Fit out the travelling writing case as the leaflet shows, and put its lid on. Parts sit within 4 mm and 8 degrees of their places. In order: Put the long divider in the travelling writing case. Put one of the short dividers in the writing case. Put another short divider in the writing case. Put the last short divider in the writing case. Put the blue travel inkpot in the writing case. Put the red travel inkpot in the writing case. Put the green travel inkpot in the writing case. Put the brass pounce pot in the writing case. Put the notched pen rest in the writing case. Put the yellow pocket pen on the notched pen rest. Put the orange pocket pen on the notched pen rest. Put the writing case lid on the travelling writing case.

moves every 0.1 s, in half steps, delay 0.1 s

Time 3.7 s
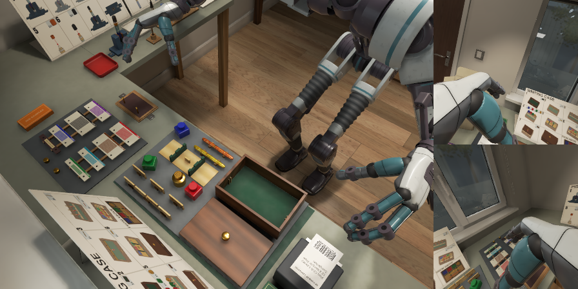C554 R450652442491568427400495507119t521486652i530630654m506630655e467671581 L563644322417556498515526595119t521513652i530370654m506370654e671719367

hold
R500498500 L500496500
R500490500e502508490 L500488500e504488499
R500478500e503510484 L500478500e508476500
R502468500e506504483 L502468500e510464502
R502460500e506494483 L502460502e508458502
R500450502e506486481 L502450502e506450499
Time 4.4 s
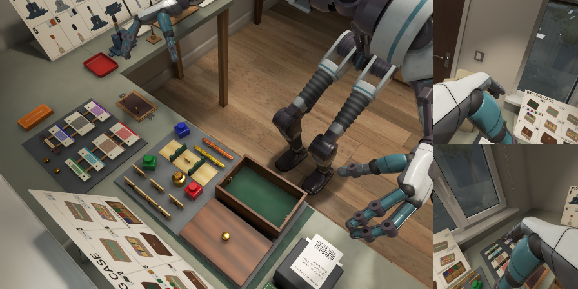C554 R450648442491568427400495507119t521486652i530630654m506630655e468672579 L563640322417556498515526595119t521513652i530370654m506370654e672715367

R500444500e503482476 L500444500e505444495
R500440500e501478476 L500440498e504442491
R500444500500500502500e503476478 L500444498e504444493
R500450500e503472484 L500450500500500502500e502452498
R500458500e504472489 L500456502e502458502
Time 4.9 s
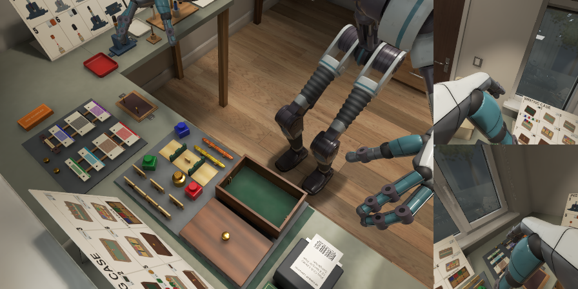C554 R450634443491568427400494507119t521486652i530630654m506630655e469667573 L563626322417556498515526595119t521513652i530370654m506370654e673700365

R500456500e503472488 L500456500e500458500
R500456500e503472488 L500458500e500456500
R500456500e504472489 L500458500e500458500
R500458500e506470491 L500458500e500458502
R500456500e504468491 L502454500e500454502
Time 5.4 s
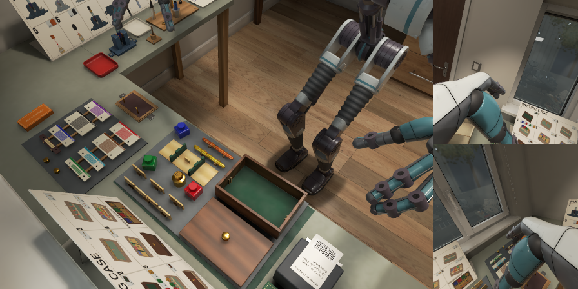C554 R450623443491568427400494507119t521486652i530630654m506630655e470660571 L563615323417556498515527595119t521513652i530370654m506370654e673689365

R500456500e506466491 L502454500e502454502
R500454500e506466491 L500454500e500454502
R500456500e508466493 L500456500e499456504
R500452500e508466491 L500454500498500500500e499454504
R500452500e508466491 L500454500e501454506
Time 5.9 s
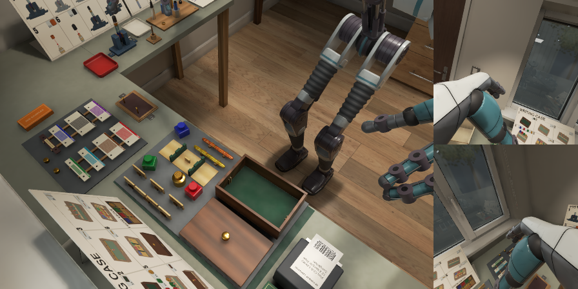C554 R450611443491568427400494507119t521486652i530630654m506630655e471652568 L563603323417555498515527595119t521513652i530370654m506370654e673678366

R500450500e510464490 L500450500e499452504
R500454500e511464494 L502452500e500452508
R502452500e514464493 L502450500e500450508
R502452500e516464493 L500452500e500452510
R500452500e518466494 L500454500e499452512
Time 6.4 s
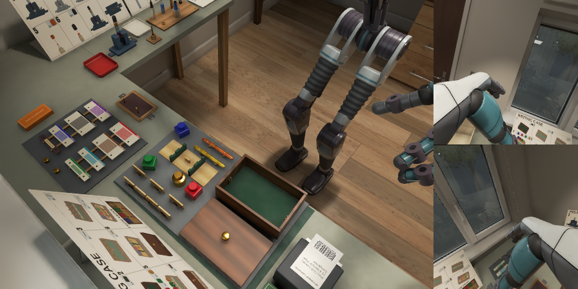C554 R450599443491568427400494507119t521486652i530630654m506630655e474643566 L563591323417555497515528595119t521513652i530370654m506370654e673666367

R500460500e522470494 L500460500e501454516
R500468500e526474495 L500466500e504458521
R498478500e529480498 L498476500e503466523
Re524494491 L498490498502500498500e503478517
R498502498500500498500 L498504498e502490509
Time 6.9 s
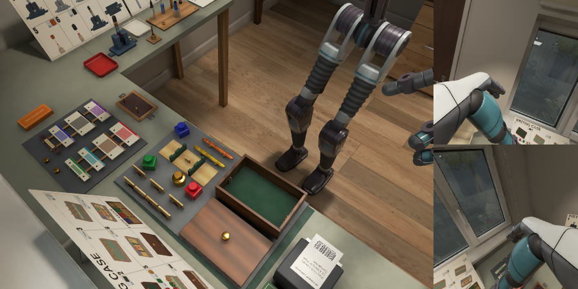C554 R450589443491567427400494507119t521486652i530630654m506630655e479635565 L563581323417555497515528595119t521513652i530370654m506370654e673655372

R498508498e507512487
Re501506488 L498498500
hold
hold
hold
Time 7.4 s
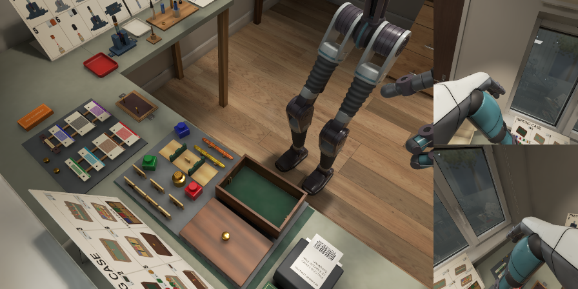C554 R450591442491568427400495507119t521486652i530630654m506630655e482637563 L563582322417556498516526595119t521513652i530370654m506370654e674654373

hold
Li498500500m500515500
Li495500500m500548488
Li493500499m502568459
Li494500499m503553443
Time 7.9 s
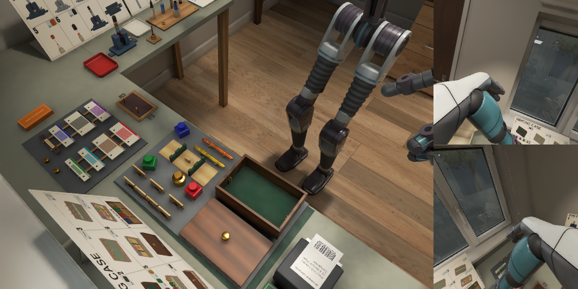C554 R450590442491568427400495507119t521486652i530630654m506630655e482637563 L563582322417556498516526595112t521514652i528371654m506393653e674654373

Lm503524455
hold
Lm500501494
hold
hold
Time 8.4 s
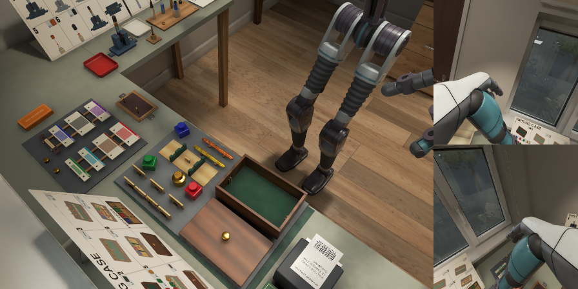C554 R450590442491568427400495507119t521486652i530630654m506630655e482637563 L563582322417556498516526595085t521514652i522371653m508446593e674654373

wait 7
L485512505500500498500t500498501i500509502
L467528511t500495501i500513502
L446544515503502497500t500492501i500514501
L435552519505502497500t500490501i500511500
L422562520505502495500t500488501i500510500
L415570525506504493500i500510500
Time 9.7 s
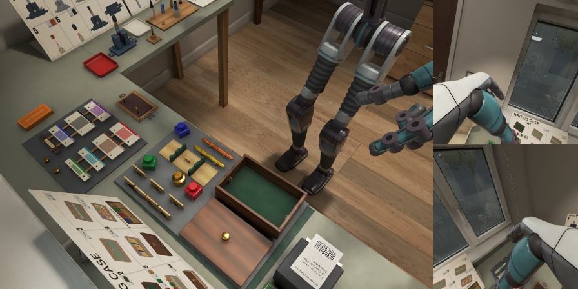C554 R450590442491568427400495507119t521486652i530630654m506630655e482637563 L554589325418558500517525595070t522507653i522387654m508446593e669657375

L411574526504504493500i500510500
L411572526506504493500t500498498i500510500
L409574525506504491500t500495499i500510500
L409572523506506491500t500492499i501511500
L409574523506506491500t500491500i501511500
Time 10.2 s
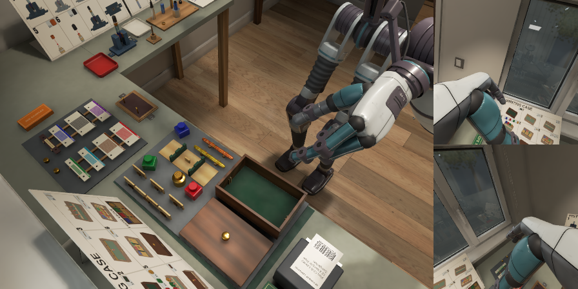C554 R450590442491568427400495507119t521486652i530630654m506630655e481637563 L531607332423563506522519596050t522495653i522404654m508446593e656663379

L409572525508504491500t500490500i501511500
L411572526506504491500t500489500i501511500
L409574525506506491500t500489500i500504500
L409574525506506491500t499489500i500504500
L409574523508504491500t500489500i500503500
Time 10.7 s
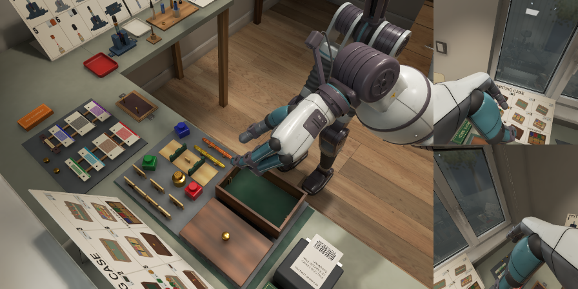C554 R450590442491568427400495507119t521486652i530630654m506630655e481637563 L508626339428569513528511595026t522479653i523420655m509446593e641666384

L409572523508504491500t500489500e439502516
L409574523506506489500t500489500
L411574526506506491500t500495499i501507499m500500499
L411574524506504491500t500501500i500500501m500499500
L411576524508504491500t500499500i500499500m500500501
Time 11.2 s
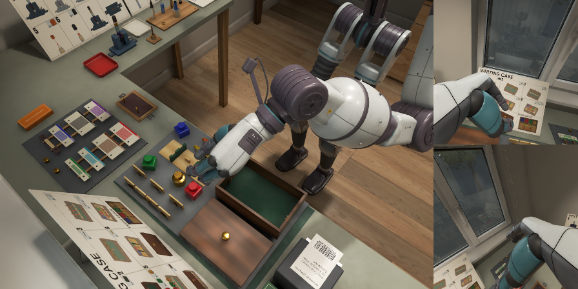C554 R450590442491568427400495507119t521486652i530630654m506630655e481637563 L485645346436574521534502594008t521463653i524424654m509446593e625667388

R500498500500500500500 L413576522506504491500t500496499i500502499m500501500
R500500500 L418584521506504493500t501485497i502513496m500500496
L422588520506504493500t500499501i500498501m500500499e456484503
L431596518506504493500t500498500i500499500e468478489
L438596513504502493500t500506502i499492502m500500502e474472480
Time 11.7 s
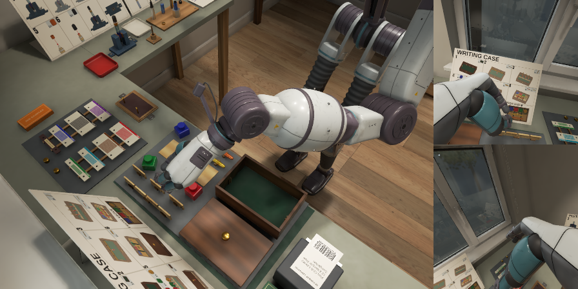C554 R450590442491568427400495507119t521486652i530630654m506630655e481637563 L464666353443577529538494592000t522456652i525431653m509446591e610665393

L448604513505502495500t500503501e476478489
L457600509505502497500i499496501m500500501e475488501
L472594504e479500514
L483582503502500498500
L494566501
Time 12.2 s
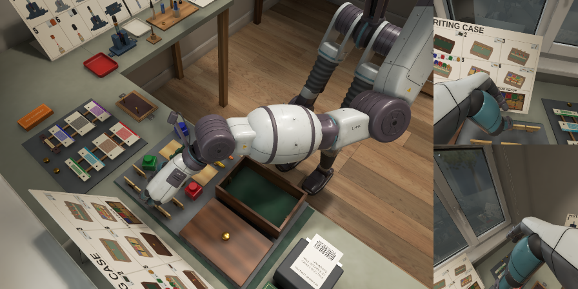C554 R450590442491568427400495507119t521486652i530630654m506630655e482637563 L451691356448579533540489591007t522461654i523423655m509446593e603660391

L498548500
L502530498
hold
hold
hold
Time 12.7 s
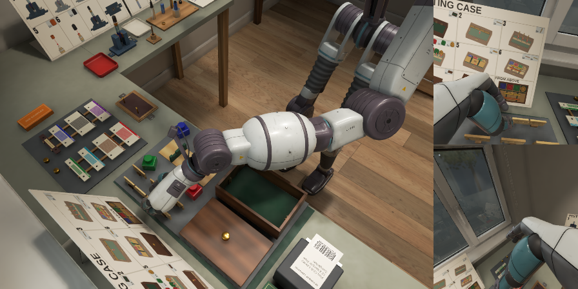C554 R450590442491568427400495507119t521486652i530630654m506630655e482636563 L450701357448578533540488591007t522461654i523423655m509446593e602662394

L497504503
L494512507
L496522507
L497528503
L500528502
L500522502
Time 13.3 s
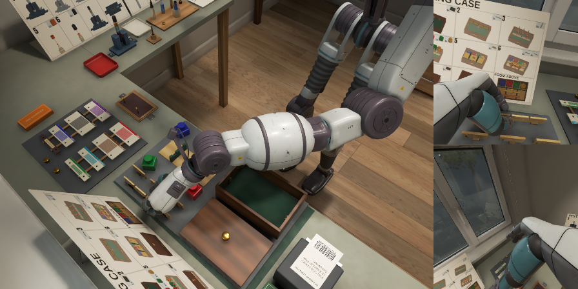C554 R450590442491568427400495507119t521486652i530630654m506630655e482637563 L450705358448578533540488591007t522461654i523423655m509446593e601662396

L500514500
L500504500
hold
hold
L500500500
Lt501489497i502507498
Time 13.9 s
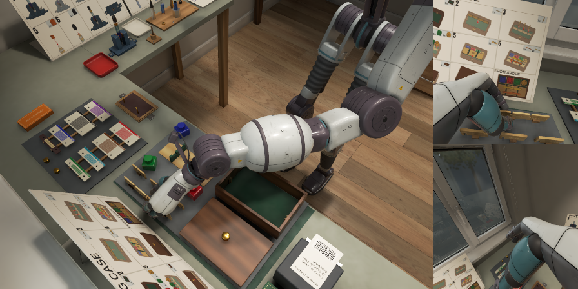C554 R450590442491568427400495507119t521486652i530630654m506630655e482636563 L450708358448578533540488591007t522461654i523423655m509446593e601663397

hold
Lt501490498i502507498
Lt501493499i502507498
Lt501493499
Lt501491498i502507498
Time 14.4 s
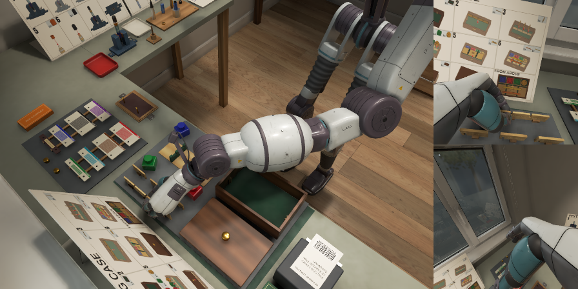C554 R450590442491568427400495507119t521486652i530630654m506630655e482636563 L450708358448578533540488591000t523450652i526430653m509446593e601663397

Lt501491497
Lt500492497
hold
hold
L500482500
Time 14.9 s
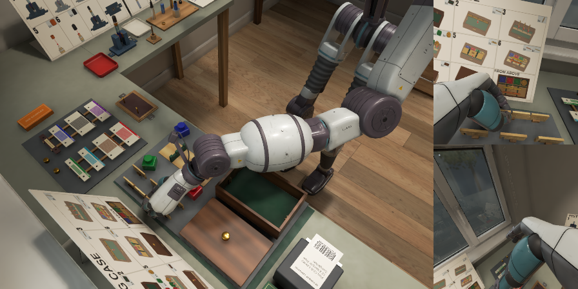C554 R450590442491568427400495507119t521486652i530630654m506630655e482636563 L450708358448578533540488591000t523449651i528429654m509446593e601663397

L504466501
L518452500
L543456499e545510481
L570464497500500500500e573520477
L593476495498500502500e594526479
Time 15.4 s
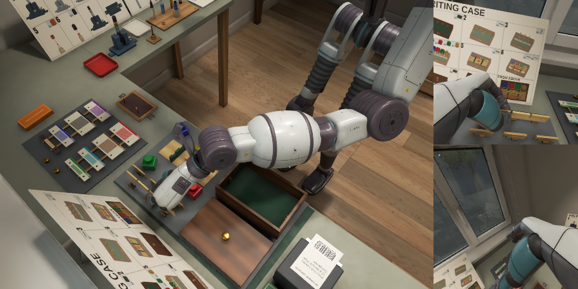C554 R450590442491568427400495507119t521486652i530630654m506630655e482637563 L455699358448579533539488591000t523449651i528429654m509446593e605664395

L607486496e608528484
L611484497500500502500e611524487
L611484497e611518487
L613486498500500500500e613512489
L613486496e613506489
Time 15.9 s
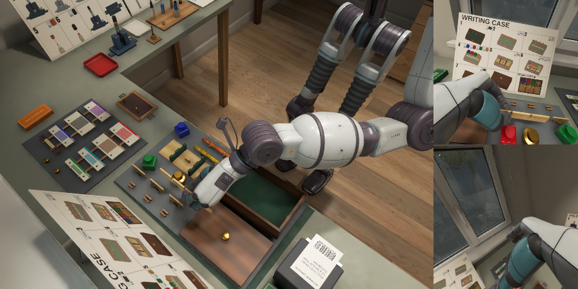C554 R450590442491568427400495507119t521486652i530630654m506630655e482637563 L482695357446578531539490592000t523449651i528429654m509446593e631670391

L613486498500500502500e615500490
L613488498
L611486497498500502500
L607486496
L601488497
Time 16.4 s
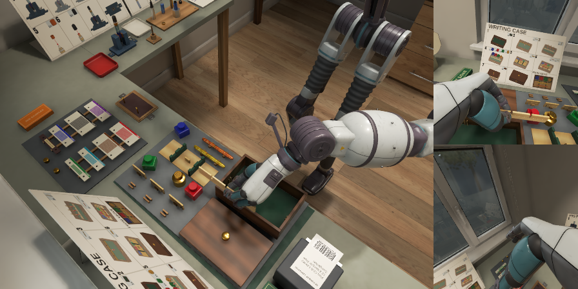C554 R450590442491568427400495507119t521486652i530630654m506630655e482637563 L510691356445578529538493592000t523449651i528429654m509446593e660670389

L589492497
L572496497
L549510498
L529520498
L513518499
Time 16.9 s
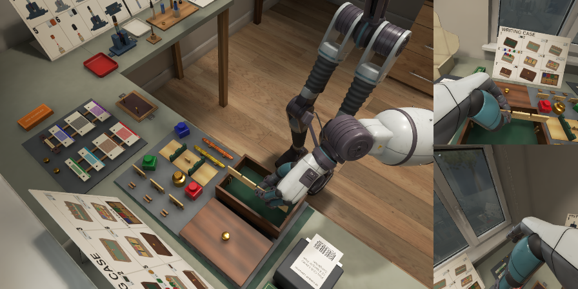C554 R450590442491568427400495507119t521486652i530630654m506630655e482637563 L529691355445578529538493592000t523449651i528429654m509446593e680666390

L504508499e509494498
Le503494495
L500500500
hold
hold
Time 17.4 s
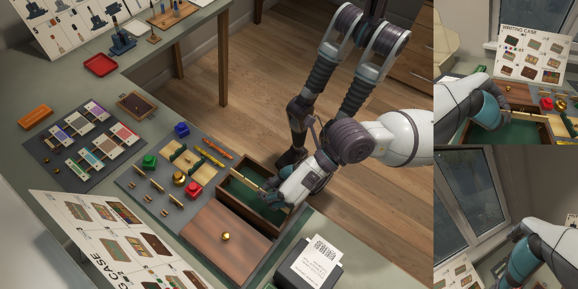C554 R450590442491568427400495507119t521486652i530630654m506630655e482637563 L530693355445578529538492592000t523449651i528429654m509446593e682665390

L500502500502498500500
L500506502504494501500
L502512502
L500518502
L500522500
L500526500
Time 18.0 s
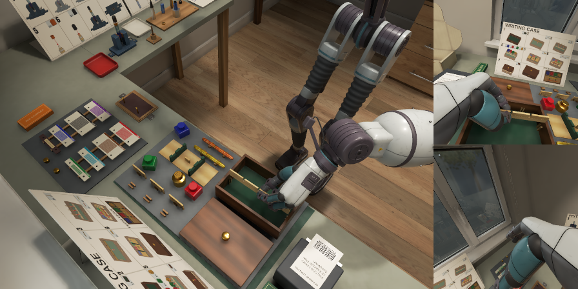C554 R450590442491568427400495507119t521486652i530630654m506630655e482637563 L530695355444577529536491593000t523449651i528429654m509446593e682667392

L500524498
L500522500
L500522500
L502526500
L502528500
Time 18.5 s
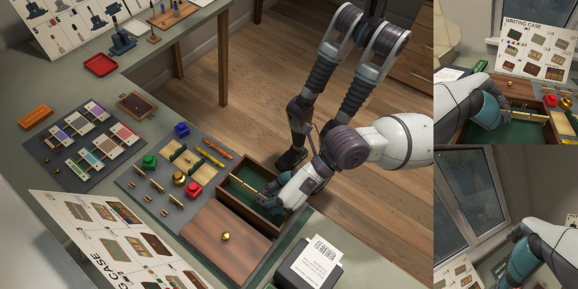C554 R450590442491568427400495507119t521486652i530630654m506630655e482637563 L530701355444577529536491593000t523449651i528429654m509446593e682668394

L500526500
L500520500
L500514500
L500508500
hold
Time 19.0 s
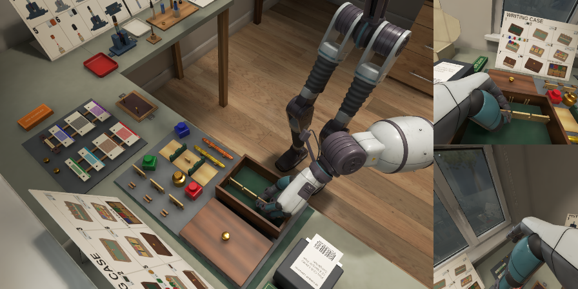C554 R450590442491568427400495507119t521486652i530630654m506630655e482637563 L530707355444577529536491593000t523448651i528429654m509446593e682670395

hold
Lt499505500i499497500
Lt500504500
Lt500505500i499497500
Lt500507501i500497500
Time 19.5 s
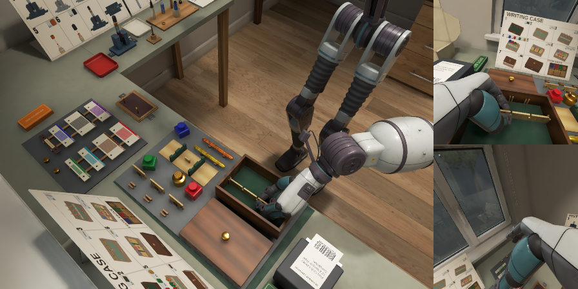C554 R450590442491568427400495507119t521486652i530630654m506630655e482637563 L530707355444577529536491593000t522452651i527427654m509446593e682670396

Lt498508501i501496500
Lt498506502i501498501
Lt499503501i502500501
hold
Lt500499500
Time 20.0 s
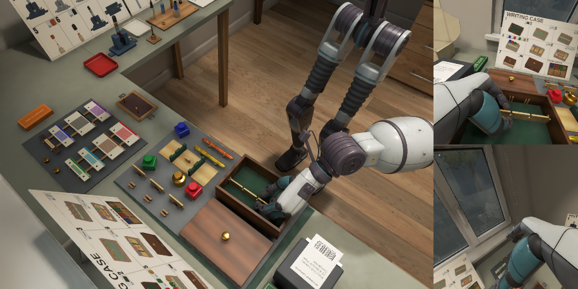C554 R450590442491568427400495507119t521486652i530630654m506630655e482637563 L530707355444577529536491593005t521460653i528424654m509446593e682670396

Li501500500
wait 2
L500480500t501500500i494497500
L498460502t501496499i494501499m500500499e499490485
L487440501497500497500t501501500i496498500m500500499e487488477
L473436502495500493500t501499500i499499500e466492470
L444444502494500490500t501493499i501505499m500500498
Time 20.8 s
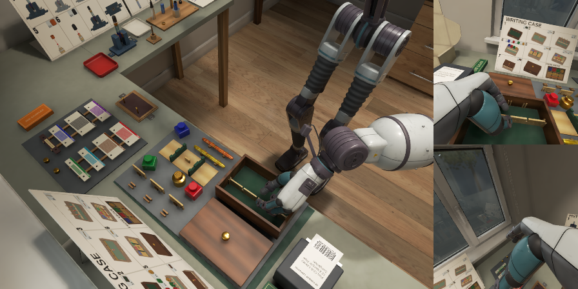C554 R450590442491568427400495507119t521486652i530630654m506630655e482636563 L529700355444578528535492593003t521458653i524423654m509446592e681668393

L416458500492502488500t501486496i501513496m500501496
L397480502491504484500t501483494i502516495
L391494501491502484500t499509502i499495502m500500503
L389504505489502483500t499512503m500500503
L389502505487502483500m500500503e369490490
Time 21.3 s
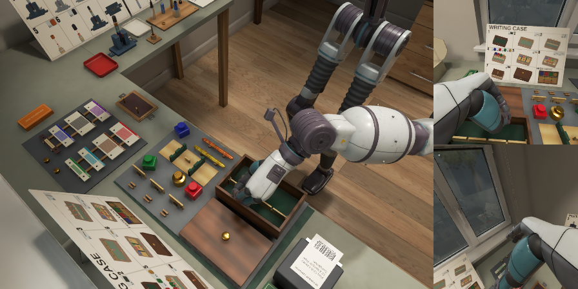C554 R450590442491568427400495507119t521486652i530630654m506630655e481637563 L509692356454585524536494593000t522450650i525431652m509446590e657670388

L389502505487502483500m500499501
L391504503489502483500
L395508504491502486500
L403510502490502488500
L420520501492502490500
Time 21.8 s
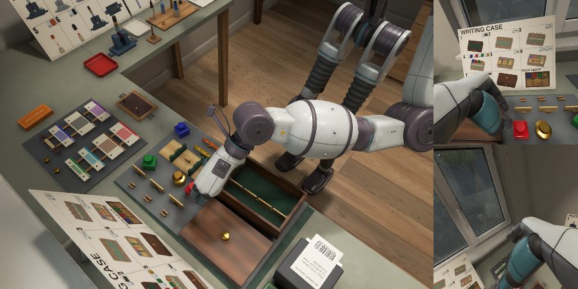C554 R450590442491568427400495507119t521486652i530630654m506630655e481637563 L482693357467593517538497592005t521460653i524424655m509445593e624666387

L440530502493500492500
L465536503
L484534501e486500507
L496524499
L500510498
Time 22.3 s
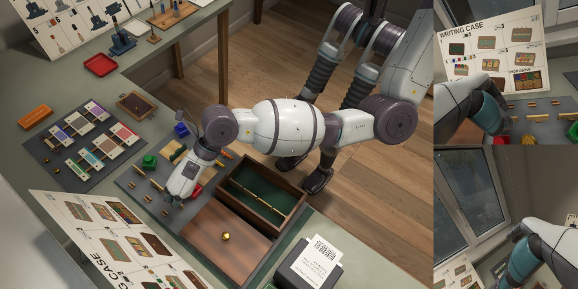C554 R450590442491568427400495507119t521486652i530630654m506630655e481637563 L468700357473595513539498592005t521460653i524424655m509445593e609662390

hold
hold
L502516500
L500528500
L502534500
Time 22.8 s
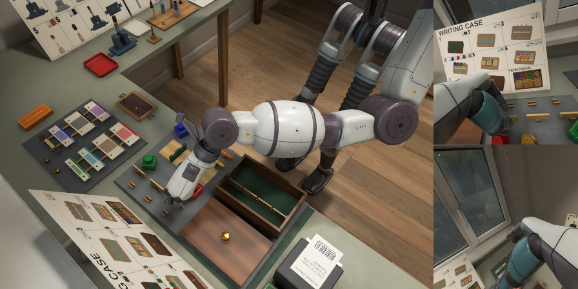C554 R450590442491568427400495507119t521486652i530630654m506630655e482637563 L468702357472595513538499592005t521460653i524424655m509445593e609663390

L500524500
L500514500
hold
hold
L500500500t500497501i502503500
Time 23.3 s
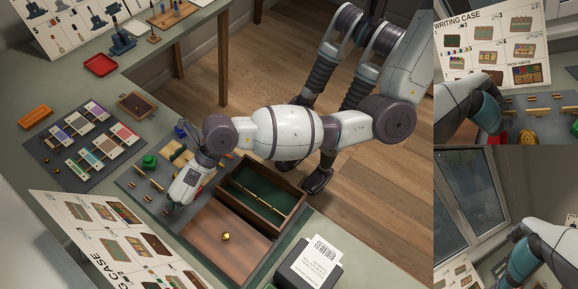C554 R450590442491568427400495507119t521486652i530630654m506630655e481637563 L468707357472595513538499592005t521460653i524424655m509445593e609664392

Lt501491498i502507498
Lt501489497i502507498
Lt502488497i502507498
Lt502491498i502507498
Lt501491498
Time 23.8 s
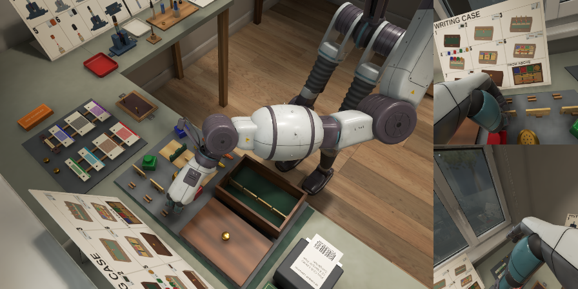C554 R450590442491568427400495507119t521486652i530630654m506630655e482637563 L468707357472595513538499592000t523450651i527430653m509445593e609664392

Lt501491497
Li502507498
Li501507498
hold
Li500507497
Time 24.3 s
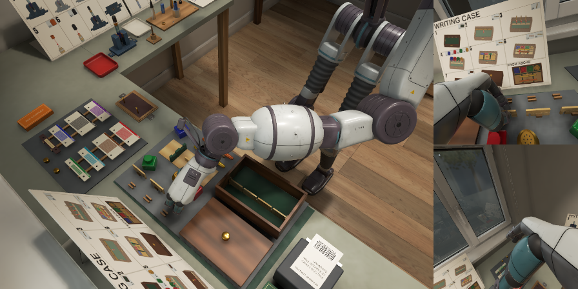C554 R450590442491568427400495507119t521486652i530630654m506630655e482637563 L468707357472595513538499592000t523449651i528430654m509445593e609664392

hold
hold
L500482500
L502464500500498500500
L511450498500490500500
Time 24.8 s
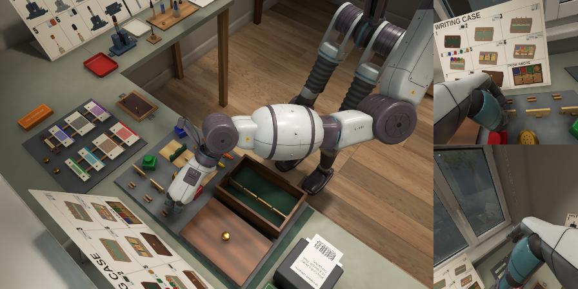C554 R450590442491568427400495507119t521486652i530630654m506630655e482637563 L468705357472595513538499592000t523448651i528430653m509445593e609664392

L523454497500482500500e507500495
L542466497500474498500e516508501
L555478493498466498500e521514509
L560486495498462498500
L559488494498460498500
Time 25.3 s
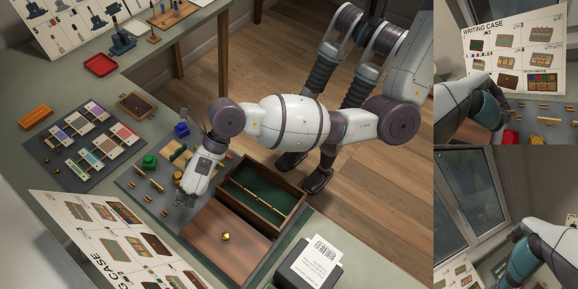C554 R450590442491568427400495507119t521486652i530630654m506630655e482637563 L477696356470595506518499598000t522448651i528430653m509445593e612665392

L557488494500460498500
L552490495500460498500
L550488494498460498500
L550490496499460496500e495508515
L548490496499460496500
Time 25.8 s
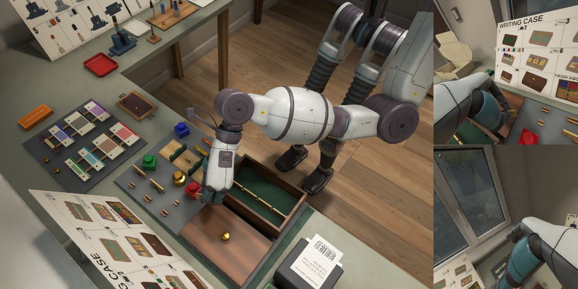C554 R450590442491568427400495507119t521486652i530630654m506630655e482637563 L491693353470595496484499599000t522448651i528430653m509445593e615670397

L546488496498460498500
L546490496498460498500
L546490496498460498500
L546490496499460496500
L546490496499460496500e485502511
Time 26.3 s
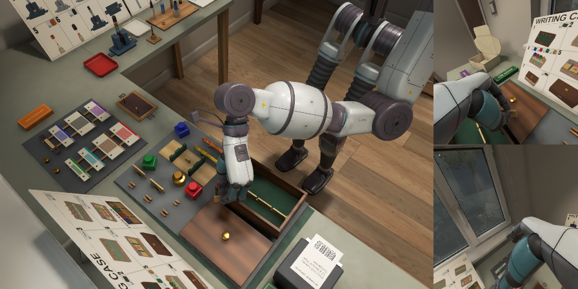C554 R450590442491568427400495507119t521486652i530630654m506630655e482637563 L503690351473595485452500588000t522448651i528430653m509445593e614672402

L546490496500460498500e484504517
L544488493500462498500e464522572
L546488494498462498500e443532621
L552492497499460496500e435526633
L558492496497458495500e438512616
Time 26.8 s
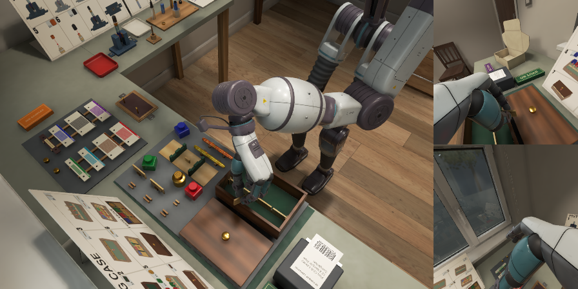C554 R450590442491568427400495507119t521486652i530630654m506630655e481637563 L515686349480596478426500567000t522448651i528430653m509445593e607676415

L560492495497458495500e442500598
L563504493497460495500e455496578
L561518493498464498500e471498557
L546540494498474498500e501506525
L528556496e525512497
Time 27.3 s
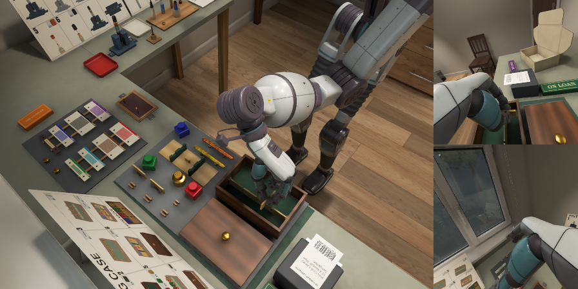C554 R450590442491568427400495507119t521486652i530630654m506630655e482637563 L530687347489596473408500539000t522448651i528430653m509445593e595677438

L511558498e534514483
L504546499498498498500e529510480
L500526500e515504487
Le508502493
hold
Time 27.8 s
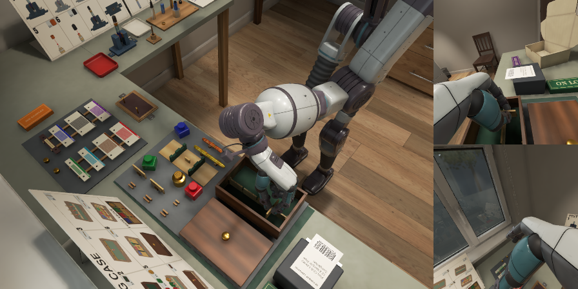C554 R450590442491568427400495507119t521486652i530630654m506630655e482637563 L533698346492595471407503536000t522448651i528430653m509445593e601680436

hold
hold
L492500498502498500500
L484500497
L486502497502498500500
L495506497
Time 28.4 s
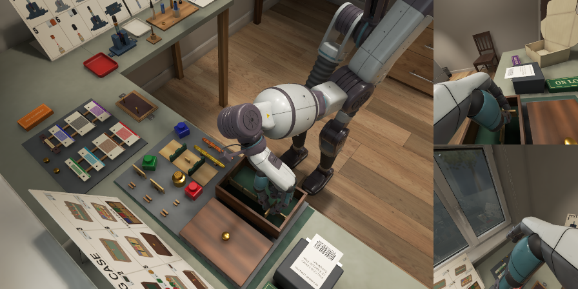C554 R450590442491568427400495507119t521486652i530630654m506630655e481637563 L531698346492596472406502535000t522448651i528430653m509445593e600679435

L502510498
L502510500e509502496
L502514500e512504492
L500514500e512504490
hold
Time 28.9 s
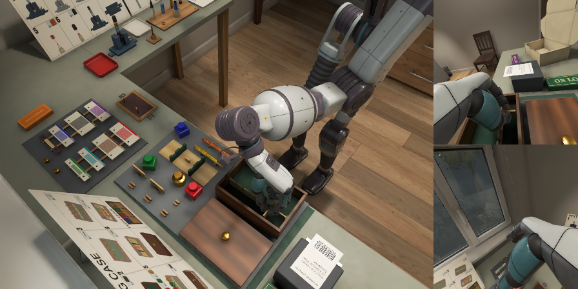C554 R450590442491568427400495507119t521486652i530630654m506630655e482637563 L531700346492596473406502535000t522448651i528430653m509445593e600679434

L498502500500500502500
hold
hold
hold
L500502500
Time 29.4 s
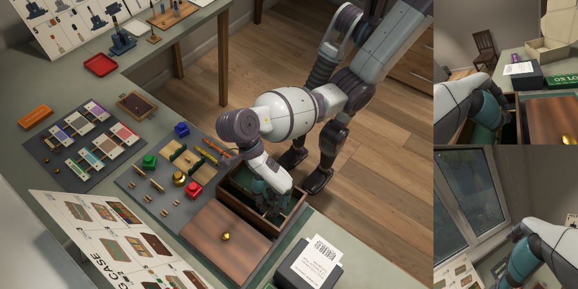C554 R450590442491568427400495507119t521486652i530630654m506630655e481637563 L531701346491596473406501535000t522448651i528430653m509445593e601679433

L500506500
L500506500
L500506500e506500491
hold
L502504498
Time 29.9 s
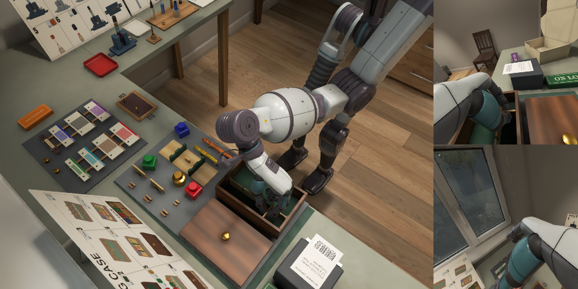C554 R450590442491568427400495507119t521486652i530630654m506630655e481637563 L531702346491596472406501535000t522448651i528430653m509445593e601679433

L500504500
L500504500
hold
hold
L500508500e506500493
L500512500e511502488
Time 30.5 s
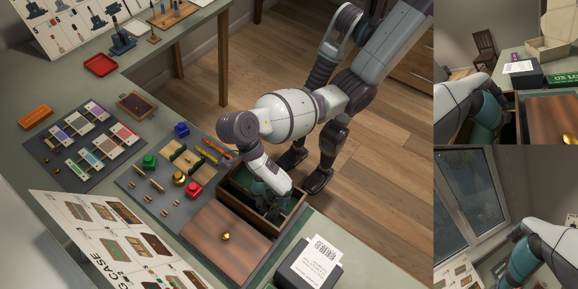C554 R450590442491568427400495507119t521486652i530630654m506630655e482637563 L531703346491596473406501535000t522448651i528430653m509445593e602679433

L502514500e511502488
L500512500e508502493
hold
L500502500
hold
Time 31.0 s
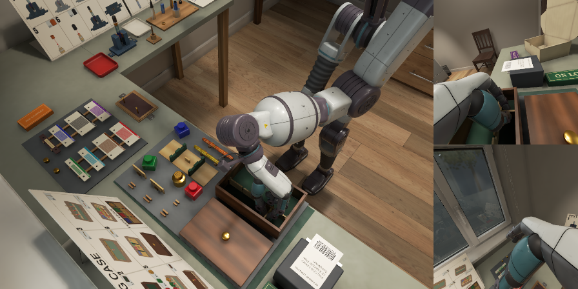C554 R450590442491568427400495507119t521486652i530630654m506630655e482637563 L531706346491596473406501535000t522448651i528430653m509445593e604680431

hold
hold
Lt500505500i499497500
Lt501504500
Lt502504500i499497500
Lt500507501i500497500
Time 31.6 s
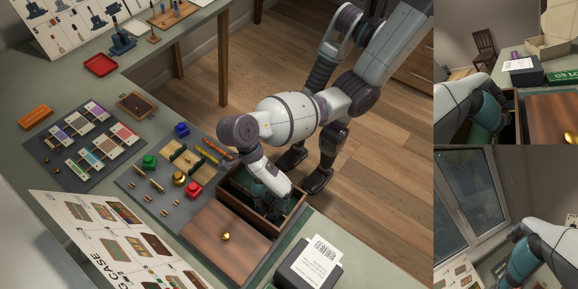C554 R450590442491568427400495507119t521486652i530630654m506630655e482637563 L531706346491596473406501535000t523452651i528427653m509445593e604680431

Lt498509502i501497500
Lt497507502i501497501
Lt498503501i501499501
Li501500500
Li501501500
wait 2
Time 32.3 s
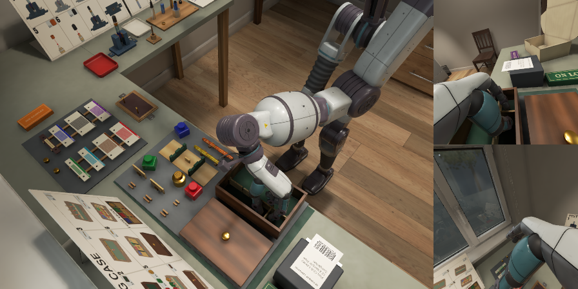C554 R450590442491568427400495507119t521486652i530630654m506630655e482637563 L531706346491596473406501535005t521460653i529424654m509445593e604680431

L500478500t501500500i494498501e485498513
L498456502500502500500t501498499i494498500e473494523
L489436506500510500500t501491498i496505498m500500498e475492519
L478432508500520500500t500501500i499500500m500501500e489494504
L461438512500530500500t500496499i500505499m500500499e500496482
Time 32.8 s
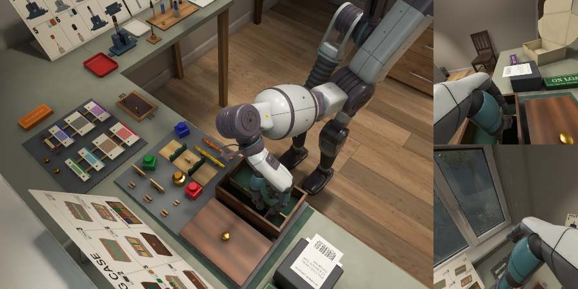C554 R450590442491568427400495507119t521486652i530630654m506630655e482636563 L529697347490596473408501539000t522456652i524425654m509445592e600679434

L443452516500536500500t501491497i502510497m500500496e508496463
L433474518500540500500t501486495i502514495m500500496e517494448
L429492517500540500500t501491497i501508497m500500496e520492443
L433506518502540500500t499511503i498491503m500500503e517494459
L435510519502540502500m500500503e510498480
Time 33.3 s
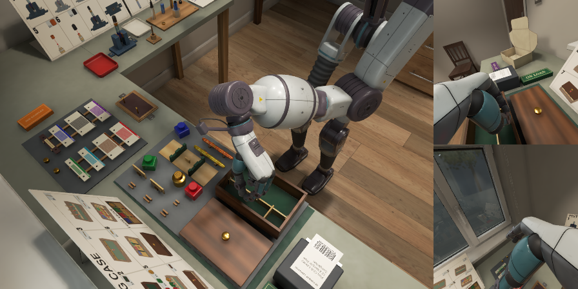C554 R450590442491568427400495507119t521486652i530630654m506630655e482636563 L514688351482596477425502566000t522449650i525433651m509445588e602677425

L435510519503542503500e506500491
L437510519502542502500m500500502e506500491
L439510518502540502500i500499501m500500502
L439510516502540502500
L439510516502540502500
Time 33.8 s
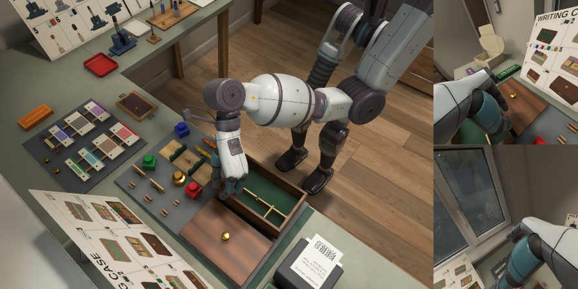C554 R450590442491568427400495507119t521486652i530630654m506630655e482637563 L498691356476596486452501588005t521460653i524424655m509446592e603676421

L441512518501542504500
L439510518501542504500e508492471
L437510517501540504500e512482443
L436508513502540502500e511470422
L435512515502540502500e510464416
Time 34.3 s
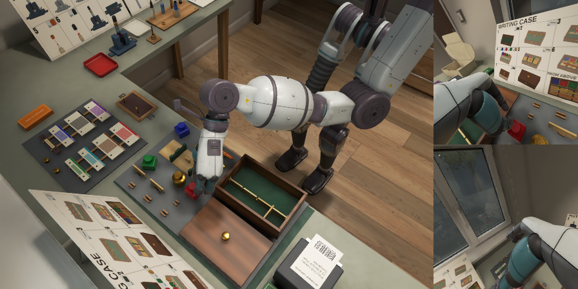C554 R450590443491568427400495507119t521486652i530630654m506630655e482637563 L482693361472596495485500599005t521460653i524424655m509446593e604674414

L433510516503542503500e501460427
L433512518503540503500e490466453
L428510519503540503500e478474477
L426512521503538503500e472478488
L428514519503534503500e469478493
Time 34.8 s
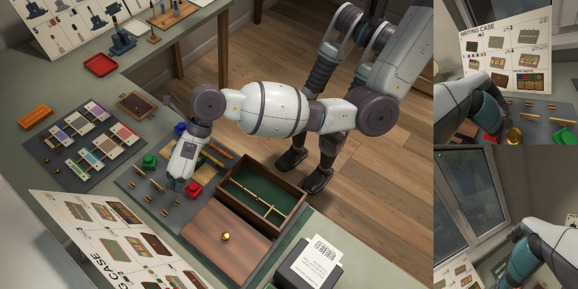C554 R450590442491568427400495507119t521486652i530630654m506630655e482636563 L465696366472596506520499598005t521460653i524424655m509446593e601665400

L437516515501528504500e468480497
L455524511501520504500e479488502
L474528507502512502500
L489520504502506502500
L496508501
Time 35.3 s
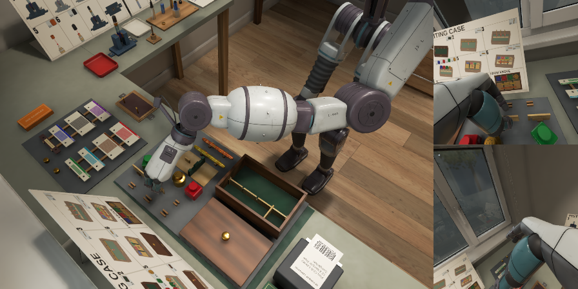C554 R450590442491568427400495507119t521486652i530630654m506630655e482637563 L453701370473596512538499593005t521460653i524424655m509446593e594661399

hold
L500502500500500500500
hold
L500508500
L500520500
L500530500
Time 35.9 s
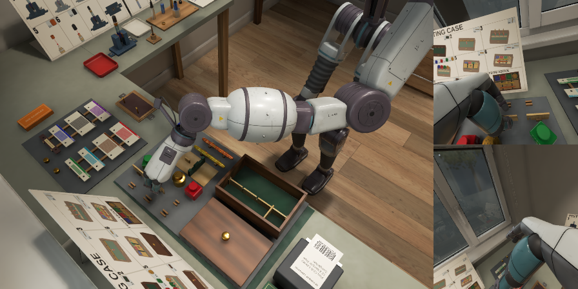C554 R450590442491568427400495507119t521486652i530630654m506630655e482636563 L453702370473595513539499592005t521460653i524424655m509446593e594661399

L500530500
L500520500
hold
hold
L500500500
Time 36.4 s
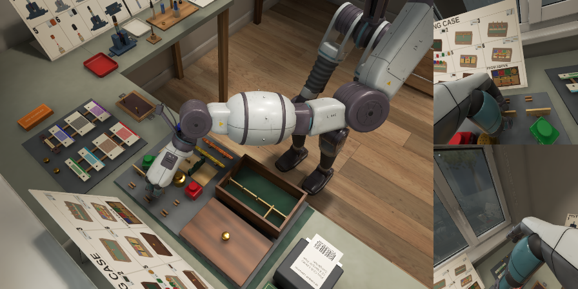C554 R450590442491568427400495507119t521486652i530630654m506630655e482637563 L453708370473595513539499592005t521460653i524424655m509446593e594662401

hold
Lt500498501i502504500
Lt501492498i502507498
Lt501490498i502507498
Lt502490497i502507498
Lt501492499i502507498
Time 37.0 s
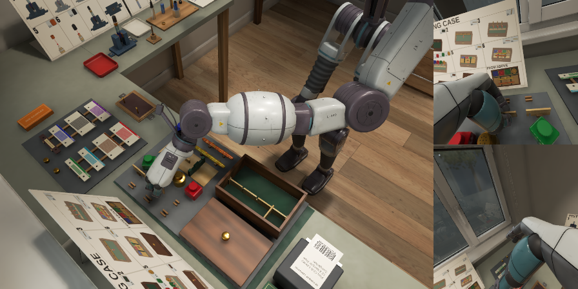C554 R450590442491568427400495507119t521486652i530630654m506630655e482637563 L453708370473595513539499592000t522453652i526430654m509446593e594662401

Lt501492498
Lt500492498i501507498
Li501507498
hold
hold
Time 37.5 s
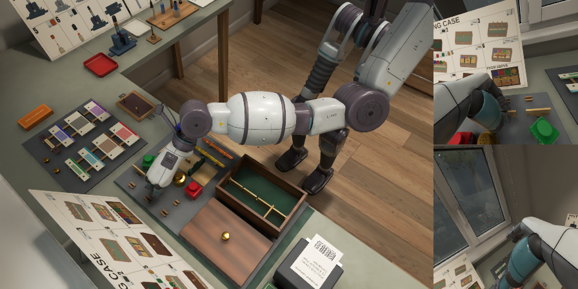C554 R450590442491568427400495507119t521486652i530630654m506630655e482637563 L453708370473595513539499592000t522450652i528431654m509446593e594662401

L500484500
L500464500500498500500
L506446499500490500500
L515440499500480500500e495496495
L529440496498472498500
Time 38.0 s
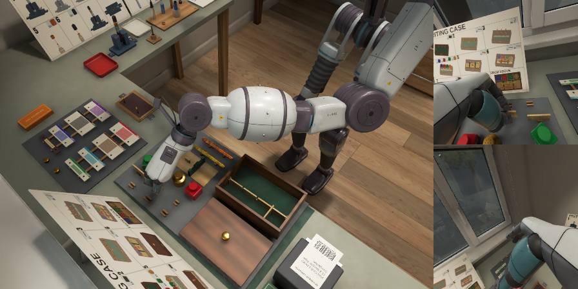C554 R450590442491568427400495507119t521486652i530630654m506630655e482636563 L454700370472595511534499594000t522450652i528431654m509446593e594661400

L542444493498466498500
L553458491500464498500
L559472490500462498500
L562482489500462498500
L562486489498460498500
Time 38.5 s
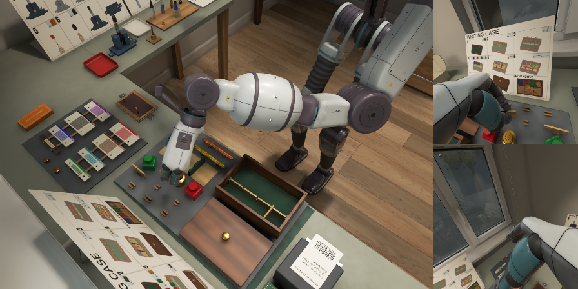C554 R450590442491568427400495507119t521486652i530630654m506630655e481637563 L466689367470595503505499600000t522450652i528431654m509446593e596664402

L559490490498460498500e508510512
L557490490498460498500
L557490490501460496500
L557492492501460496500
L553488491498462498500
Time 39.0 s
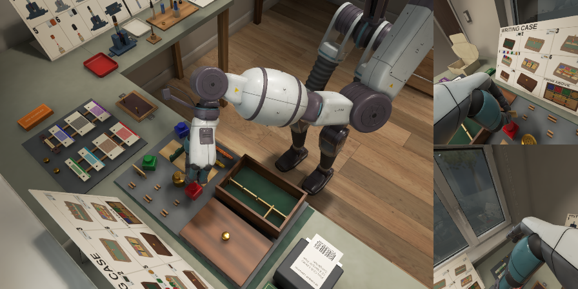C554 R450590442491568427400495507119t521486652i530630654m506630655e482637563 L481686364471595493471499596000t522450652i528431654m509446593e599667405

L554490489498462498500
L555492489501460496500
L555490489501460496500
L554488489498460498500e479518559
L555490489498460498500e466526603
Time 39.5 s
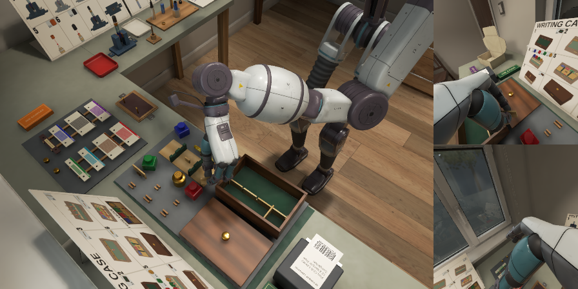C554 R450590442491568427400495507119t521486652i530630654m506630655e482637563 L495683361476596484442499581000t522450652i528431654m509446593e599670409

L559498492499460496500e459524622
L561500491499460496500e460512608
L564508489497460497500e466506593
L566516488497460497500e473502578
L565526485497462497500e483500558
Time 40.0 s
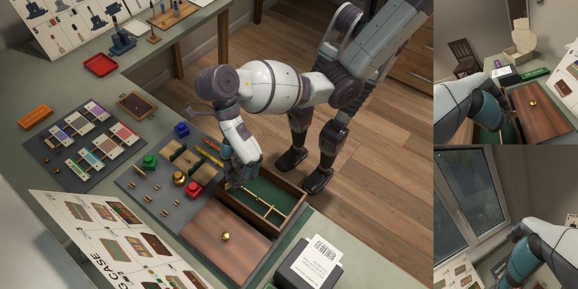C554 R450590443491568427400495507119t521486652i530630654m506630655e482637563 L510682358483596477418499557000t522450652i528431654m509446593e591674435

L560540488499464496500e491502541
L547552492499472496500e502506521
L532558495498480498500e511508506
L515552495498488498500e518508492
L507540497e519508486
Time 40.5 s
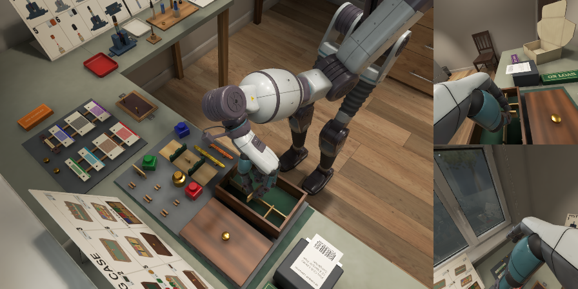C554 R450590442491568427400495507119t521486652i530630654m506630655e481637563 L522693355490596473407500536000t522450652i528431654m509446593e590675444

L502524498e515506489
hold
hold
hold
hold
L497500495500496500500
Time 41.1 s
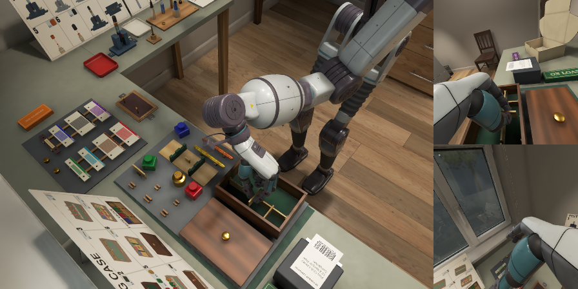C554 R450590442491568427400495507119t521486652i530630654m506630655e482637563 L522698355491596473406501535000t522450652i528431654m509446593e592676442

L493502492500492500500e479488504
L495504495500492500500e481490504
L496506499e494496501
L502510500e505504495
L500510498e508504493
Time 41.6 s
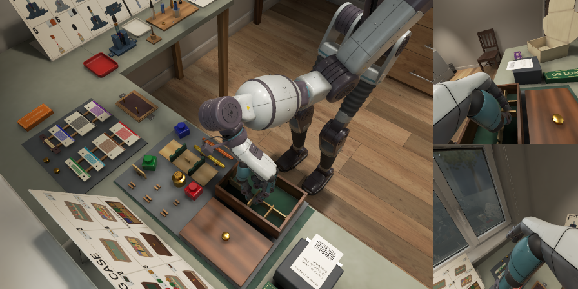C554 R450590442491568427400495507119t521486652i530630654m506630655e482637563 L521698354492596473405501531000t522450652i528431654m509446593e589675442

L502514500e508504493
L500514500e508502493
Le505502495
hold
hold
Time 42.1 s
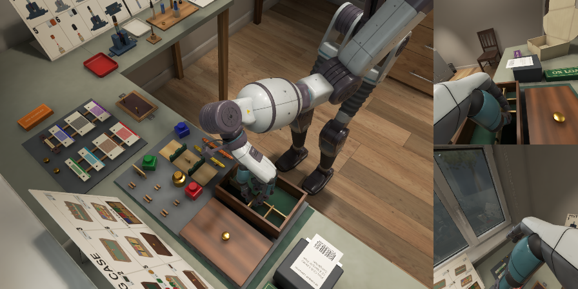C554 R450590442491568427400495507119t521486652i530630654m506630655e482637563 L522701354492596473405501531000t522450652i528431654m509446593e591675440

hold
hold
L498504500
L498506498
L498506498
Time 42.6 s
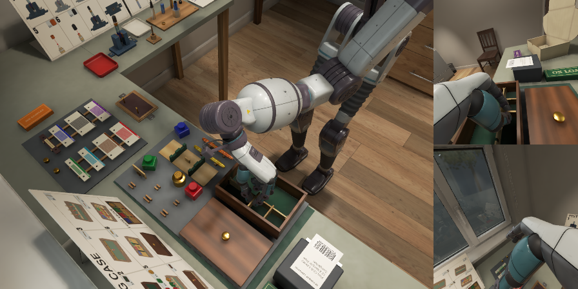C554 R450590442491568427400495507119t521486652i530630654m506630655e481637563 L521701354492596473405501531000t522450652i528431654m509446593e591676440

L500504500e506502493
L500504500
L500504500
L500504500
L500504500
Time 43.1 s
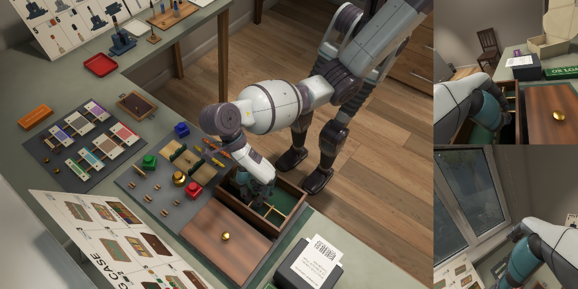C554 R450590442491568427400495507119t521486652i530630654m506630655e481637563 L521703354492596473405501531000t522450652i528431654m509446593e592676439

hold
hold
hold
L502506500e506502493
L500512500e510504490
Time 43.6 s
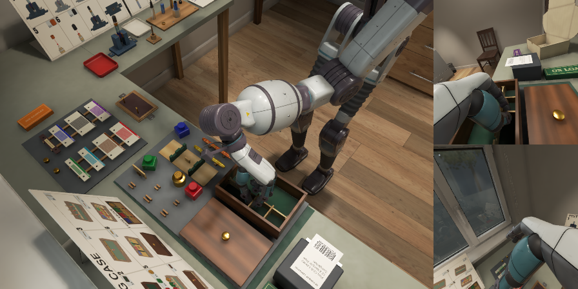C554 R450590442491568427400495507119t521486652i530630654m506630655e481637563 L521703354492596473405501531000t522450652i528431654m509446593e592676440

L500514500e510504490
L498512500e506502493
L500506500
hold
hold
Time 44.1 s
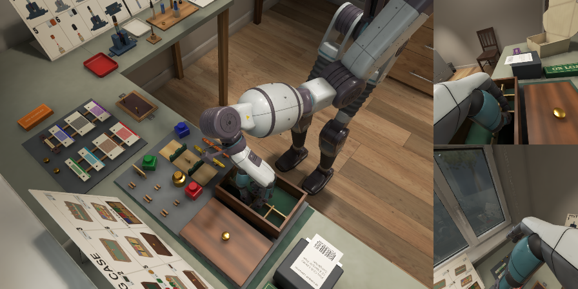C554 R450590442491568427400495507119t521486652i530630654m506630655e481637563 L521706354492596473405501531000t522450652i528431654m509446593e594676438

hold
Lt499504500i499497500
Lt500503499
Lt501502499i499497500
Lt501503500i500497500
Lt499505501i501497500
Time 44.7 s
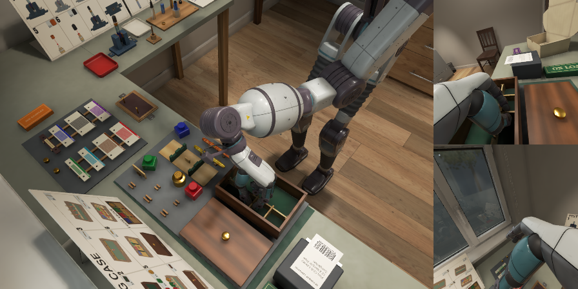C554 R450590442491568427400495507119t521486652i530630654m506630655e481637563 L521706354492596473405501531000t522453651i527428654m509446593e594676438

Lt498505502i501497500
Li502497500
Lt499502501
Lt500501500
Lt500501500
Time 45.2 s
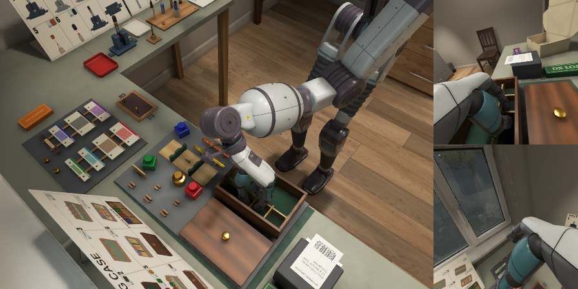C554 R450590442491568427400495507119t521486652i530630654m506630655e481637563 L521706354492596473405501531004t520459653i530424654m509446593e594676438

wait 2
L500482500e489496512
L498460502e477490522
L488440508498502502500e472488527
L477436513493504503500e475488521
L454444525489508504500e479490514
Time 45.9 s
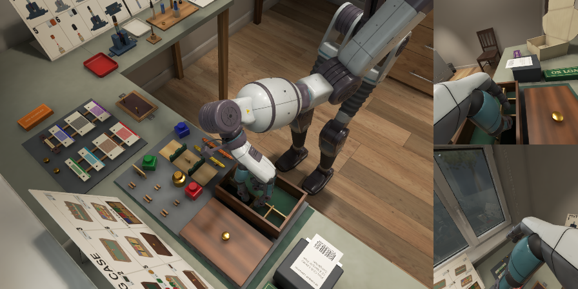C554 R450590442491568427400495507119t521486652i530630654m506630655e481636563 L520699354491596473405500531004t520459653i530424654m509446593e590675441

L429454534486510507500e481488502
L413476545484510509500e487490485
L404492547483512511500e492490470
L404502549483512511500e494490460
L404502549483514511500e492484453
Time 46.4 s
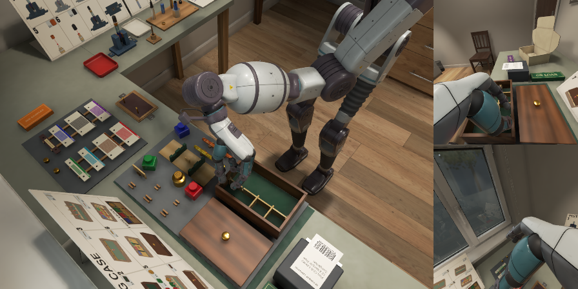C554 R450590442491568427400495507119t521486652i530630654m506630655e482637563 L503689363483591462408499539004t520459653i530424654m509446593e586672440

L404500549481514512500e486478450
L404502549483516513500e480472449
L404504549483516513500e473466453
L404504549485516513500e465458456
L404502549485514513500e455450462
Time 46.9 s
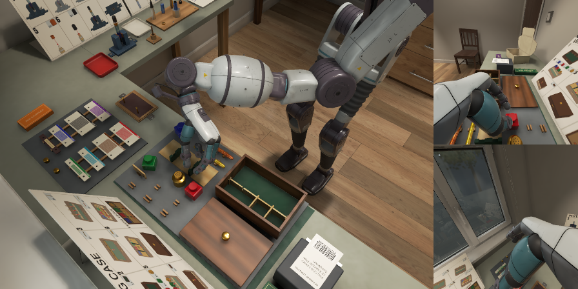C554 R450590442491568427400495507119t521486652i530630654m506630655e482637563 L478689375470581450413499550004t520459653i530424654m509446593e581666428

L406502549485514511500e445442470
L408504548488512510500e439438481
L413504543490512510500e437434490
L427516535492510509500e442440502
L443526527495508505500e451448510
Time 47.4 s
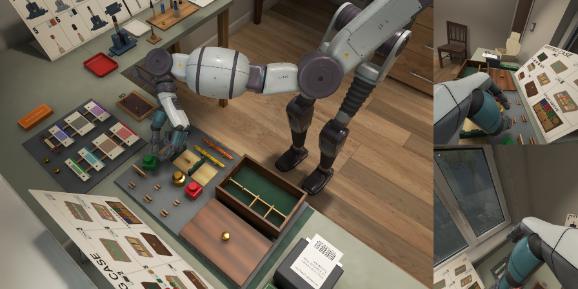C554 R450590442491568427400495507119t521486652i530630654m506630655e481637563 L454690387458570443419499559004t520459653i530424654m509446593e566651423

L466534517499504504500e465464509
L484534509502502502500e481478502
L496522501e495490497
L498508500502502500500
hold
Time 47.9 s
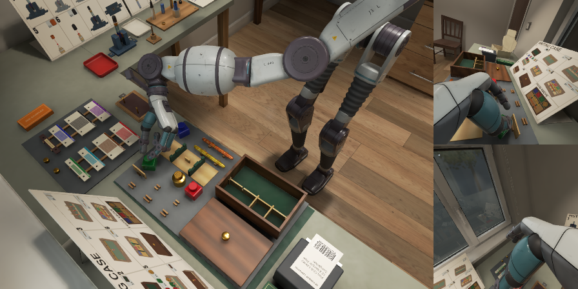C554 R450590442491568427400495507119t521486652i530630654m506630655e481637563 L446697391454567442421499561004t520459653i530424654m509446593e558642425

hold
hold
L500506500t501507501i494494501
L500510502t501510501i494491501e494494501
L502518502t501509500e491490502
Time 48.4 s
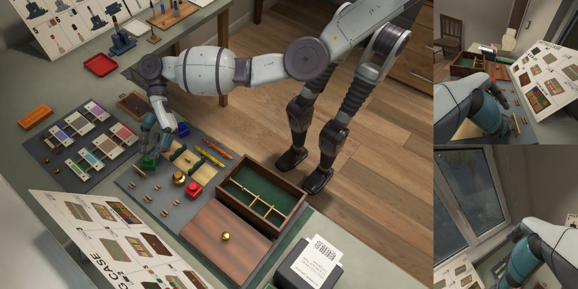C554 R450590442491568427400495507119t521486652i530630654m506630655e481637563 L445697391454567442421498562010t521463653i526420655m509446593e558642425

L500522500i497496500e491490504
L502524500e494498509
L500520502e496504509
L500510502
hold
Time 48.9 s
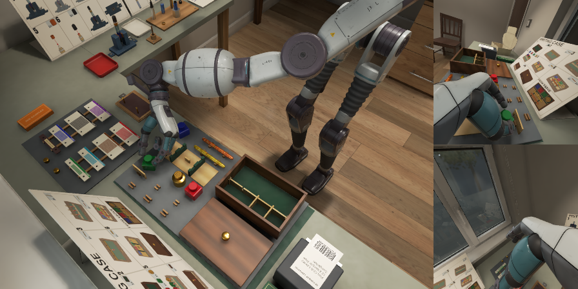C554 R450590442491568427400495507119t521486652i530630654m506630655e482636563 L445702391454567442421498561019t522470653i522414655m509446593e557641426

hold
hold
hold
L500500500t500497500i501504500
Lt500495500i501506500
Li501506500
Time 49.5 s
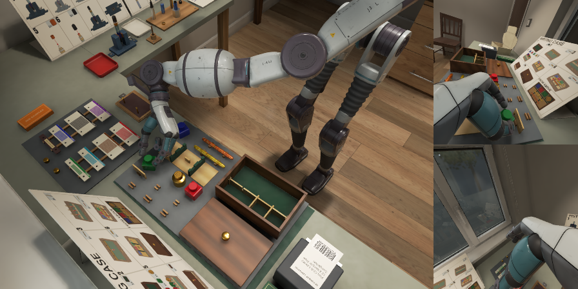C554 R450590442491568427400495507119t521486652i530630654m506630655e482637563 L446702391453567442421498562018t522469653i523415655m509446593e557641426

Lt500496500i501506500
Lt500497500i501506500
Lt499500500i500503500
Lt500496499i500505498m500500499
Lt501491498i501510497m500500496
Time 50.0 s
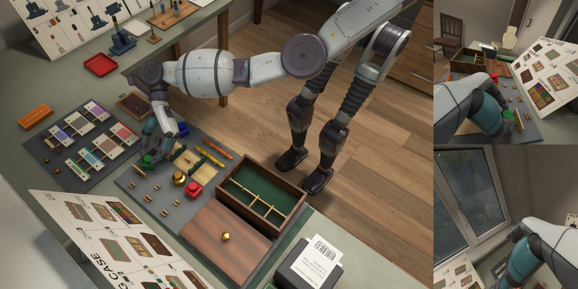C554 R450590442491568427400495507119t521486652i530630654m506630655e482637563 L446702391454567442421498562010t522465653i524422656m509446593e557641426

Lt501486496i502513495
Li502512496m500500496
Lt501486496i502513496m500500496
Lm500500496
Lm500500496
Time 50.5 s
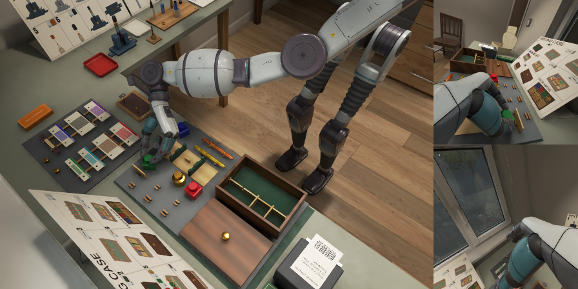C554 R450590442491568427400495507119t521486652i530630654m506630655e482637563 L446702391453567442421498562008t522463653i524424654m509445587e557641426

Lt501487497m500500496
hold
L500498500m500500496
L502486500
L506476499e505496475
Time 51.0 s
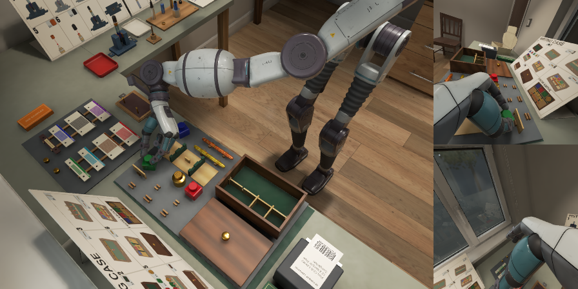C554 R450590442491568427400495507119t521486652i530630654m506630655e482637563 L446702391453567442421498562008t522463653i524424654m509445581e557641426

L518482502m500499499e517506467
L528498502e526520473
L526518504e522526491
L512520501e511516506
L502514500e502508511
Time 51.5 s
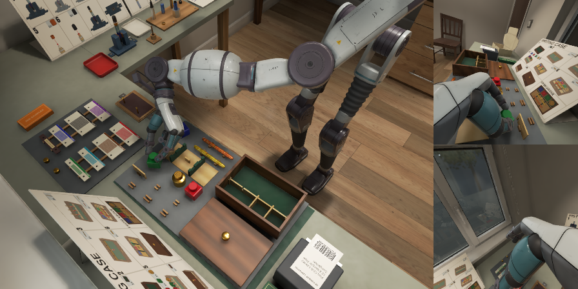C554 R450590442491568427400495507119t521486652i530630654m506630655e482637563 L450701391453567443421498562009t521463653i524424655m509444579e562644420

Le499502506
hold
L500500500
hold
Lt501493498i501507498
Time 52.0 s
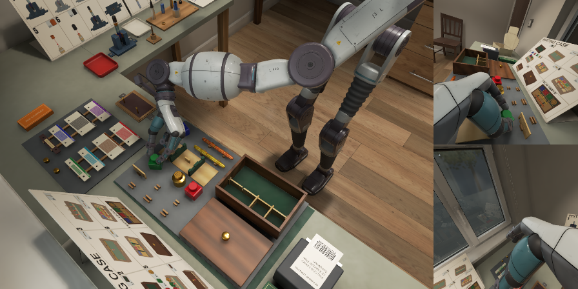C554 R450590442491568427400495507119t521486652i530630654m506630655e482636563 L450702392454567442421498562009t521463653i524424655m509444579e562645422

Lt499500500i500501500
Lt500501500i500499500
hold
Lt500501500i500499500
Lt500501500
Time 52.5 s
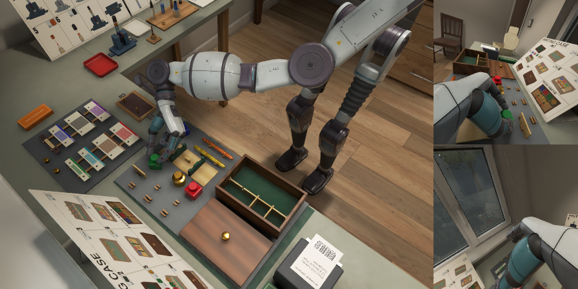C554 R450590442491568427400495507119t521486652i530630654m506630655e482636563 L450702392454567442421498562011t521465653i523422655m509444579e562645422

Lt500502500i500499500
Lt500501500
L500492500
L500480498500504498500t500499500e504492470
L499474496503512497500e509484447
L497478493503522495500i500499500m500501503e517480432
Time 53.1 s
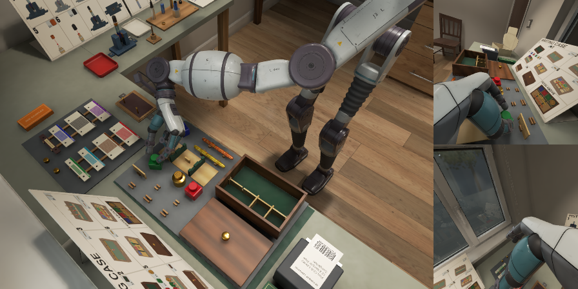C554 R450590443491568427400495507119t521486652i530630654m506630655e482637563 L450700392453568443422499563013t521466653i523420655m509444579e562645420

L494484490506530493500m500501508e523482429
L490492488508534491500i499498500m500502509e529488433
L488496487508538491500t500501500m500500508e537502442
L486498487508538491500i500499500m500500506e540506447
L487498485506540491500m500500503e538500447
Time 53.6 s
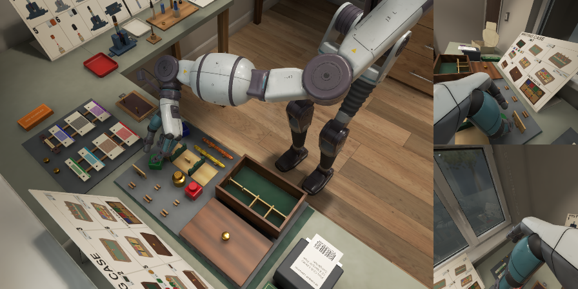C554 R450590442491568427400495507119t521486652i530630654m506630655e482637563 L448698390444573461442500582013t521466653i523418655m509446589e568642404

L487498485506540491500m499500502e536492444
L487496485508540491500e535488444
L488498487508538491500e534486448
L488500487508540491500m500500501e531484449
L486498487508540493500e530482453
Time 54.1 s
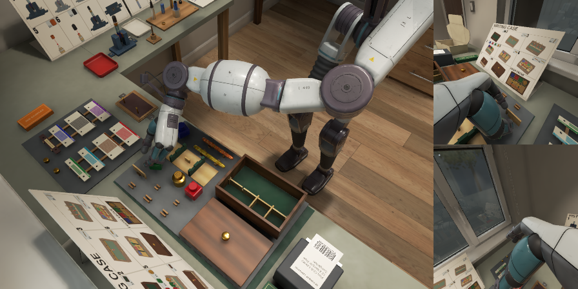C554 R450590442491568427400495507119t521486652i530630654m506630655e482637563 L444698388442580484472498596014t521466653i523418655m508446592e576640391

L487496485508540493500e528480455
L486498487508540491500e523480458
L485498486508540491500e520478463
L485502486508540491500e515476466
L483500484508538493500e512474472
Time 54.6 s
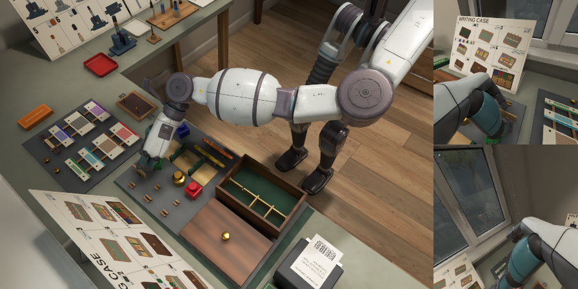C554 R450590442491568427400495507119t521486652i530630654m506630655e482637563 L441698386447584509506493600014t521466653i523418655m508446593e582635381

L485506484508536491500e507476477
L485506486508534493500e502480482
L486506489505530495500e501482486
L491510492505524497500
L493514492503518497500
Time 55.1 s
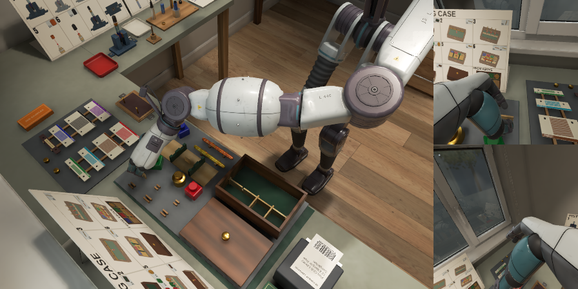C554 R450590442491568427400495507119t521486652i530630654m506630655e481637563 L438700384458587527533487593014t521466653i523418655m508446593e583629376

L497512495502510498500
hold
hold
L500500500500500500500
hold
L500504500t501499500i500502500
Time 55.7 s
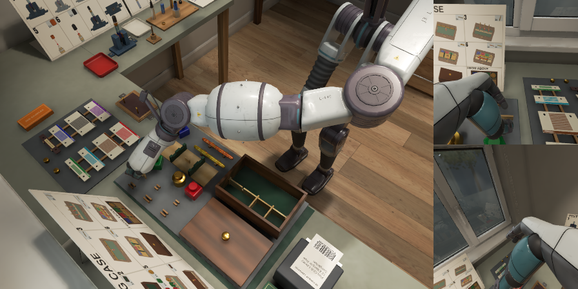C554 R450590442491568427400495507119t521486652i530630654m506630655e481637563 L437702383461587530539486591014t521466653i523418655m508446593e583629376

L500514498t500496500i500505500
L500526498i500505500
L500532498t500496500i500504500
L500526500t501500500
L500516500t501496499i501506498m500500498
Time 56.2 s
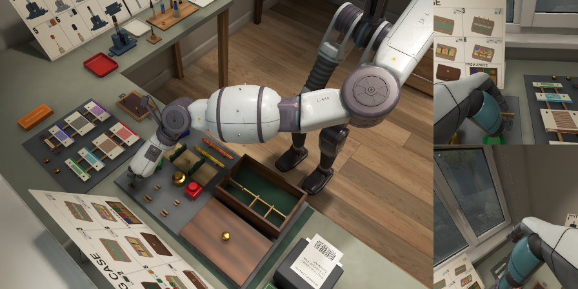C554 R450590442491568427400495507119t521486652i530630654m506630655e481637563 L437707383461587531539486591007t521462653i523423655m508446593e582631378

Lt500499500i500500499m500499500
Lt500499500i500502500
Lt500496499i501505499m500500498
Lt501491497i502510497m500501496
Lt500492499i502507498
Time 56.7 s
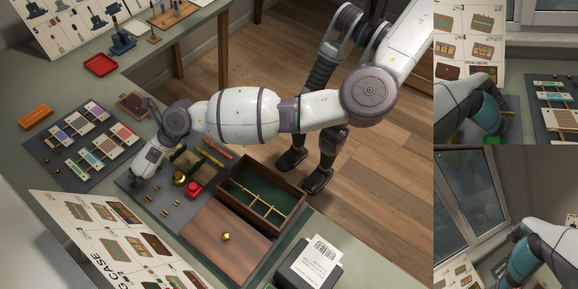C554 R450590442491568427400495507119t521486652i530630654m506630655e481637563 L437708383461587530539486591000t522458652i525429653m508446591e582632378

Lt500495500i502506498m500500498
Lt499497501i502506498
Lt499495500i502507498
Lt499494499i501507497
Li501507497
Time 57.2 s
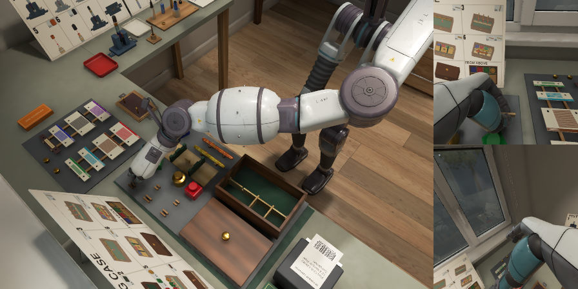C554 R450590442491568427400495507119t521486652i530630654m506630655e481637563 L437708383461587530539486591000t520454653i527435652m508446588e582632378

hold
hold
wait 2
L500500502
Le505526515
Le511546527
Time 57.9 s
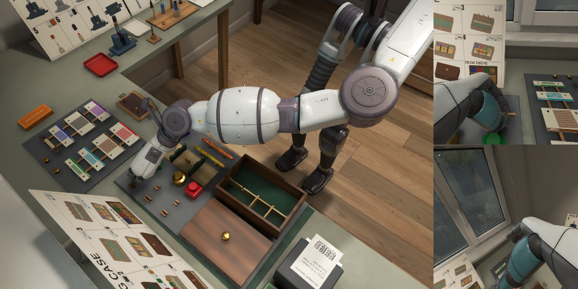C554 R450590442491568427400495507119t521486652i530630654m506630655e481637563 L437708383461587530539486591000t520454653i528435652m508446588e582632378

Le513554534
Le511552535
Le510550539
Le507550542
L502502498e505546544
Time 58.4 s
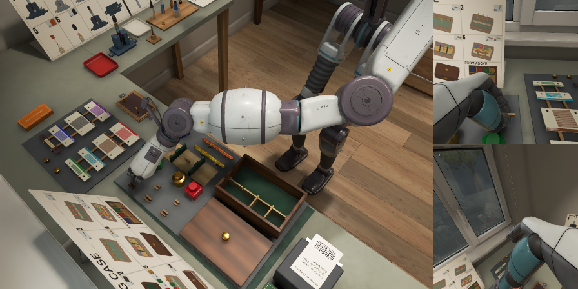C554 R450590442491568427400495507119t521486652i530630654m506630655e482637563 L437708383461587531539485591000t520454653i528435652m508446588e585643386

L502504498e504546546
Le502542549
Le499542553
L502494500
L502480500
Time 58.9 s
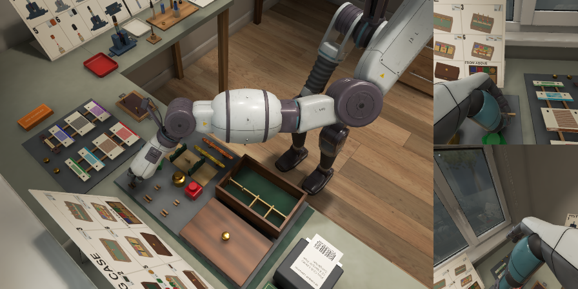C554 R450590442491568427400495507119t521486652i530630654m506630655e482636563 L437708383461586531539485591000t519454653i528436651m508446588e586654398

L507462497498496500500
L520452494500488500500
L541458490500478500500
L560470486502470498500
L571480485504464499500e546530496
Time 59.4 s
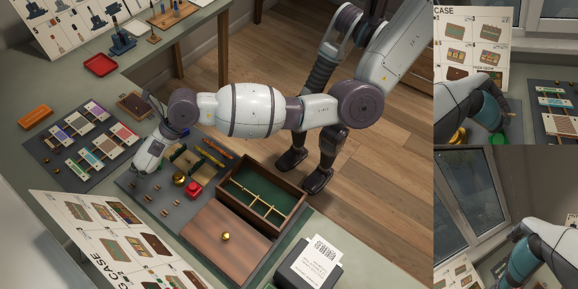C554 R450590442491568427400495507119t521486652i530630654m506630655e482637563 L441699382458586528532485594000t519454653i528436651m508446588e589656398

L571486485504462499500
L569488484504462499500
L565488485505462497500
L562490487505460497500
L560490488502460498500
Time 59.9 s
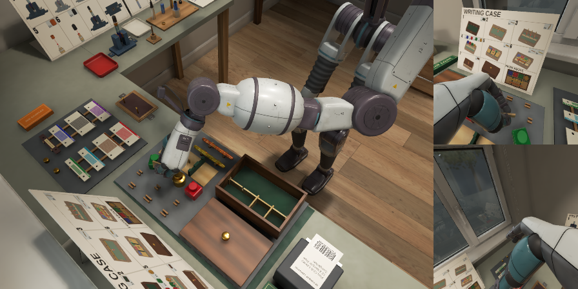C554 R450590442491568427400495507119t521486652i530630654m506630655e481637563 L458695377451586516500482598000t519454653i528436651m508446588e600664399

L558490488502460498500e515516514
L558490488505460497500
L556490487505460497500
L555490489505462497500
L555490489503462497500
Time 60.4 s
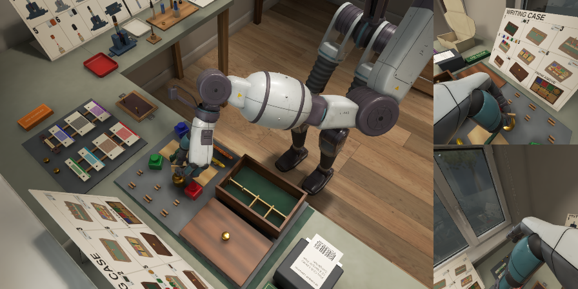C554 R450590442491568427400495507119t521486652i530630654m506630655e481637563 L473692373448585502467478592000t519454653i528436651m508446588e604669403

L554488487502460498500
L556490487504460499500e501508515
L556490487504460499500e501506513
L558488486505460497500
L560488486505460497500
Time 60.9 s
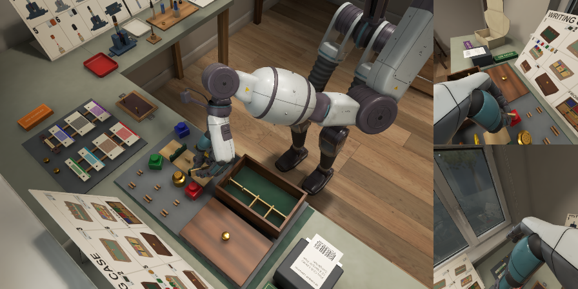C554 R450590442491568427400495507119t521486652i530630654m506630655e482637563 L487689369450586488439475575000t519454653i528436651m508446588e606672408

L563486485505460497500e493518543
L563486485502460498500e473532607
L566492486502462498500e461534643
L574510487503462497500e468524630
L566530486501468496500e492516576
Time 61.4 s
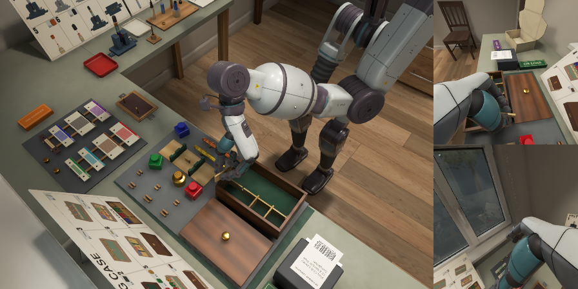C554 R450590442491568427400495507119t521486652i530630654m506630655e482637563 L503685364456587476418472549000t519454653i528436651m508446588e602678426

L543552489499480496500e521514515
L520560492498490498500e538510473
L507554495e537506459
L500534498e526502467
L500520502e514502483
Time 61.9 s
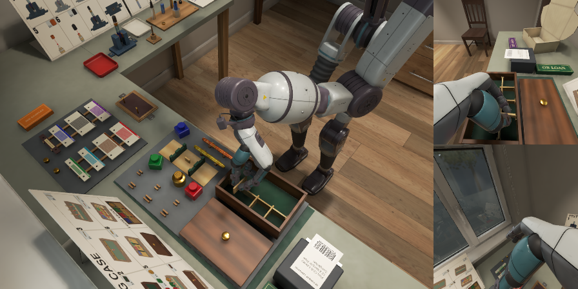C554 R450590442491568427400495507119t521486652i530630654m506630655e482636563 L513696362462587469410473535000t519454653i528436651m508446588e607681431

hold
hold
hold
L499502496503494503500e496496489
L498502491507488506500
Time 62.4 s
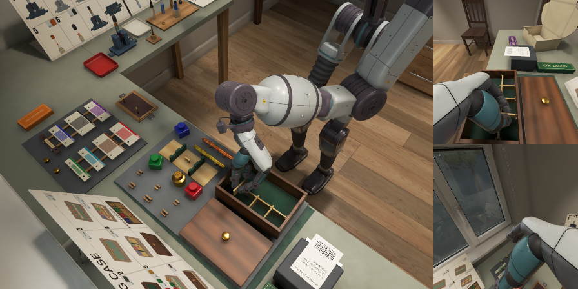C554 R450590442491568427400495507119t521486652i530630654m506630655e481637563 L513698362462587470410473535000t519454653i528436651m508446588e609681429

L498504491
L497506495
L498510500
L500510500
L502514500
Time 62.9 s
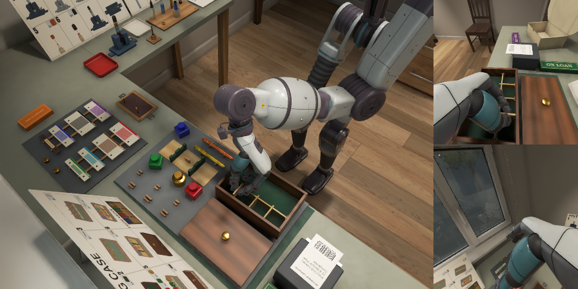C554 R450590442491568427400495507119t521486652i530630654m506630655e481637563 L513700361461587470409470530000t519454653i528436651m508446588e607680428

L500514500
L500510500
hold
hold
hold
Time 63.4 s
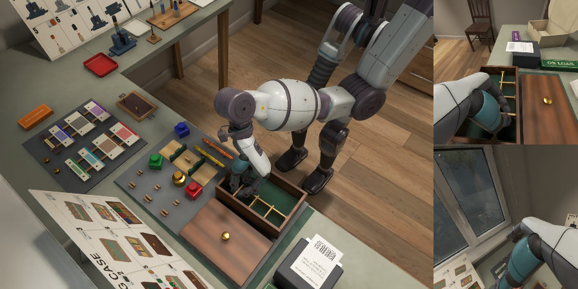C554 R450590442491568427400495507119t521486652i530630654m506630655e481637563 L513702361461587470409470530000t519454653i528436651m508446588e608681429

L500502498
L498504498
L498506498
L500506500
hold
L500504500
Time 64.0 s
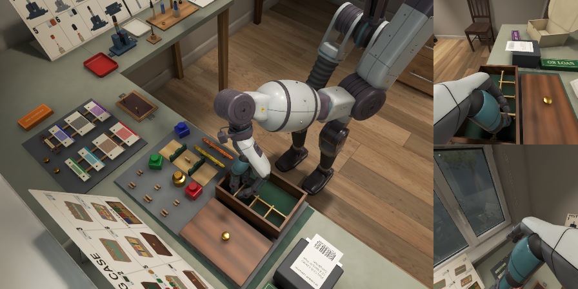C554 R450590442491568427400495507119t521486652i530630654m506630655e481637563 L513703360461587470409470530000t519454653i528436651m508446588e608681429

L500504500
L500504502
L500504502
hold
hold
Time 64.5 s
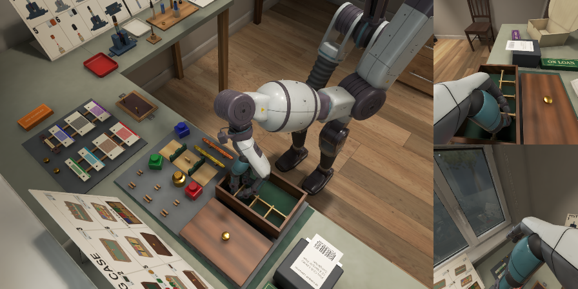C554 R450590442491568427400495507119t521486652i530630654m506630655e481637563 L513704360461587470409470530000t519454653i528436651m508446588e608681429

hold
L500500500
L498500500
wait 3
L498502502
hold
hold
L500500500
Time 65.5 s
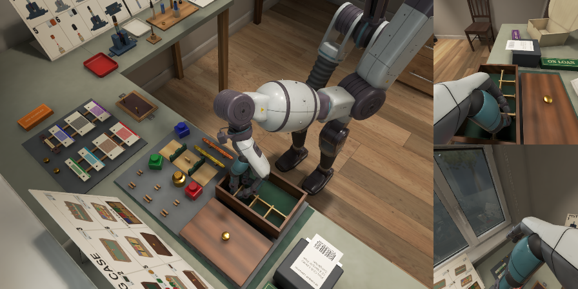C554 R450590442491568427400495507119t521486652i530630654m506630655e481637563 L512704361461587470409470530000t519454653i528436651m508446588e608681429

hold
hold
L500506500
L500512500e505500497
L500514500e507500497
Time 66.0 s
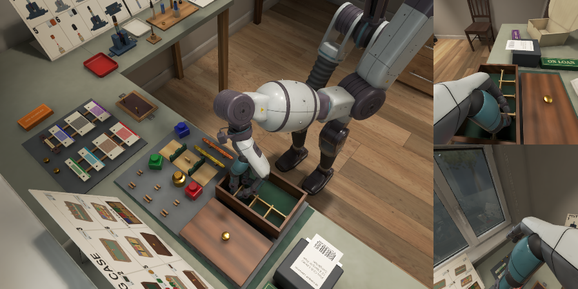C554 R450590442491568427400495507119t521486652i530630654m506630655e481637563 L512704361461587470409470530000t519454653i528436651m508446588e608681429

L500512500e504500499
L500508500
hold
hold
Lt500504500i499497500
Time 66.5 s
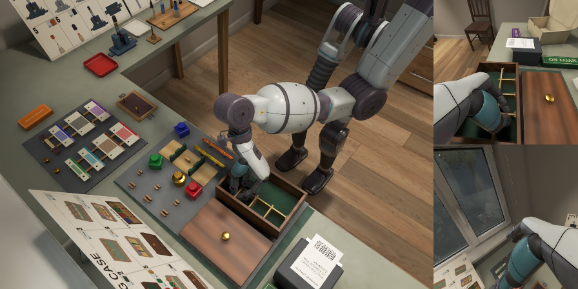C554 R450590442491568427400495507119t521486652i530630654m506630655e482637563 L512707361461587470409470530000t519454653i528436651m508446588e609681429

Lt501503499
Li499497500
Lt501504500i500497500
Lt500502501i501496501
Li501494502
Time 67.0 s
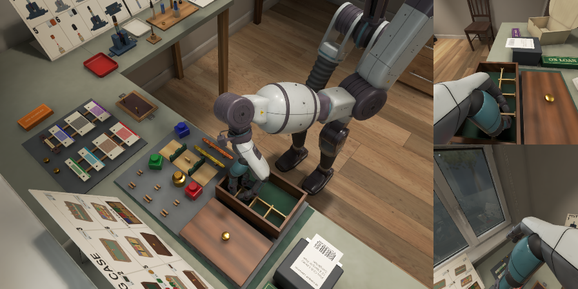C554 R450590442491568427400495507119t521486652i530630654m506630655e482637563 L512707361461587470409470530000t520457652i527433651m508446588e609681429

Li501493502
Li501494502
Li501495502
Li502495502
Li502494501
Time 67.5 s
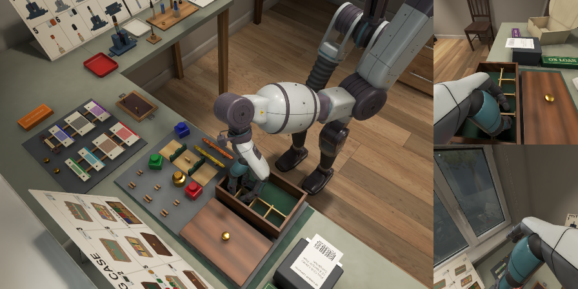C554 R450590442491568427400495507119t521486652i530630654m506630655e482637563 L512707361461587470409470530004t519459653i529424654m508446588e609681429

Li501497500
Li499501499
Li498505499
L500490500i498507499
L500470502i499507499
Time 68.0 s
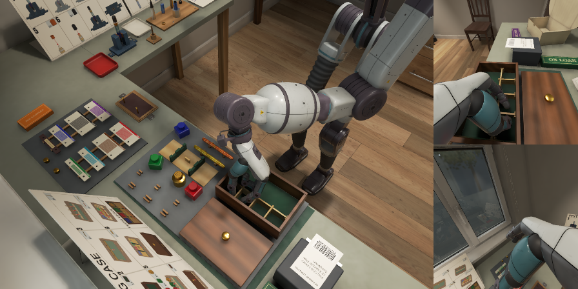C554 R450590442491568427400495507119t521486652i530630654m506630655e482637563 L512707361461587470409470530005t519459653i529422654m508446588e609681429

L496450507498506502500i500502500
L491438514493516503500i501497501
L482442529491524504500i501496501e515504487
L470452543489530506500
L464472554486534507500i500498500
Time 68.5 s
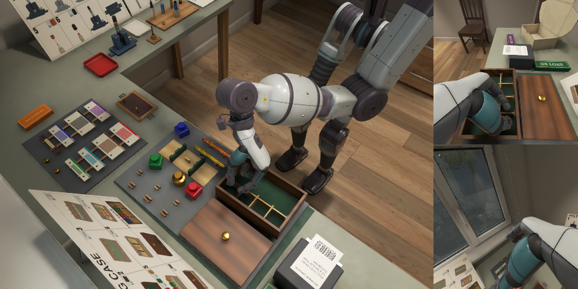C554 R450590442491568427400495507119t521486652i530630654m506630655e482637563 L510695364457586471413470539003t519459653i529424654m508446588e609681427

L461488559486536507500i500499500
L461500559486536507500e534512505
L462502555486536509500e535510497
L464504552486536509500e538510496
L466504552488536510500e536508495
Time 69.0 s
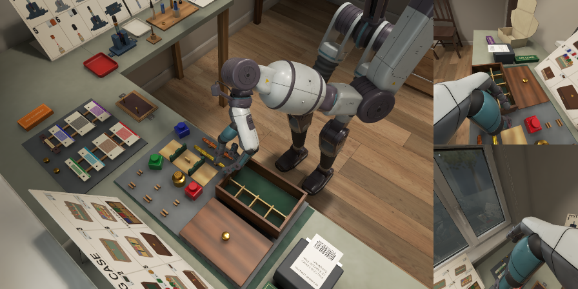C554 R450590443491568427400495507119t521486652i530630654m506630655e481637563 L500691378444579476431472567004t519459653i529423655m508446588e616684428

L467504550488536510500e535506491
L467504550486536509500e535504489
L467506550486536507500e532504484
L465502548486536509500e530494455
L463502547488536510500e528486438
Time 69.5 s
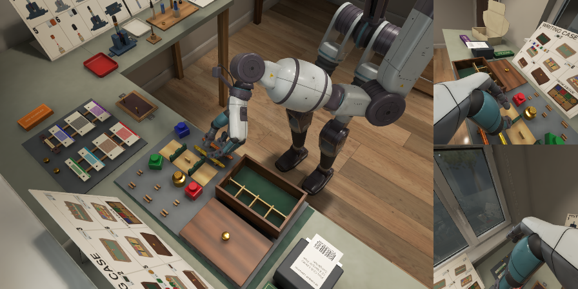C554 R450590442491568427400495507119t521486652i530630654m506630655e482637563 L491692392433573486457478587004t519459653i529423655m508446588e624685426

L463504547488536510500e523486448
L462504551488536508500e519492469
L462504553488536508500e515494477
L460502555488536510500e509494477
L457504556488536510500e504492480
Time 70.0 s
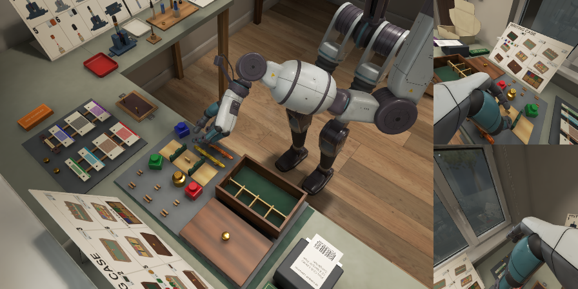C554 R450590442491568427400495507119t521486652i530630654m506630655e482637563 L482692405426568499487487598004t519459653i529423655m508446588e628683416

L460506555488532508500e497494483
L460504551490528506500e490492488
L468514542493522505500e493496492
L478520528495516505500e498498498
L489522514e502500498
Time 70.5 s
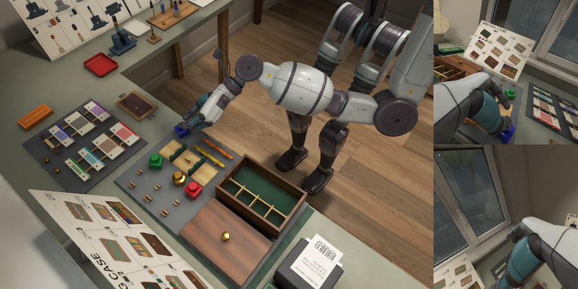C554 R450590442491568427400495507119t521486652i530630654m506630655e481637563 L472694419424564512513497599004t519459653i529423655m508446588e627681412

hold
hold
hold
L500506500t502507500i495496500m500500505
L498512502t502510500i494493500
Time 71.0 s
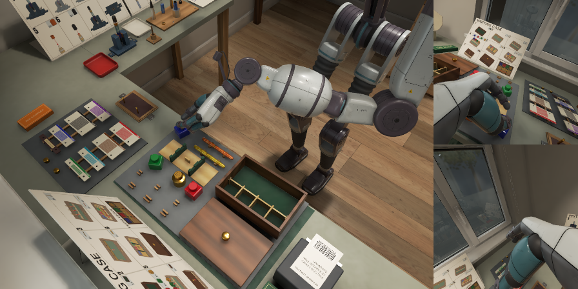C554 R450590442491568427400495507119t521486652i530630654m506630655e482637563 L470697421424563514516498599004t519459653i529423655m508446588e627681412

L500518502t501510500i495492500
L500522500i497495500
L500524500t500502500
L500520500
L500510500
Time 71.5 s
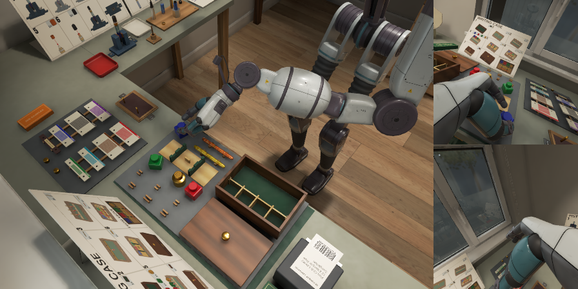C554 R450590442491568427400495507119t521486652i530630654m506630655e482637563 L470701421424563514516498599019t521469653i523414655m508446593e628682414

hold
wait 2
Lt500498500i500501500
Lt500495500i500504500
hold
Lt500496500i500504500
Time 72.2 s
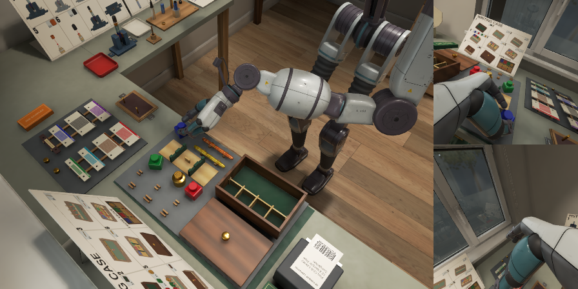C554 R450590442491568427400495507119t521486652i530630654m506630655e482637563 L470702421424563514516498599015t521466653i523416655m508446593e628682414

Lt500497500i500504500
Lt500497500i500504500
Lt500501500i500505500
Lt500502500i500505500
Lt501500500i500501500
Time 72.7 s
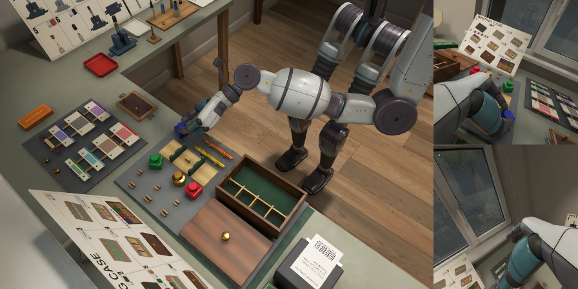C554 R450590442491568427400495507119t521486652i530630654m506630655e482637563 L470702421424563514516498599010t521464653i523422655m508446593e628682414

Lt501494499i501504499m500500499
Lt501488498i501509497m500501496
Lt501485496i502513495
Li502513496m500500496
Lt501486496i502513496m500500496
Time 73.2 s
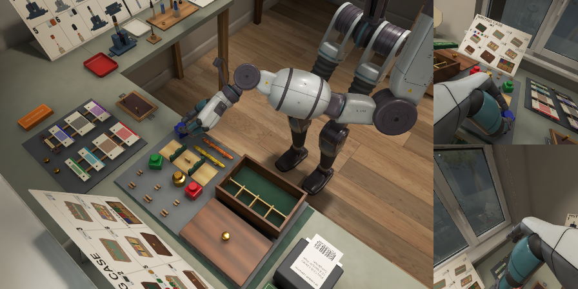C554 R450590442491568427400495507119t521486652i530630654m506630655e482637563 L470702421424563514516498599007t521462653i524424654m508446590e628682414

Lm500500496
Li502514496m500500496
Lm500500496
hold
L500490500m500500496
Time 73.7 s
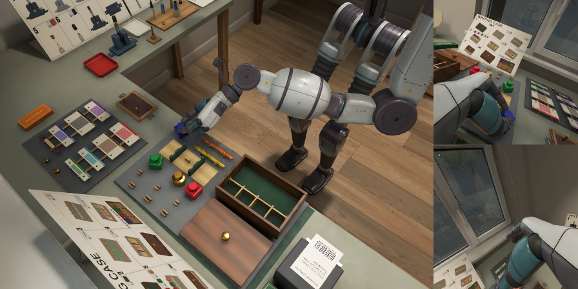C554 R450590442491568427400495507119t521486652i530630654m506630655e482637563 L470702421424563514516498599007t521462653i524424655m509446583e628682414

L502474498500498500500e493496492
L508454493500492498500e491496496
L516442483500482498500m500498498e488500508
L529446471500474498500e494506519
L542460456498466498500e502510521
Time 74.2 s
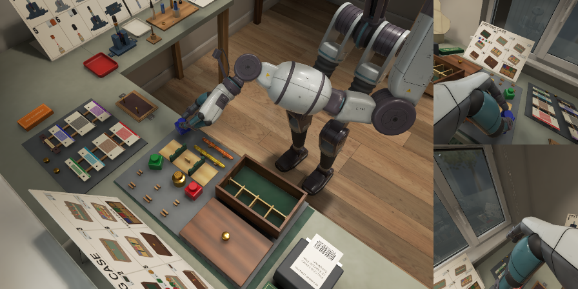C554 R450590442491568427400495507119t521486652i530630654m506630655e482637563 L472693419423563508508498600007t521462653i524424655m509445579e627682414

L551478445498462498500e505510524
L551488441498460498500e503510525
L551492443500458498500e498510528
L548496447501458496500e494508529
L546494448499458496500e486506528
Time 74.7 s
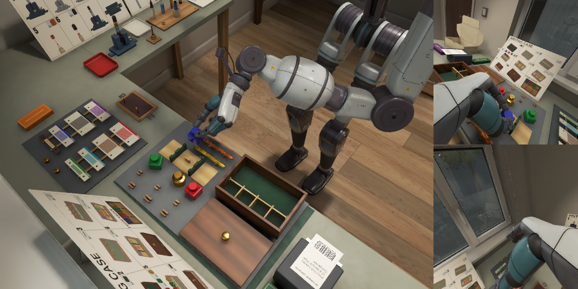C554 R450590442491568427400495507119t521486652i530630654m506630655e482637563 L485688404426565483476498597008t521462653i524424655m509444578e628684419

L543494450498458498500e482504527
L543498452498458498500e478504526
L541496452499458496500e475502523
L541496454499458496500e471498520
L541496454499458496500e470498518
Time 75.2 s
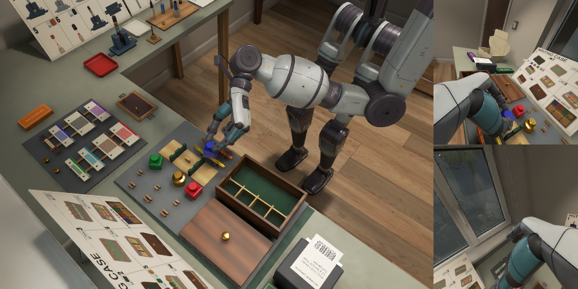C554 R450590442491568427400495507119t521486652i530630654m506630655e481637563 L496687391437566459444499583008t521462653i524424655m509444578e624685425

L539496453498458498500t503487497e468496516
L539496453500458498500e465494513
L539496453501458496500e463492509
L537494451499458496500e460492514
L539496451499458496500e458496534
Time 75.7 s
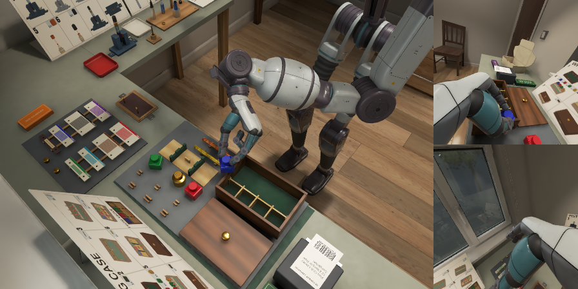C554 R450590442491568427400495507119t521486652i530630654m506630655e481637563 L507686378457568441419500559008t521462653i524424655m509444578e617684429

L540496449498458498500e457494540
L542496450500458498500e454492543
L542494446498458498500e447488548
L544496446499458496500e442486551
L545498442499458496500e439482544
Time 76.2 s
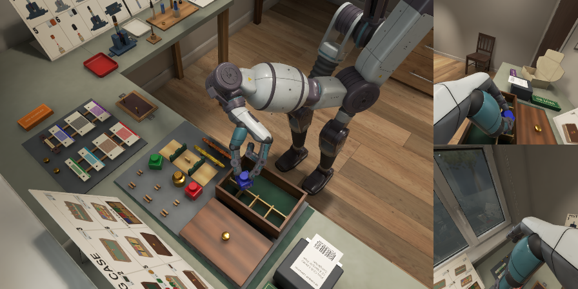C554 R450590442491568427400495507119t521486652i530630654m506630655e482637563 L518684364481568429404502527008t521462653i524424655m509444578e607682438

L546496440498460498500e440478532
L548496439498460498500e443474518
L548496439498464498500e448474505
L545498442499468496500e458476497
L536506455498476498500e469482491
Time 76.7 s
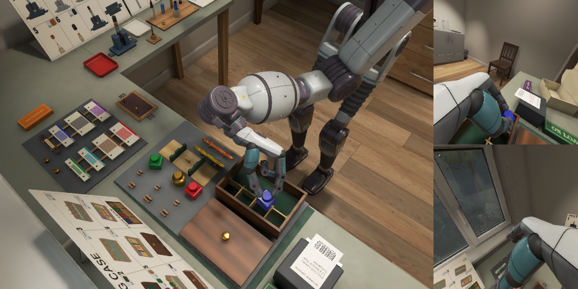C554 R450590442491568427400495507119t521486652i530630654m506630655e481637563 L530684349506569427400504495008t521462653i524424655m509444578e593677445

L525516471500484498500
L514520485500492500500
L506512493
hold
hold
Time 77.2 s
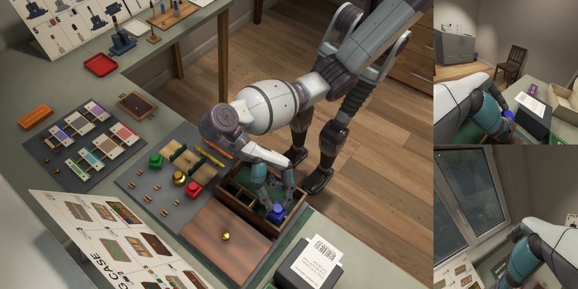C554 R450590442491568427400495507119t521486652i530630654m506630655e481637563 L535687343514568429401505485008t521462653i524424655m509444578e589675443

hold
L500518502e507502495
L502534502502500502500e514506491
L502540500e516508491
L502530500e512506492
L498516498e506502493
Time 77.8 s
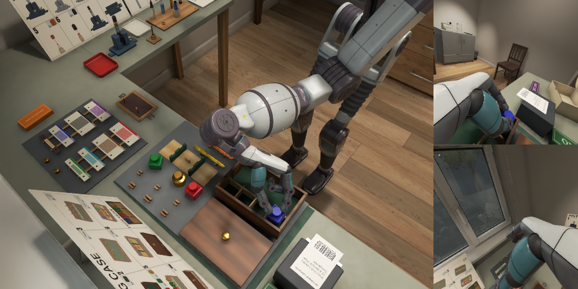C554 R450590442491568427400495507119t521486652i530630654m506630655e482637563 L535693343514569429401504485008t521462653i524424655m509444578e591675442

L497504497
L495504495
L498508498
L503520505492500507500e521512496
L508532510485500511500e540522494
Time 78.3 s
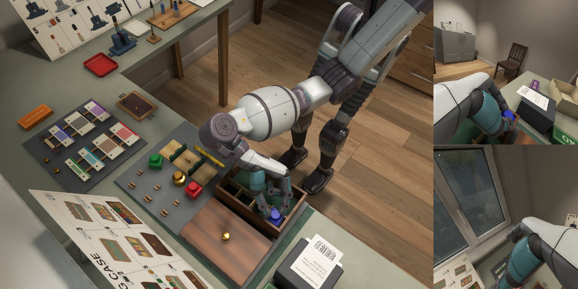C554 R450590442491568427400495507119t521486652i530630654m506630655e482637563 L535695343513569429401503485008t521462653i524424655m509444578e591675440

L509534508e539518490
L503524503e521508488
L500510500500500502500e508502490
hold
hold
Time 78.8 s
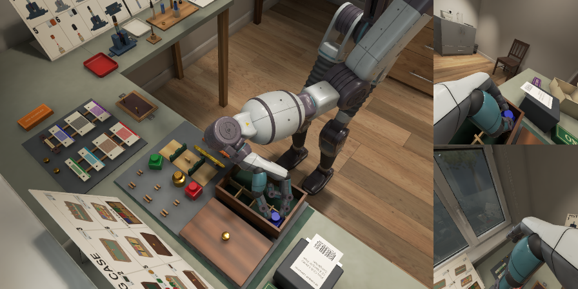C554 R450590442491568427400495507119t521486652i530630654m506630655e482637563 L536701344510564424401497485008t522462653i524424655m509444578e598679438

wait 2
Lt501493498i501506498
Lt499500500i500501500
Lt500501500i500499500
hold
L500502500t501501500i500499500
hold
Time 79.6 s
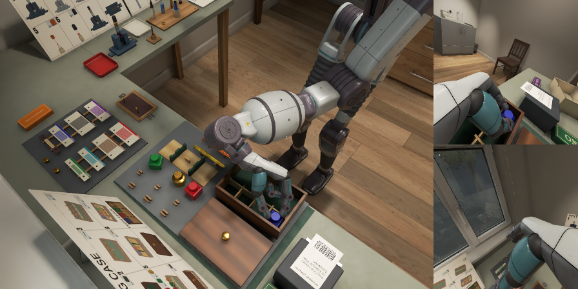C554 R450590442491568427400495507119t521486652i530630654m506630655e481637563 L536701344510565424401497485011t521464653i524422655m509444578e598679438

Lt500503500i499497500
hold
Lt500501500m500500502
Li500499500
L500488500m500500502
L498470502500502500500m500501502
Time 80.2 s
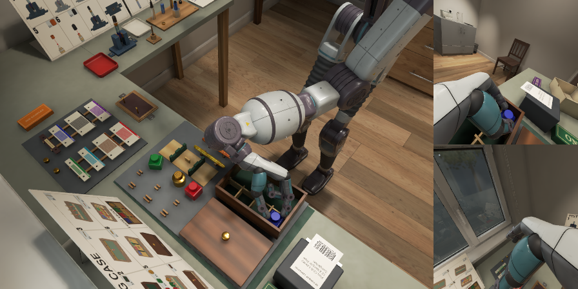C554 R450590442491568427400495507119t521486652i530630654m506630655e481637563 L536701344510565424401497485014t522466653i523419655m509444580e598679438

L484458507500506500500m500502504
L464458515500512500500m500502504
L439470526500520500500m500500506e488492499
L419486536498526500500m500500506e493492484
L406500539498530500500m500500506e497492467
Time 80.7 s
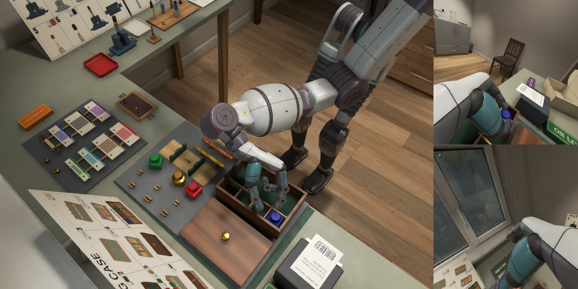C554 R450590442491568427400495507119t521486652i530630654m506630655e482637563 L529693347504565424400497493013t521466653i523419655m509446585e596678438

L401504540498534500500m500500503e498490453
L402502538500536500500m500500503e498486444
L401502540500538500500m500499502e495480440
L404502539500536500500e487474438
L406502537502532500500e479466436
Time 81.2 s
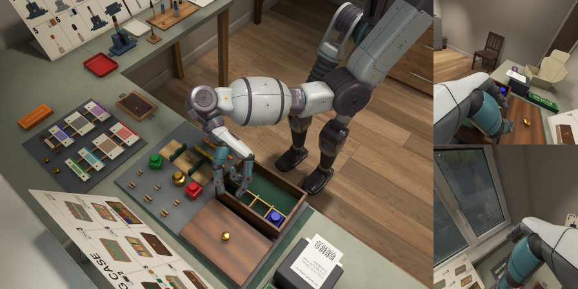C554 R450590442491568427400495507119t521486652i530630654m506630655e481637563 L504693357483563424402498521013t521466653i523419655m509446592e595674427

L413502533502528500500e473462443
L426506529502522500500e471466463
L444512523502516500500e477472475
L464520515504512501500e485482484
L482522506e495492493
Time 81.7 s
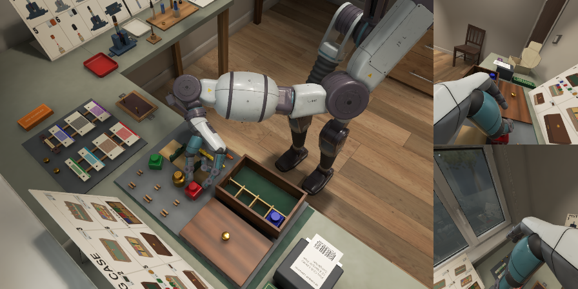C554 R450590442491568427400495507119t521486652i530630654m506630655e481637563 L483694366468563429409499541014t522466653i523419655m509445593e587666416

hold
hold
hold
hold
L500514500t500501500i500498500
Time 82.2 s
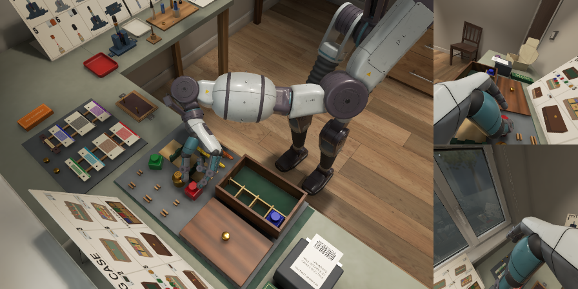C554 R450590442491568427400495507119t521486652i530630654m506630655e482637563 L481697367465563431410498543014t522466653i523419655m509445593e586665415

L500526500t500504500i499496500e499498496
L500532500e499498496
L500522498
L500514500
hold
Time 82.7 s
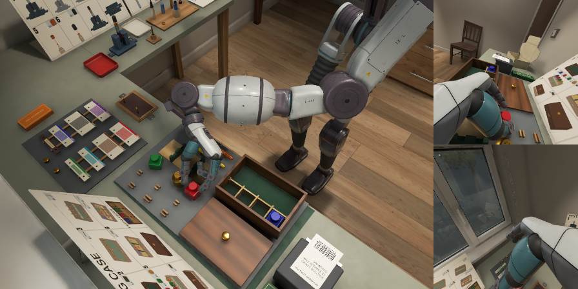C554 R450590442491568427400495507119t521486652i530630654m506630655e481637563 L481702367466563431410498543019t521470653i522415655m509445593e586665415

hold
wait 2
Lt500495500i501505500
Lt500493500i501506500
Li501506500
Lt500495500i501506500
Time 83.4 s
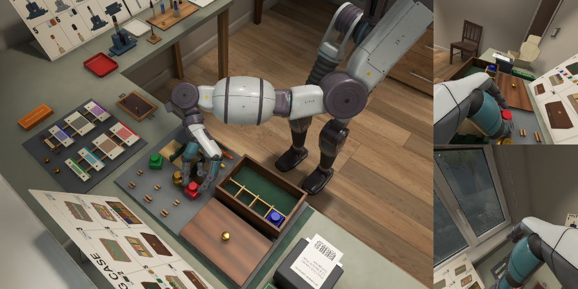C554 R450590442491568427400495507119t521486652i530630654m506630655e482637563 L481702367465564431410498544014t521466653i523419655m509445593e586665415

Lt500501500i501506500
Lt500498499i500503499
Lt501492498i501507498m500500498
Lt501485496i501511496m500501496
Lt501485496i502513496
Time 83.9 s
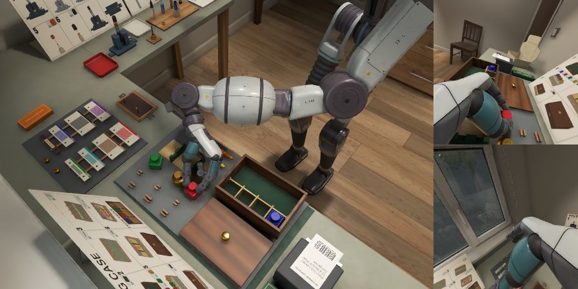C554 R450590442491568427400495507119t521486652i530630654m506630655e482637563 L481702367465564431410498543010t521464653i524423655m509445592e586665415

Lt501485496i502514496m500500496
Lm500500496
Lm500500496
Lm500500496
L500498500
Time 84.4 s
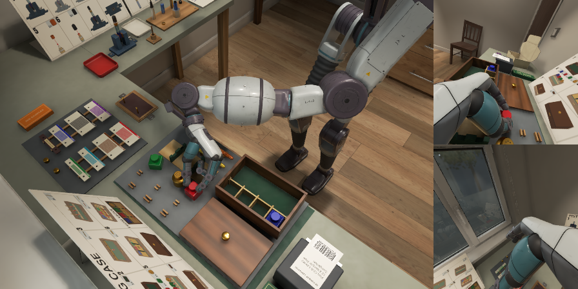C554 R450590442491568427400495507119t521486652i530630654m506630655e481637563 L481702367465564431410498543008t521463653i524423655m509446586e586665415

L500484500m500500496
L502464498
L507444497m500499497e506504499
L518434494502498498500e514510503
L537428488e528524512
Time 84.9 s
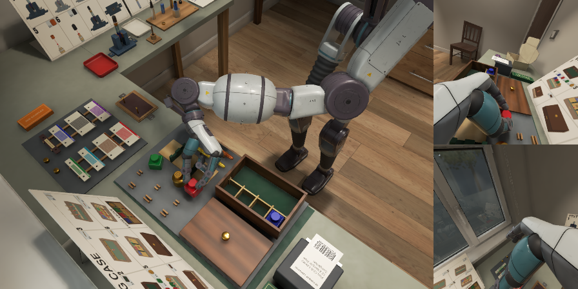C554 R450590442491568427400495507119t521486652i530630654m506630655e482637563 L481696366465564431410498544008t521463653i524423655m509445580e587665414

L560428478501498496500e542536521
L582448471501498496500e558548535
L597468466501496496500e567552539
L605482461501496496500e575544520
L605488461e581534495
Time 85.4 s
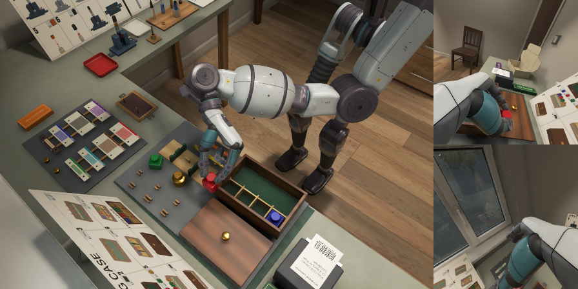C554 R450590442491568427400495507119t521486652i530630654m506630655e482637563 L497682361468567433410499543008t521463653i524424655m509445579e598674420

L601492460498496498500e580524478
L597500466501496496500t503486497m500499499e578520478
L580510470e567516484
L562522479500498498500e555512491
L537534488500498498500
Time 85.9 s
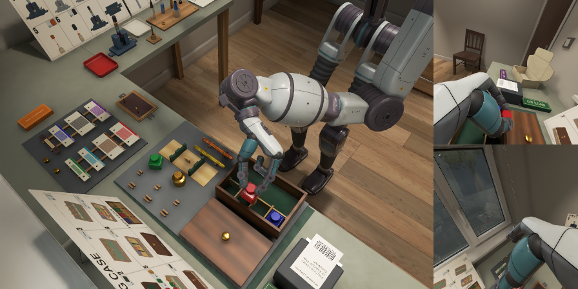C554 R450590442491568427400495507119t521486652i530630654m506630655e482637563 L522680352470569434409500541009t521463653i524423655m509444579e618681417

L518532494
L505522497
hold
hold
hold
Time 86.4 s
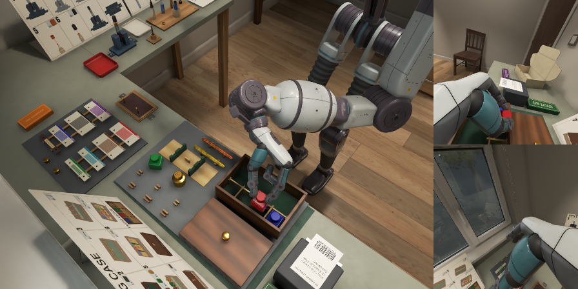C554 R450590442491568427400495507119t521486652i530630654m506630655e482637563 L527687350471569433408501540009t521463653i524423655m509444579e624682418

hold
L502518502
L504534501502502500500
L503540503
L502528500
L498516500
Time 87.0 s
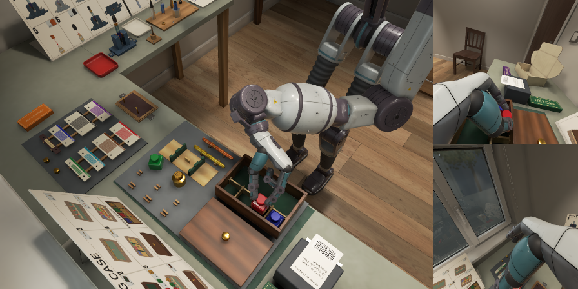C554 R450590442491568427400495507119t521486652i530630654m506630655e482637563 L527692350471570434409500541009t521463653i524423655m509444579e625683419

L497508495
L495504495
L498508498500500502500e503500495
L503520505492500507500
L508532510485500511500
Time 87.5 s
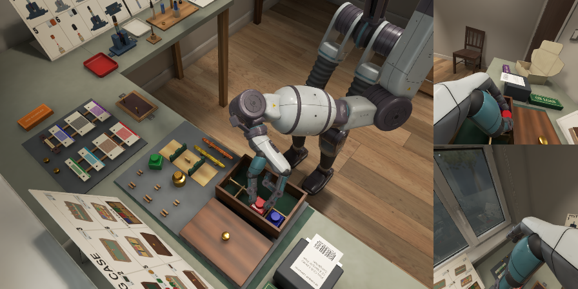C554 R450590442491568427400495507119t521486652i530630654m506630655e482637563 L527695349470569434409500541009t521463653i524423655m509444579e625683420

L508534510
L505524503
L500510500
L500506500
hold
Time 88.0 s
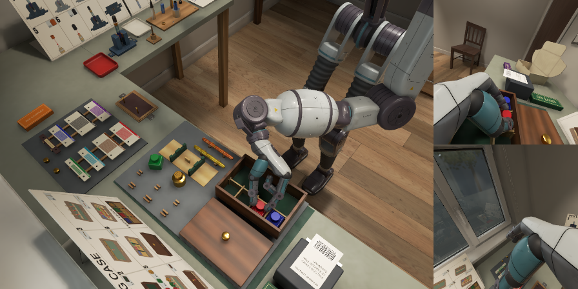C554 R450590442491568427400495507119t521486652i530630654m506630655e481637563 L528701350467563430409498541009t521463653i524423655m509444579e629685422

hold
hold
L500500500t501493498i501507498
Lt501500500i500501500
Lt500501500i500499500
hold
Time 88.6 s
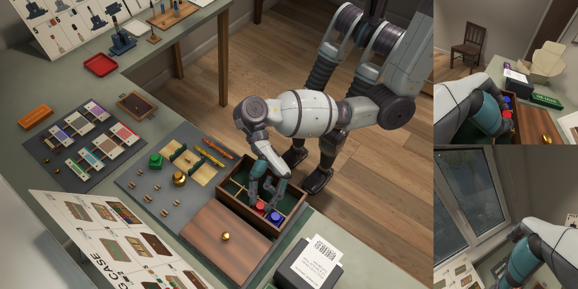C554 R450590442491568427400495507119t521486652i530630654m506630655e481637563 L528701350467563430409498541010t521464653i523423655m509444579e629685422

Lt500501500i500499500
hold
Lt500503500i499497500
hold
Lt500501500m500500502
Lt500499500m500502505
L500490500m500502509
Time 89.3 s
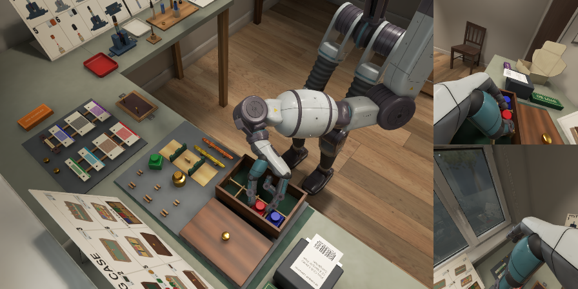C554 R450590442491568427400495507119t521486652i530630654m506630655e481637563 L527701350467563430409498541016t521467653i523419655m509444579e629685422

L498470502m500501505
L482456508m500502505e480492490
L459458520502502498500m500501505
L434472533
L412488547502504498500e421484518
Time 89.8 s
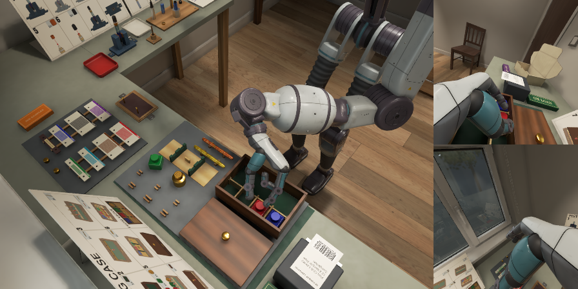C554 R450590442491568427400495507119t521486652i530630654m506630655e481637563 L524694352467564430409498541013t521466653i523418655m509447589e625684421

L398496554502504498500m499499502e413480522
L396500553502506498500e411476524
L396502553504506499500e414470512
L396500553504506499500m500499501e416458480
L396498553504506499500e414446461
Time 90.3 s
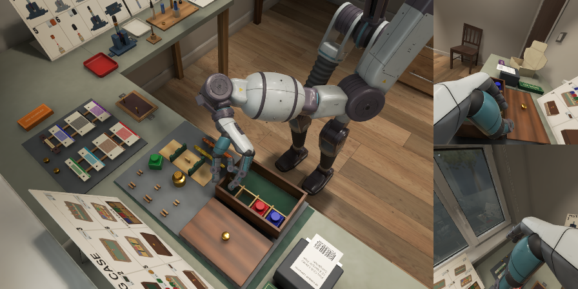C554 R450590442491568427400495507119t521486652i530630654m506630655e482637563 L500693365466566433410499544014t521466653i523418655m508446592e604679426

L397500551504506499500e414438461
L396500553504508499500e411430469
L396500553507508497500e406424480
L398500554e404420492
L401500552506506499500e403416504
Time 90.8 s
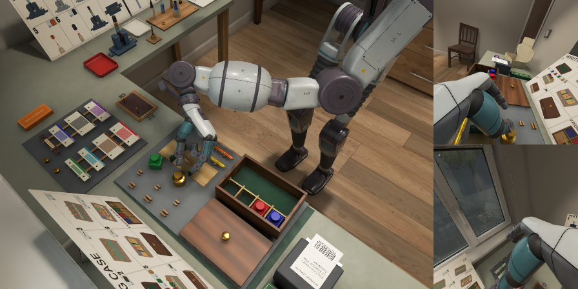C554 R450590442491568427400495507119t521486652i530630654m506630655e482636563 L474693379464567435413500549014t521466653i523418655m508446593e581662419

L410500548506506499500e409418513
L421500542e420422522
L442510533506504499500e437438525
L461520520e458460524
R500498500500500500500 L479520510
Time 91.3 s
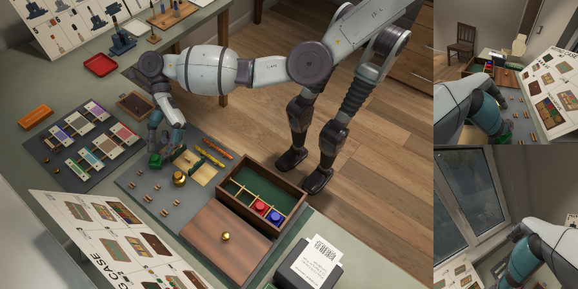C554 R450590442491568427400495507119t521486652i530630654m506630655e482637563 L453694390463569438414499551014t521466653i523418655m508446593e559642424

hold
hold
hold
hold
L500506500
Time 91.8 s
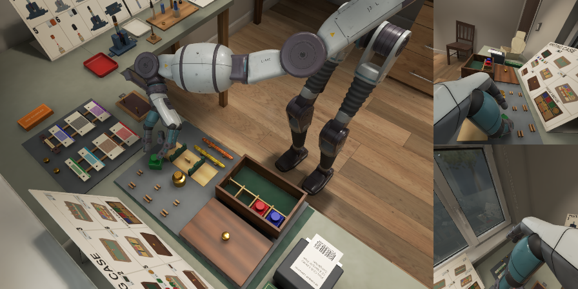C554 R450590442491568427400495507119t521486652i530630654m506630655e481636563 L450696392462570439415499552014t521466653i523418655m508446593e556640426

L500510500t500504500i500496500
R500500500 L500518500e498506518
L500524500e496508526
L502526502e497506524
L502520502e497506516
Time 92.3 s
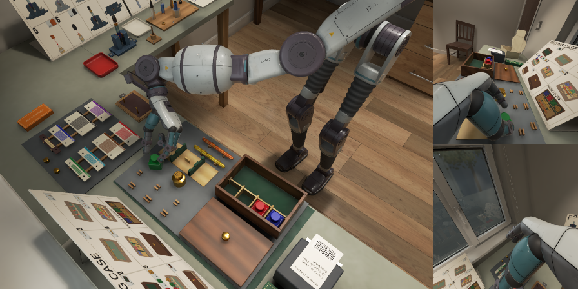C554 R450590442491568427400495507119t521486652i530630654m506630655e481636563 L450700391462570439414499552019t521470654i523415655m508445593e556641429

L500510500e498504508
Le499502504
hold
hold
hold
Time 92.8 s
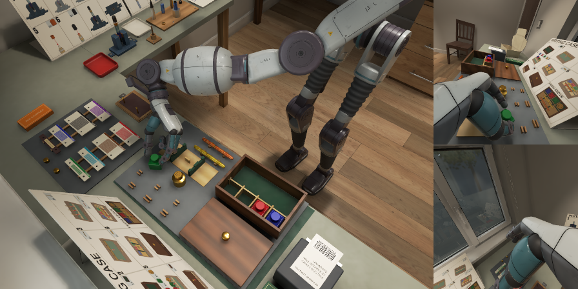C554 R450590442491568427400495507119t521486652i530630654m506630655e482636563 L450702391462570439415498552020t521470654i523414655m508445593e556641431

Lt500494500i500506500
Lt500493500i500507500
Lt500493500i500508500
Lt500494500i501508500
Lt500497499i501505499
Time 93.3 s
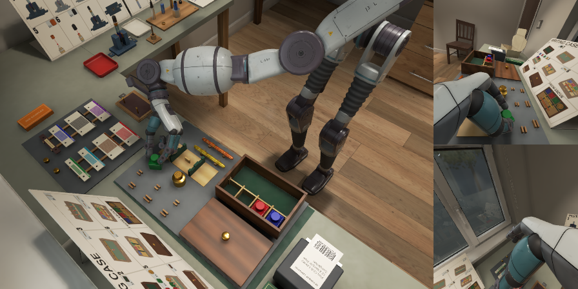C554 R450590442491568427400495507119t521486652i530630654m506630655e482636563 L450702392462570439415499552011t521464654i523420656m508445593e556641431

Lt501494498i501508497m500500498
Lt501493498m500501496
Lt501489497i502511497
Lt500491498i501509498m500500496
Lm500500496
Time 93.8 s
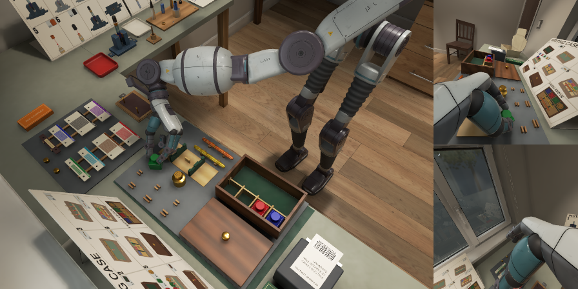C554 R450590442491568427400495507119t521486652i530630654m506630655e482636563 L450702392462570439415499552008t521463653i524423655m508446589e556641431

Lt501491498m500500496
L500498500m500500496
L500482500e501498484
L502464498m500500496e506496464
L510444494500504500500e518496434
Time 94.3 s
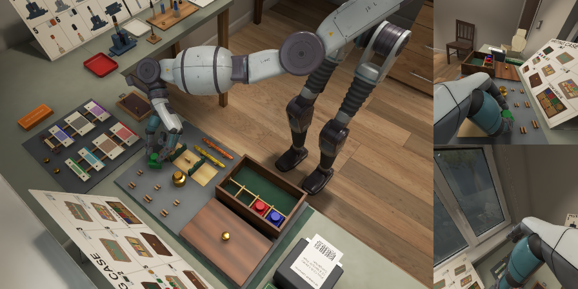C554 R450590442491568427400495507119t521486652i530630654m506630655e482636563 L450700392462570439415499552009t521463653i523423655m508446583e556641430

L523436489502508498500t502489498i502511498m500499497e532496409
L547438473502512498500t502487497i502512497m500499498e559508386
L570448462504516499500t501486497i502514496m500499498e585526381
L590468452505522497500t501485496i502515495e614554396
L599480448505524497500t502483496i503516495e632568418
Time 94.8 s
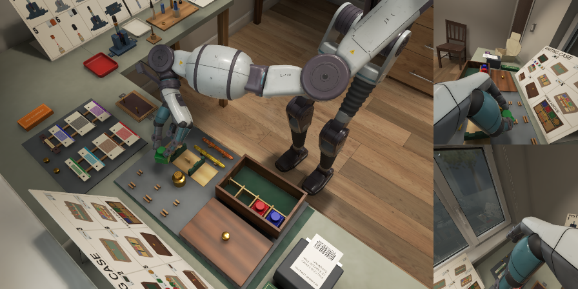C554 R450590442491568427400495507119t521486652i530630654m506630655e481637563 L461687386456571445420498560009t521463654i523424656m509444579e567643407

L606492445502526498500
L604492445502526498500i502516495
L602494444502526498500e641538434
L604496447502526498500e648552466
L605498447502526498500e651548475
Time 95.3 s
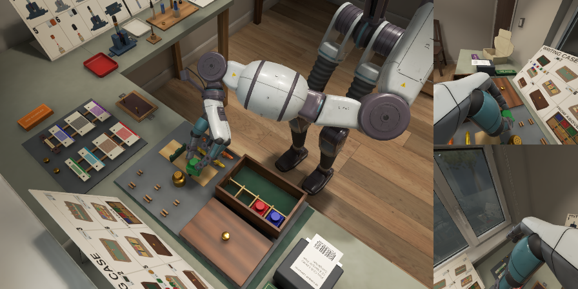C554 R450590442491568427400495507119t521486652i530630654m506630655e482636563 L486685373447574459436497577008t521463654i523424655m509444579e601656387

L604490445502526498500
L597492447502524498500
L590496452502520498500e625478449
L578500460502516500500e607476458
L565502465502512500500e589476466
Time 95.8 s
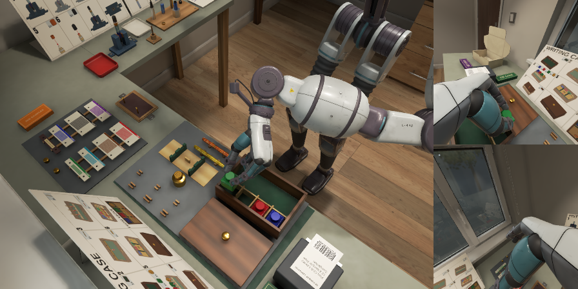C554 R450590442491568427400495507119t521486652i530630654m506630655e482637563 L510683361440575472453495588008t521463654i523424655m509444579e636660377

L545516479502508498500
L526518485500504500500
L511516494500502500500
hold
hold
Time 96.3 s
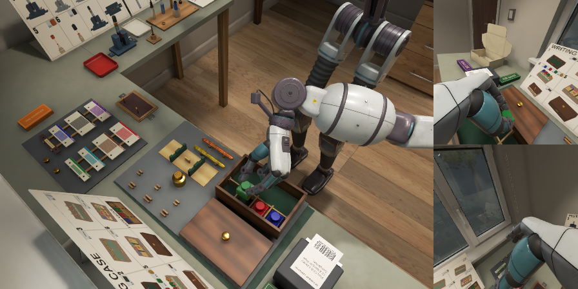C554 R450590442491568427400495507119t521486652i530630654m506630655e481637563 L518687357439576476458495590008t521463654i523424655m509444579e651657372

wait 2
L500520498502500498500
L500540498504502499500
L502544498e507506506
L500530498e503502503
L498514498
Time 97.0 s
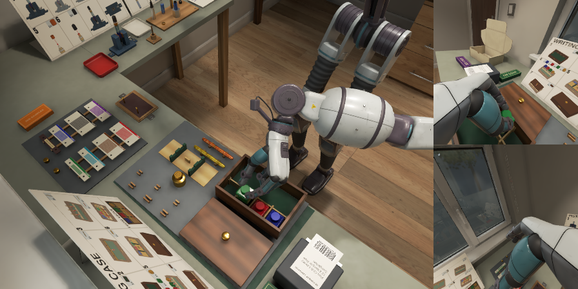C554 R450590442491568427400495507119t521486652i530630654m506630655e481637563 L518693357439576478458493591008t521463654i523424655m509444579e652658374

L497508497
L497506495
L498510498
L505520505493500505500
L508530510485500511500
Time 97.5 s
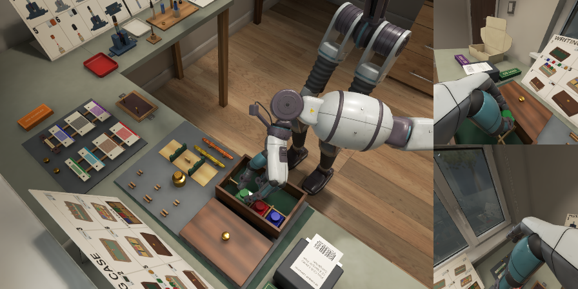C554 R450590442491568427400495507119t521486652i530630654m506630655e481636563 L517696356439576478458493591008t521463654i523424655m509444579e652658374

L508532510
L503522503
L500512500e500500500
Le498498498
hold
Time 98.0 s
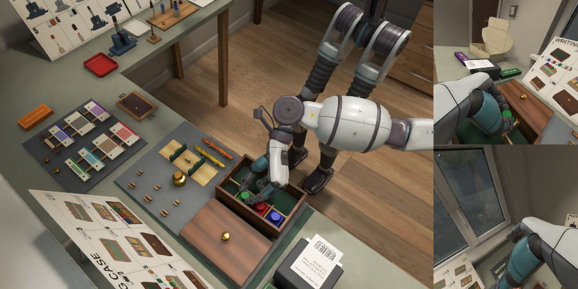C554 R450590442491568427400495507119t521486652i530630654m506630655e481636563 L519702357436572473459497591008t521463654i523424655m509444579e655661377

hold
Lt501492498i501508498
Lt499500500i500501500
Lt500501500i500499500
hold
Lt500501500i500499500
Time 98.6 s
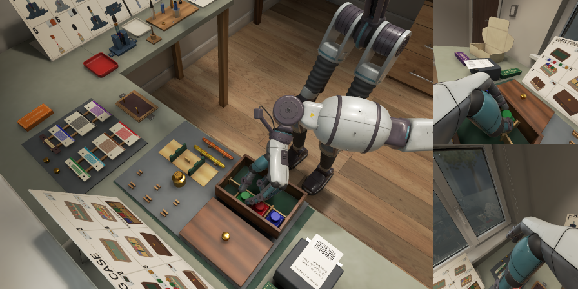C554 R450590442491568427400495507119t521486652i530630654m506630655e481637563 L519702357436572473458497591011t521465654i523422656m509444579e655661377

hold
Lt500505500i499495500m500500501
Lt501504499i499494499m500500502
Lt501501499i499494499m500501508
Lt500498499m500501506
L500490500t500498500i500498500m500501509
L500470500t500498500i499500500m500500507
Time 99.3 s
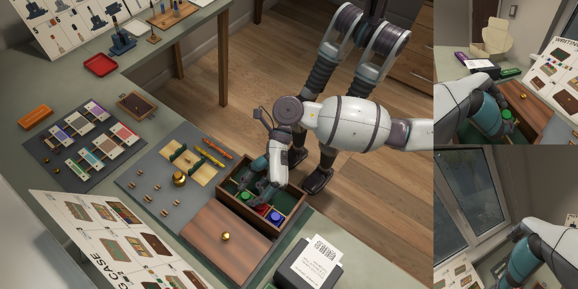C554 R450590442491568427400495507119t521486652i530630654m506630655e481637563 L518702357436572473459497591016t521468653i523416655m509446585e655661377

L484456507500504500500i500501500
L458458515500508500500i500502500m500500503e465492492
L431474526498510500500i500502500e443498498
L410488530498512502500i500502500m500500501e427504505
L398500537500516502500e421508514
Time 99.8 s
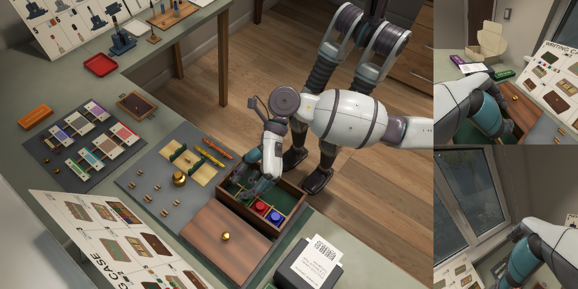C554 R450590442491568427400494507119t521486652i530630654m506630655e481636563 L511693360435571475462497593014t521466653i523417655m509446593e648659375

L394500537500518502500e421504516
L396500537498518502500e421500516
L398502537497518503500e423500516
L407504535499516504500e431500518
L418504529500512502500e439498520
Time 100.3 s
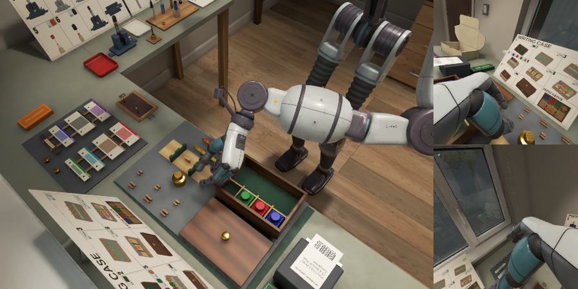C554 R450590442491568427400495507119t521486652i530630654m506630655e481636563 L485694370431570484476499597013t521466653i523418655m509446593e628660379

L440510522500508502500e453498517
L462522514500506502500
L482524506
L494512501
hold
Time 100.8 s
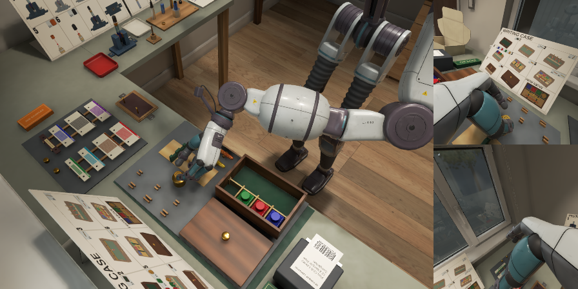C554 R450590442491568427400495507119t521486652i530630654m506630655e481636563 L471697375429570489483499599013t521466653i523418655m509446593e617661383

hold
hold
L500514500t500504500i500496500
L500526498
L502532498
L500522500
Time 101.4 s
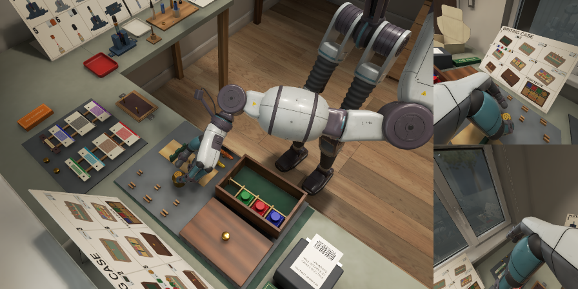C554 R450590442491568427400495507119t521486652i530630654m506630655e481636563 L471700375429569489483499599018t521469653i523415655m509446593e618662385

L500514500
hold
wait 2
Lt500496500i500503500
Lt500494500i500504500
Li500504500
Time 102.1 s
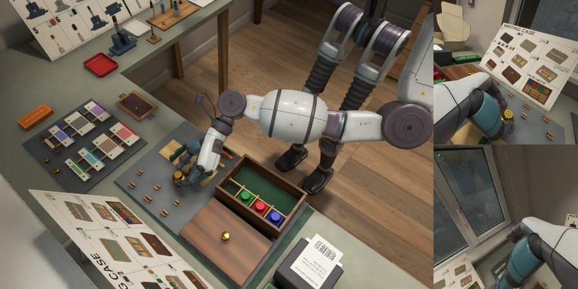C554 R450590442491568427400495507119t521486652i530630654m506630655e481636563 L471703375429569489483499599018t521469653i523415655m509446593e618663386

Lt500496500i500505500
Lt500501500i500504500
Li501505500
L500500500i501505500
Lt500499500i500501500
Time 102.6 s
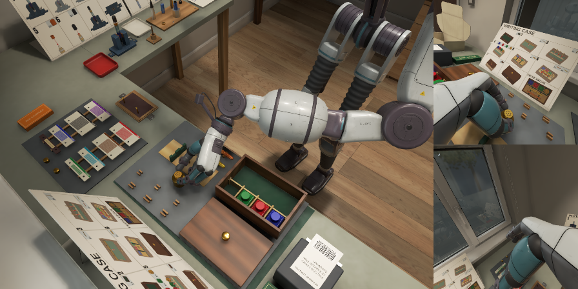C554 R450590442491568427400495507119t521486652i530630654m506630655e481636563 L471703375429569489483499599012t521466653i523421655m509446593e618663386

Lt500493499i500505499m500500498
Lt501488497i501509497m500501496
Lt501486496i502513495
Lm500500496
Lt501486497i502514496m500500496
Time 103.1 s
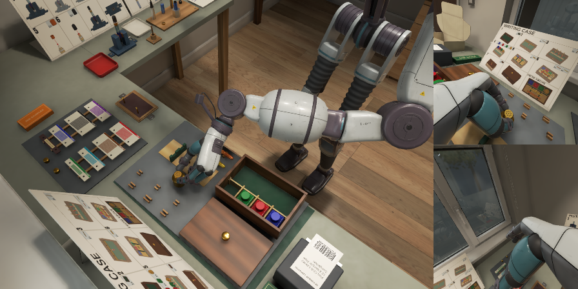C554 R450590442491568427400495507119t521486652i530630654m506630655e481636563 L471703375429569489483499599008t521463653i524424654m509447590e618663386

Lm500500496
Lm500500496
Lm500500496
hold
L500498500m500500496
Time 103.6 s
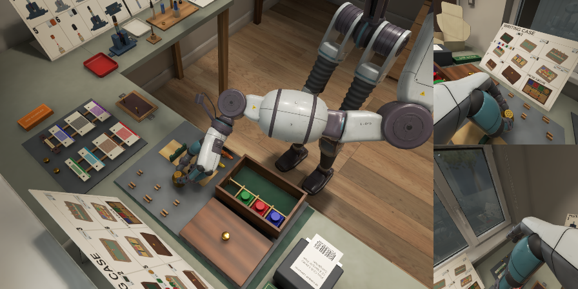C554 R450590442491568427400495507119t521486652i530630654m506630655e481636563 L471703375429569489483499599008t521463653i524424655m509446583e618663386

L500484500e498492491
L504468499e499488485
L513450497m500498499e509486479
L526444493e522488476
L550444486e544488468
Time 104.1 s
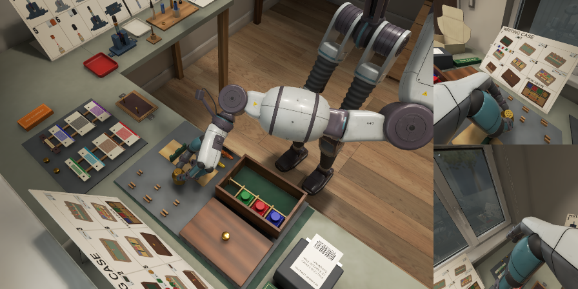C554 R450590442491568427400495507119t521486652i530630654m506630655e481636563 L472698375429569489483499599008t521463653i524424655m509446579e619661383

L572454479e567488465
L591470477e588488464
L598478472502500500500e595486465
L598484474e599484468
L589486476e592480473
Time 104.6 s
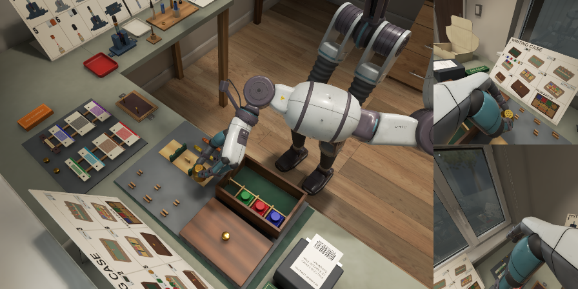C554 R450590442491568427400495507119t521486652i530630654m506630655e481637563 L490687370429569489483498599009t521463653i524424655m509444579e636658375

L578492480500502500500e580480478
L563498481e569484484
L546512487e549492492
L526516493e527498498
L511516498e512500501
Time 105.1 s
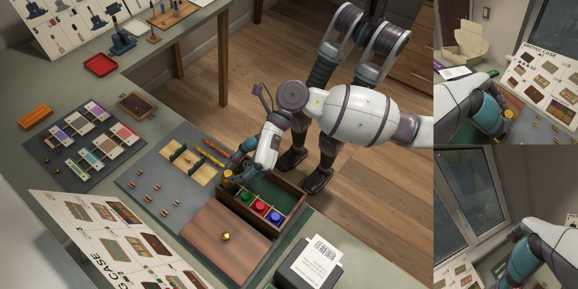C554 R450590442491568427400495507119t521486652i530630654m506630655e481637563 L508686365428569490484498599009t521463653i524424655m509444579e654654370

hold
hold
hold
hold
L500514498504500501500
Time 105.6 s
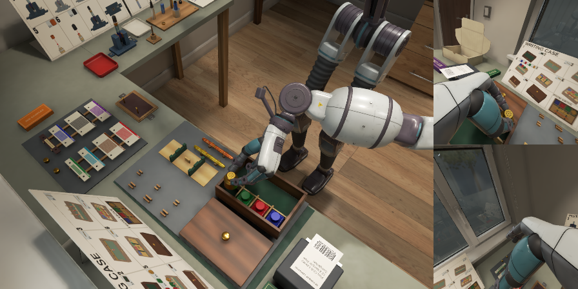C554 R450590442491568427400495507119t521486652i530630654m506630655e481636563 L510688364429569490484498599009t521463653i524424655m509444579e656654370

L500528498506500501500
L500540498
L500540500502500502500e504510509
L504542501e504508509
L506540501e504508509
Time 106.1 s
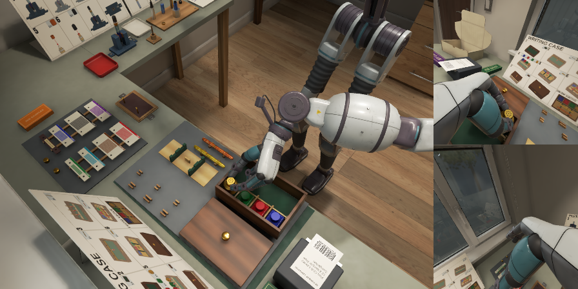C554 R450590442491568427400495507119t521486652i530630654m506630655e481636563 L510696364428569492484495599009t521463653i524424655m509444579e657656372

L504530501e502508509
L502522500t503486496e501506506
L500510500
hold
hold
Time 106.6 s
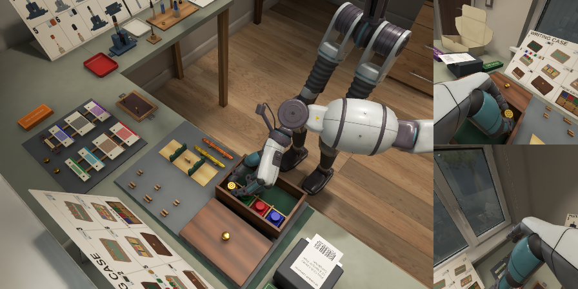C554 R450590442491568427400495507119t521486652i530630654m506630655e481636563 L510702364428568492484495599009t521463653i524424655m509444579e658657373

hold
L500502500t501490497i501510497
Lt500497499i500503499
Lt500501500i500499500
hold
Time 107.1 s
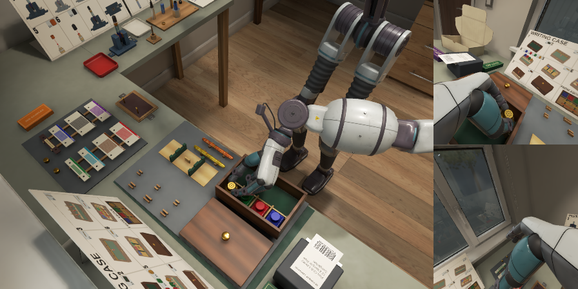C554 R450590442491568427400495507119t521486652i530630654m506630655e481636563 L510702364428568492484495599010t521464653i524423655m509444579e658657373

Li500499500
L500500500t500501500i500499500
Li499498500
Lt500501500
L500498500
L500484500
L500468500i500499500
L498454500t500499500i500498500m500501503
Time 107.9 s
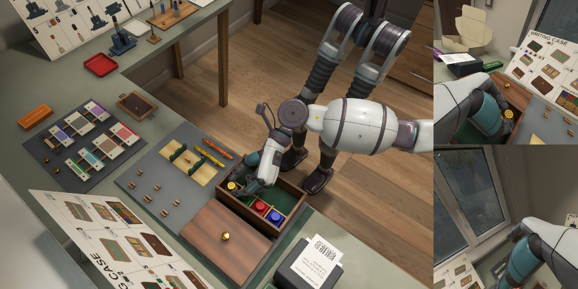C554 R450590442491568427400495507119t521486652i530630654m506630655e481637563 L510701364428569492484495599013t521466653i523420655m509444579e658657373

L498456500i500499500m500502505e497486485
L500470500m500501509
hold
Lm500499505
Lm500500503
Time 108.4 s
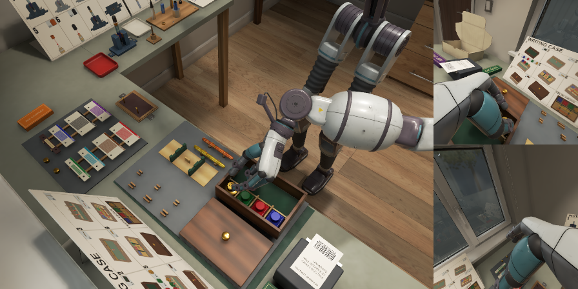C554 R450590442491568427400495507119t521486652i530630654m506630655e481637563 L510693364428569492484495599013t521465653i523419655m509446588e657655371

Lm500500503
L490500506500496498500t500504500i499496500
L476500517501490494500t500507500i499493500m499500502
L459498528504484493500t500510500i499490500
L447498536504480491500t500511500i499490500m500500501e405528533
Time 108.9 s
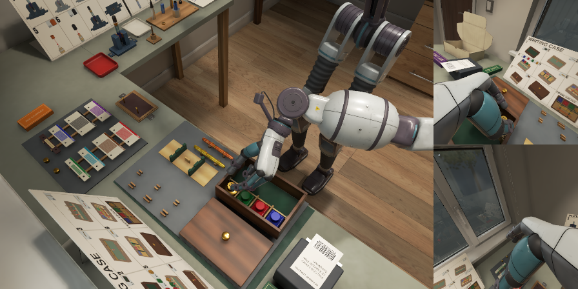C554 R450590442491568427400495507119t521486652i530630654m506630655e481637563 L509693366429570490481495598018t521469653i523415655m509446592e654657372

L440498540505474487500t500511500i499489500e385528539
L438498542505470485500t500511500i499489500e371526550
L437500544506466483500t501511500i500489500e365522559
L438496542506464483500t500511500i500490500e363512565
L437498544506464483500t500511500i500490500e363504567
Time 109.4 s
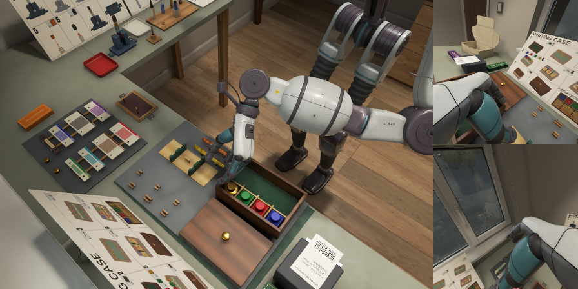C554 R450590442491568427400495507119t521486652i530630654m506630655e481636563 L495693375440577479459493591044t521486653i521398655m509446593e626663383

L437500544506464483500t500511500i500489500e366496571
L440500540505468485500t500511500i500489500e377488568
L448496534505474487500t500508500e397488568
L455498527503478488500e416510596
L459508528503478488500e425524629
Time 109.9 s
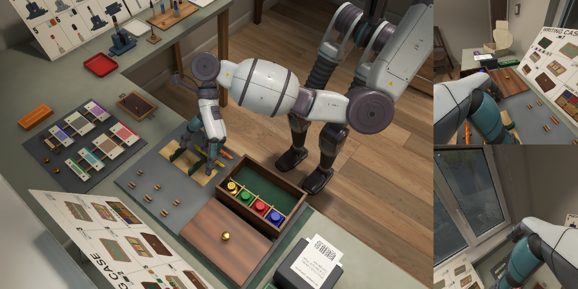C554 R450590442491568427400495507119t521486652i530630654m506630655e481636563 L481692384458585468435496576070t521503653i521380655m509446593e596662400

L459522530504478489500e425512629
L462528527502482492500
L473534519499488496500e458482536
L489532506498494498500e481486502
Le493494494
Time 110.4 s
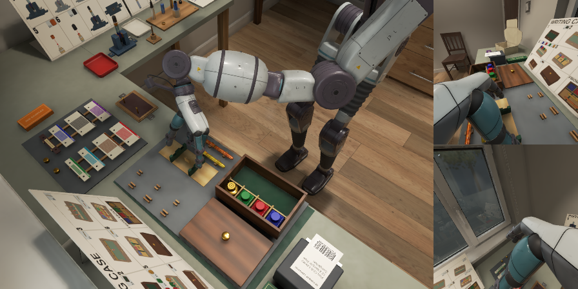C554 R450590443491568427400495507119t521486652i530630654m506630655e481636563 L472698391471589465423500564071t521504653i521380655m509446593e579663424

hold
L500500502
L500500502
hold
hold
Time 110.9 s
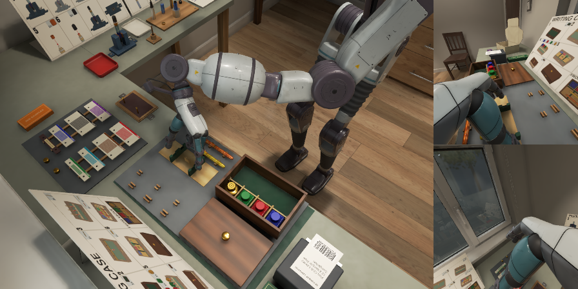C554 R450590442491568427400495507119t521486652i530630654m506630655e481636563 L472700391472589465423501563071t521504653i521380655m509446593e579662423

L500518500e500496490
L500536500e500492482
L500542500e499490477
L498532500e498490479
L500518500e499494485
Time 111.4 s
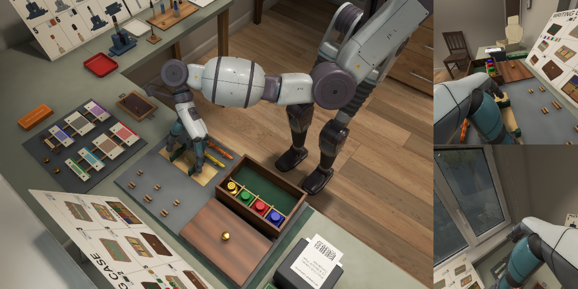C554 R450590442491568427400495507119t521486652i530630654m506630655e481636563 L472705391472589464423501563071t521504653i521380655m509446593e579661420

L500506500
hold
L500500500
hold
Lt500497500i500502500
Lt500495500i500503500
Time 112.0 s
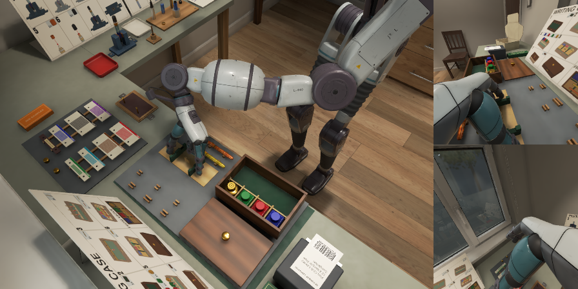C554 R450590442491568427400495507119t521486652i530630654m506630655e481636563 L472708391472589465423500563070t521503653i521381655m509446593e579660418

Li500503500
Lt500496500i500503500
Lt500496500i500503500
Lt500496500
Lt500496500i500502500
Lt500496500i500502500
Lt500496500i500502500
Lt500501500i500502500
Lt500497500
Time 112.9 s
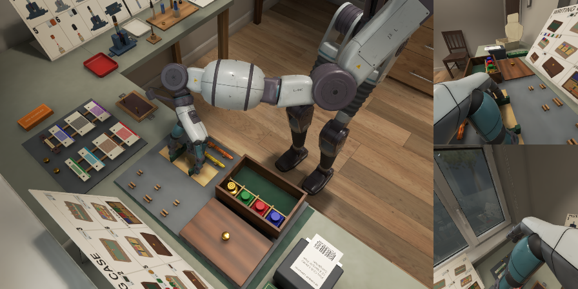C554 R450590442491568427400495507119t521486652i530630654m506630655e481636563 L472708391472589465423501563057t521494653i521388655m509446593e579660418

Lt500489500i500509500m500500497
Lt501481500i501516501m500501496
Lt501481500i501517501m500500496
Lt501480499i502519500m500500496
Li502520500m500500496
Lm500500496
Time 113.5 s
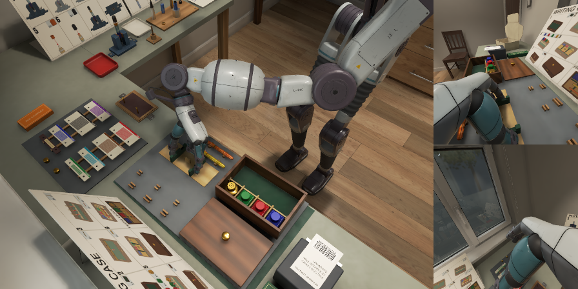C554 R450590442491568427400495507119t521486652i530630654m506630655e481636563 L472708391472589465423501563054t521491654i522389655m509446587e579660418

Lm500500496
hold
L500496500m500500496
L500482500e497492485
L500466500e499494487
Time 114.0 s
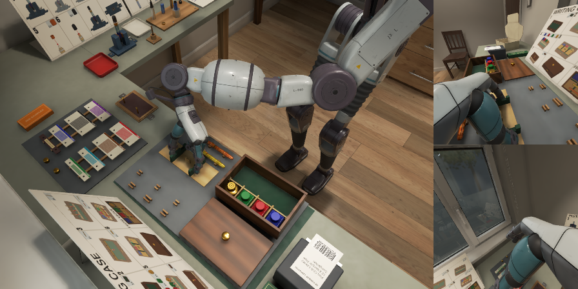C554 R450590442491568427400495507119t521486652i530630654m506630655e481636563 L472707391472589465423500563054t521491653i522389655m509446581e579660418

L505448497m500498498e505518534
L515442495e511542580
L537436488e525552595
L559436474e535552583
L584452461496498499500e551552556
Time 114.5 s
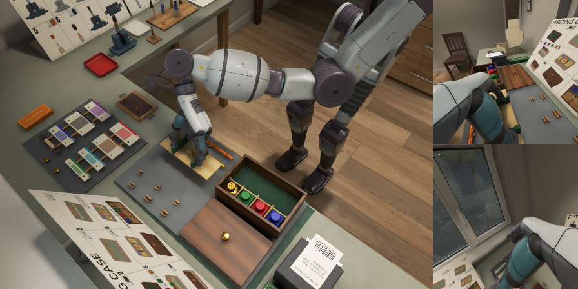C554 R450590443491568427400495507119t521486652i530630654m506630655e482636563 L476693389472590466423499564055t521491653i522389655m509444578e581666428

L598476454e565550528
L605494449e576546506
L605498449498498500500e579540496
L605500451
L604502453498498498500
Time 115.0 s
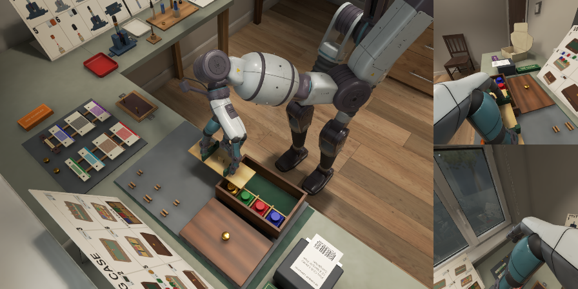C554 R450590442491568427400495507119t521486652i530630654m506630655e482636563 L501688377471590466422499563055t521491653i522389655m509444578e598678435

L600502454
L595502457
L584504461e567518482
L570506468e559514484
L550514478500498498500e543510491
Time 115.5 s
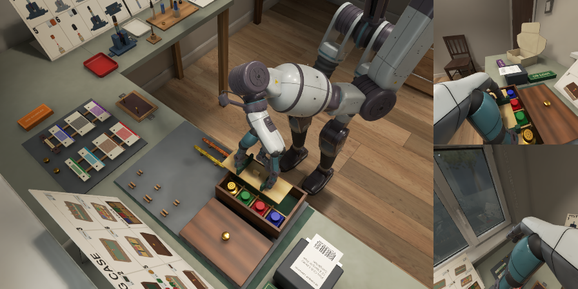C554 R450590442491568427400495507119t521486652i530630654m506630655e482636563 L524689366472590466422500563055t521491653i522389655m509444578e618685432

L529522488e529506500
L514522493e516504501
hold
hold
hold
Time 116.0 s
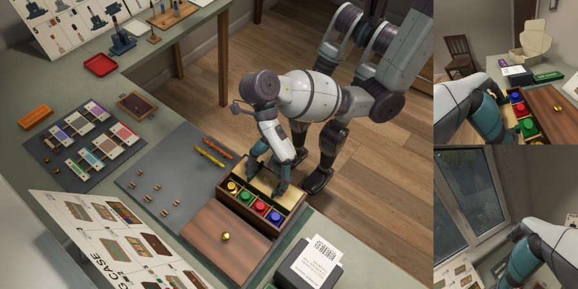C554 R450590442491568427400495507119t521486652i530630654m506630655e481637563 L530693363473590465422501562055t521491653i522389655m509444578e625687431

L500502502
L500504502502498498500
L500510500
L500514500
L502520502
L502518502
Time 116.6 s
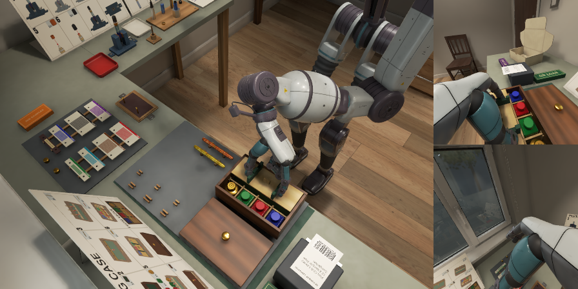C554 R450590442491568427400495507119t521486652i530630654m506630655e481636563 L530695364474590466421500561055t521491653i522389655m509444578e625687431

L502518502
L502518500
L502520500
L500520500
L500524500
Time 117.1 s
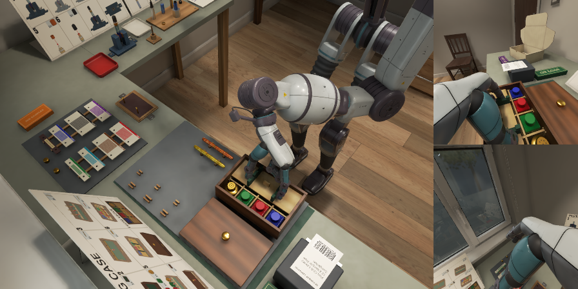C554 R450590442491568427400495507119t521486652i530630654m506630655e481636563 L530699364474590466421500561055t521491653i522389655m509444578e626687433

L500526500e510502500
L500528500
L500524500
L500516500
hold
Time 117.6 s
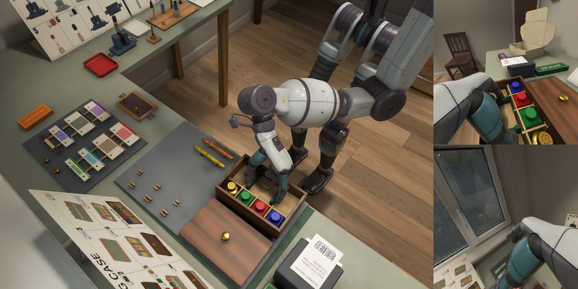C554 R450590442491568427400495507119t521486652i530630654m506630655e481636563 L530706364474590466421500561055t521491653i522389655m509444578e627688434

hold
Lt501508500i499497500
Lt507505501i500490498
Lt507500502i500489498
Lt504502501i502489498
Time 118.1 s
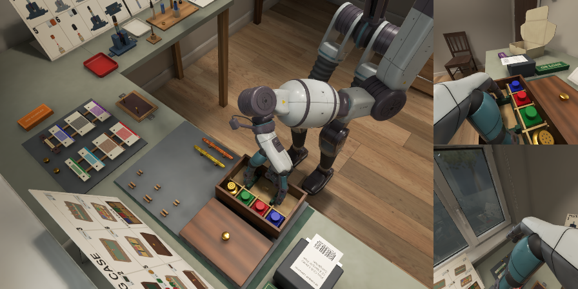C554 R450590442491568427400495507119t521486652i530630654m506630655e481636563 L530707364474590466421500561061t524496654i521385655m509444578e628688434

Lt498507500i505489498
Lt496510499i505490498
Lt496511498i505492498
Lt497511497i504494498
Lt498510498i503495499
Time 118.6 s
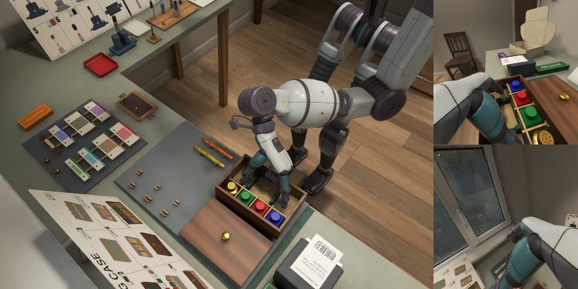C554 R450590442491568427400495507119t521486652i530630654m506630655e481636563 L530707364474590466421500561079t524505654i527368651m509444578e628688434

Lt499507498i502497499
Lt499505498i501497499
Lt499504499i501496499
Li501498499
L500490500i501495498
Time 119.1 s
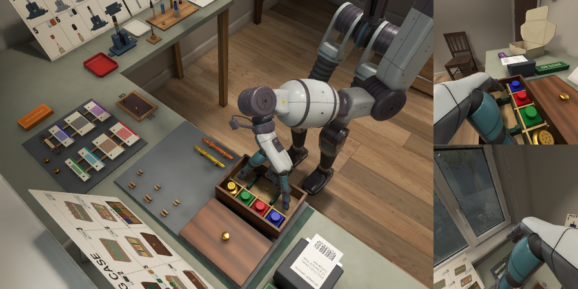C554 R450590442491568427400495507119t521486652i530630654m506630655e481636563 L530707364474590466421500561094t522517651i531360649m509444578e628688434

L500470500t500501500
L498446500
L498428500e480490479
L485424511
L463432531500500502500e448490513
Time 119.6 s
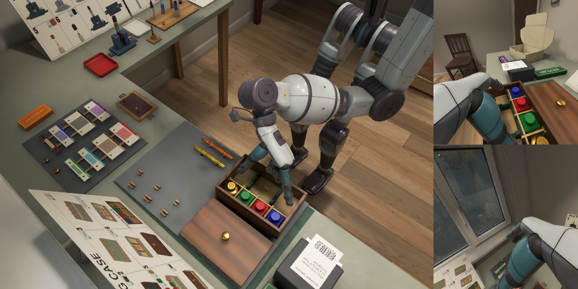C554 R450590442491568427400495507119t521486652i530630654m506630655e481636563 L530697364474590466421500561099t521519650i532355647m509444578e625687432

L440456552499500504500e434492541
L422480567497498505500e435490543
L417500572496498507500e443488535
L415508574496500507500e449488528
L415510574496500507500e450486524
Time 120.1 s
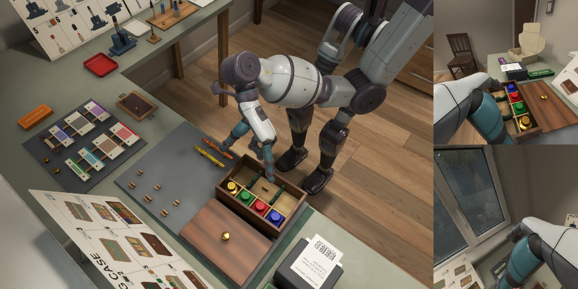C554 R450590443491568427400495507119t521486652i530630654m506630655e481636563 L515687377471589464421498561099t521519650i532355647m509444578e611684439

L415510574496500507500e448482522
L417514570498500510500e452480514
L425528566498502508500e461482500
L444546549499502506500e477488483
L467560528e493492466
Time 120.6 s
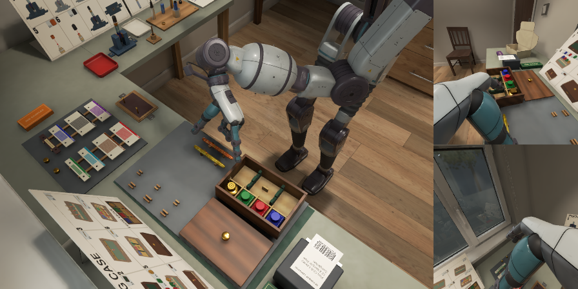C554 R450590443491568427400495507119t521486652i530630654m506630655e481636563 L494691395465585461421495561099t521519650i532355647m509444578e599680443

L488562510e505496456
L498554500e509496457
L502536498e509498469
Le506498483
L500504500
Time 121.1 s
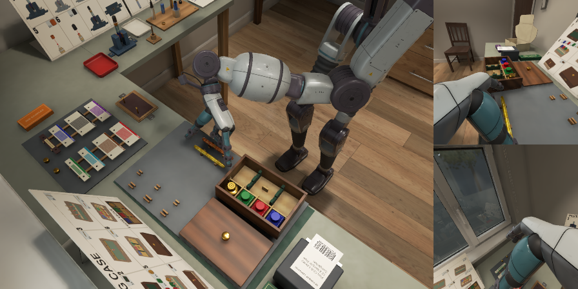C554 R450590442491568427400495507119t521486652i530630654m506630655e481636563 L490704398464585461421495561099t521519650i532355647m509444578e599678434

hold
hold
L502514500e501498486
L502528500e504496472
L502532500e504496472
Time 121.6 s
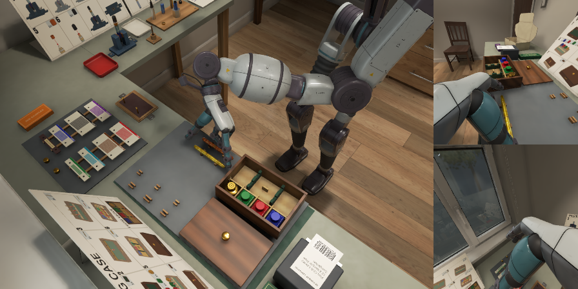C554 R450590442491568427400495507119t521486652i530630654m506630655e481636563 L490705399464585461421494561099t521519650i532355647m509444578e599678433

L500524500e502496480
L498512500e500496490
L500506500e499498494
Le500500498
hold
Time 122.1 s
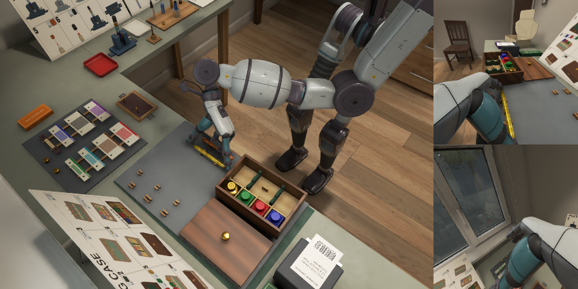C554 R450590442491568427400495507119t521486652i530630654m506630655e481636563 L490710399464585461421494561099t521519650i532355647m509444578e600677429

hold
Lt500488503
hold
hold
hold
hold
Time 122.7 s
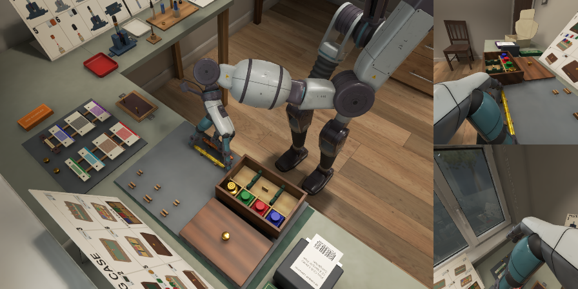C554 R450590442491568427400495507119t521486652i530630654m506630655e481636563 L490711399464585462421494561087t522507653i532355647m509444578e600677428

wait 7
Li499507503
hold
Li500507503
Lt500498501i500507503
Lt500495502i500507503
hold
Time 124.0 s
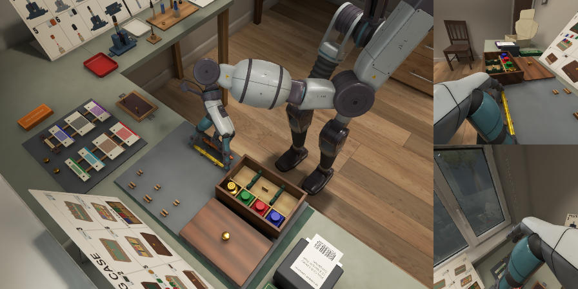C554 R450590442491568427400495507119t521486652i530630654m506630655e481636563 L490710399464585461421494561085t521509653i531362650m509444578e600677428

Lt499495501
Lt499497500i499506502
Lt498502499
hold
hold
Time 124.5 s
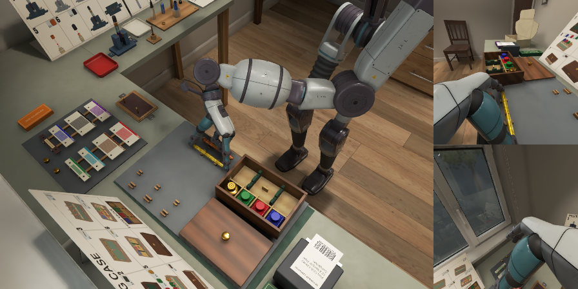C554 R450590442491568427400495507119t521486652i530630654m506630655e481636563 L490710399464585461421494561086t520510652i531364651m509444578e600677428

Lt502494501
Lt503490502
Lt503487503
Lt500488502
Lt499492502
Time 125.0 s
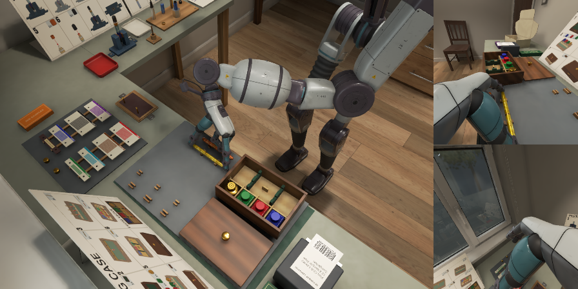C554 R450590442491568427400495507119t521486652i530630654m506630655e481636563 L490710399464585461421494561085t522509653i531364651m509444578e600677428

L500492498t499495501
L500474500e497500505
L500454500e495506534
L505436497500500498500e492512564
L517426487e497514573
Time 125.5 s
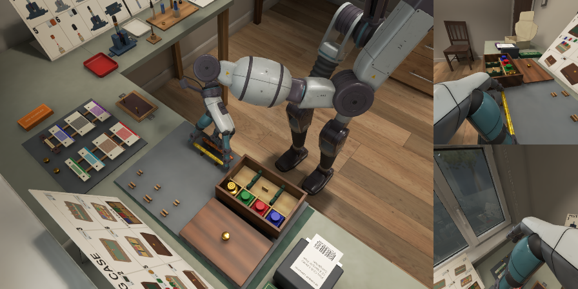C554 R450590442491568427400495507119t521486652i530630654m506630655e481636563 L490706399464585462421494561085t521508653i531363650m509444578e599678431

L537420471500498498500e504514566
L558432451500498498500e519516545
L575456434503498497500e536518514
L586484424501498496500
L589502421501498496500
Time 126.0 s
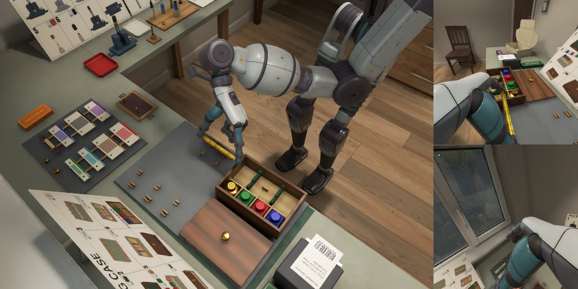C554 R450590443491568427400495507119t521486652i530630654m506630655e482637563 L500689390466587464421494561085t521508653i531363650m509444578e603682443

L586512422503498497500e566518459
L583514426503498497500e559516472
L578514433501498496500e553514483
L567516445501498496500e547510490
L550518458e540506486
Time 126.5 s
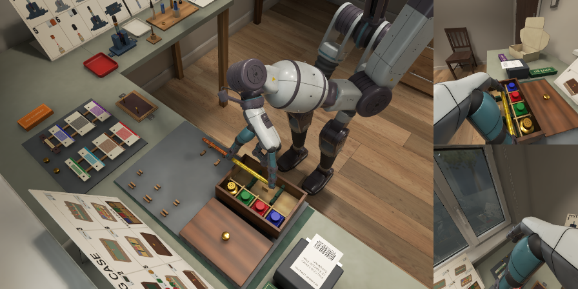C554 R450590442491568427400495507119t521486652i530630654m506630655e481637563 L522692371468589466420494560085t521508653i531363650m509444578e618686437

L533524472500498498500
L517526487
L505514495
hold
hold
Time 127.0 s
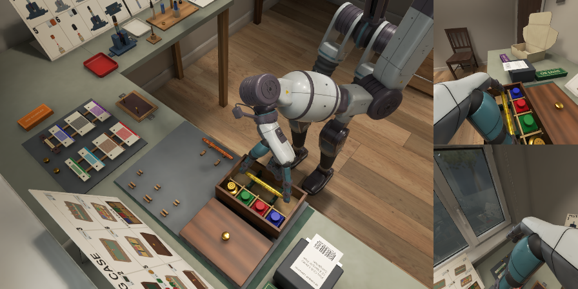C554 R450590442491568427400495507119t521486652i530630654m506630655e481636563 L529697364470589467419495559085t521508653i531363650m509444578e625687435

hold
L500510500
L500522500
L500532500
L500532500
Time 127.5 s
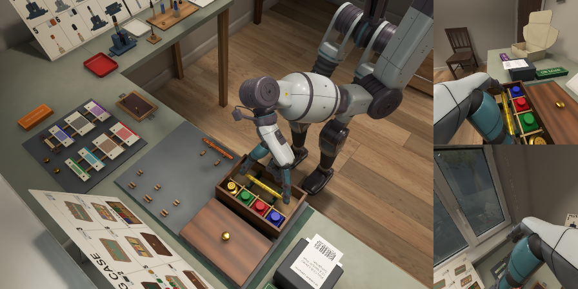C554 R450590442491568427400495507119t521486652i530630654m506630655e481636563 L529699364470589466419495559085t521508653i531363650m509444578e625688436

L500528500
L500522502
L500514502
hold
hold
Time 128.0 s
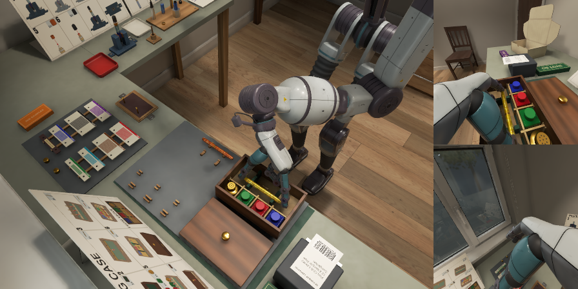C554 R450590442491568427400495507119t521486652i530630654m506630655e481636563 L529705365470589466419495559085t521508653i531363650m509444578e626688438

hold
Lt500501500i501496498
Lt501502500i501497498
Lt501499501
Lt501501500i501495497
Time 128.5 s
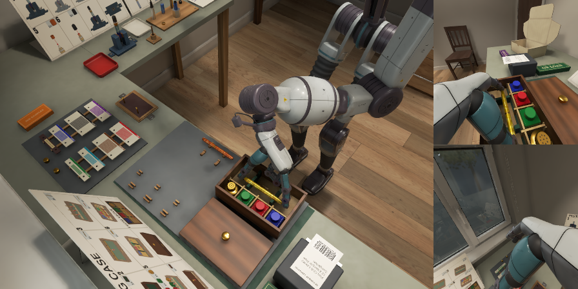C554 R450590442491568427400495507119t521486652i530630654m506630655e481636563 L529705365470589466419495559088t522510653i532360649m509444578e627688438

Lt499507498i500496498
Lt498511496i500498499
Lt499508497i500503502
hold
Lt501500501i500503502
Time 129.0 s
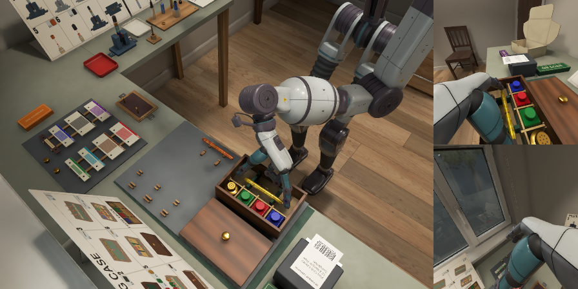C554 R450590442491568427400495507119t521486652i530630654m506630655e481636563 L529705365470589466419495559098t521519650i532358648m509444578e627688438

Lt501498501
Lt501498501i499500500
Lt500498501i499499500
Lt500501500
Li501497499
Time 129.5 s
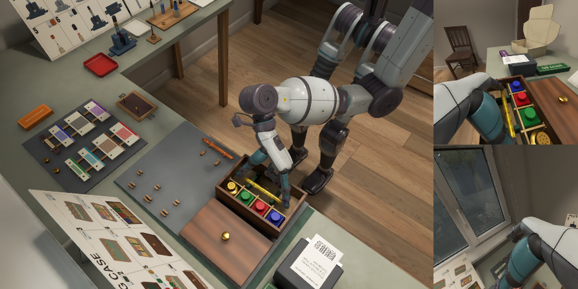C554 R450590442491568427400495507119t521486652i530630654m506630655e481636563 L529705365470589466419495559095t522517651i531358649m509444578e626688438

L500490500
L500470500i500498499e495496487
L497450503i500498499e487494483
L492438509e479492485
L477444530500500500500e467494501
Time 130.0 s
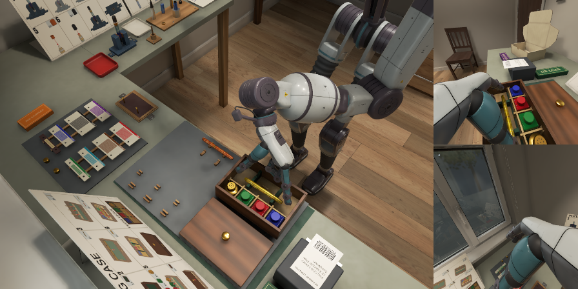C554 R450590442491568427400495507119t521486652i530630654m506630655e481636563 L529698365470589466419495559098t522519650i532356647m509444578e626688436

L455458556498500502500e457494517
L438478577497500503500e453494529
L432484586495502503500e450492540
L432484586495502503500e448490550
L432486586497502503500e447490558
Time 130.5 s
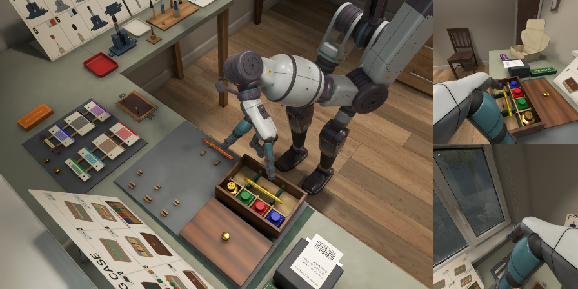C554 R450590442491568427400495507119t521486652i530630654m506630655e481636563 L517689381468588464420495560098t522519650i532356647m509444578e616686440

L432488586497500505500
L432494586497502505500
L438510579497502503500e464486535
L449540565498502502500e480490506
L466562544e498498479
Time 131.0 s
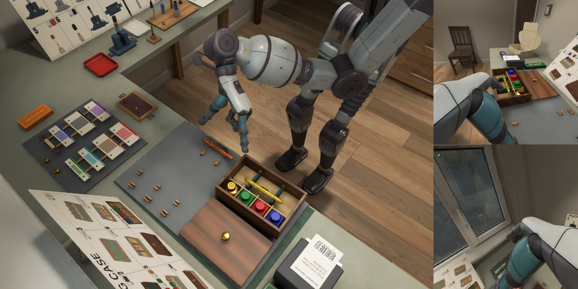C554 R450590443491568427400495507119t521486652i530630654m506630655e481636563 L500688402465585462421495561099t522519650i532356647m509444578e603683454

L484572519500500502500e513504460
L495562503e516504452
L500550498e516502456
L502534498e511500470
Le508500483
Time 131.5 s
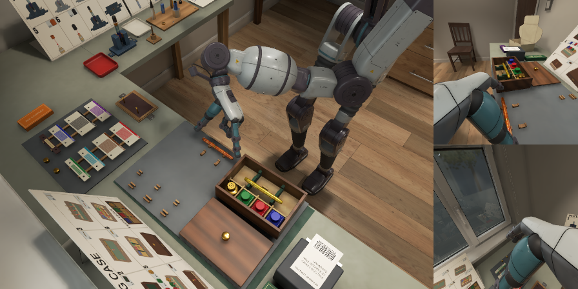C554 R450590442491568427400495507119t521486652i530630654m506630655e481636563 L497703406464585460421495560099t522519650i532356647m509444578e604683445

hold
hold
hold
L498514502e501498488
L495528503e501496476
L498532502e502498472
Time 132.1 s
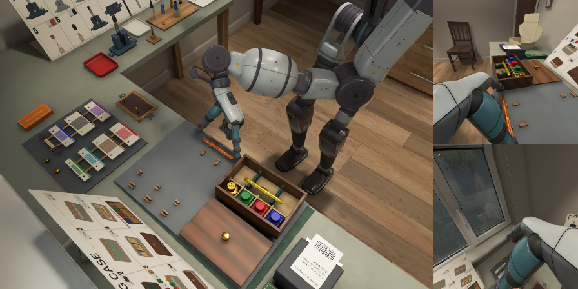C554 R450590442491568427400495507119t521486652i530630654m506630655e481636563 L497705406464585461421494561099t522519650i532356647m509444578e605683443

L500526502e503498478
L500514500
hold
hold
hold
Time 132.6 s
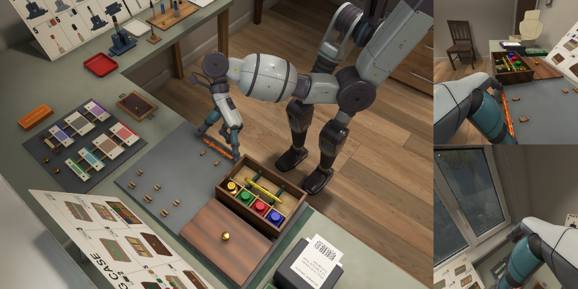C554 R450590442491568427400495507119t521486652i530630654m506630655e481636563 L496710406464585461421494561099t522519650i532356647m509444578e605682438

hold
Lt500488503
hold
Lt499493502
Lt499504499
Lt499504499
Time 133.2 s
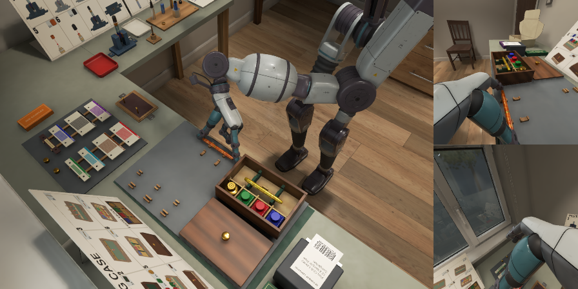C554 R450590442491568427400495507119t521486652i530630654m506630655e481636563 L496711406464585461421494561088t522508653i532356647m509444578e605682438

hold
Lt500499500
Lt500499500
Lt500501500
Lt500503500
Lt500501500
Lt501495501
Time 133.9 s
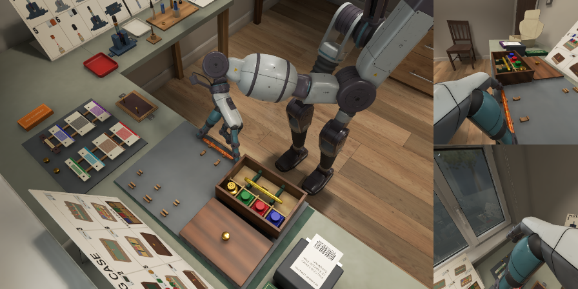C554 R450590442491568427400495507119t521486652i530630654m506630655e481636563 L496711406464585461421494561092t521512652i532356647m509444578e605682438

Lt501493501
hold
hold
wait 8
Lt500499501
hold
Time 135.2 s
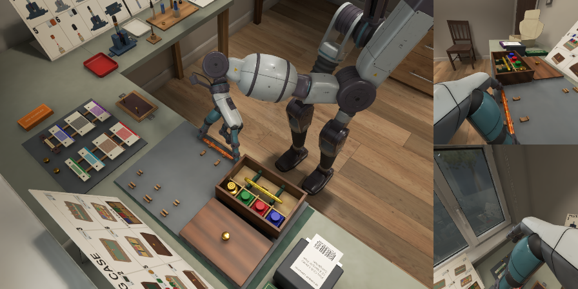C554 R450590442491568427400495507119t521486652i530630654m506630655e481636563 L496711406464585461421494561086t522506653i532356647m509444578e605682438

Lt499500500
Lt500501500
hold
hold
Li499507504
hold
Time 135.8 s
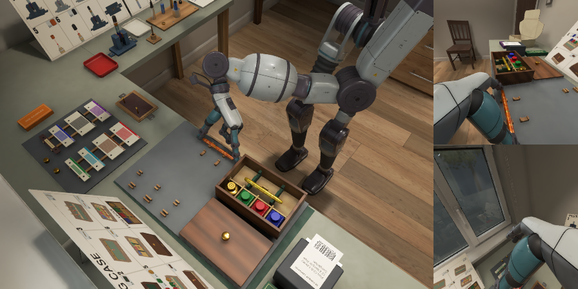C554 R450590442491568427400495507119t521486652i530630654m506630655e481636563 L496711406464585461421494561087t522507654i532356647m509444578e605682438

Li499507503
Lt499501499i499507503
Lt499502499i499507503
hold
Lt499497500
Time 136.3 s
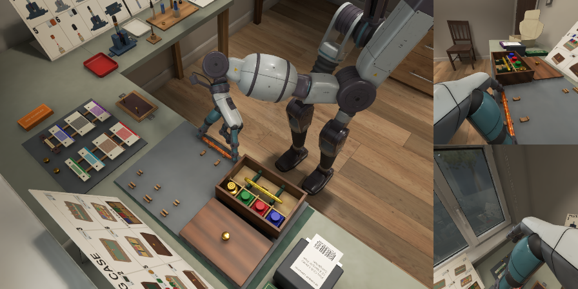C554 R450590442491568427400495507119t521486652i530630654m506630655e481636563 L496710406464585461421494561087t521511652i531364651m509444578e605682438

Lt499493501
Lt500489502
hold
Lt502495502
Lt503495502
Lt503495502
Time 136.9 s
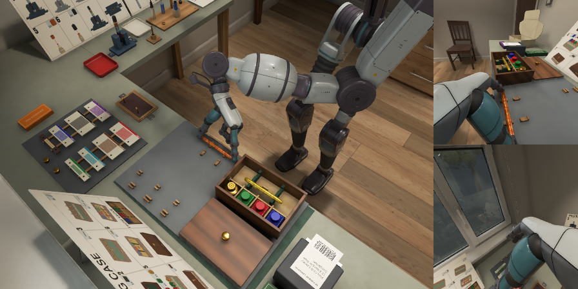C554 R450590442491568427400495507119t521486652i530630654m506630655e481636563 L496710407464585461421494561086t521509653i531363651m509444578e605682438

L500490500e500502510
L498472500t500495501e496504530
L498450502500500500500t499495501e489504551
L499432504e484500564
L512424492500500498500e488500567
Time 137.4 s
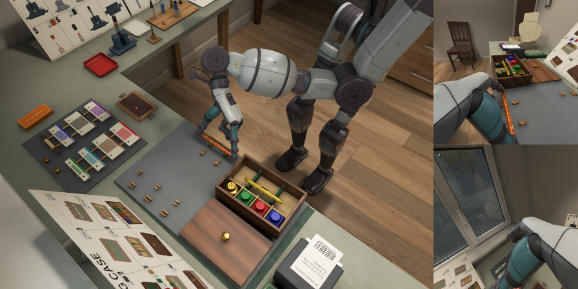C554 R450590442491568427400495507119t521486652i530630654m506630655e481637563 L496704406464585462421494561085t522509653i530363651m509444578e605683443

L533426468505498495500e493500562
L559450445510498490500e506506546
L575476428513498488500e517508524
L585498418513498486500e523510509
L586502414514498485500e520508502
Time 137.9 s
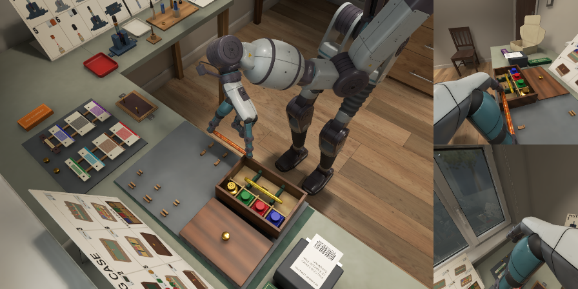C554 R450590442491568427400495507119t521486652i530630654m506630655e481637563 L508691395470590469420494560085t522509653i530363651m509444578e605683456

L585504418516498485500e513506499
L582502422514498485500e510504494
L577504429511498488500e508502490
L567502437508498490500e511502486
L549510453506498493500e514504481
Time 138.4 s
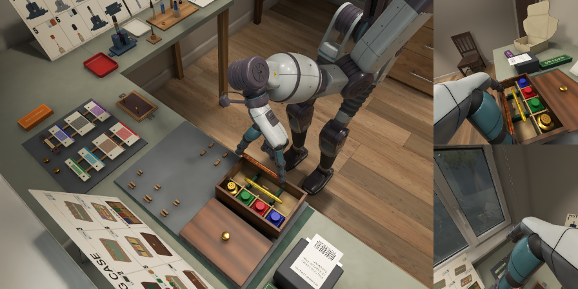C554 R450590442491568427400495507119t521486652i530630654m506630655e481637563 L529692376481596481419495559085t522509653i530363651m509444578e608685456

L528522473e521506478
L513526488500500498500e520508482
Le510504490
L500504500
hold
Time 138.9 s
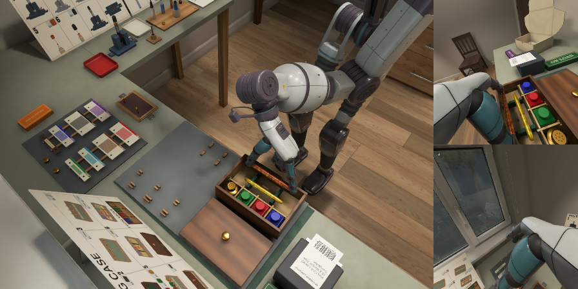C554 R450590442491568427400495507119t521486652i530630654m506630655e481637563 L535696371483597483419496558085t522509653i530363651m509444578e612686452

hold
L500510500e508502493
L500522500e513502486
L500532500e521504480
L500532498e523506476
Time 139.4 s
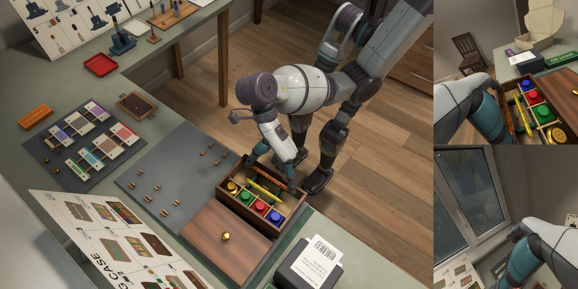C554 R450590442491568427400495507119t521486652i530630654m506630655e481636563 L534699371484597483419497558085t522509653i530363651m509444578e614687451

L500528498e521504478
L500522500e516504483
Le508500490
hold
L500500500
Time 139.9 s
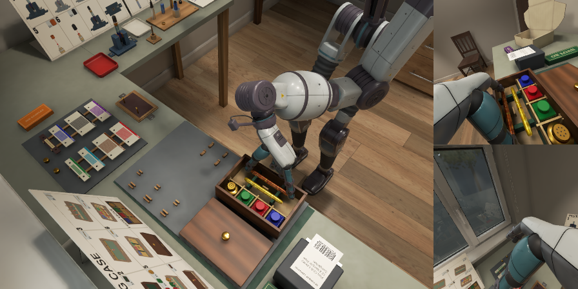C554 R450590442491568427400495507119t521486652i530630654m506630655e481637563 L534704371484597482419497558085t522509653i531363651m509444578e618687446

hold
L500502500
Lt500508498i501497499
Lt501509497
Lt501511496
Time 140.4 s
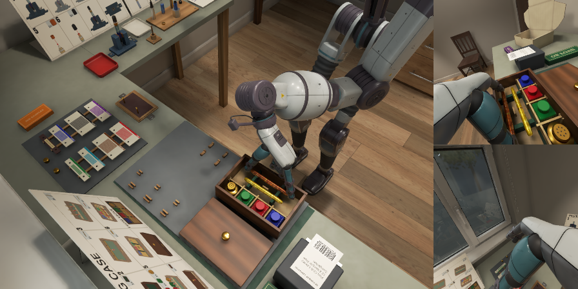C554 R450590442491568427400495507119t521486652i530630654m506630655e481636563 L535705371484597483419497558090t521514652i531362650m509444578e618687446

Lt500507497i501497498
Lt499501500i500496498
Li500495498
Lt500498501i500499499
Li500499500
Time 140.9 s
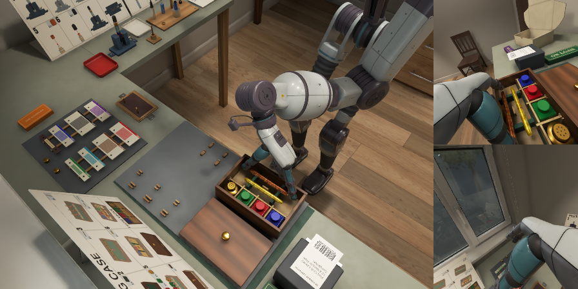C554 R450590442491568427400495507119t521486652i530630654m506630655e481636563 L534705371483597483419496558100t521520650i532356647m509444578e618687446

Lt500499500i500497498
Li500497498
hold
Li500503502
hold
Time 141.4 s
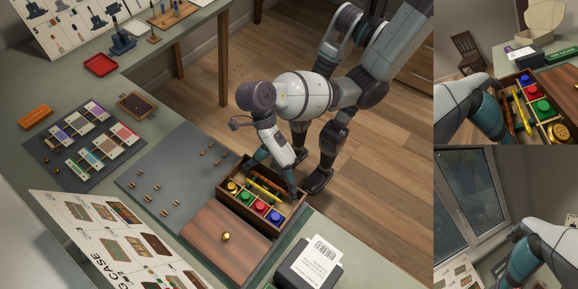C554 R450590442491568427400495507119t521486652i530630654m506630655e481636563 L534705371483597483419496558099t521519650i532356647m509444578e618687446

L500498500i500499500
L500484500i500498499e488498510
L500468500e477496522
L500458502e467494530
L500458502e467492528
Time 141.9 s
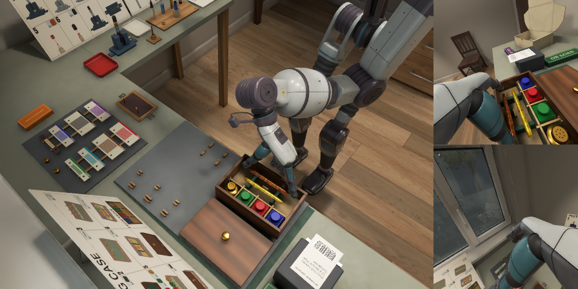C554 R450590442491568427400495507119t521486652i530630654m506630655e481636563 L534700371483597483419496558099t522519650i532356647m509444578e616687448

L500472502e477494520
hold
hold
hold
hold
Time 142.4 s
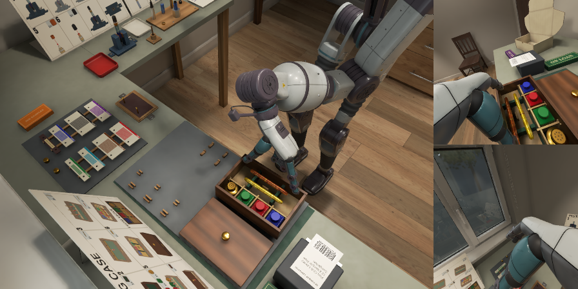C554 R450590442491568427400495507119t521486652i530630654m506630655e481637563 L534696371483597483419496558099t522519650i532355647m509444578e612686452

L495484493498502502500t500490504i490518507m500502515
L489472483495504503500t500487504i490521508e496496479
L475474466492508509500t500485503i493520506e507498450
L463488451487510514500t500487501i498512502e525500422
L458498438482514517500i499508500e543500405
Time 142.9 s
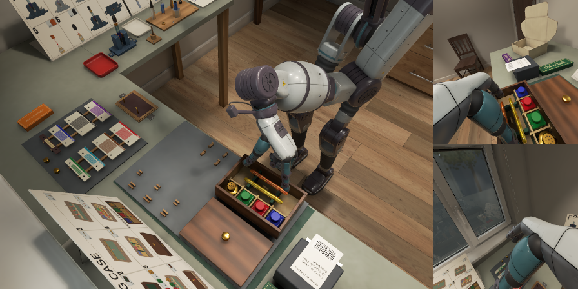C554 R450590443491568427400495507119t521486652i530630654m506630655e481636563 L531691367479596479421496561071t521505653i522381656m509446593e612686448

L455502431479516520500i500504498e544498419
L455506431478518524500i500503498e538500447
L457508435478520524500t500500498i500504499e536502467
L454506437477520524500t500496499i500507500e539500459
L455504433476520526500t500492500i500509500e550492431
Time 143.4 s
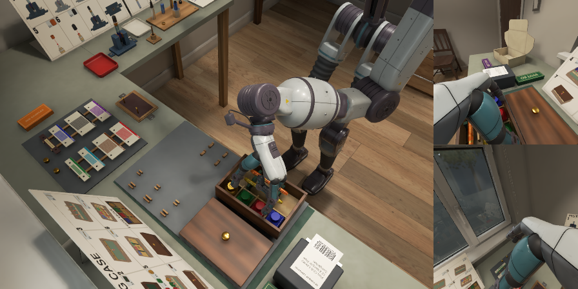C554 R450590442491568427400495507119t521486652i530630654m506630655e481637563 L519692350460586468431496573058t522497654i522390655m509446593e620685430

L455508431477518524500t500490500i500510500e557482406
L457512432478518524500t500489500i500511500e549480414
L462522441483516521500t499490500i500511500e532484447
L469534454486514515500t500490500i501511500e520494476
L480536471492508510500t500491500i501505500e512498490
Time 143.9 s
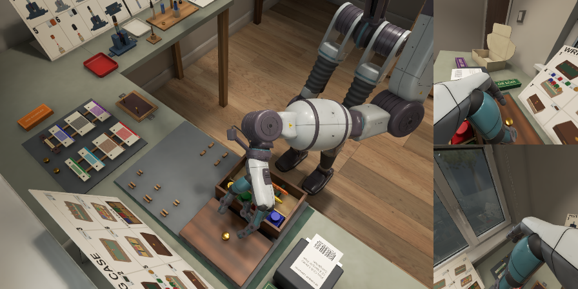C554 R450590442491568427400495507119t521486652i530630654m506630655e481636563 L507695333441571461443498582035t521482653i522407655m509446593e630682413

L491534486494504507500t500496500i500501500
L497522495t500495499i501509499m500500498
L500510498t500500499i500502500m500500499
Lt500498500
Lt500495499i500504499
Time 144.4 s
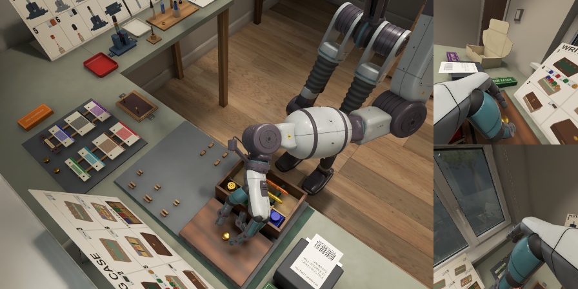C554 R450590442491568427400495507119t521486652i530630654m506630655e481636563 L505701330437567460445499584024t521474653i523414655m509446592e632682412

Lt501485498i502515497m500500497
L500510500t500499500i500498500m500500501
L500526500
L500536500
L500534500
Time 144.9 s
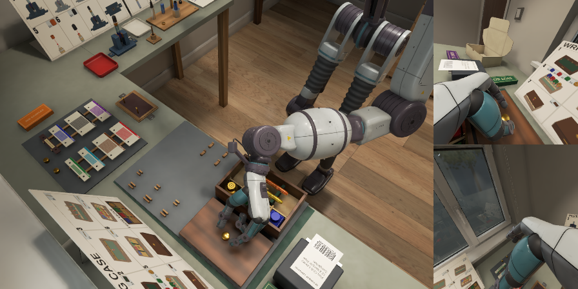C554 R450590442491568427400495507119t521486652i530630654m506630655e481636563 L505704330437567460445499584020t522470653i523414654m509446593e632682412

L500522500
L502512500
hold
hold
L500500500
Lt499500500i499501500
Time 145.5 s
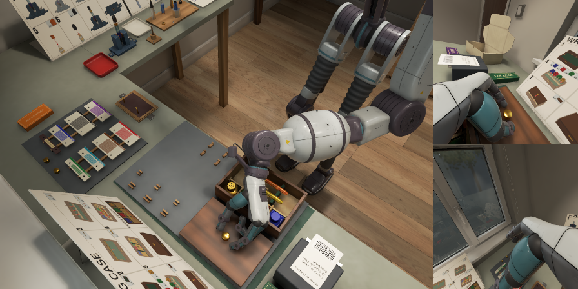C554 R450590442491568427400495507119t521486652i530630654m506630655e481636563 L505708331437567460445499584022t522471653i523413655m509446593e632682414

Lt499496500i500504500
hold
Li501504500
Lt499497500i500504500
Lt499497500i500504500
Lt499497500i500504500
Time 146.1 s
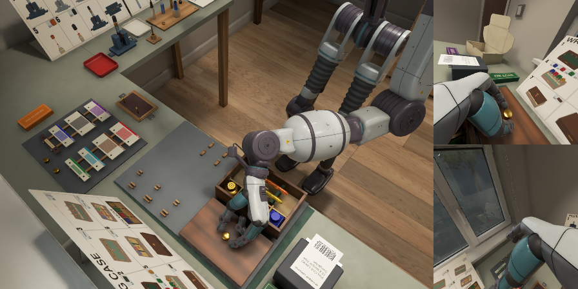C554 R450590442491568427400495507119t521486652i530630654m506630655e481636563 L505708331437567460445499584015t522467653i523419655m509446593e632682414

Lt500496500i501504500
Li500504500
Lt499496500i500504500
Lt499501500i500504500
Lt499498499i500502499
Lt500493498i501506498m500500497
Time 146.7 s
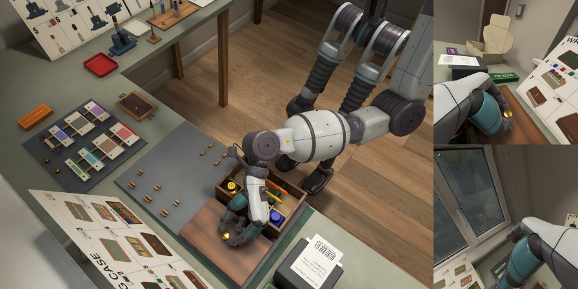C554 R450590442491568427400495507119t521486652i530630654m506630655e481636563 L505708330437567460445499584009t522464653i524424655m509446593e632682414

Lt500489497i501509497m500501496
Lt500492498i501507498m500501496
Lt500495499i501504499m500500496
Lm500500496
Lm500500496
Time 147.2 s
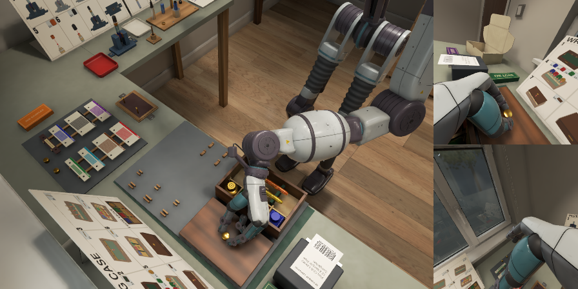C554 R450590442491568427400495507119t521486652i530630654m506630655e481636563 L505708331437567460445499584007t522463653i524425655m509446587e632682414

Lm500500496
hold
Lm500499497
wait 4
Lt500498500i500502500
Lt500499500i500501500
Lt500501500i500499500
hold
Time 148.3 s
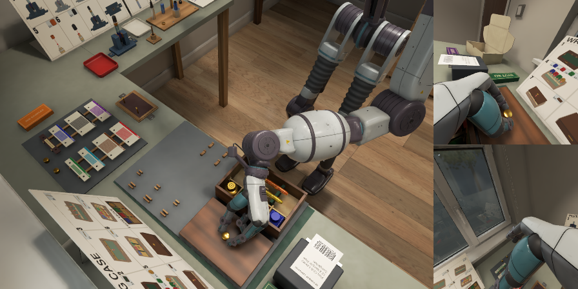C554 R450590442491568427400495507119t521486652i530630654m506630655e481636563 L505708331437567460445499584009t522464653i524423655m509445581e632682414

Lt500501500i500499500
Lt500501500i500499500
Lt500505500i499496500
Lt500508500i499493500m500502504
Lt499508500m500503505
Lt499506500i499496500m500500508
hold
Lm500498504
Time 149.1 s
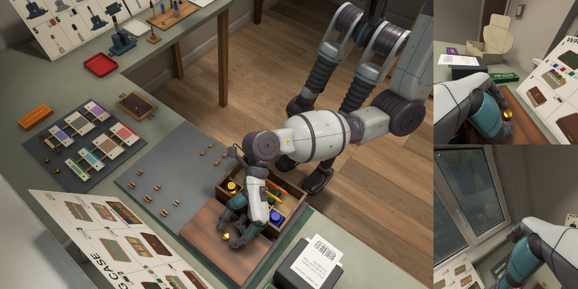C554 R450590442491568427400495507119t521486652i530630654m506630655e481636563 L505708330437567460445499584020t522472653i523416655m509448587e632682414

Lm500500503
L500500500t499497501m499500503
L500498500t500497500i501503499
Lt500493499i501506499m500499498
Lt500497500i500499500m500499500
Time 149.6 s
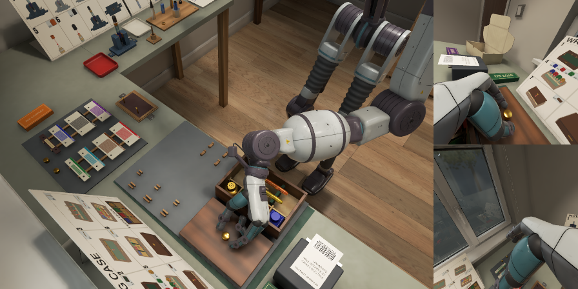C554 R450590442491568427400495507119t521486652i530630654m506630655e481636563 L505707331437567460445499584019t522471653i523417654m508446593e632682414

hold
Lm500500502
Lt500501500
hold
hold
L498498500
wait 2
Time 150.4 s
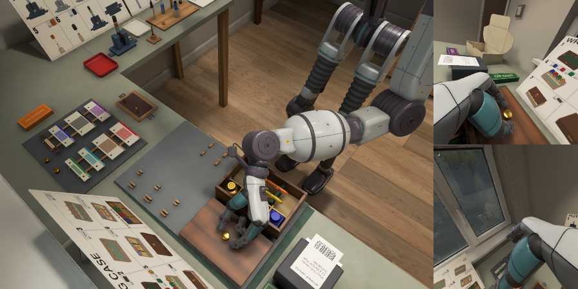C554 R450590442491568427400495507119t521486652i530630654m506630655e481636563 L505707330437567460445499584019t521470653i523415655m509446593e632682414

hold
Lt500496500i500502500
Lt500495500i500504500
Lt500495500i500504500
Lt500496500i500504500
Lt500496500i501504500
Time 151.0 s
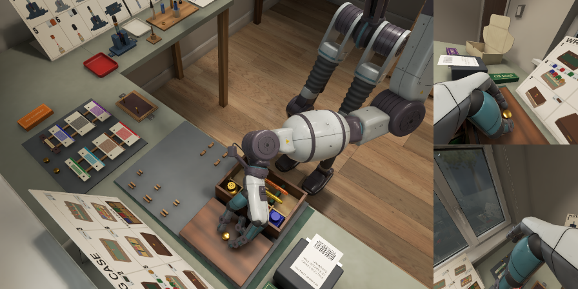C554 R450590442491568427400495507119t521486652i530630654m506630655e481636563 L504707330437567460445499584013t522465653i523418655m509446593e632682414

Lt500496500i501504500
Lt500501500i501504500
Li500504500
Lt500497499i500501499
Lt500491498i500505498m500500498
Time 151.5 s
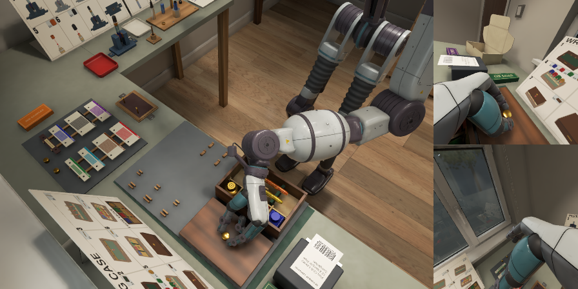C554 R450590442491568427400495507119t521486652i530630654m506630655e481636563 L504707330437567460445499584009t522464653i524423655m509446593e632682414

Lt501486497i501510497m500501496
Lt501486497i502511497
Li502511497m500500496
Lm500500496
Lm500500496
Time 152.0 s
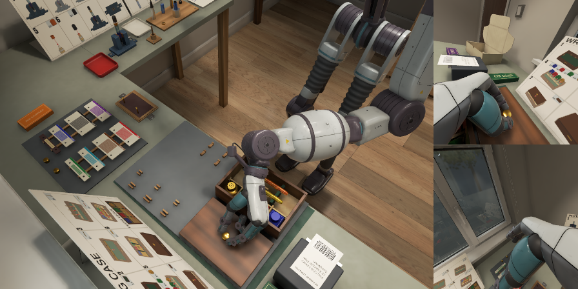C554 R450590442491568427400495507119t521486652i530630654m506630655e481636563 L504707331437567460445499584006t522461653i524424654m509446589e632682414

Lm500500496
hold
Lm500500496
L500486500e502496490
L500468500m500500497
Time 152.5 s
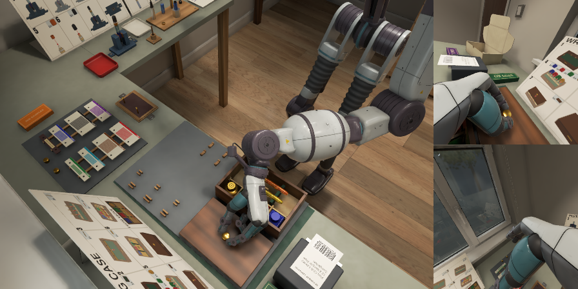C554 R450590442491568427400495507119t521486652i530630654m506630655e481636563 L504707330437567460445499584006t522461653i524424654m509446583e632682414

L498444500m500499498
L499430504
L501416506500500498500e491494486
L506408511500498498500e491492484
L526428532500496498500e510502500
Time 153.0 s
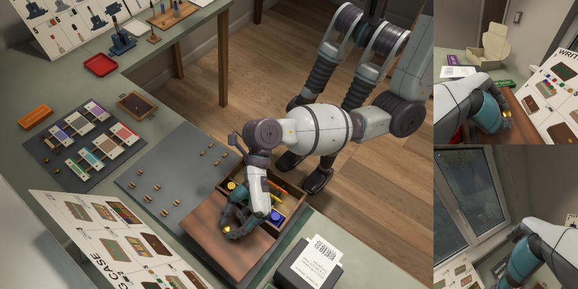C554 R450590442491568427400495507119t521486652i530630654m506630655e481636563 L505694331437567460445499584006t520460653i524424655m509445579e631681411

L548458561500496498500e531514525
L564490581501496496500e550526542
L567500586501494496500e553526546
L566508584501494494500e553522546
L561510579e552518546
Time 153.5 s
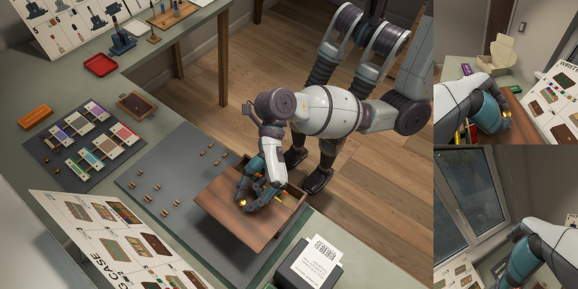C554 R450590442491568427400495507119t521486652i530630654m506630655e481637563 L517684345440569458442499582006t520460653i524424655m509445579e639685417

L553510569501496496500e546514541
L545514557t503488497m500499499e540512535
L529520537e528508524
L516528520e519504516
L505522505
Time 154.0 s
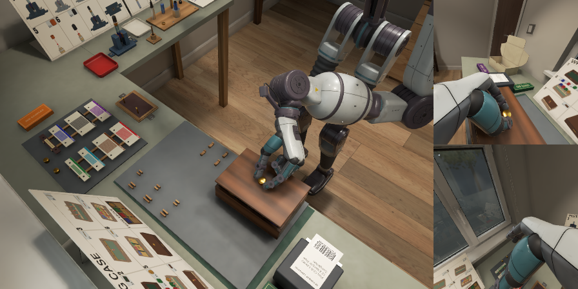C554 R450590442491568427400495507119t521486652i530630654m506630655e481637563 L529687361443570457440500580006t520460653i524424655m509444579e650688426

hold
hold
hold
hold
L500504500504496501500t504488497
L500510498505494503500
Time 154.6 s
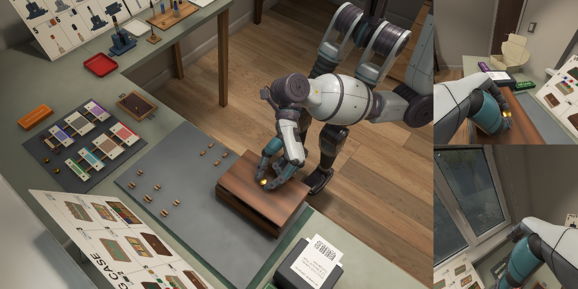C554 R450590442491568427400495507119t521486652i530630654m506630655e481636563 L530690362443570457440501580006t521460653i524424655m509444579e652688427

L500514500
L500512502
L498508502
L494504499
L494502499500500502500
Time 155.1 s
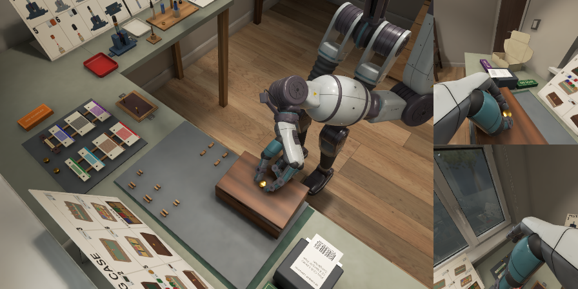C554 R450590442491568427400495507119t521486652i530630654m506630655e481636563 L530692361444571457438498578006t522461653i524424655m509444579e651689429

L496502501
L500504502499500504500
L502506502497500505500
L504510501496500507500
L504512501
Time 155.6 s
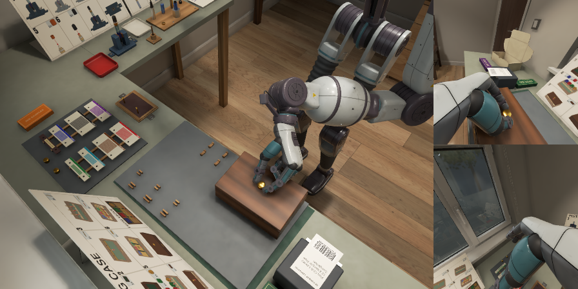C554 R450590442491568427400495507119t521486652i530630654m506630655e481636563 L529693361442569457438497578006t522460653i524423655m509444579e651689430

hold
hold
L500506500
hold
hold
L500496500e499498494
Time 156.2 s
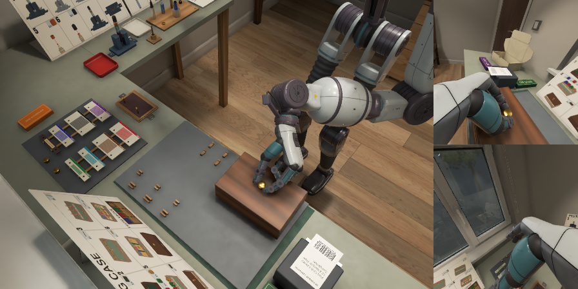C554 R450590442491568427400495507119t521486652i530630654m506630655e481637563 L529694361440567456438496578006t524460653i524424655m509444579e653689431

L500486500500500498500e496498491
L502476498502500492500e489496485
L505472497503500486500
L504480499503500488500
L502492500t500489496
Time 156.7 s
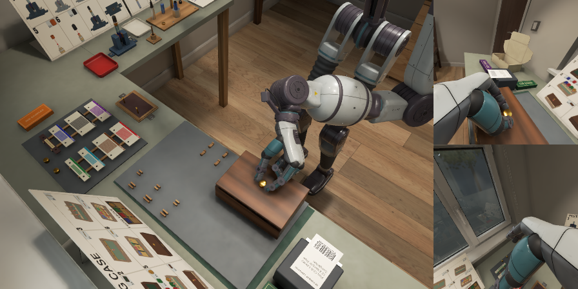C554 R450590442491568427400495507119t521486652i530630654m506630655e481636563 L530691361443570457438499578006t523460653i524423655m509444579e651689428

hold
hold
hold
L498506500502498500500
L498512502502496502500
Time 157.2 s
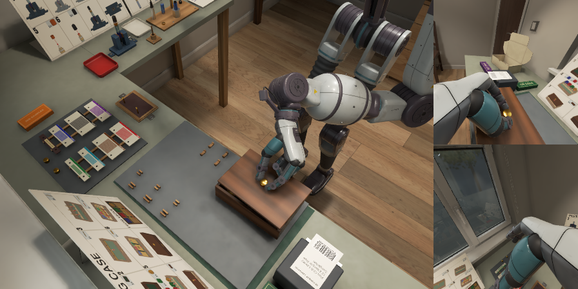C554 R450590442491568427400495507119t521486652i530630654m506630655e481636563 L530690361445572457438500578006t521460652i524423655m509444579e650688428

L498516502
L500514502
L498508500
L496502499
L494500499
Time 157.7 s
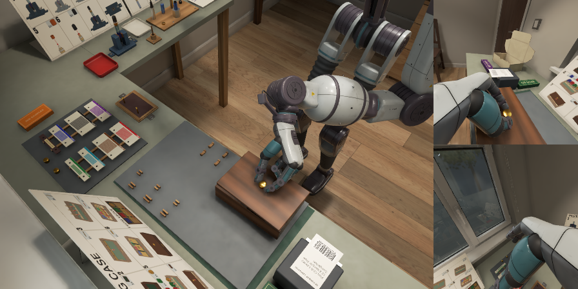C554 R450590442491568427400495507119t521486652i530630654m506630655e481636563 L530693361445572457437498577006t521460652i524423655m509444579e649689429

L494502501500500502500
L498506502499500504500t503489497
L500510502499500506500
L502514502499500506500
L502514500
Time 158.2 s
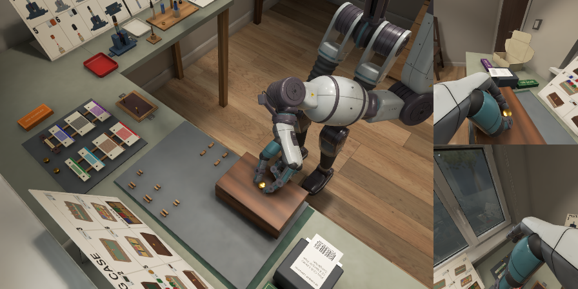C554 R450590442491568427400495507119t521486652i530630654m506630655e482636563 L529693361444570456436497577006t522460652i524423655m509444579e650689430

L502514500500502502500
hold
Lt500490498
hold
hold
L500500502
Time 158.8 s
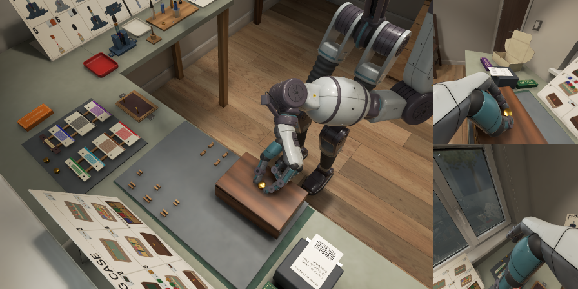C554 R450590443491568427400495507119t521486652i530630654m506630655e482636563 L529694361442568455437497578006t524460653i524424655m509444579e652689431

L500488500500500498500e495500493
L500478500504496493500e480498490
L502472498507494487500
L500480500508496490500
L502494500
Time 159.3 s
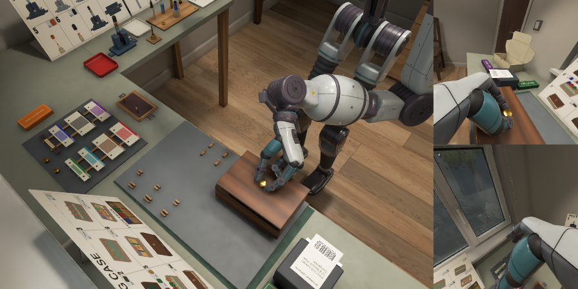C554 R450590442491568427400495507119t521486652i530630654m506630655e481636563 L530691361445571456435498576006t522460653i524424655m509444579e648689429

hold
hold
hold
L500506500500498500500
L498514502502496502500
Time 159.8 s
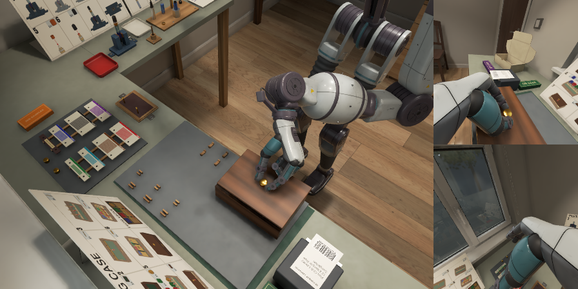C554 R450590442491568427400495507119t521486652i530630654m506630655e481636563 L530690361447574457435498576006t522460653i524424655m509444579e647689429

L498516502
L500512500
L498508500
L496504499
L494502501500500502500e501496484
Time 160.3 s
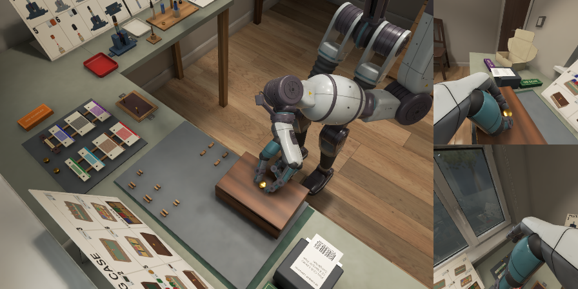C554 R450590442491568427400495507119t521486652i530630654m506630655e481636563 L530693361447573457434497575006t522460653i524424655m509444579e646689430

L496502499e507494475
L498506500497500503500e512496484
L500508500499502506500
L504510501499502506500
L504510501499500506500
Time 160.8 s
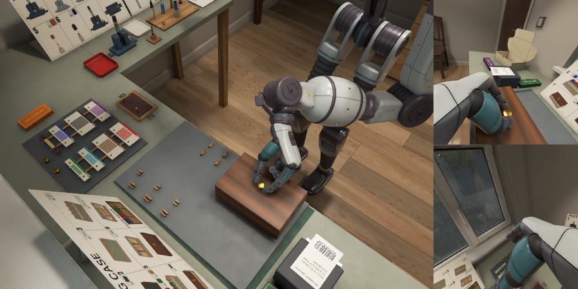C554 R450590442491568427400495507119t521486652i530630654m506630655e481636563 L529694361445571456434496575006t522460653i524423655m509444579e648688428

L504508501
Lt500489497
hold
L500506500
hold
L500502500
L500492500
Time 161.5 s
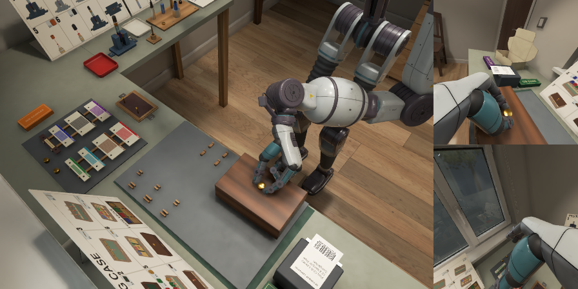C554 R450590443491568427400495507119t521486652i530630654m506630655e482636563 L529695361443569455434494575006t523461653i524424655m509444579e650689429

L502482500503500497500
L504470499504500491500
L506472499504500489500
L504484499504500493500
hold
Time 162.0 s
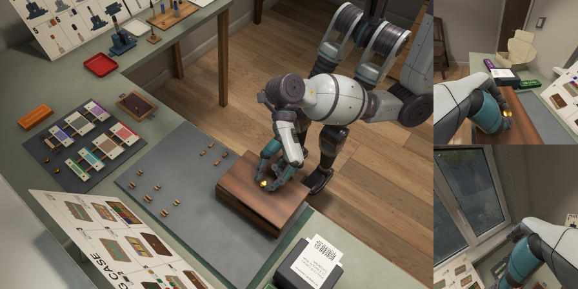C554 R450590442491568427400495507119t521486652i530630654m506630655e481636563 L530691361447573457434496575006t521460653i524424655m509444579e647688427

hold
hold
L498506502499496504500e500500500
L498514502499494506500
L498516502499494506500
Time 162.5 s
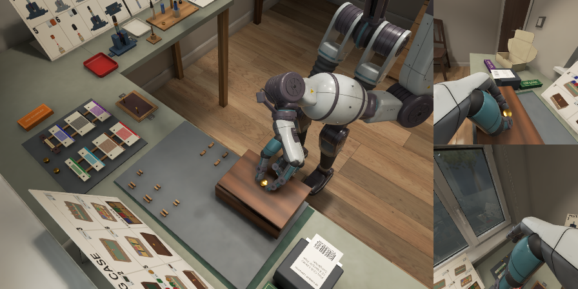C554 R450590442491568427400495507119t521486652i530630654m506630655e481636563 L530691361447574457433496574006t521460653i524424655m509444579e646688427

L500512500
L498508500
L496504501
L492502500
L492502500500500502500
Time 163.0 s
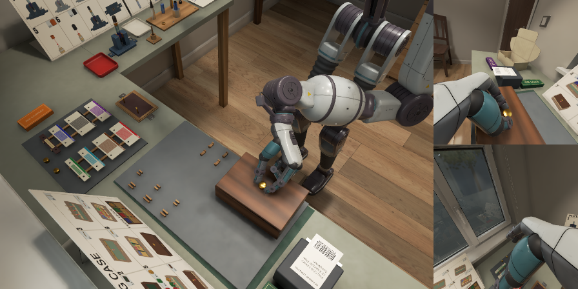C554 R450590442491568427400495507119t521486652i530630654m506630655e481636563 L529693361447572455431494573006t521460653i524424655m509444579e646689429

L496506499499500504500
L500508502497500505500
L504512501497500505500
L504512501499500506500
L504510501
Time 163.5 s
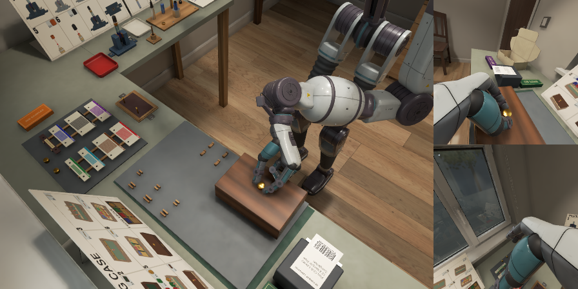C554 R450590442491568427400495507119t521486652i530630654m506630655e481636563 L529695361444569454432493573006t521460653i524423655m509444579e647689430

L502508500500500500500
hold
hold
hold
L500498500
L500488500
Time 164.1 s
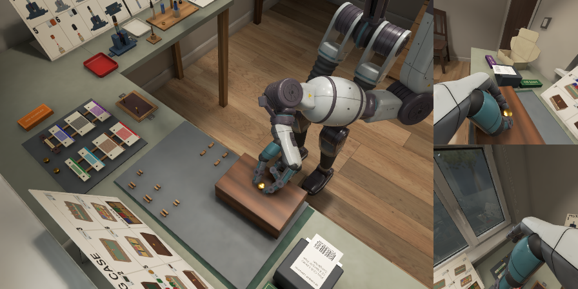C554 R450590443491568427400495507119t521486652i530630654m506630655e482636563 L529695361443568454432492573006t522460653i525424655m509444579e648689430

L502474498504500493500e487496485
L505466497507500487500
L504476499
L502492500
Lt503489497
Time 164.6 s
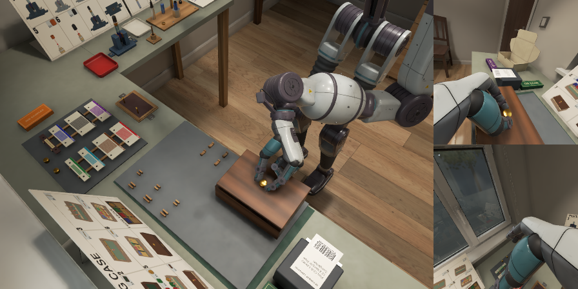C554 R450590442491568427400495507119t521486652i530630654m506630655e481636563 L530690361447573456431494573006t521460653i524424655m509444579e645688428

hold
hold
L500506502
L498512502
L498516502498498502500
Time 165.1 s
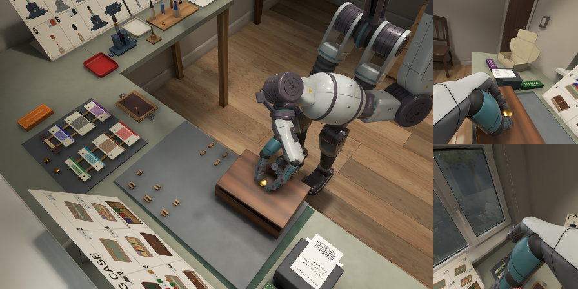C554 R450590442491568427400495507119t521486652i530630654m506630655e481636563 L530690361447573456431494572006t522460653i524424655m509444579e645688428

L500512500
L498508502500500500500
L496504499
L494502499
L494504501500500502500
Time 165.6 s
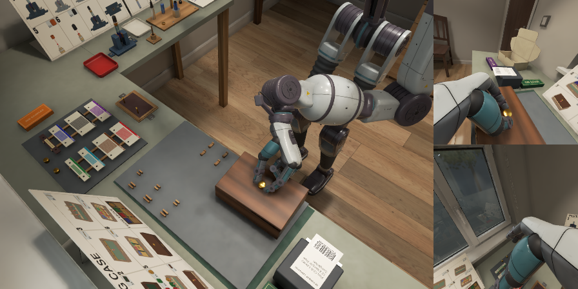C554 R450590442491568427400495507119t521486652i530630654m506630655e481636563 L529693361447573456431494572006t522460653i524424655m509444579e645689429

L496504501499500506500
L500508502496500507500
L502510500497500505500
L504512501499500504500
hold
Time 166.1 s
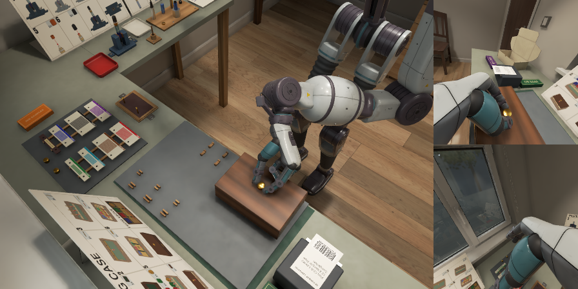C554 R450590442491568427400495507119t521486652i530630654m506630655e481636563 L529695361445570454431493572006t521460653i524423655m509444579e647689430

hold
L500506500500500500500
hold
hold
L500500500
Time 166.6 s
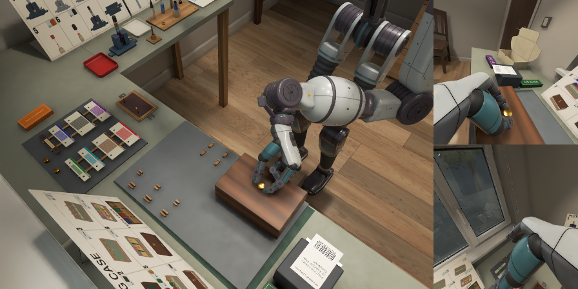C554 R450590442491568427400495507119t521486652i530630654m506630655e482636563 L529695361444569454431492572006t522460653i524424655m509444579e648689431

hold
hold
hold
L500500500
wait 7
Lt502491498i501510497
Lt500497499i500504499
Lt500501500i500499500
hold
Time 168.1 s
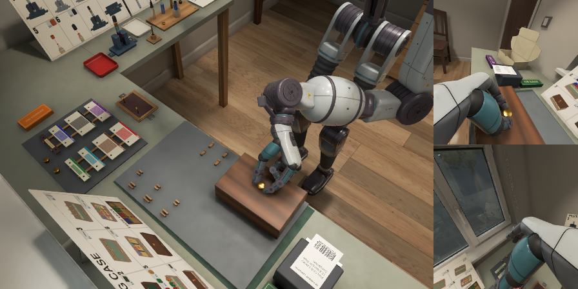C554 R450590442491568427400495507119t521486652i530630654m506630655e481636563 L529695361444569454431492572008t521461653i524423655m509444579e647689431

Li500499500
Lt501501500i500499500
Lt501503500i500497500
Lt500507500i499493500m500501503
Li498491500m500500507
Lt500505500i498491500m500500507
Lt500502500i498493500m500500507
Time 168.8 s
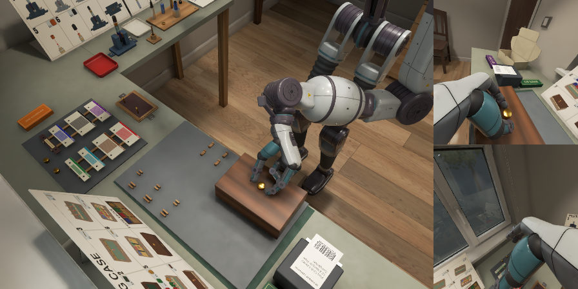C554 R450590442491568427400495507119t521486652i530630654m506630655e481636563 L529694361444569454431492572018t521468653i523416654m509445584e647689431

hold
L500500498i498496500
L500484500m500500503e500496480
L500464500i499497501e496492471
L507440497i500501500m500500502e493492474
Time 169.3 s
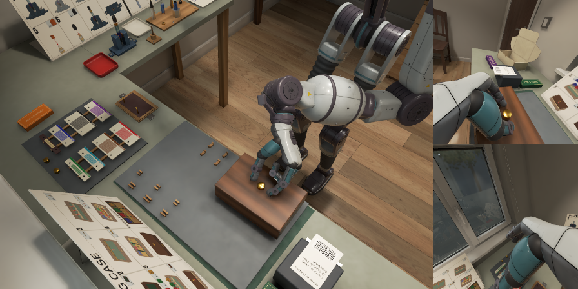C554 R450590442491568427400495507119t521486652i530630654m506630655e481637563 L529692362444569454431492572022t521470653i522410654m509445590e647689430

L517428497i500504500m500500502e494494480
L538422496e510496482
L557422492i500503500m500501501e527496481
L566432490e537494481
L564442489i500501500
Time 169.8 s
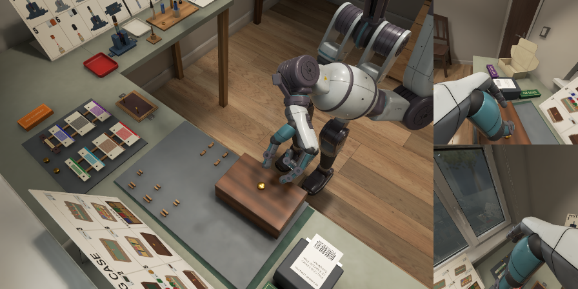C554 R450590442491568427400495507119t521486652i530630654m506630655e481636563 L538674360444569455431492572020t521470653i522414655m509446592e649687424

L553452493e521502507
L540462494e506508528
L523480499e498510530
hold
hold
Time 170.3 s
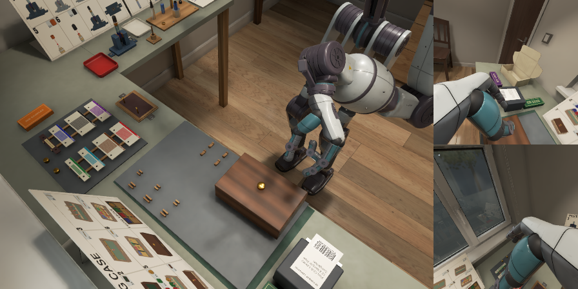C554 R450590443491568427400495507119t521486652i530630654m506630655e481636563 L548665359444569455432492572019t521470653i522414655m509446592e654688426

hold
hold
hold
hold
hold
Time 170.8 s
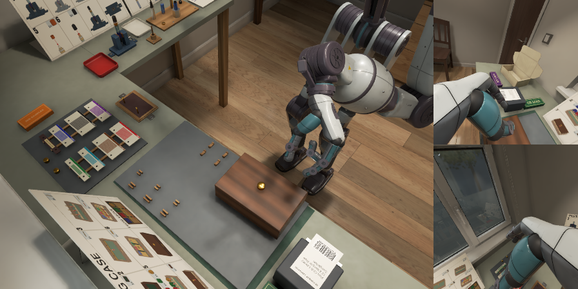C554 R450590442491568427400495507119t521486652i530630654m506630655e481636563 L548665359444569454431492572019t521470653i522414655m509446592e653688426

hold
hold
hold
hold
hold
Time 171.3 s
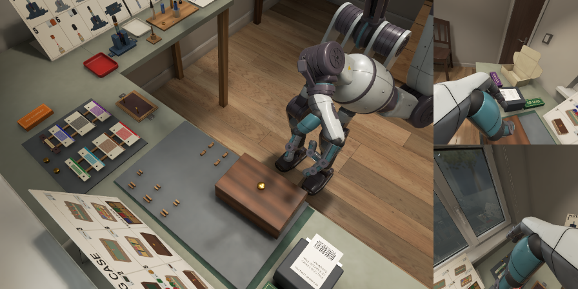C554 R450590442491568427400495507119t521486652i530630654m506630655e481636563 L548665359444569454431492572019t521470653i522414655m509446592e653688426

done
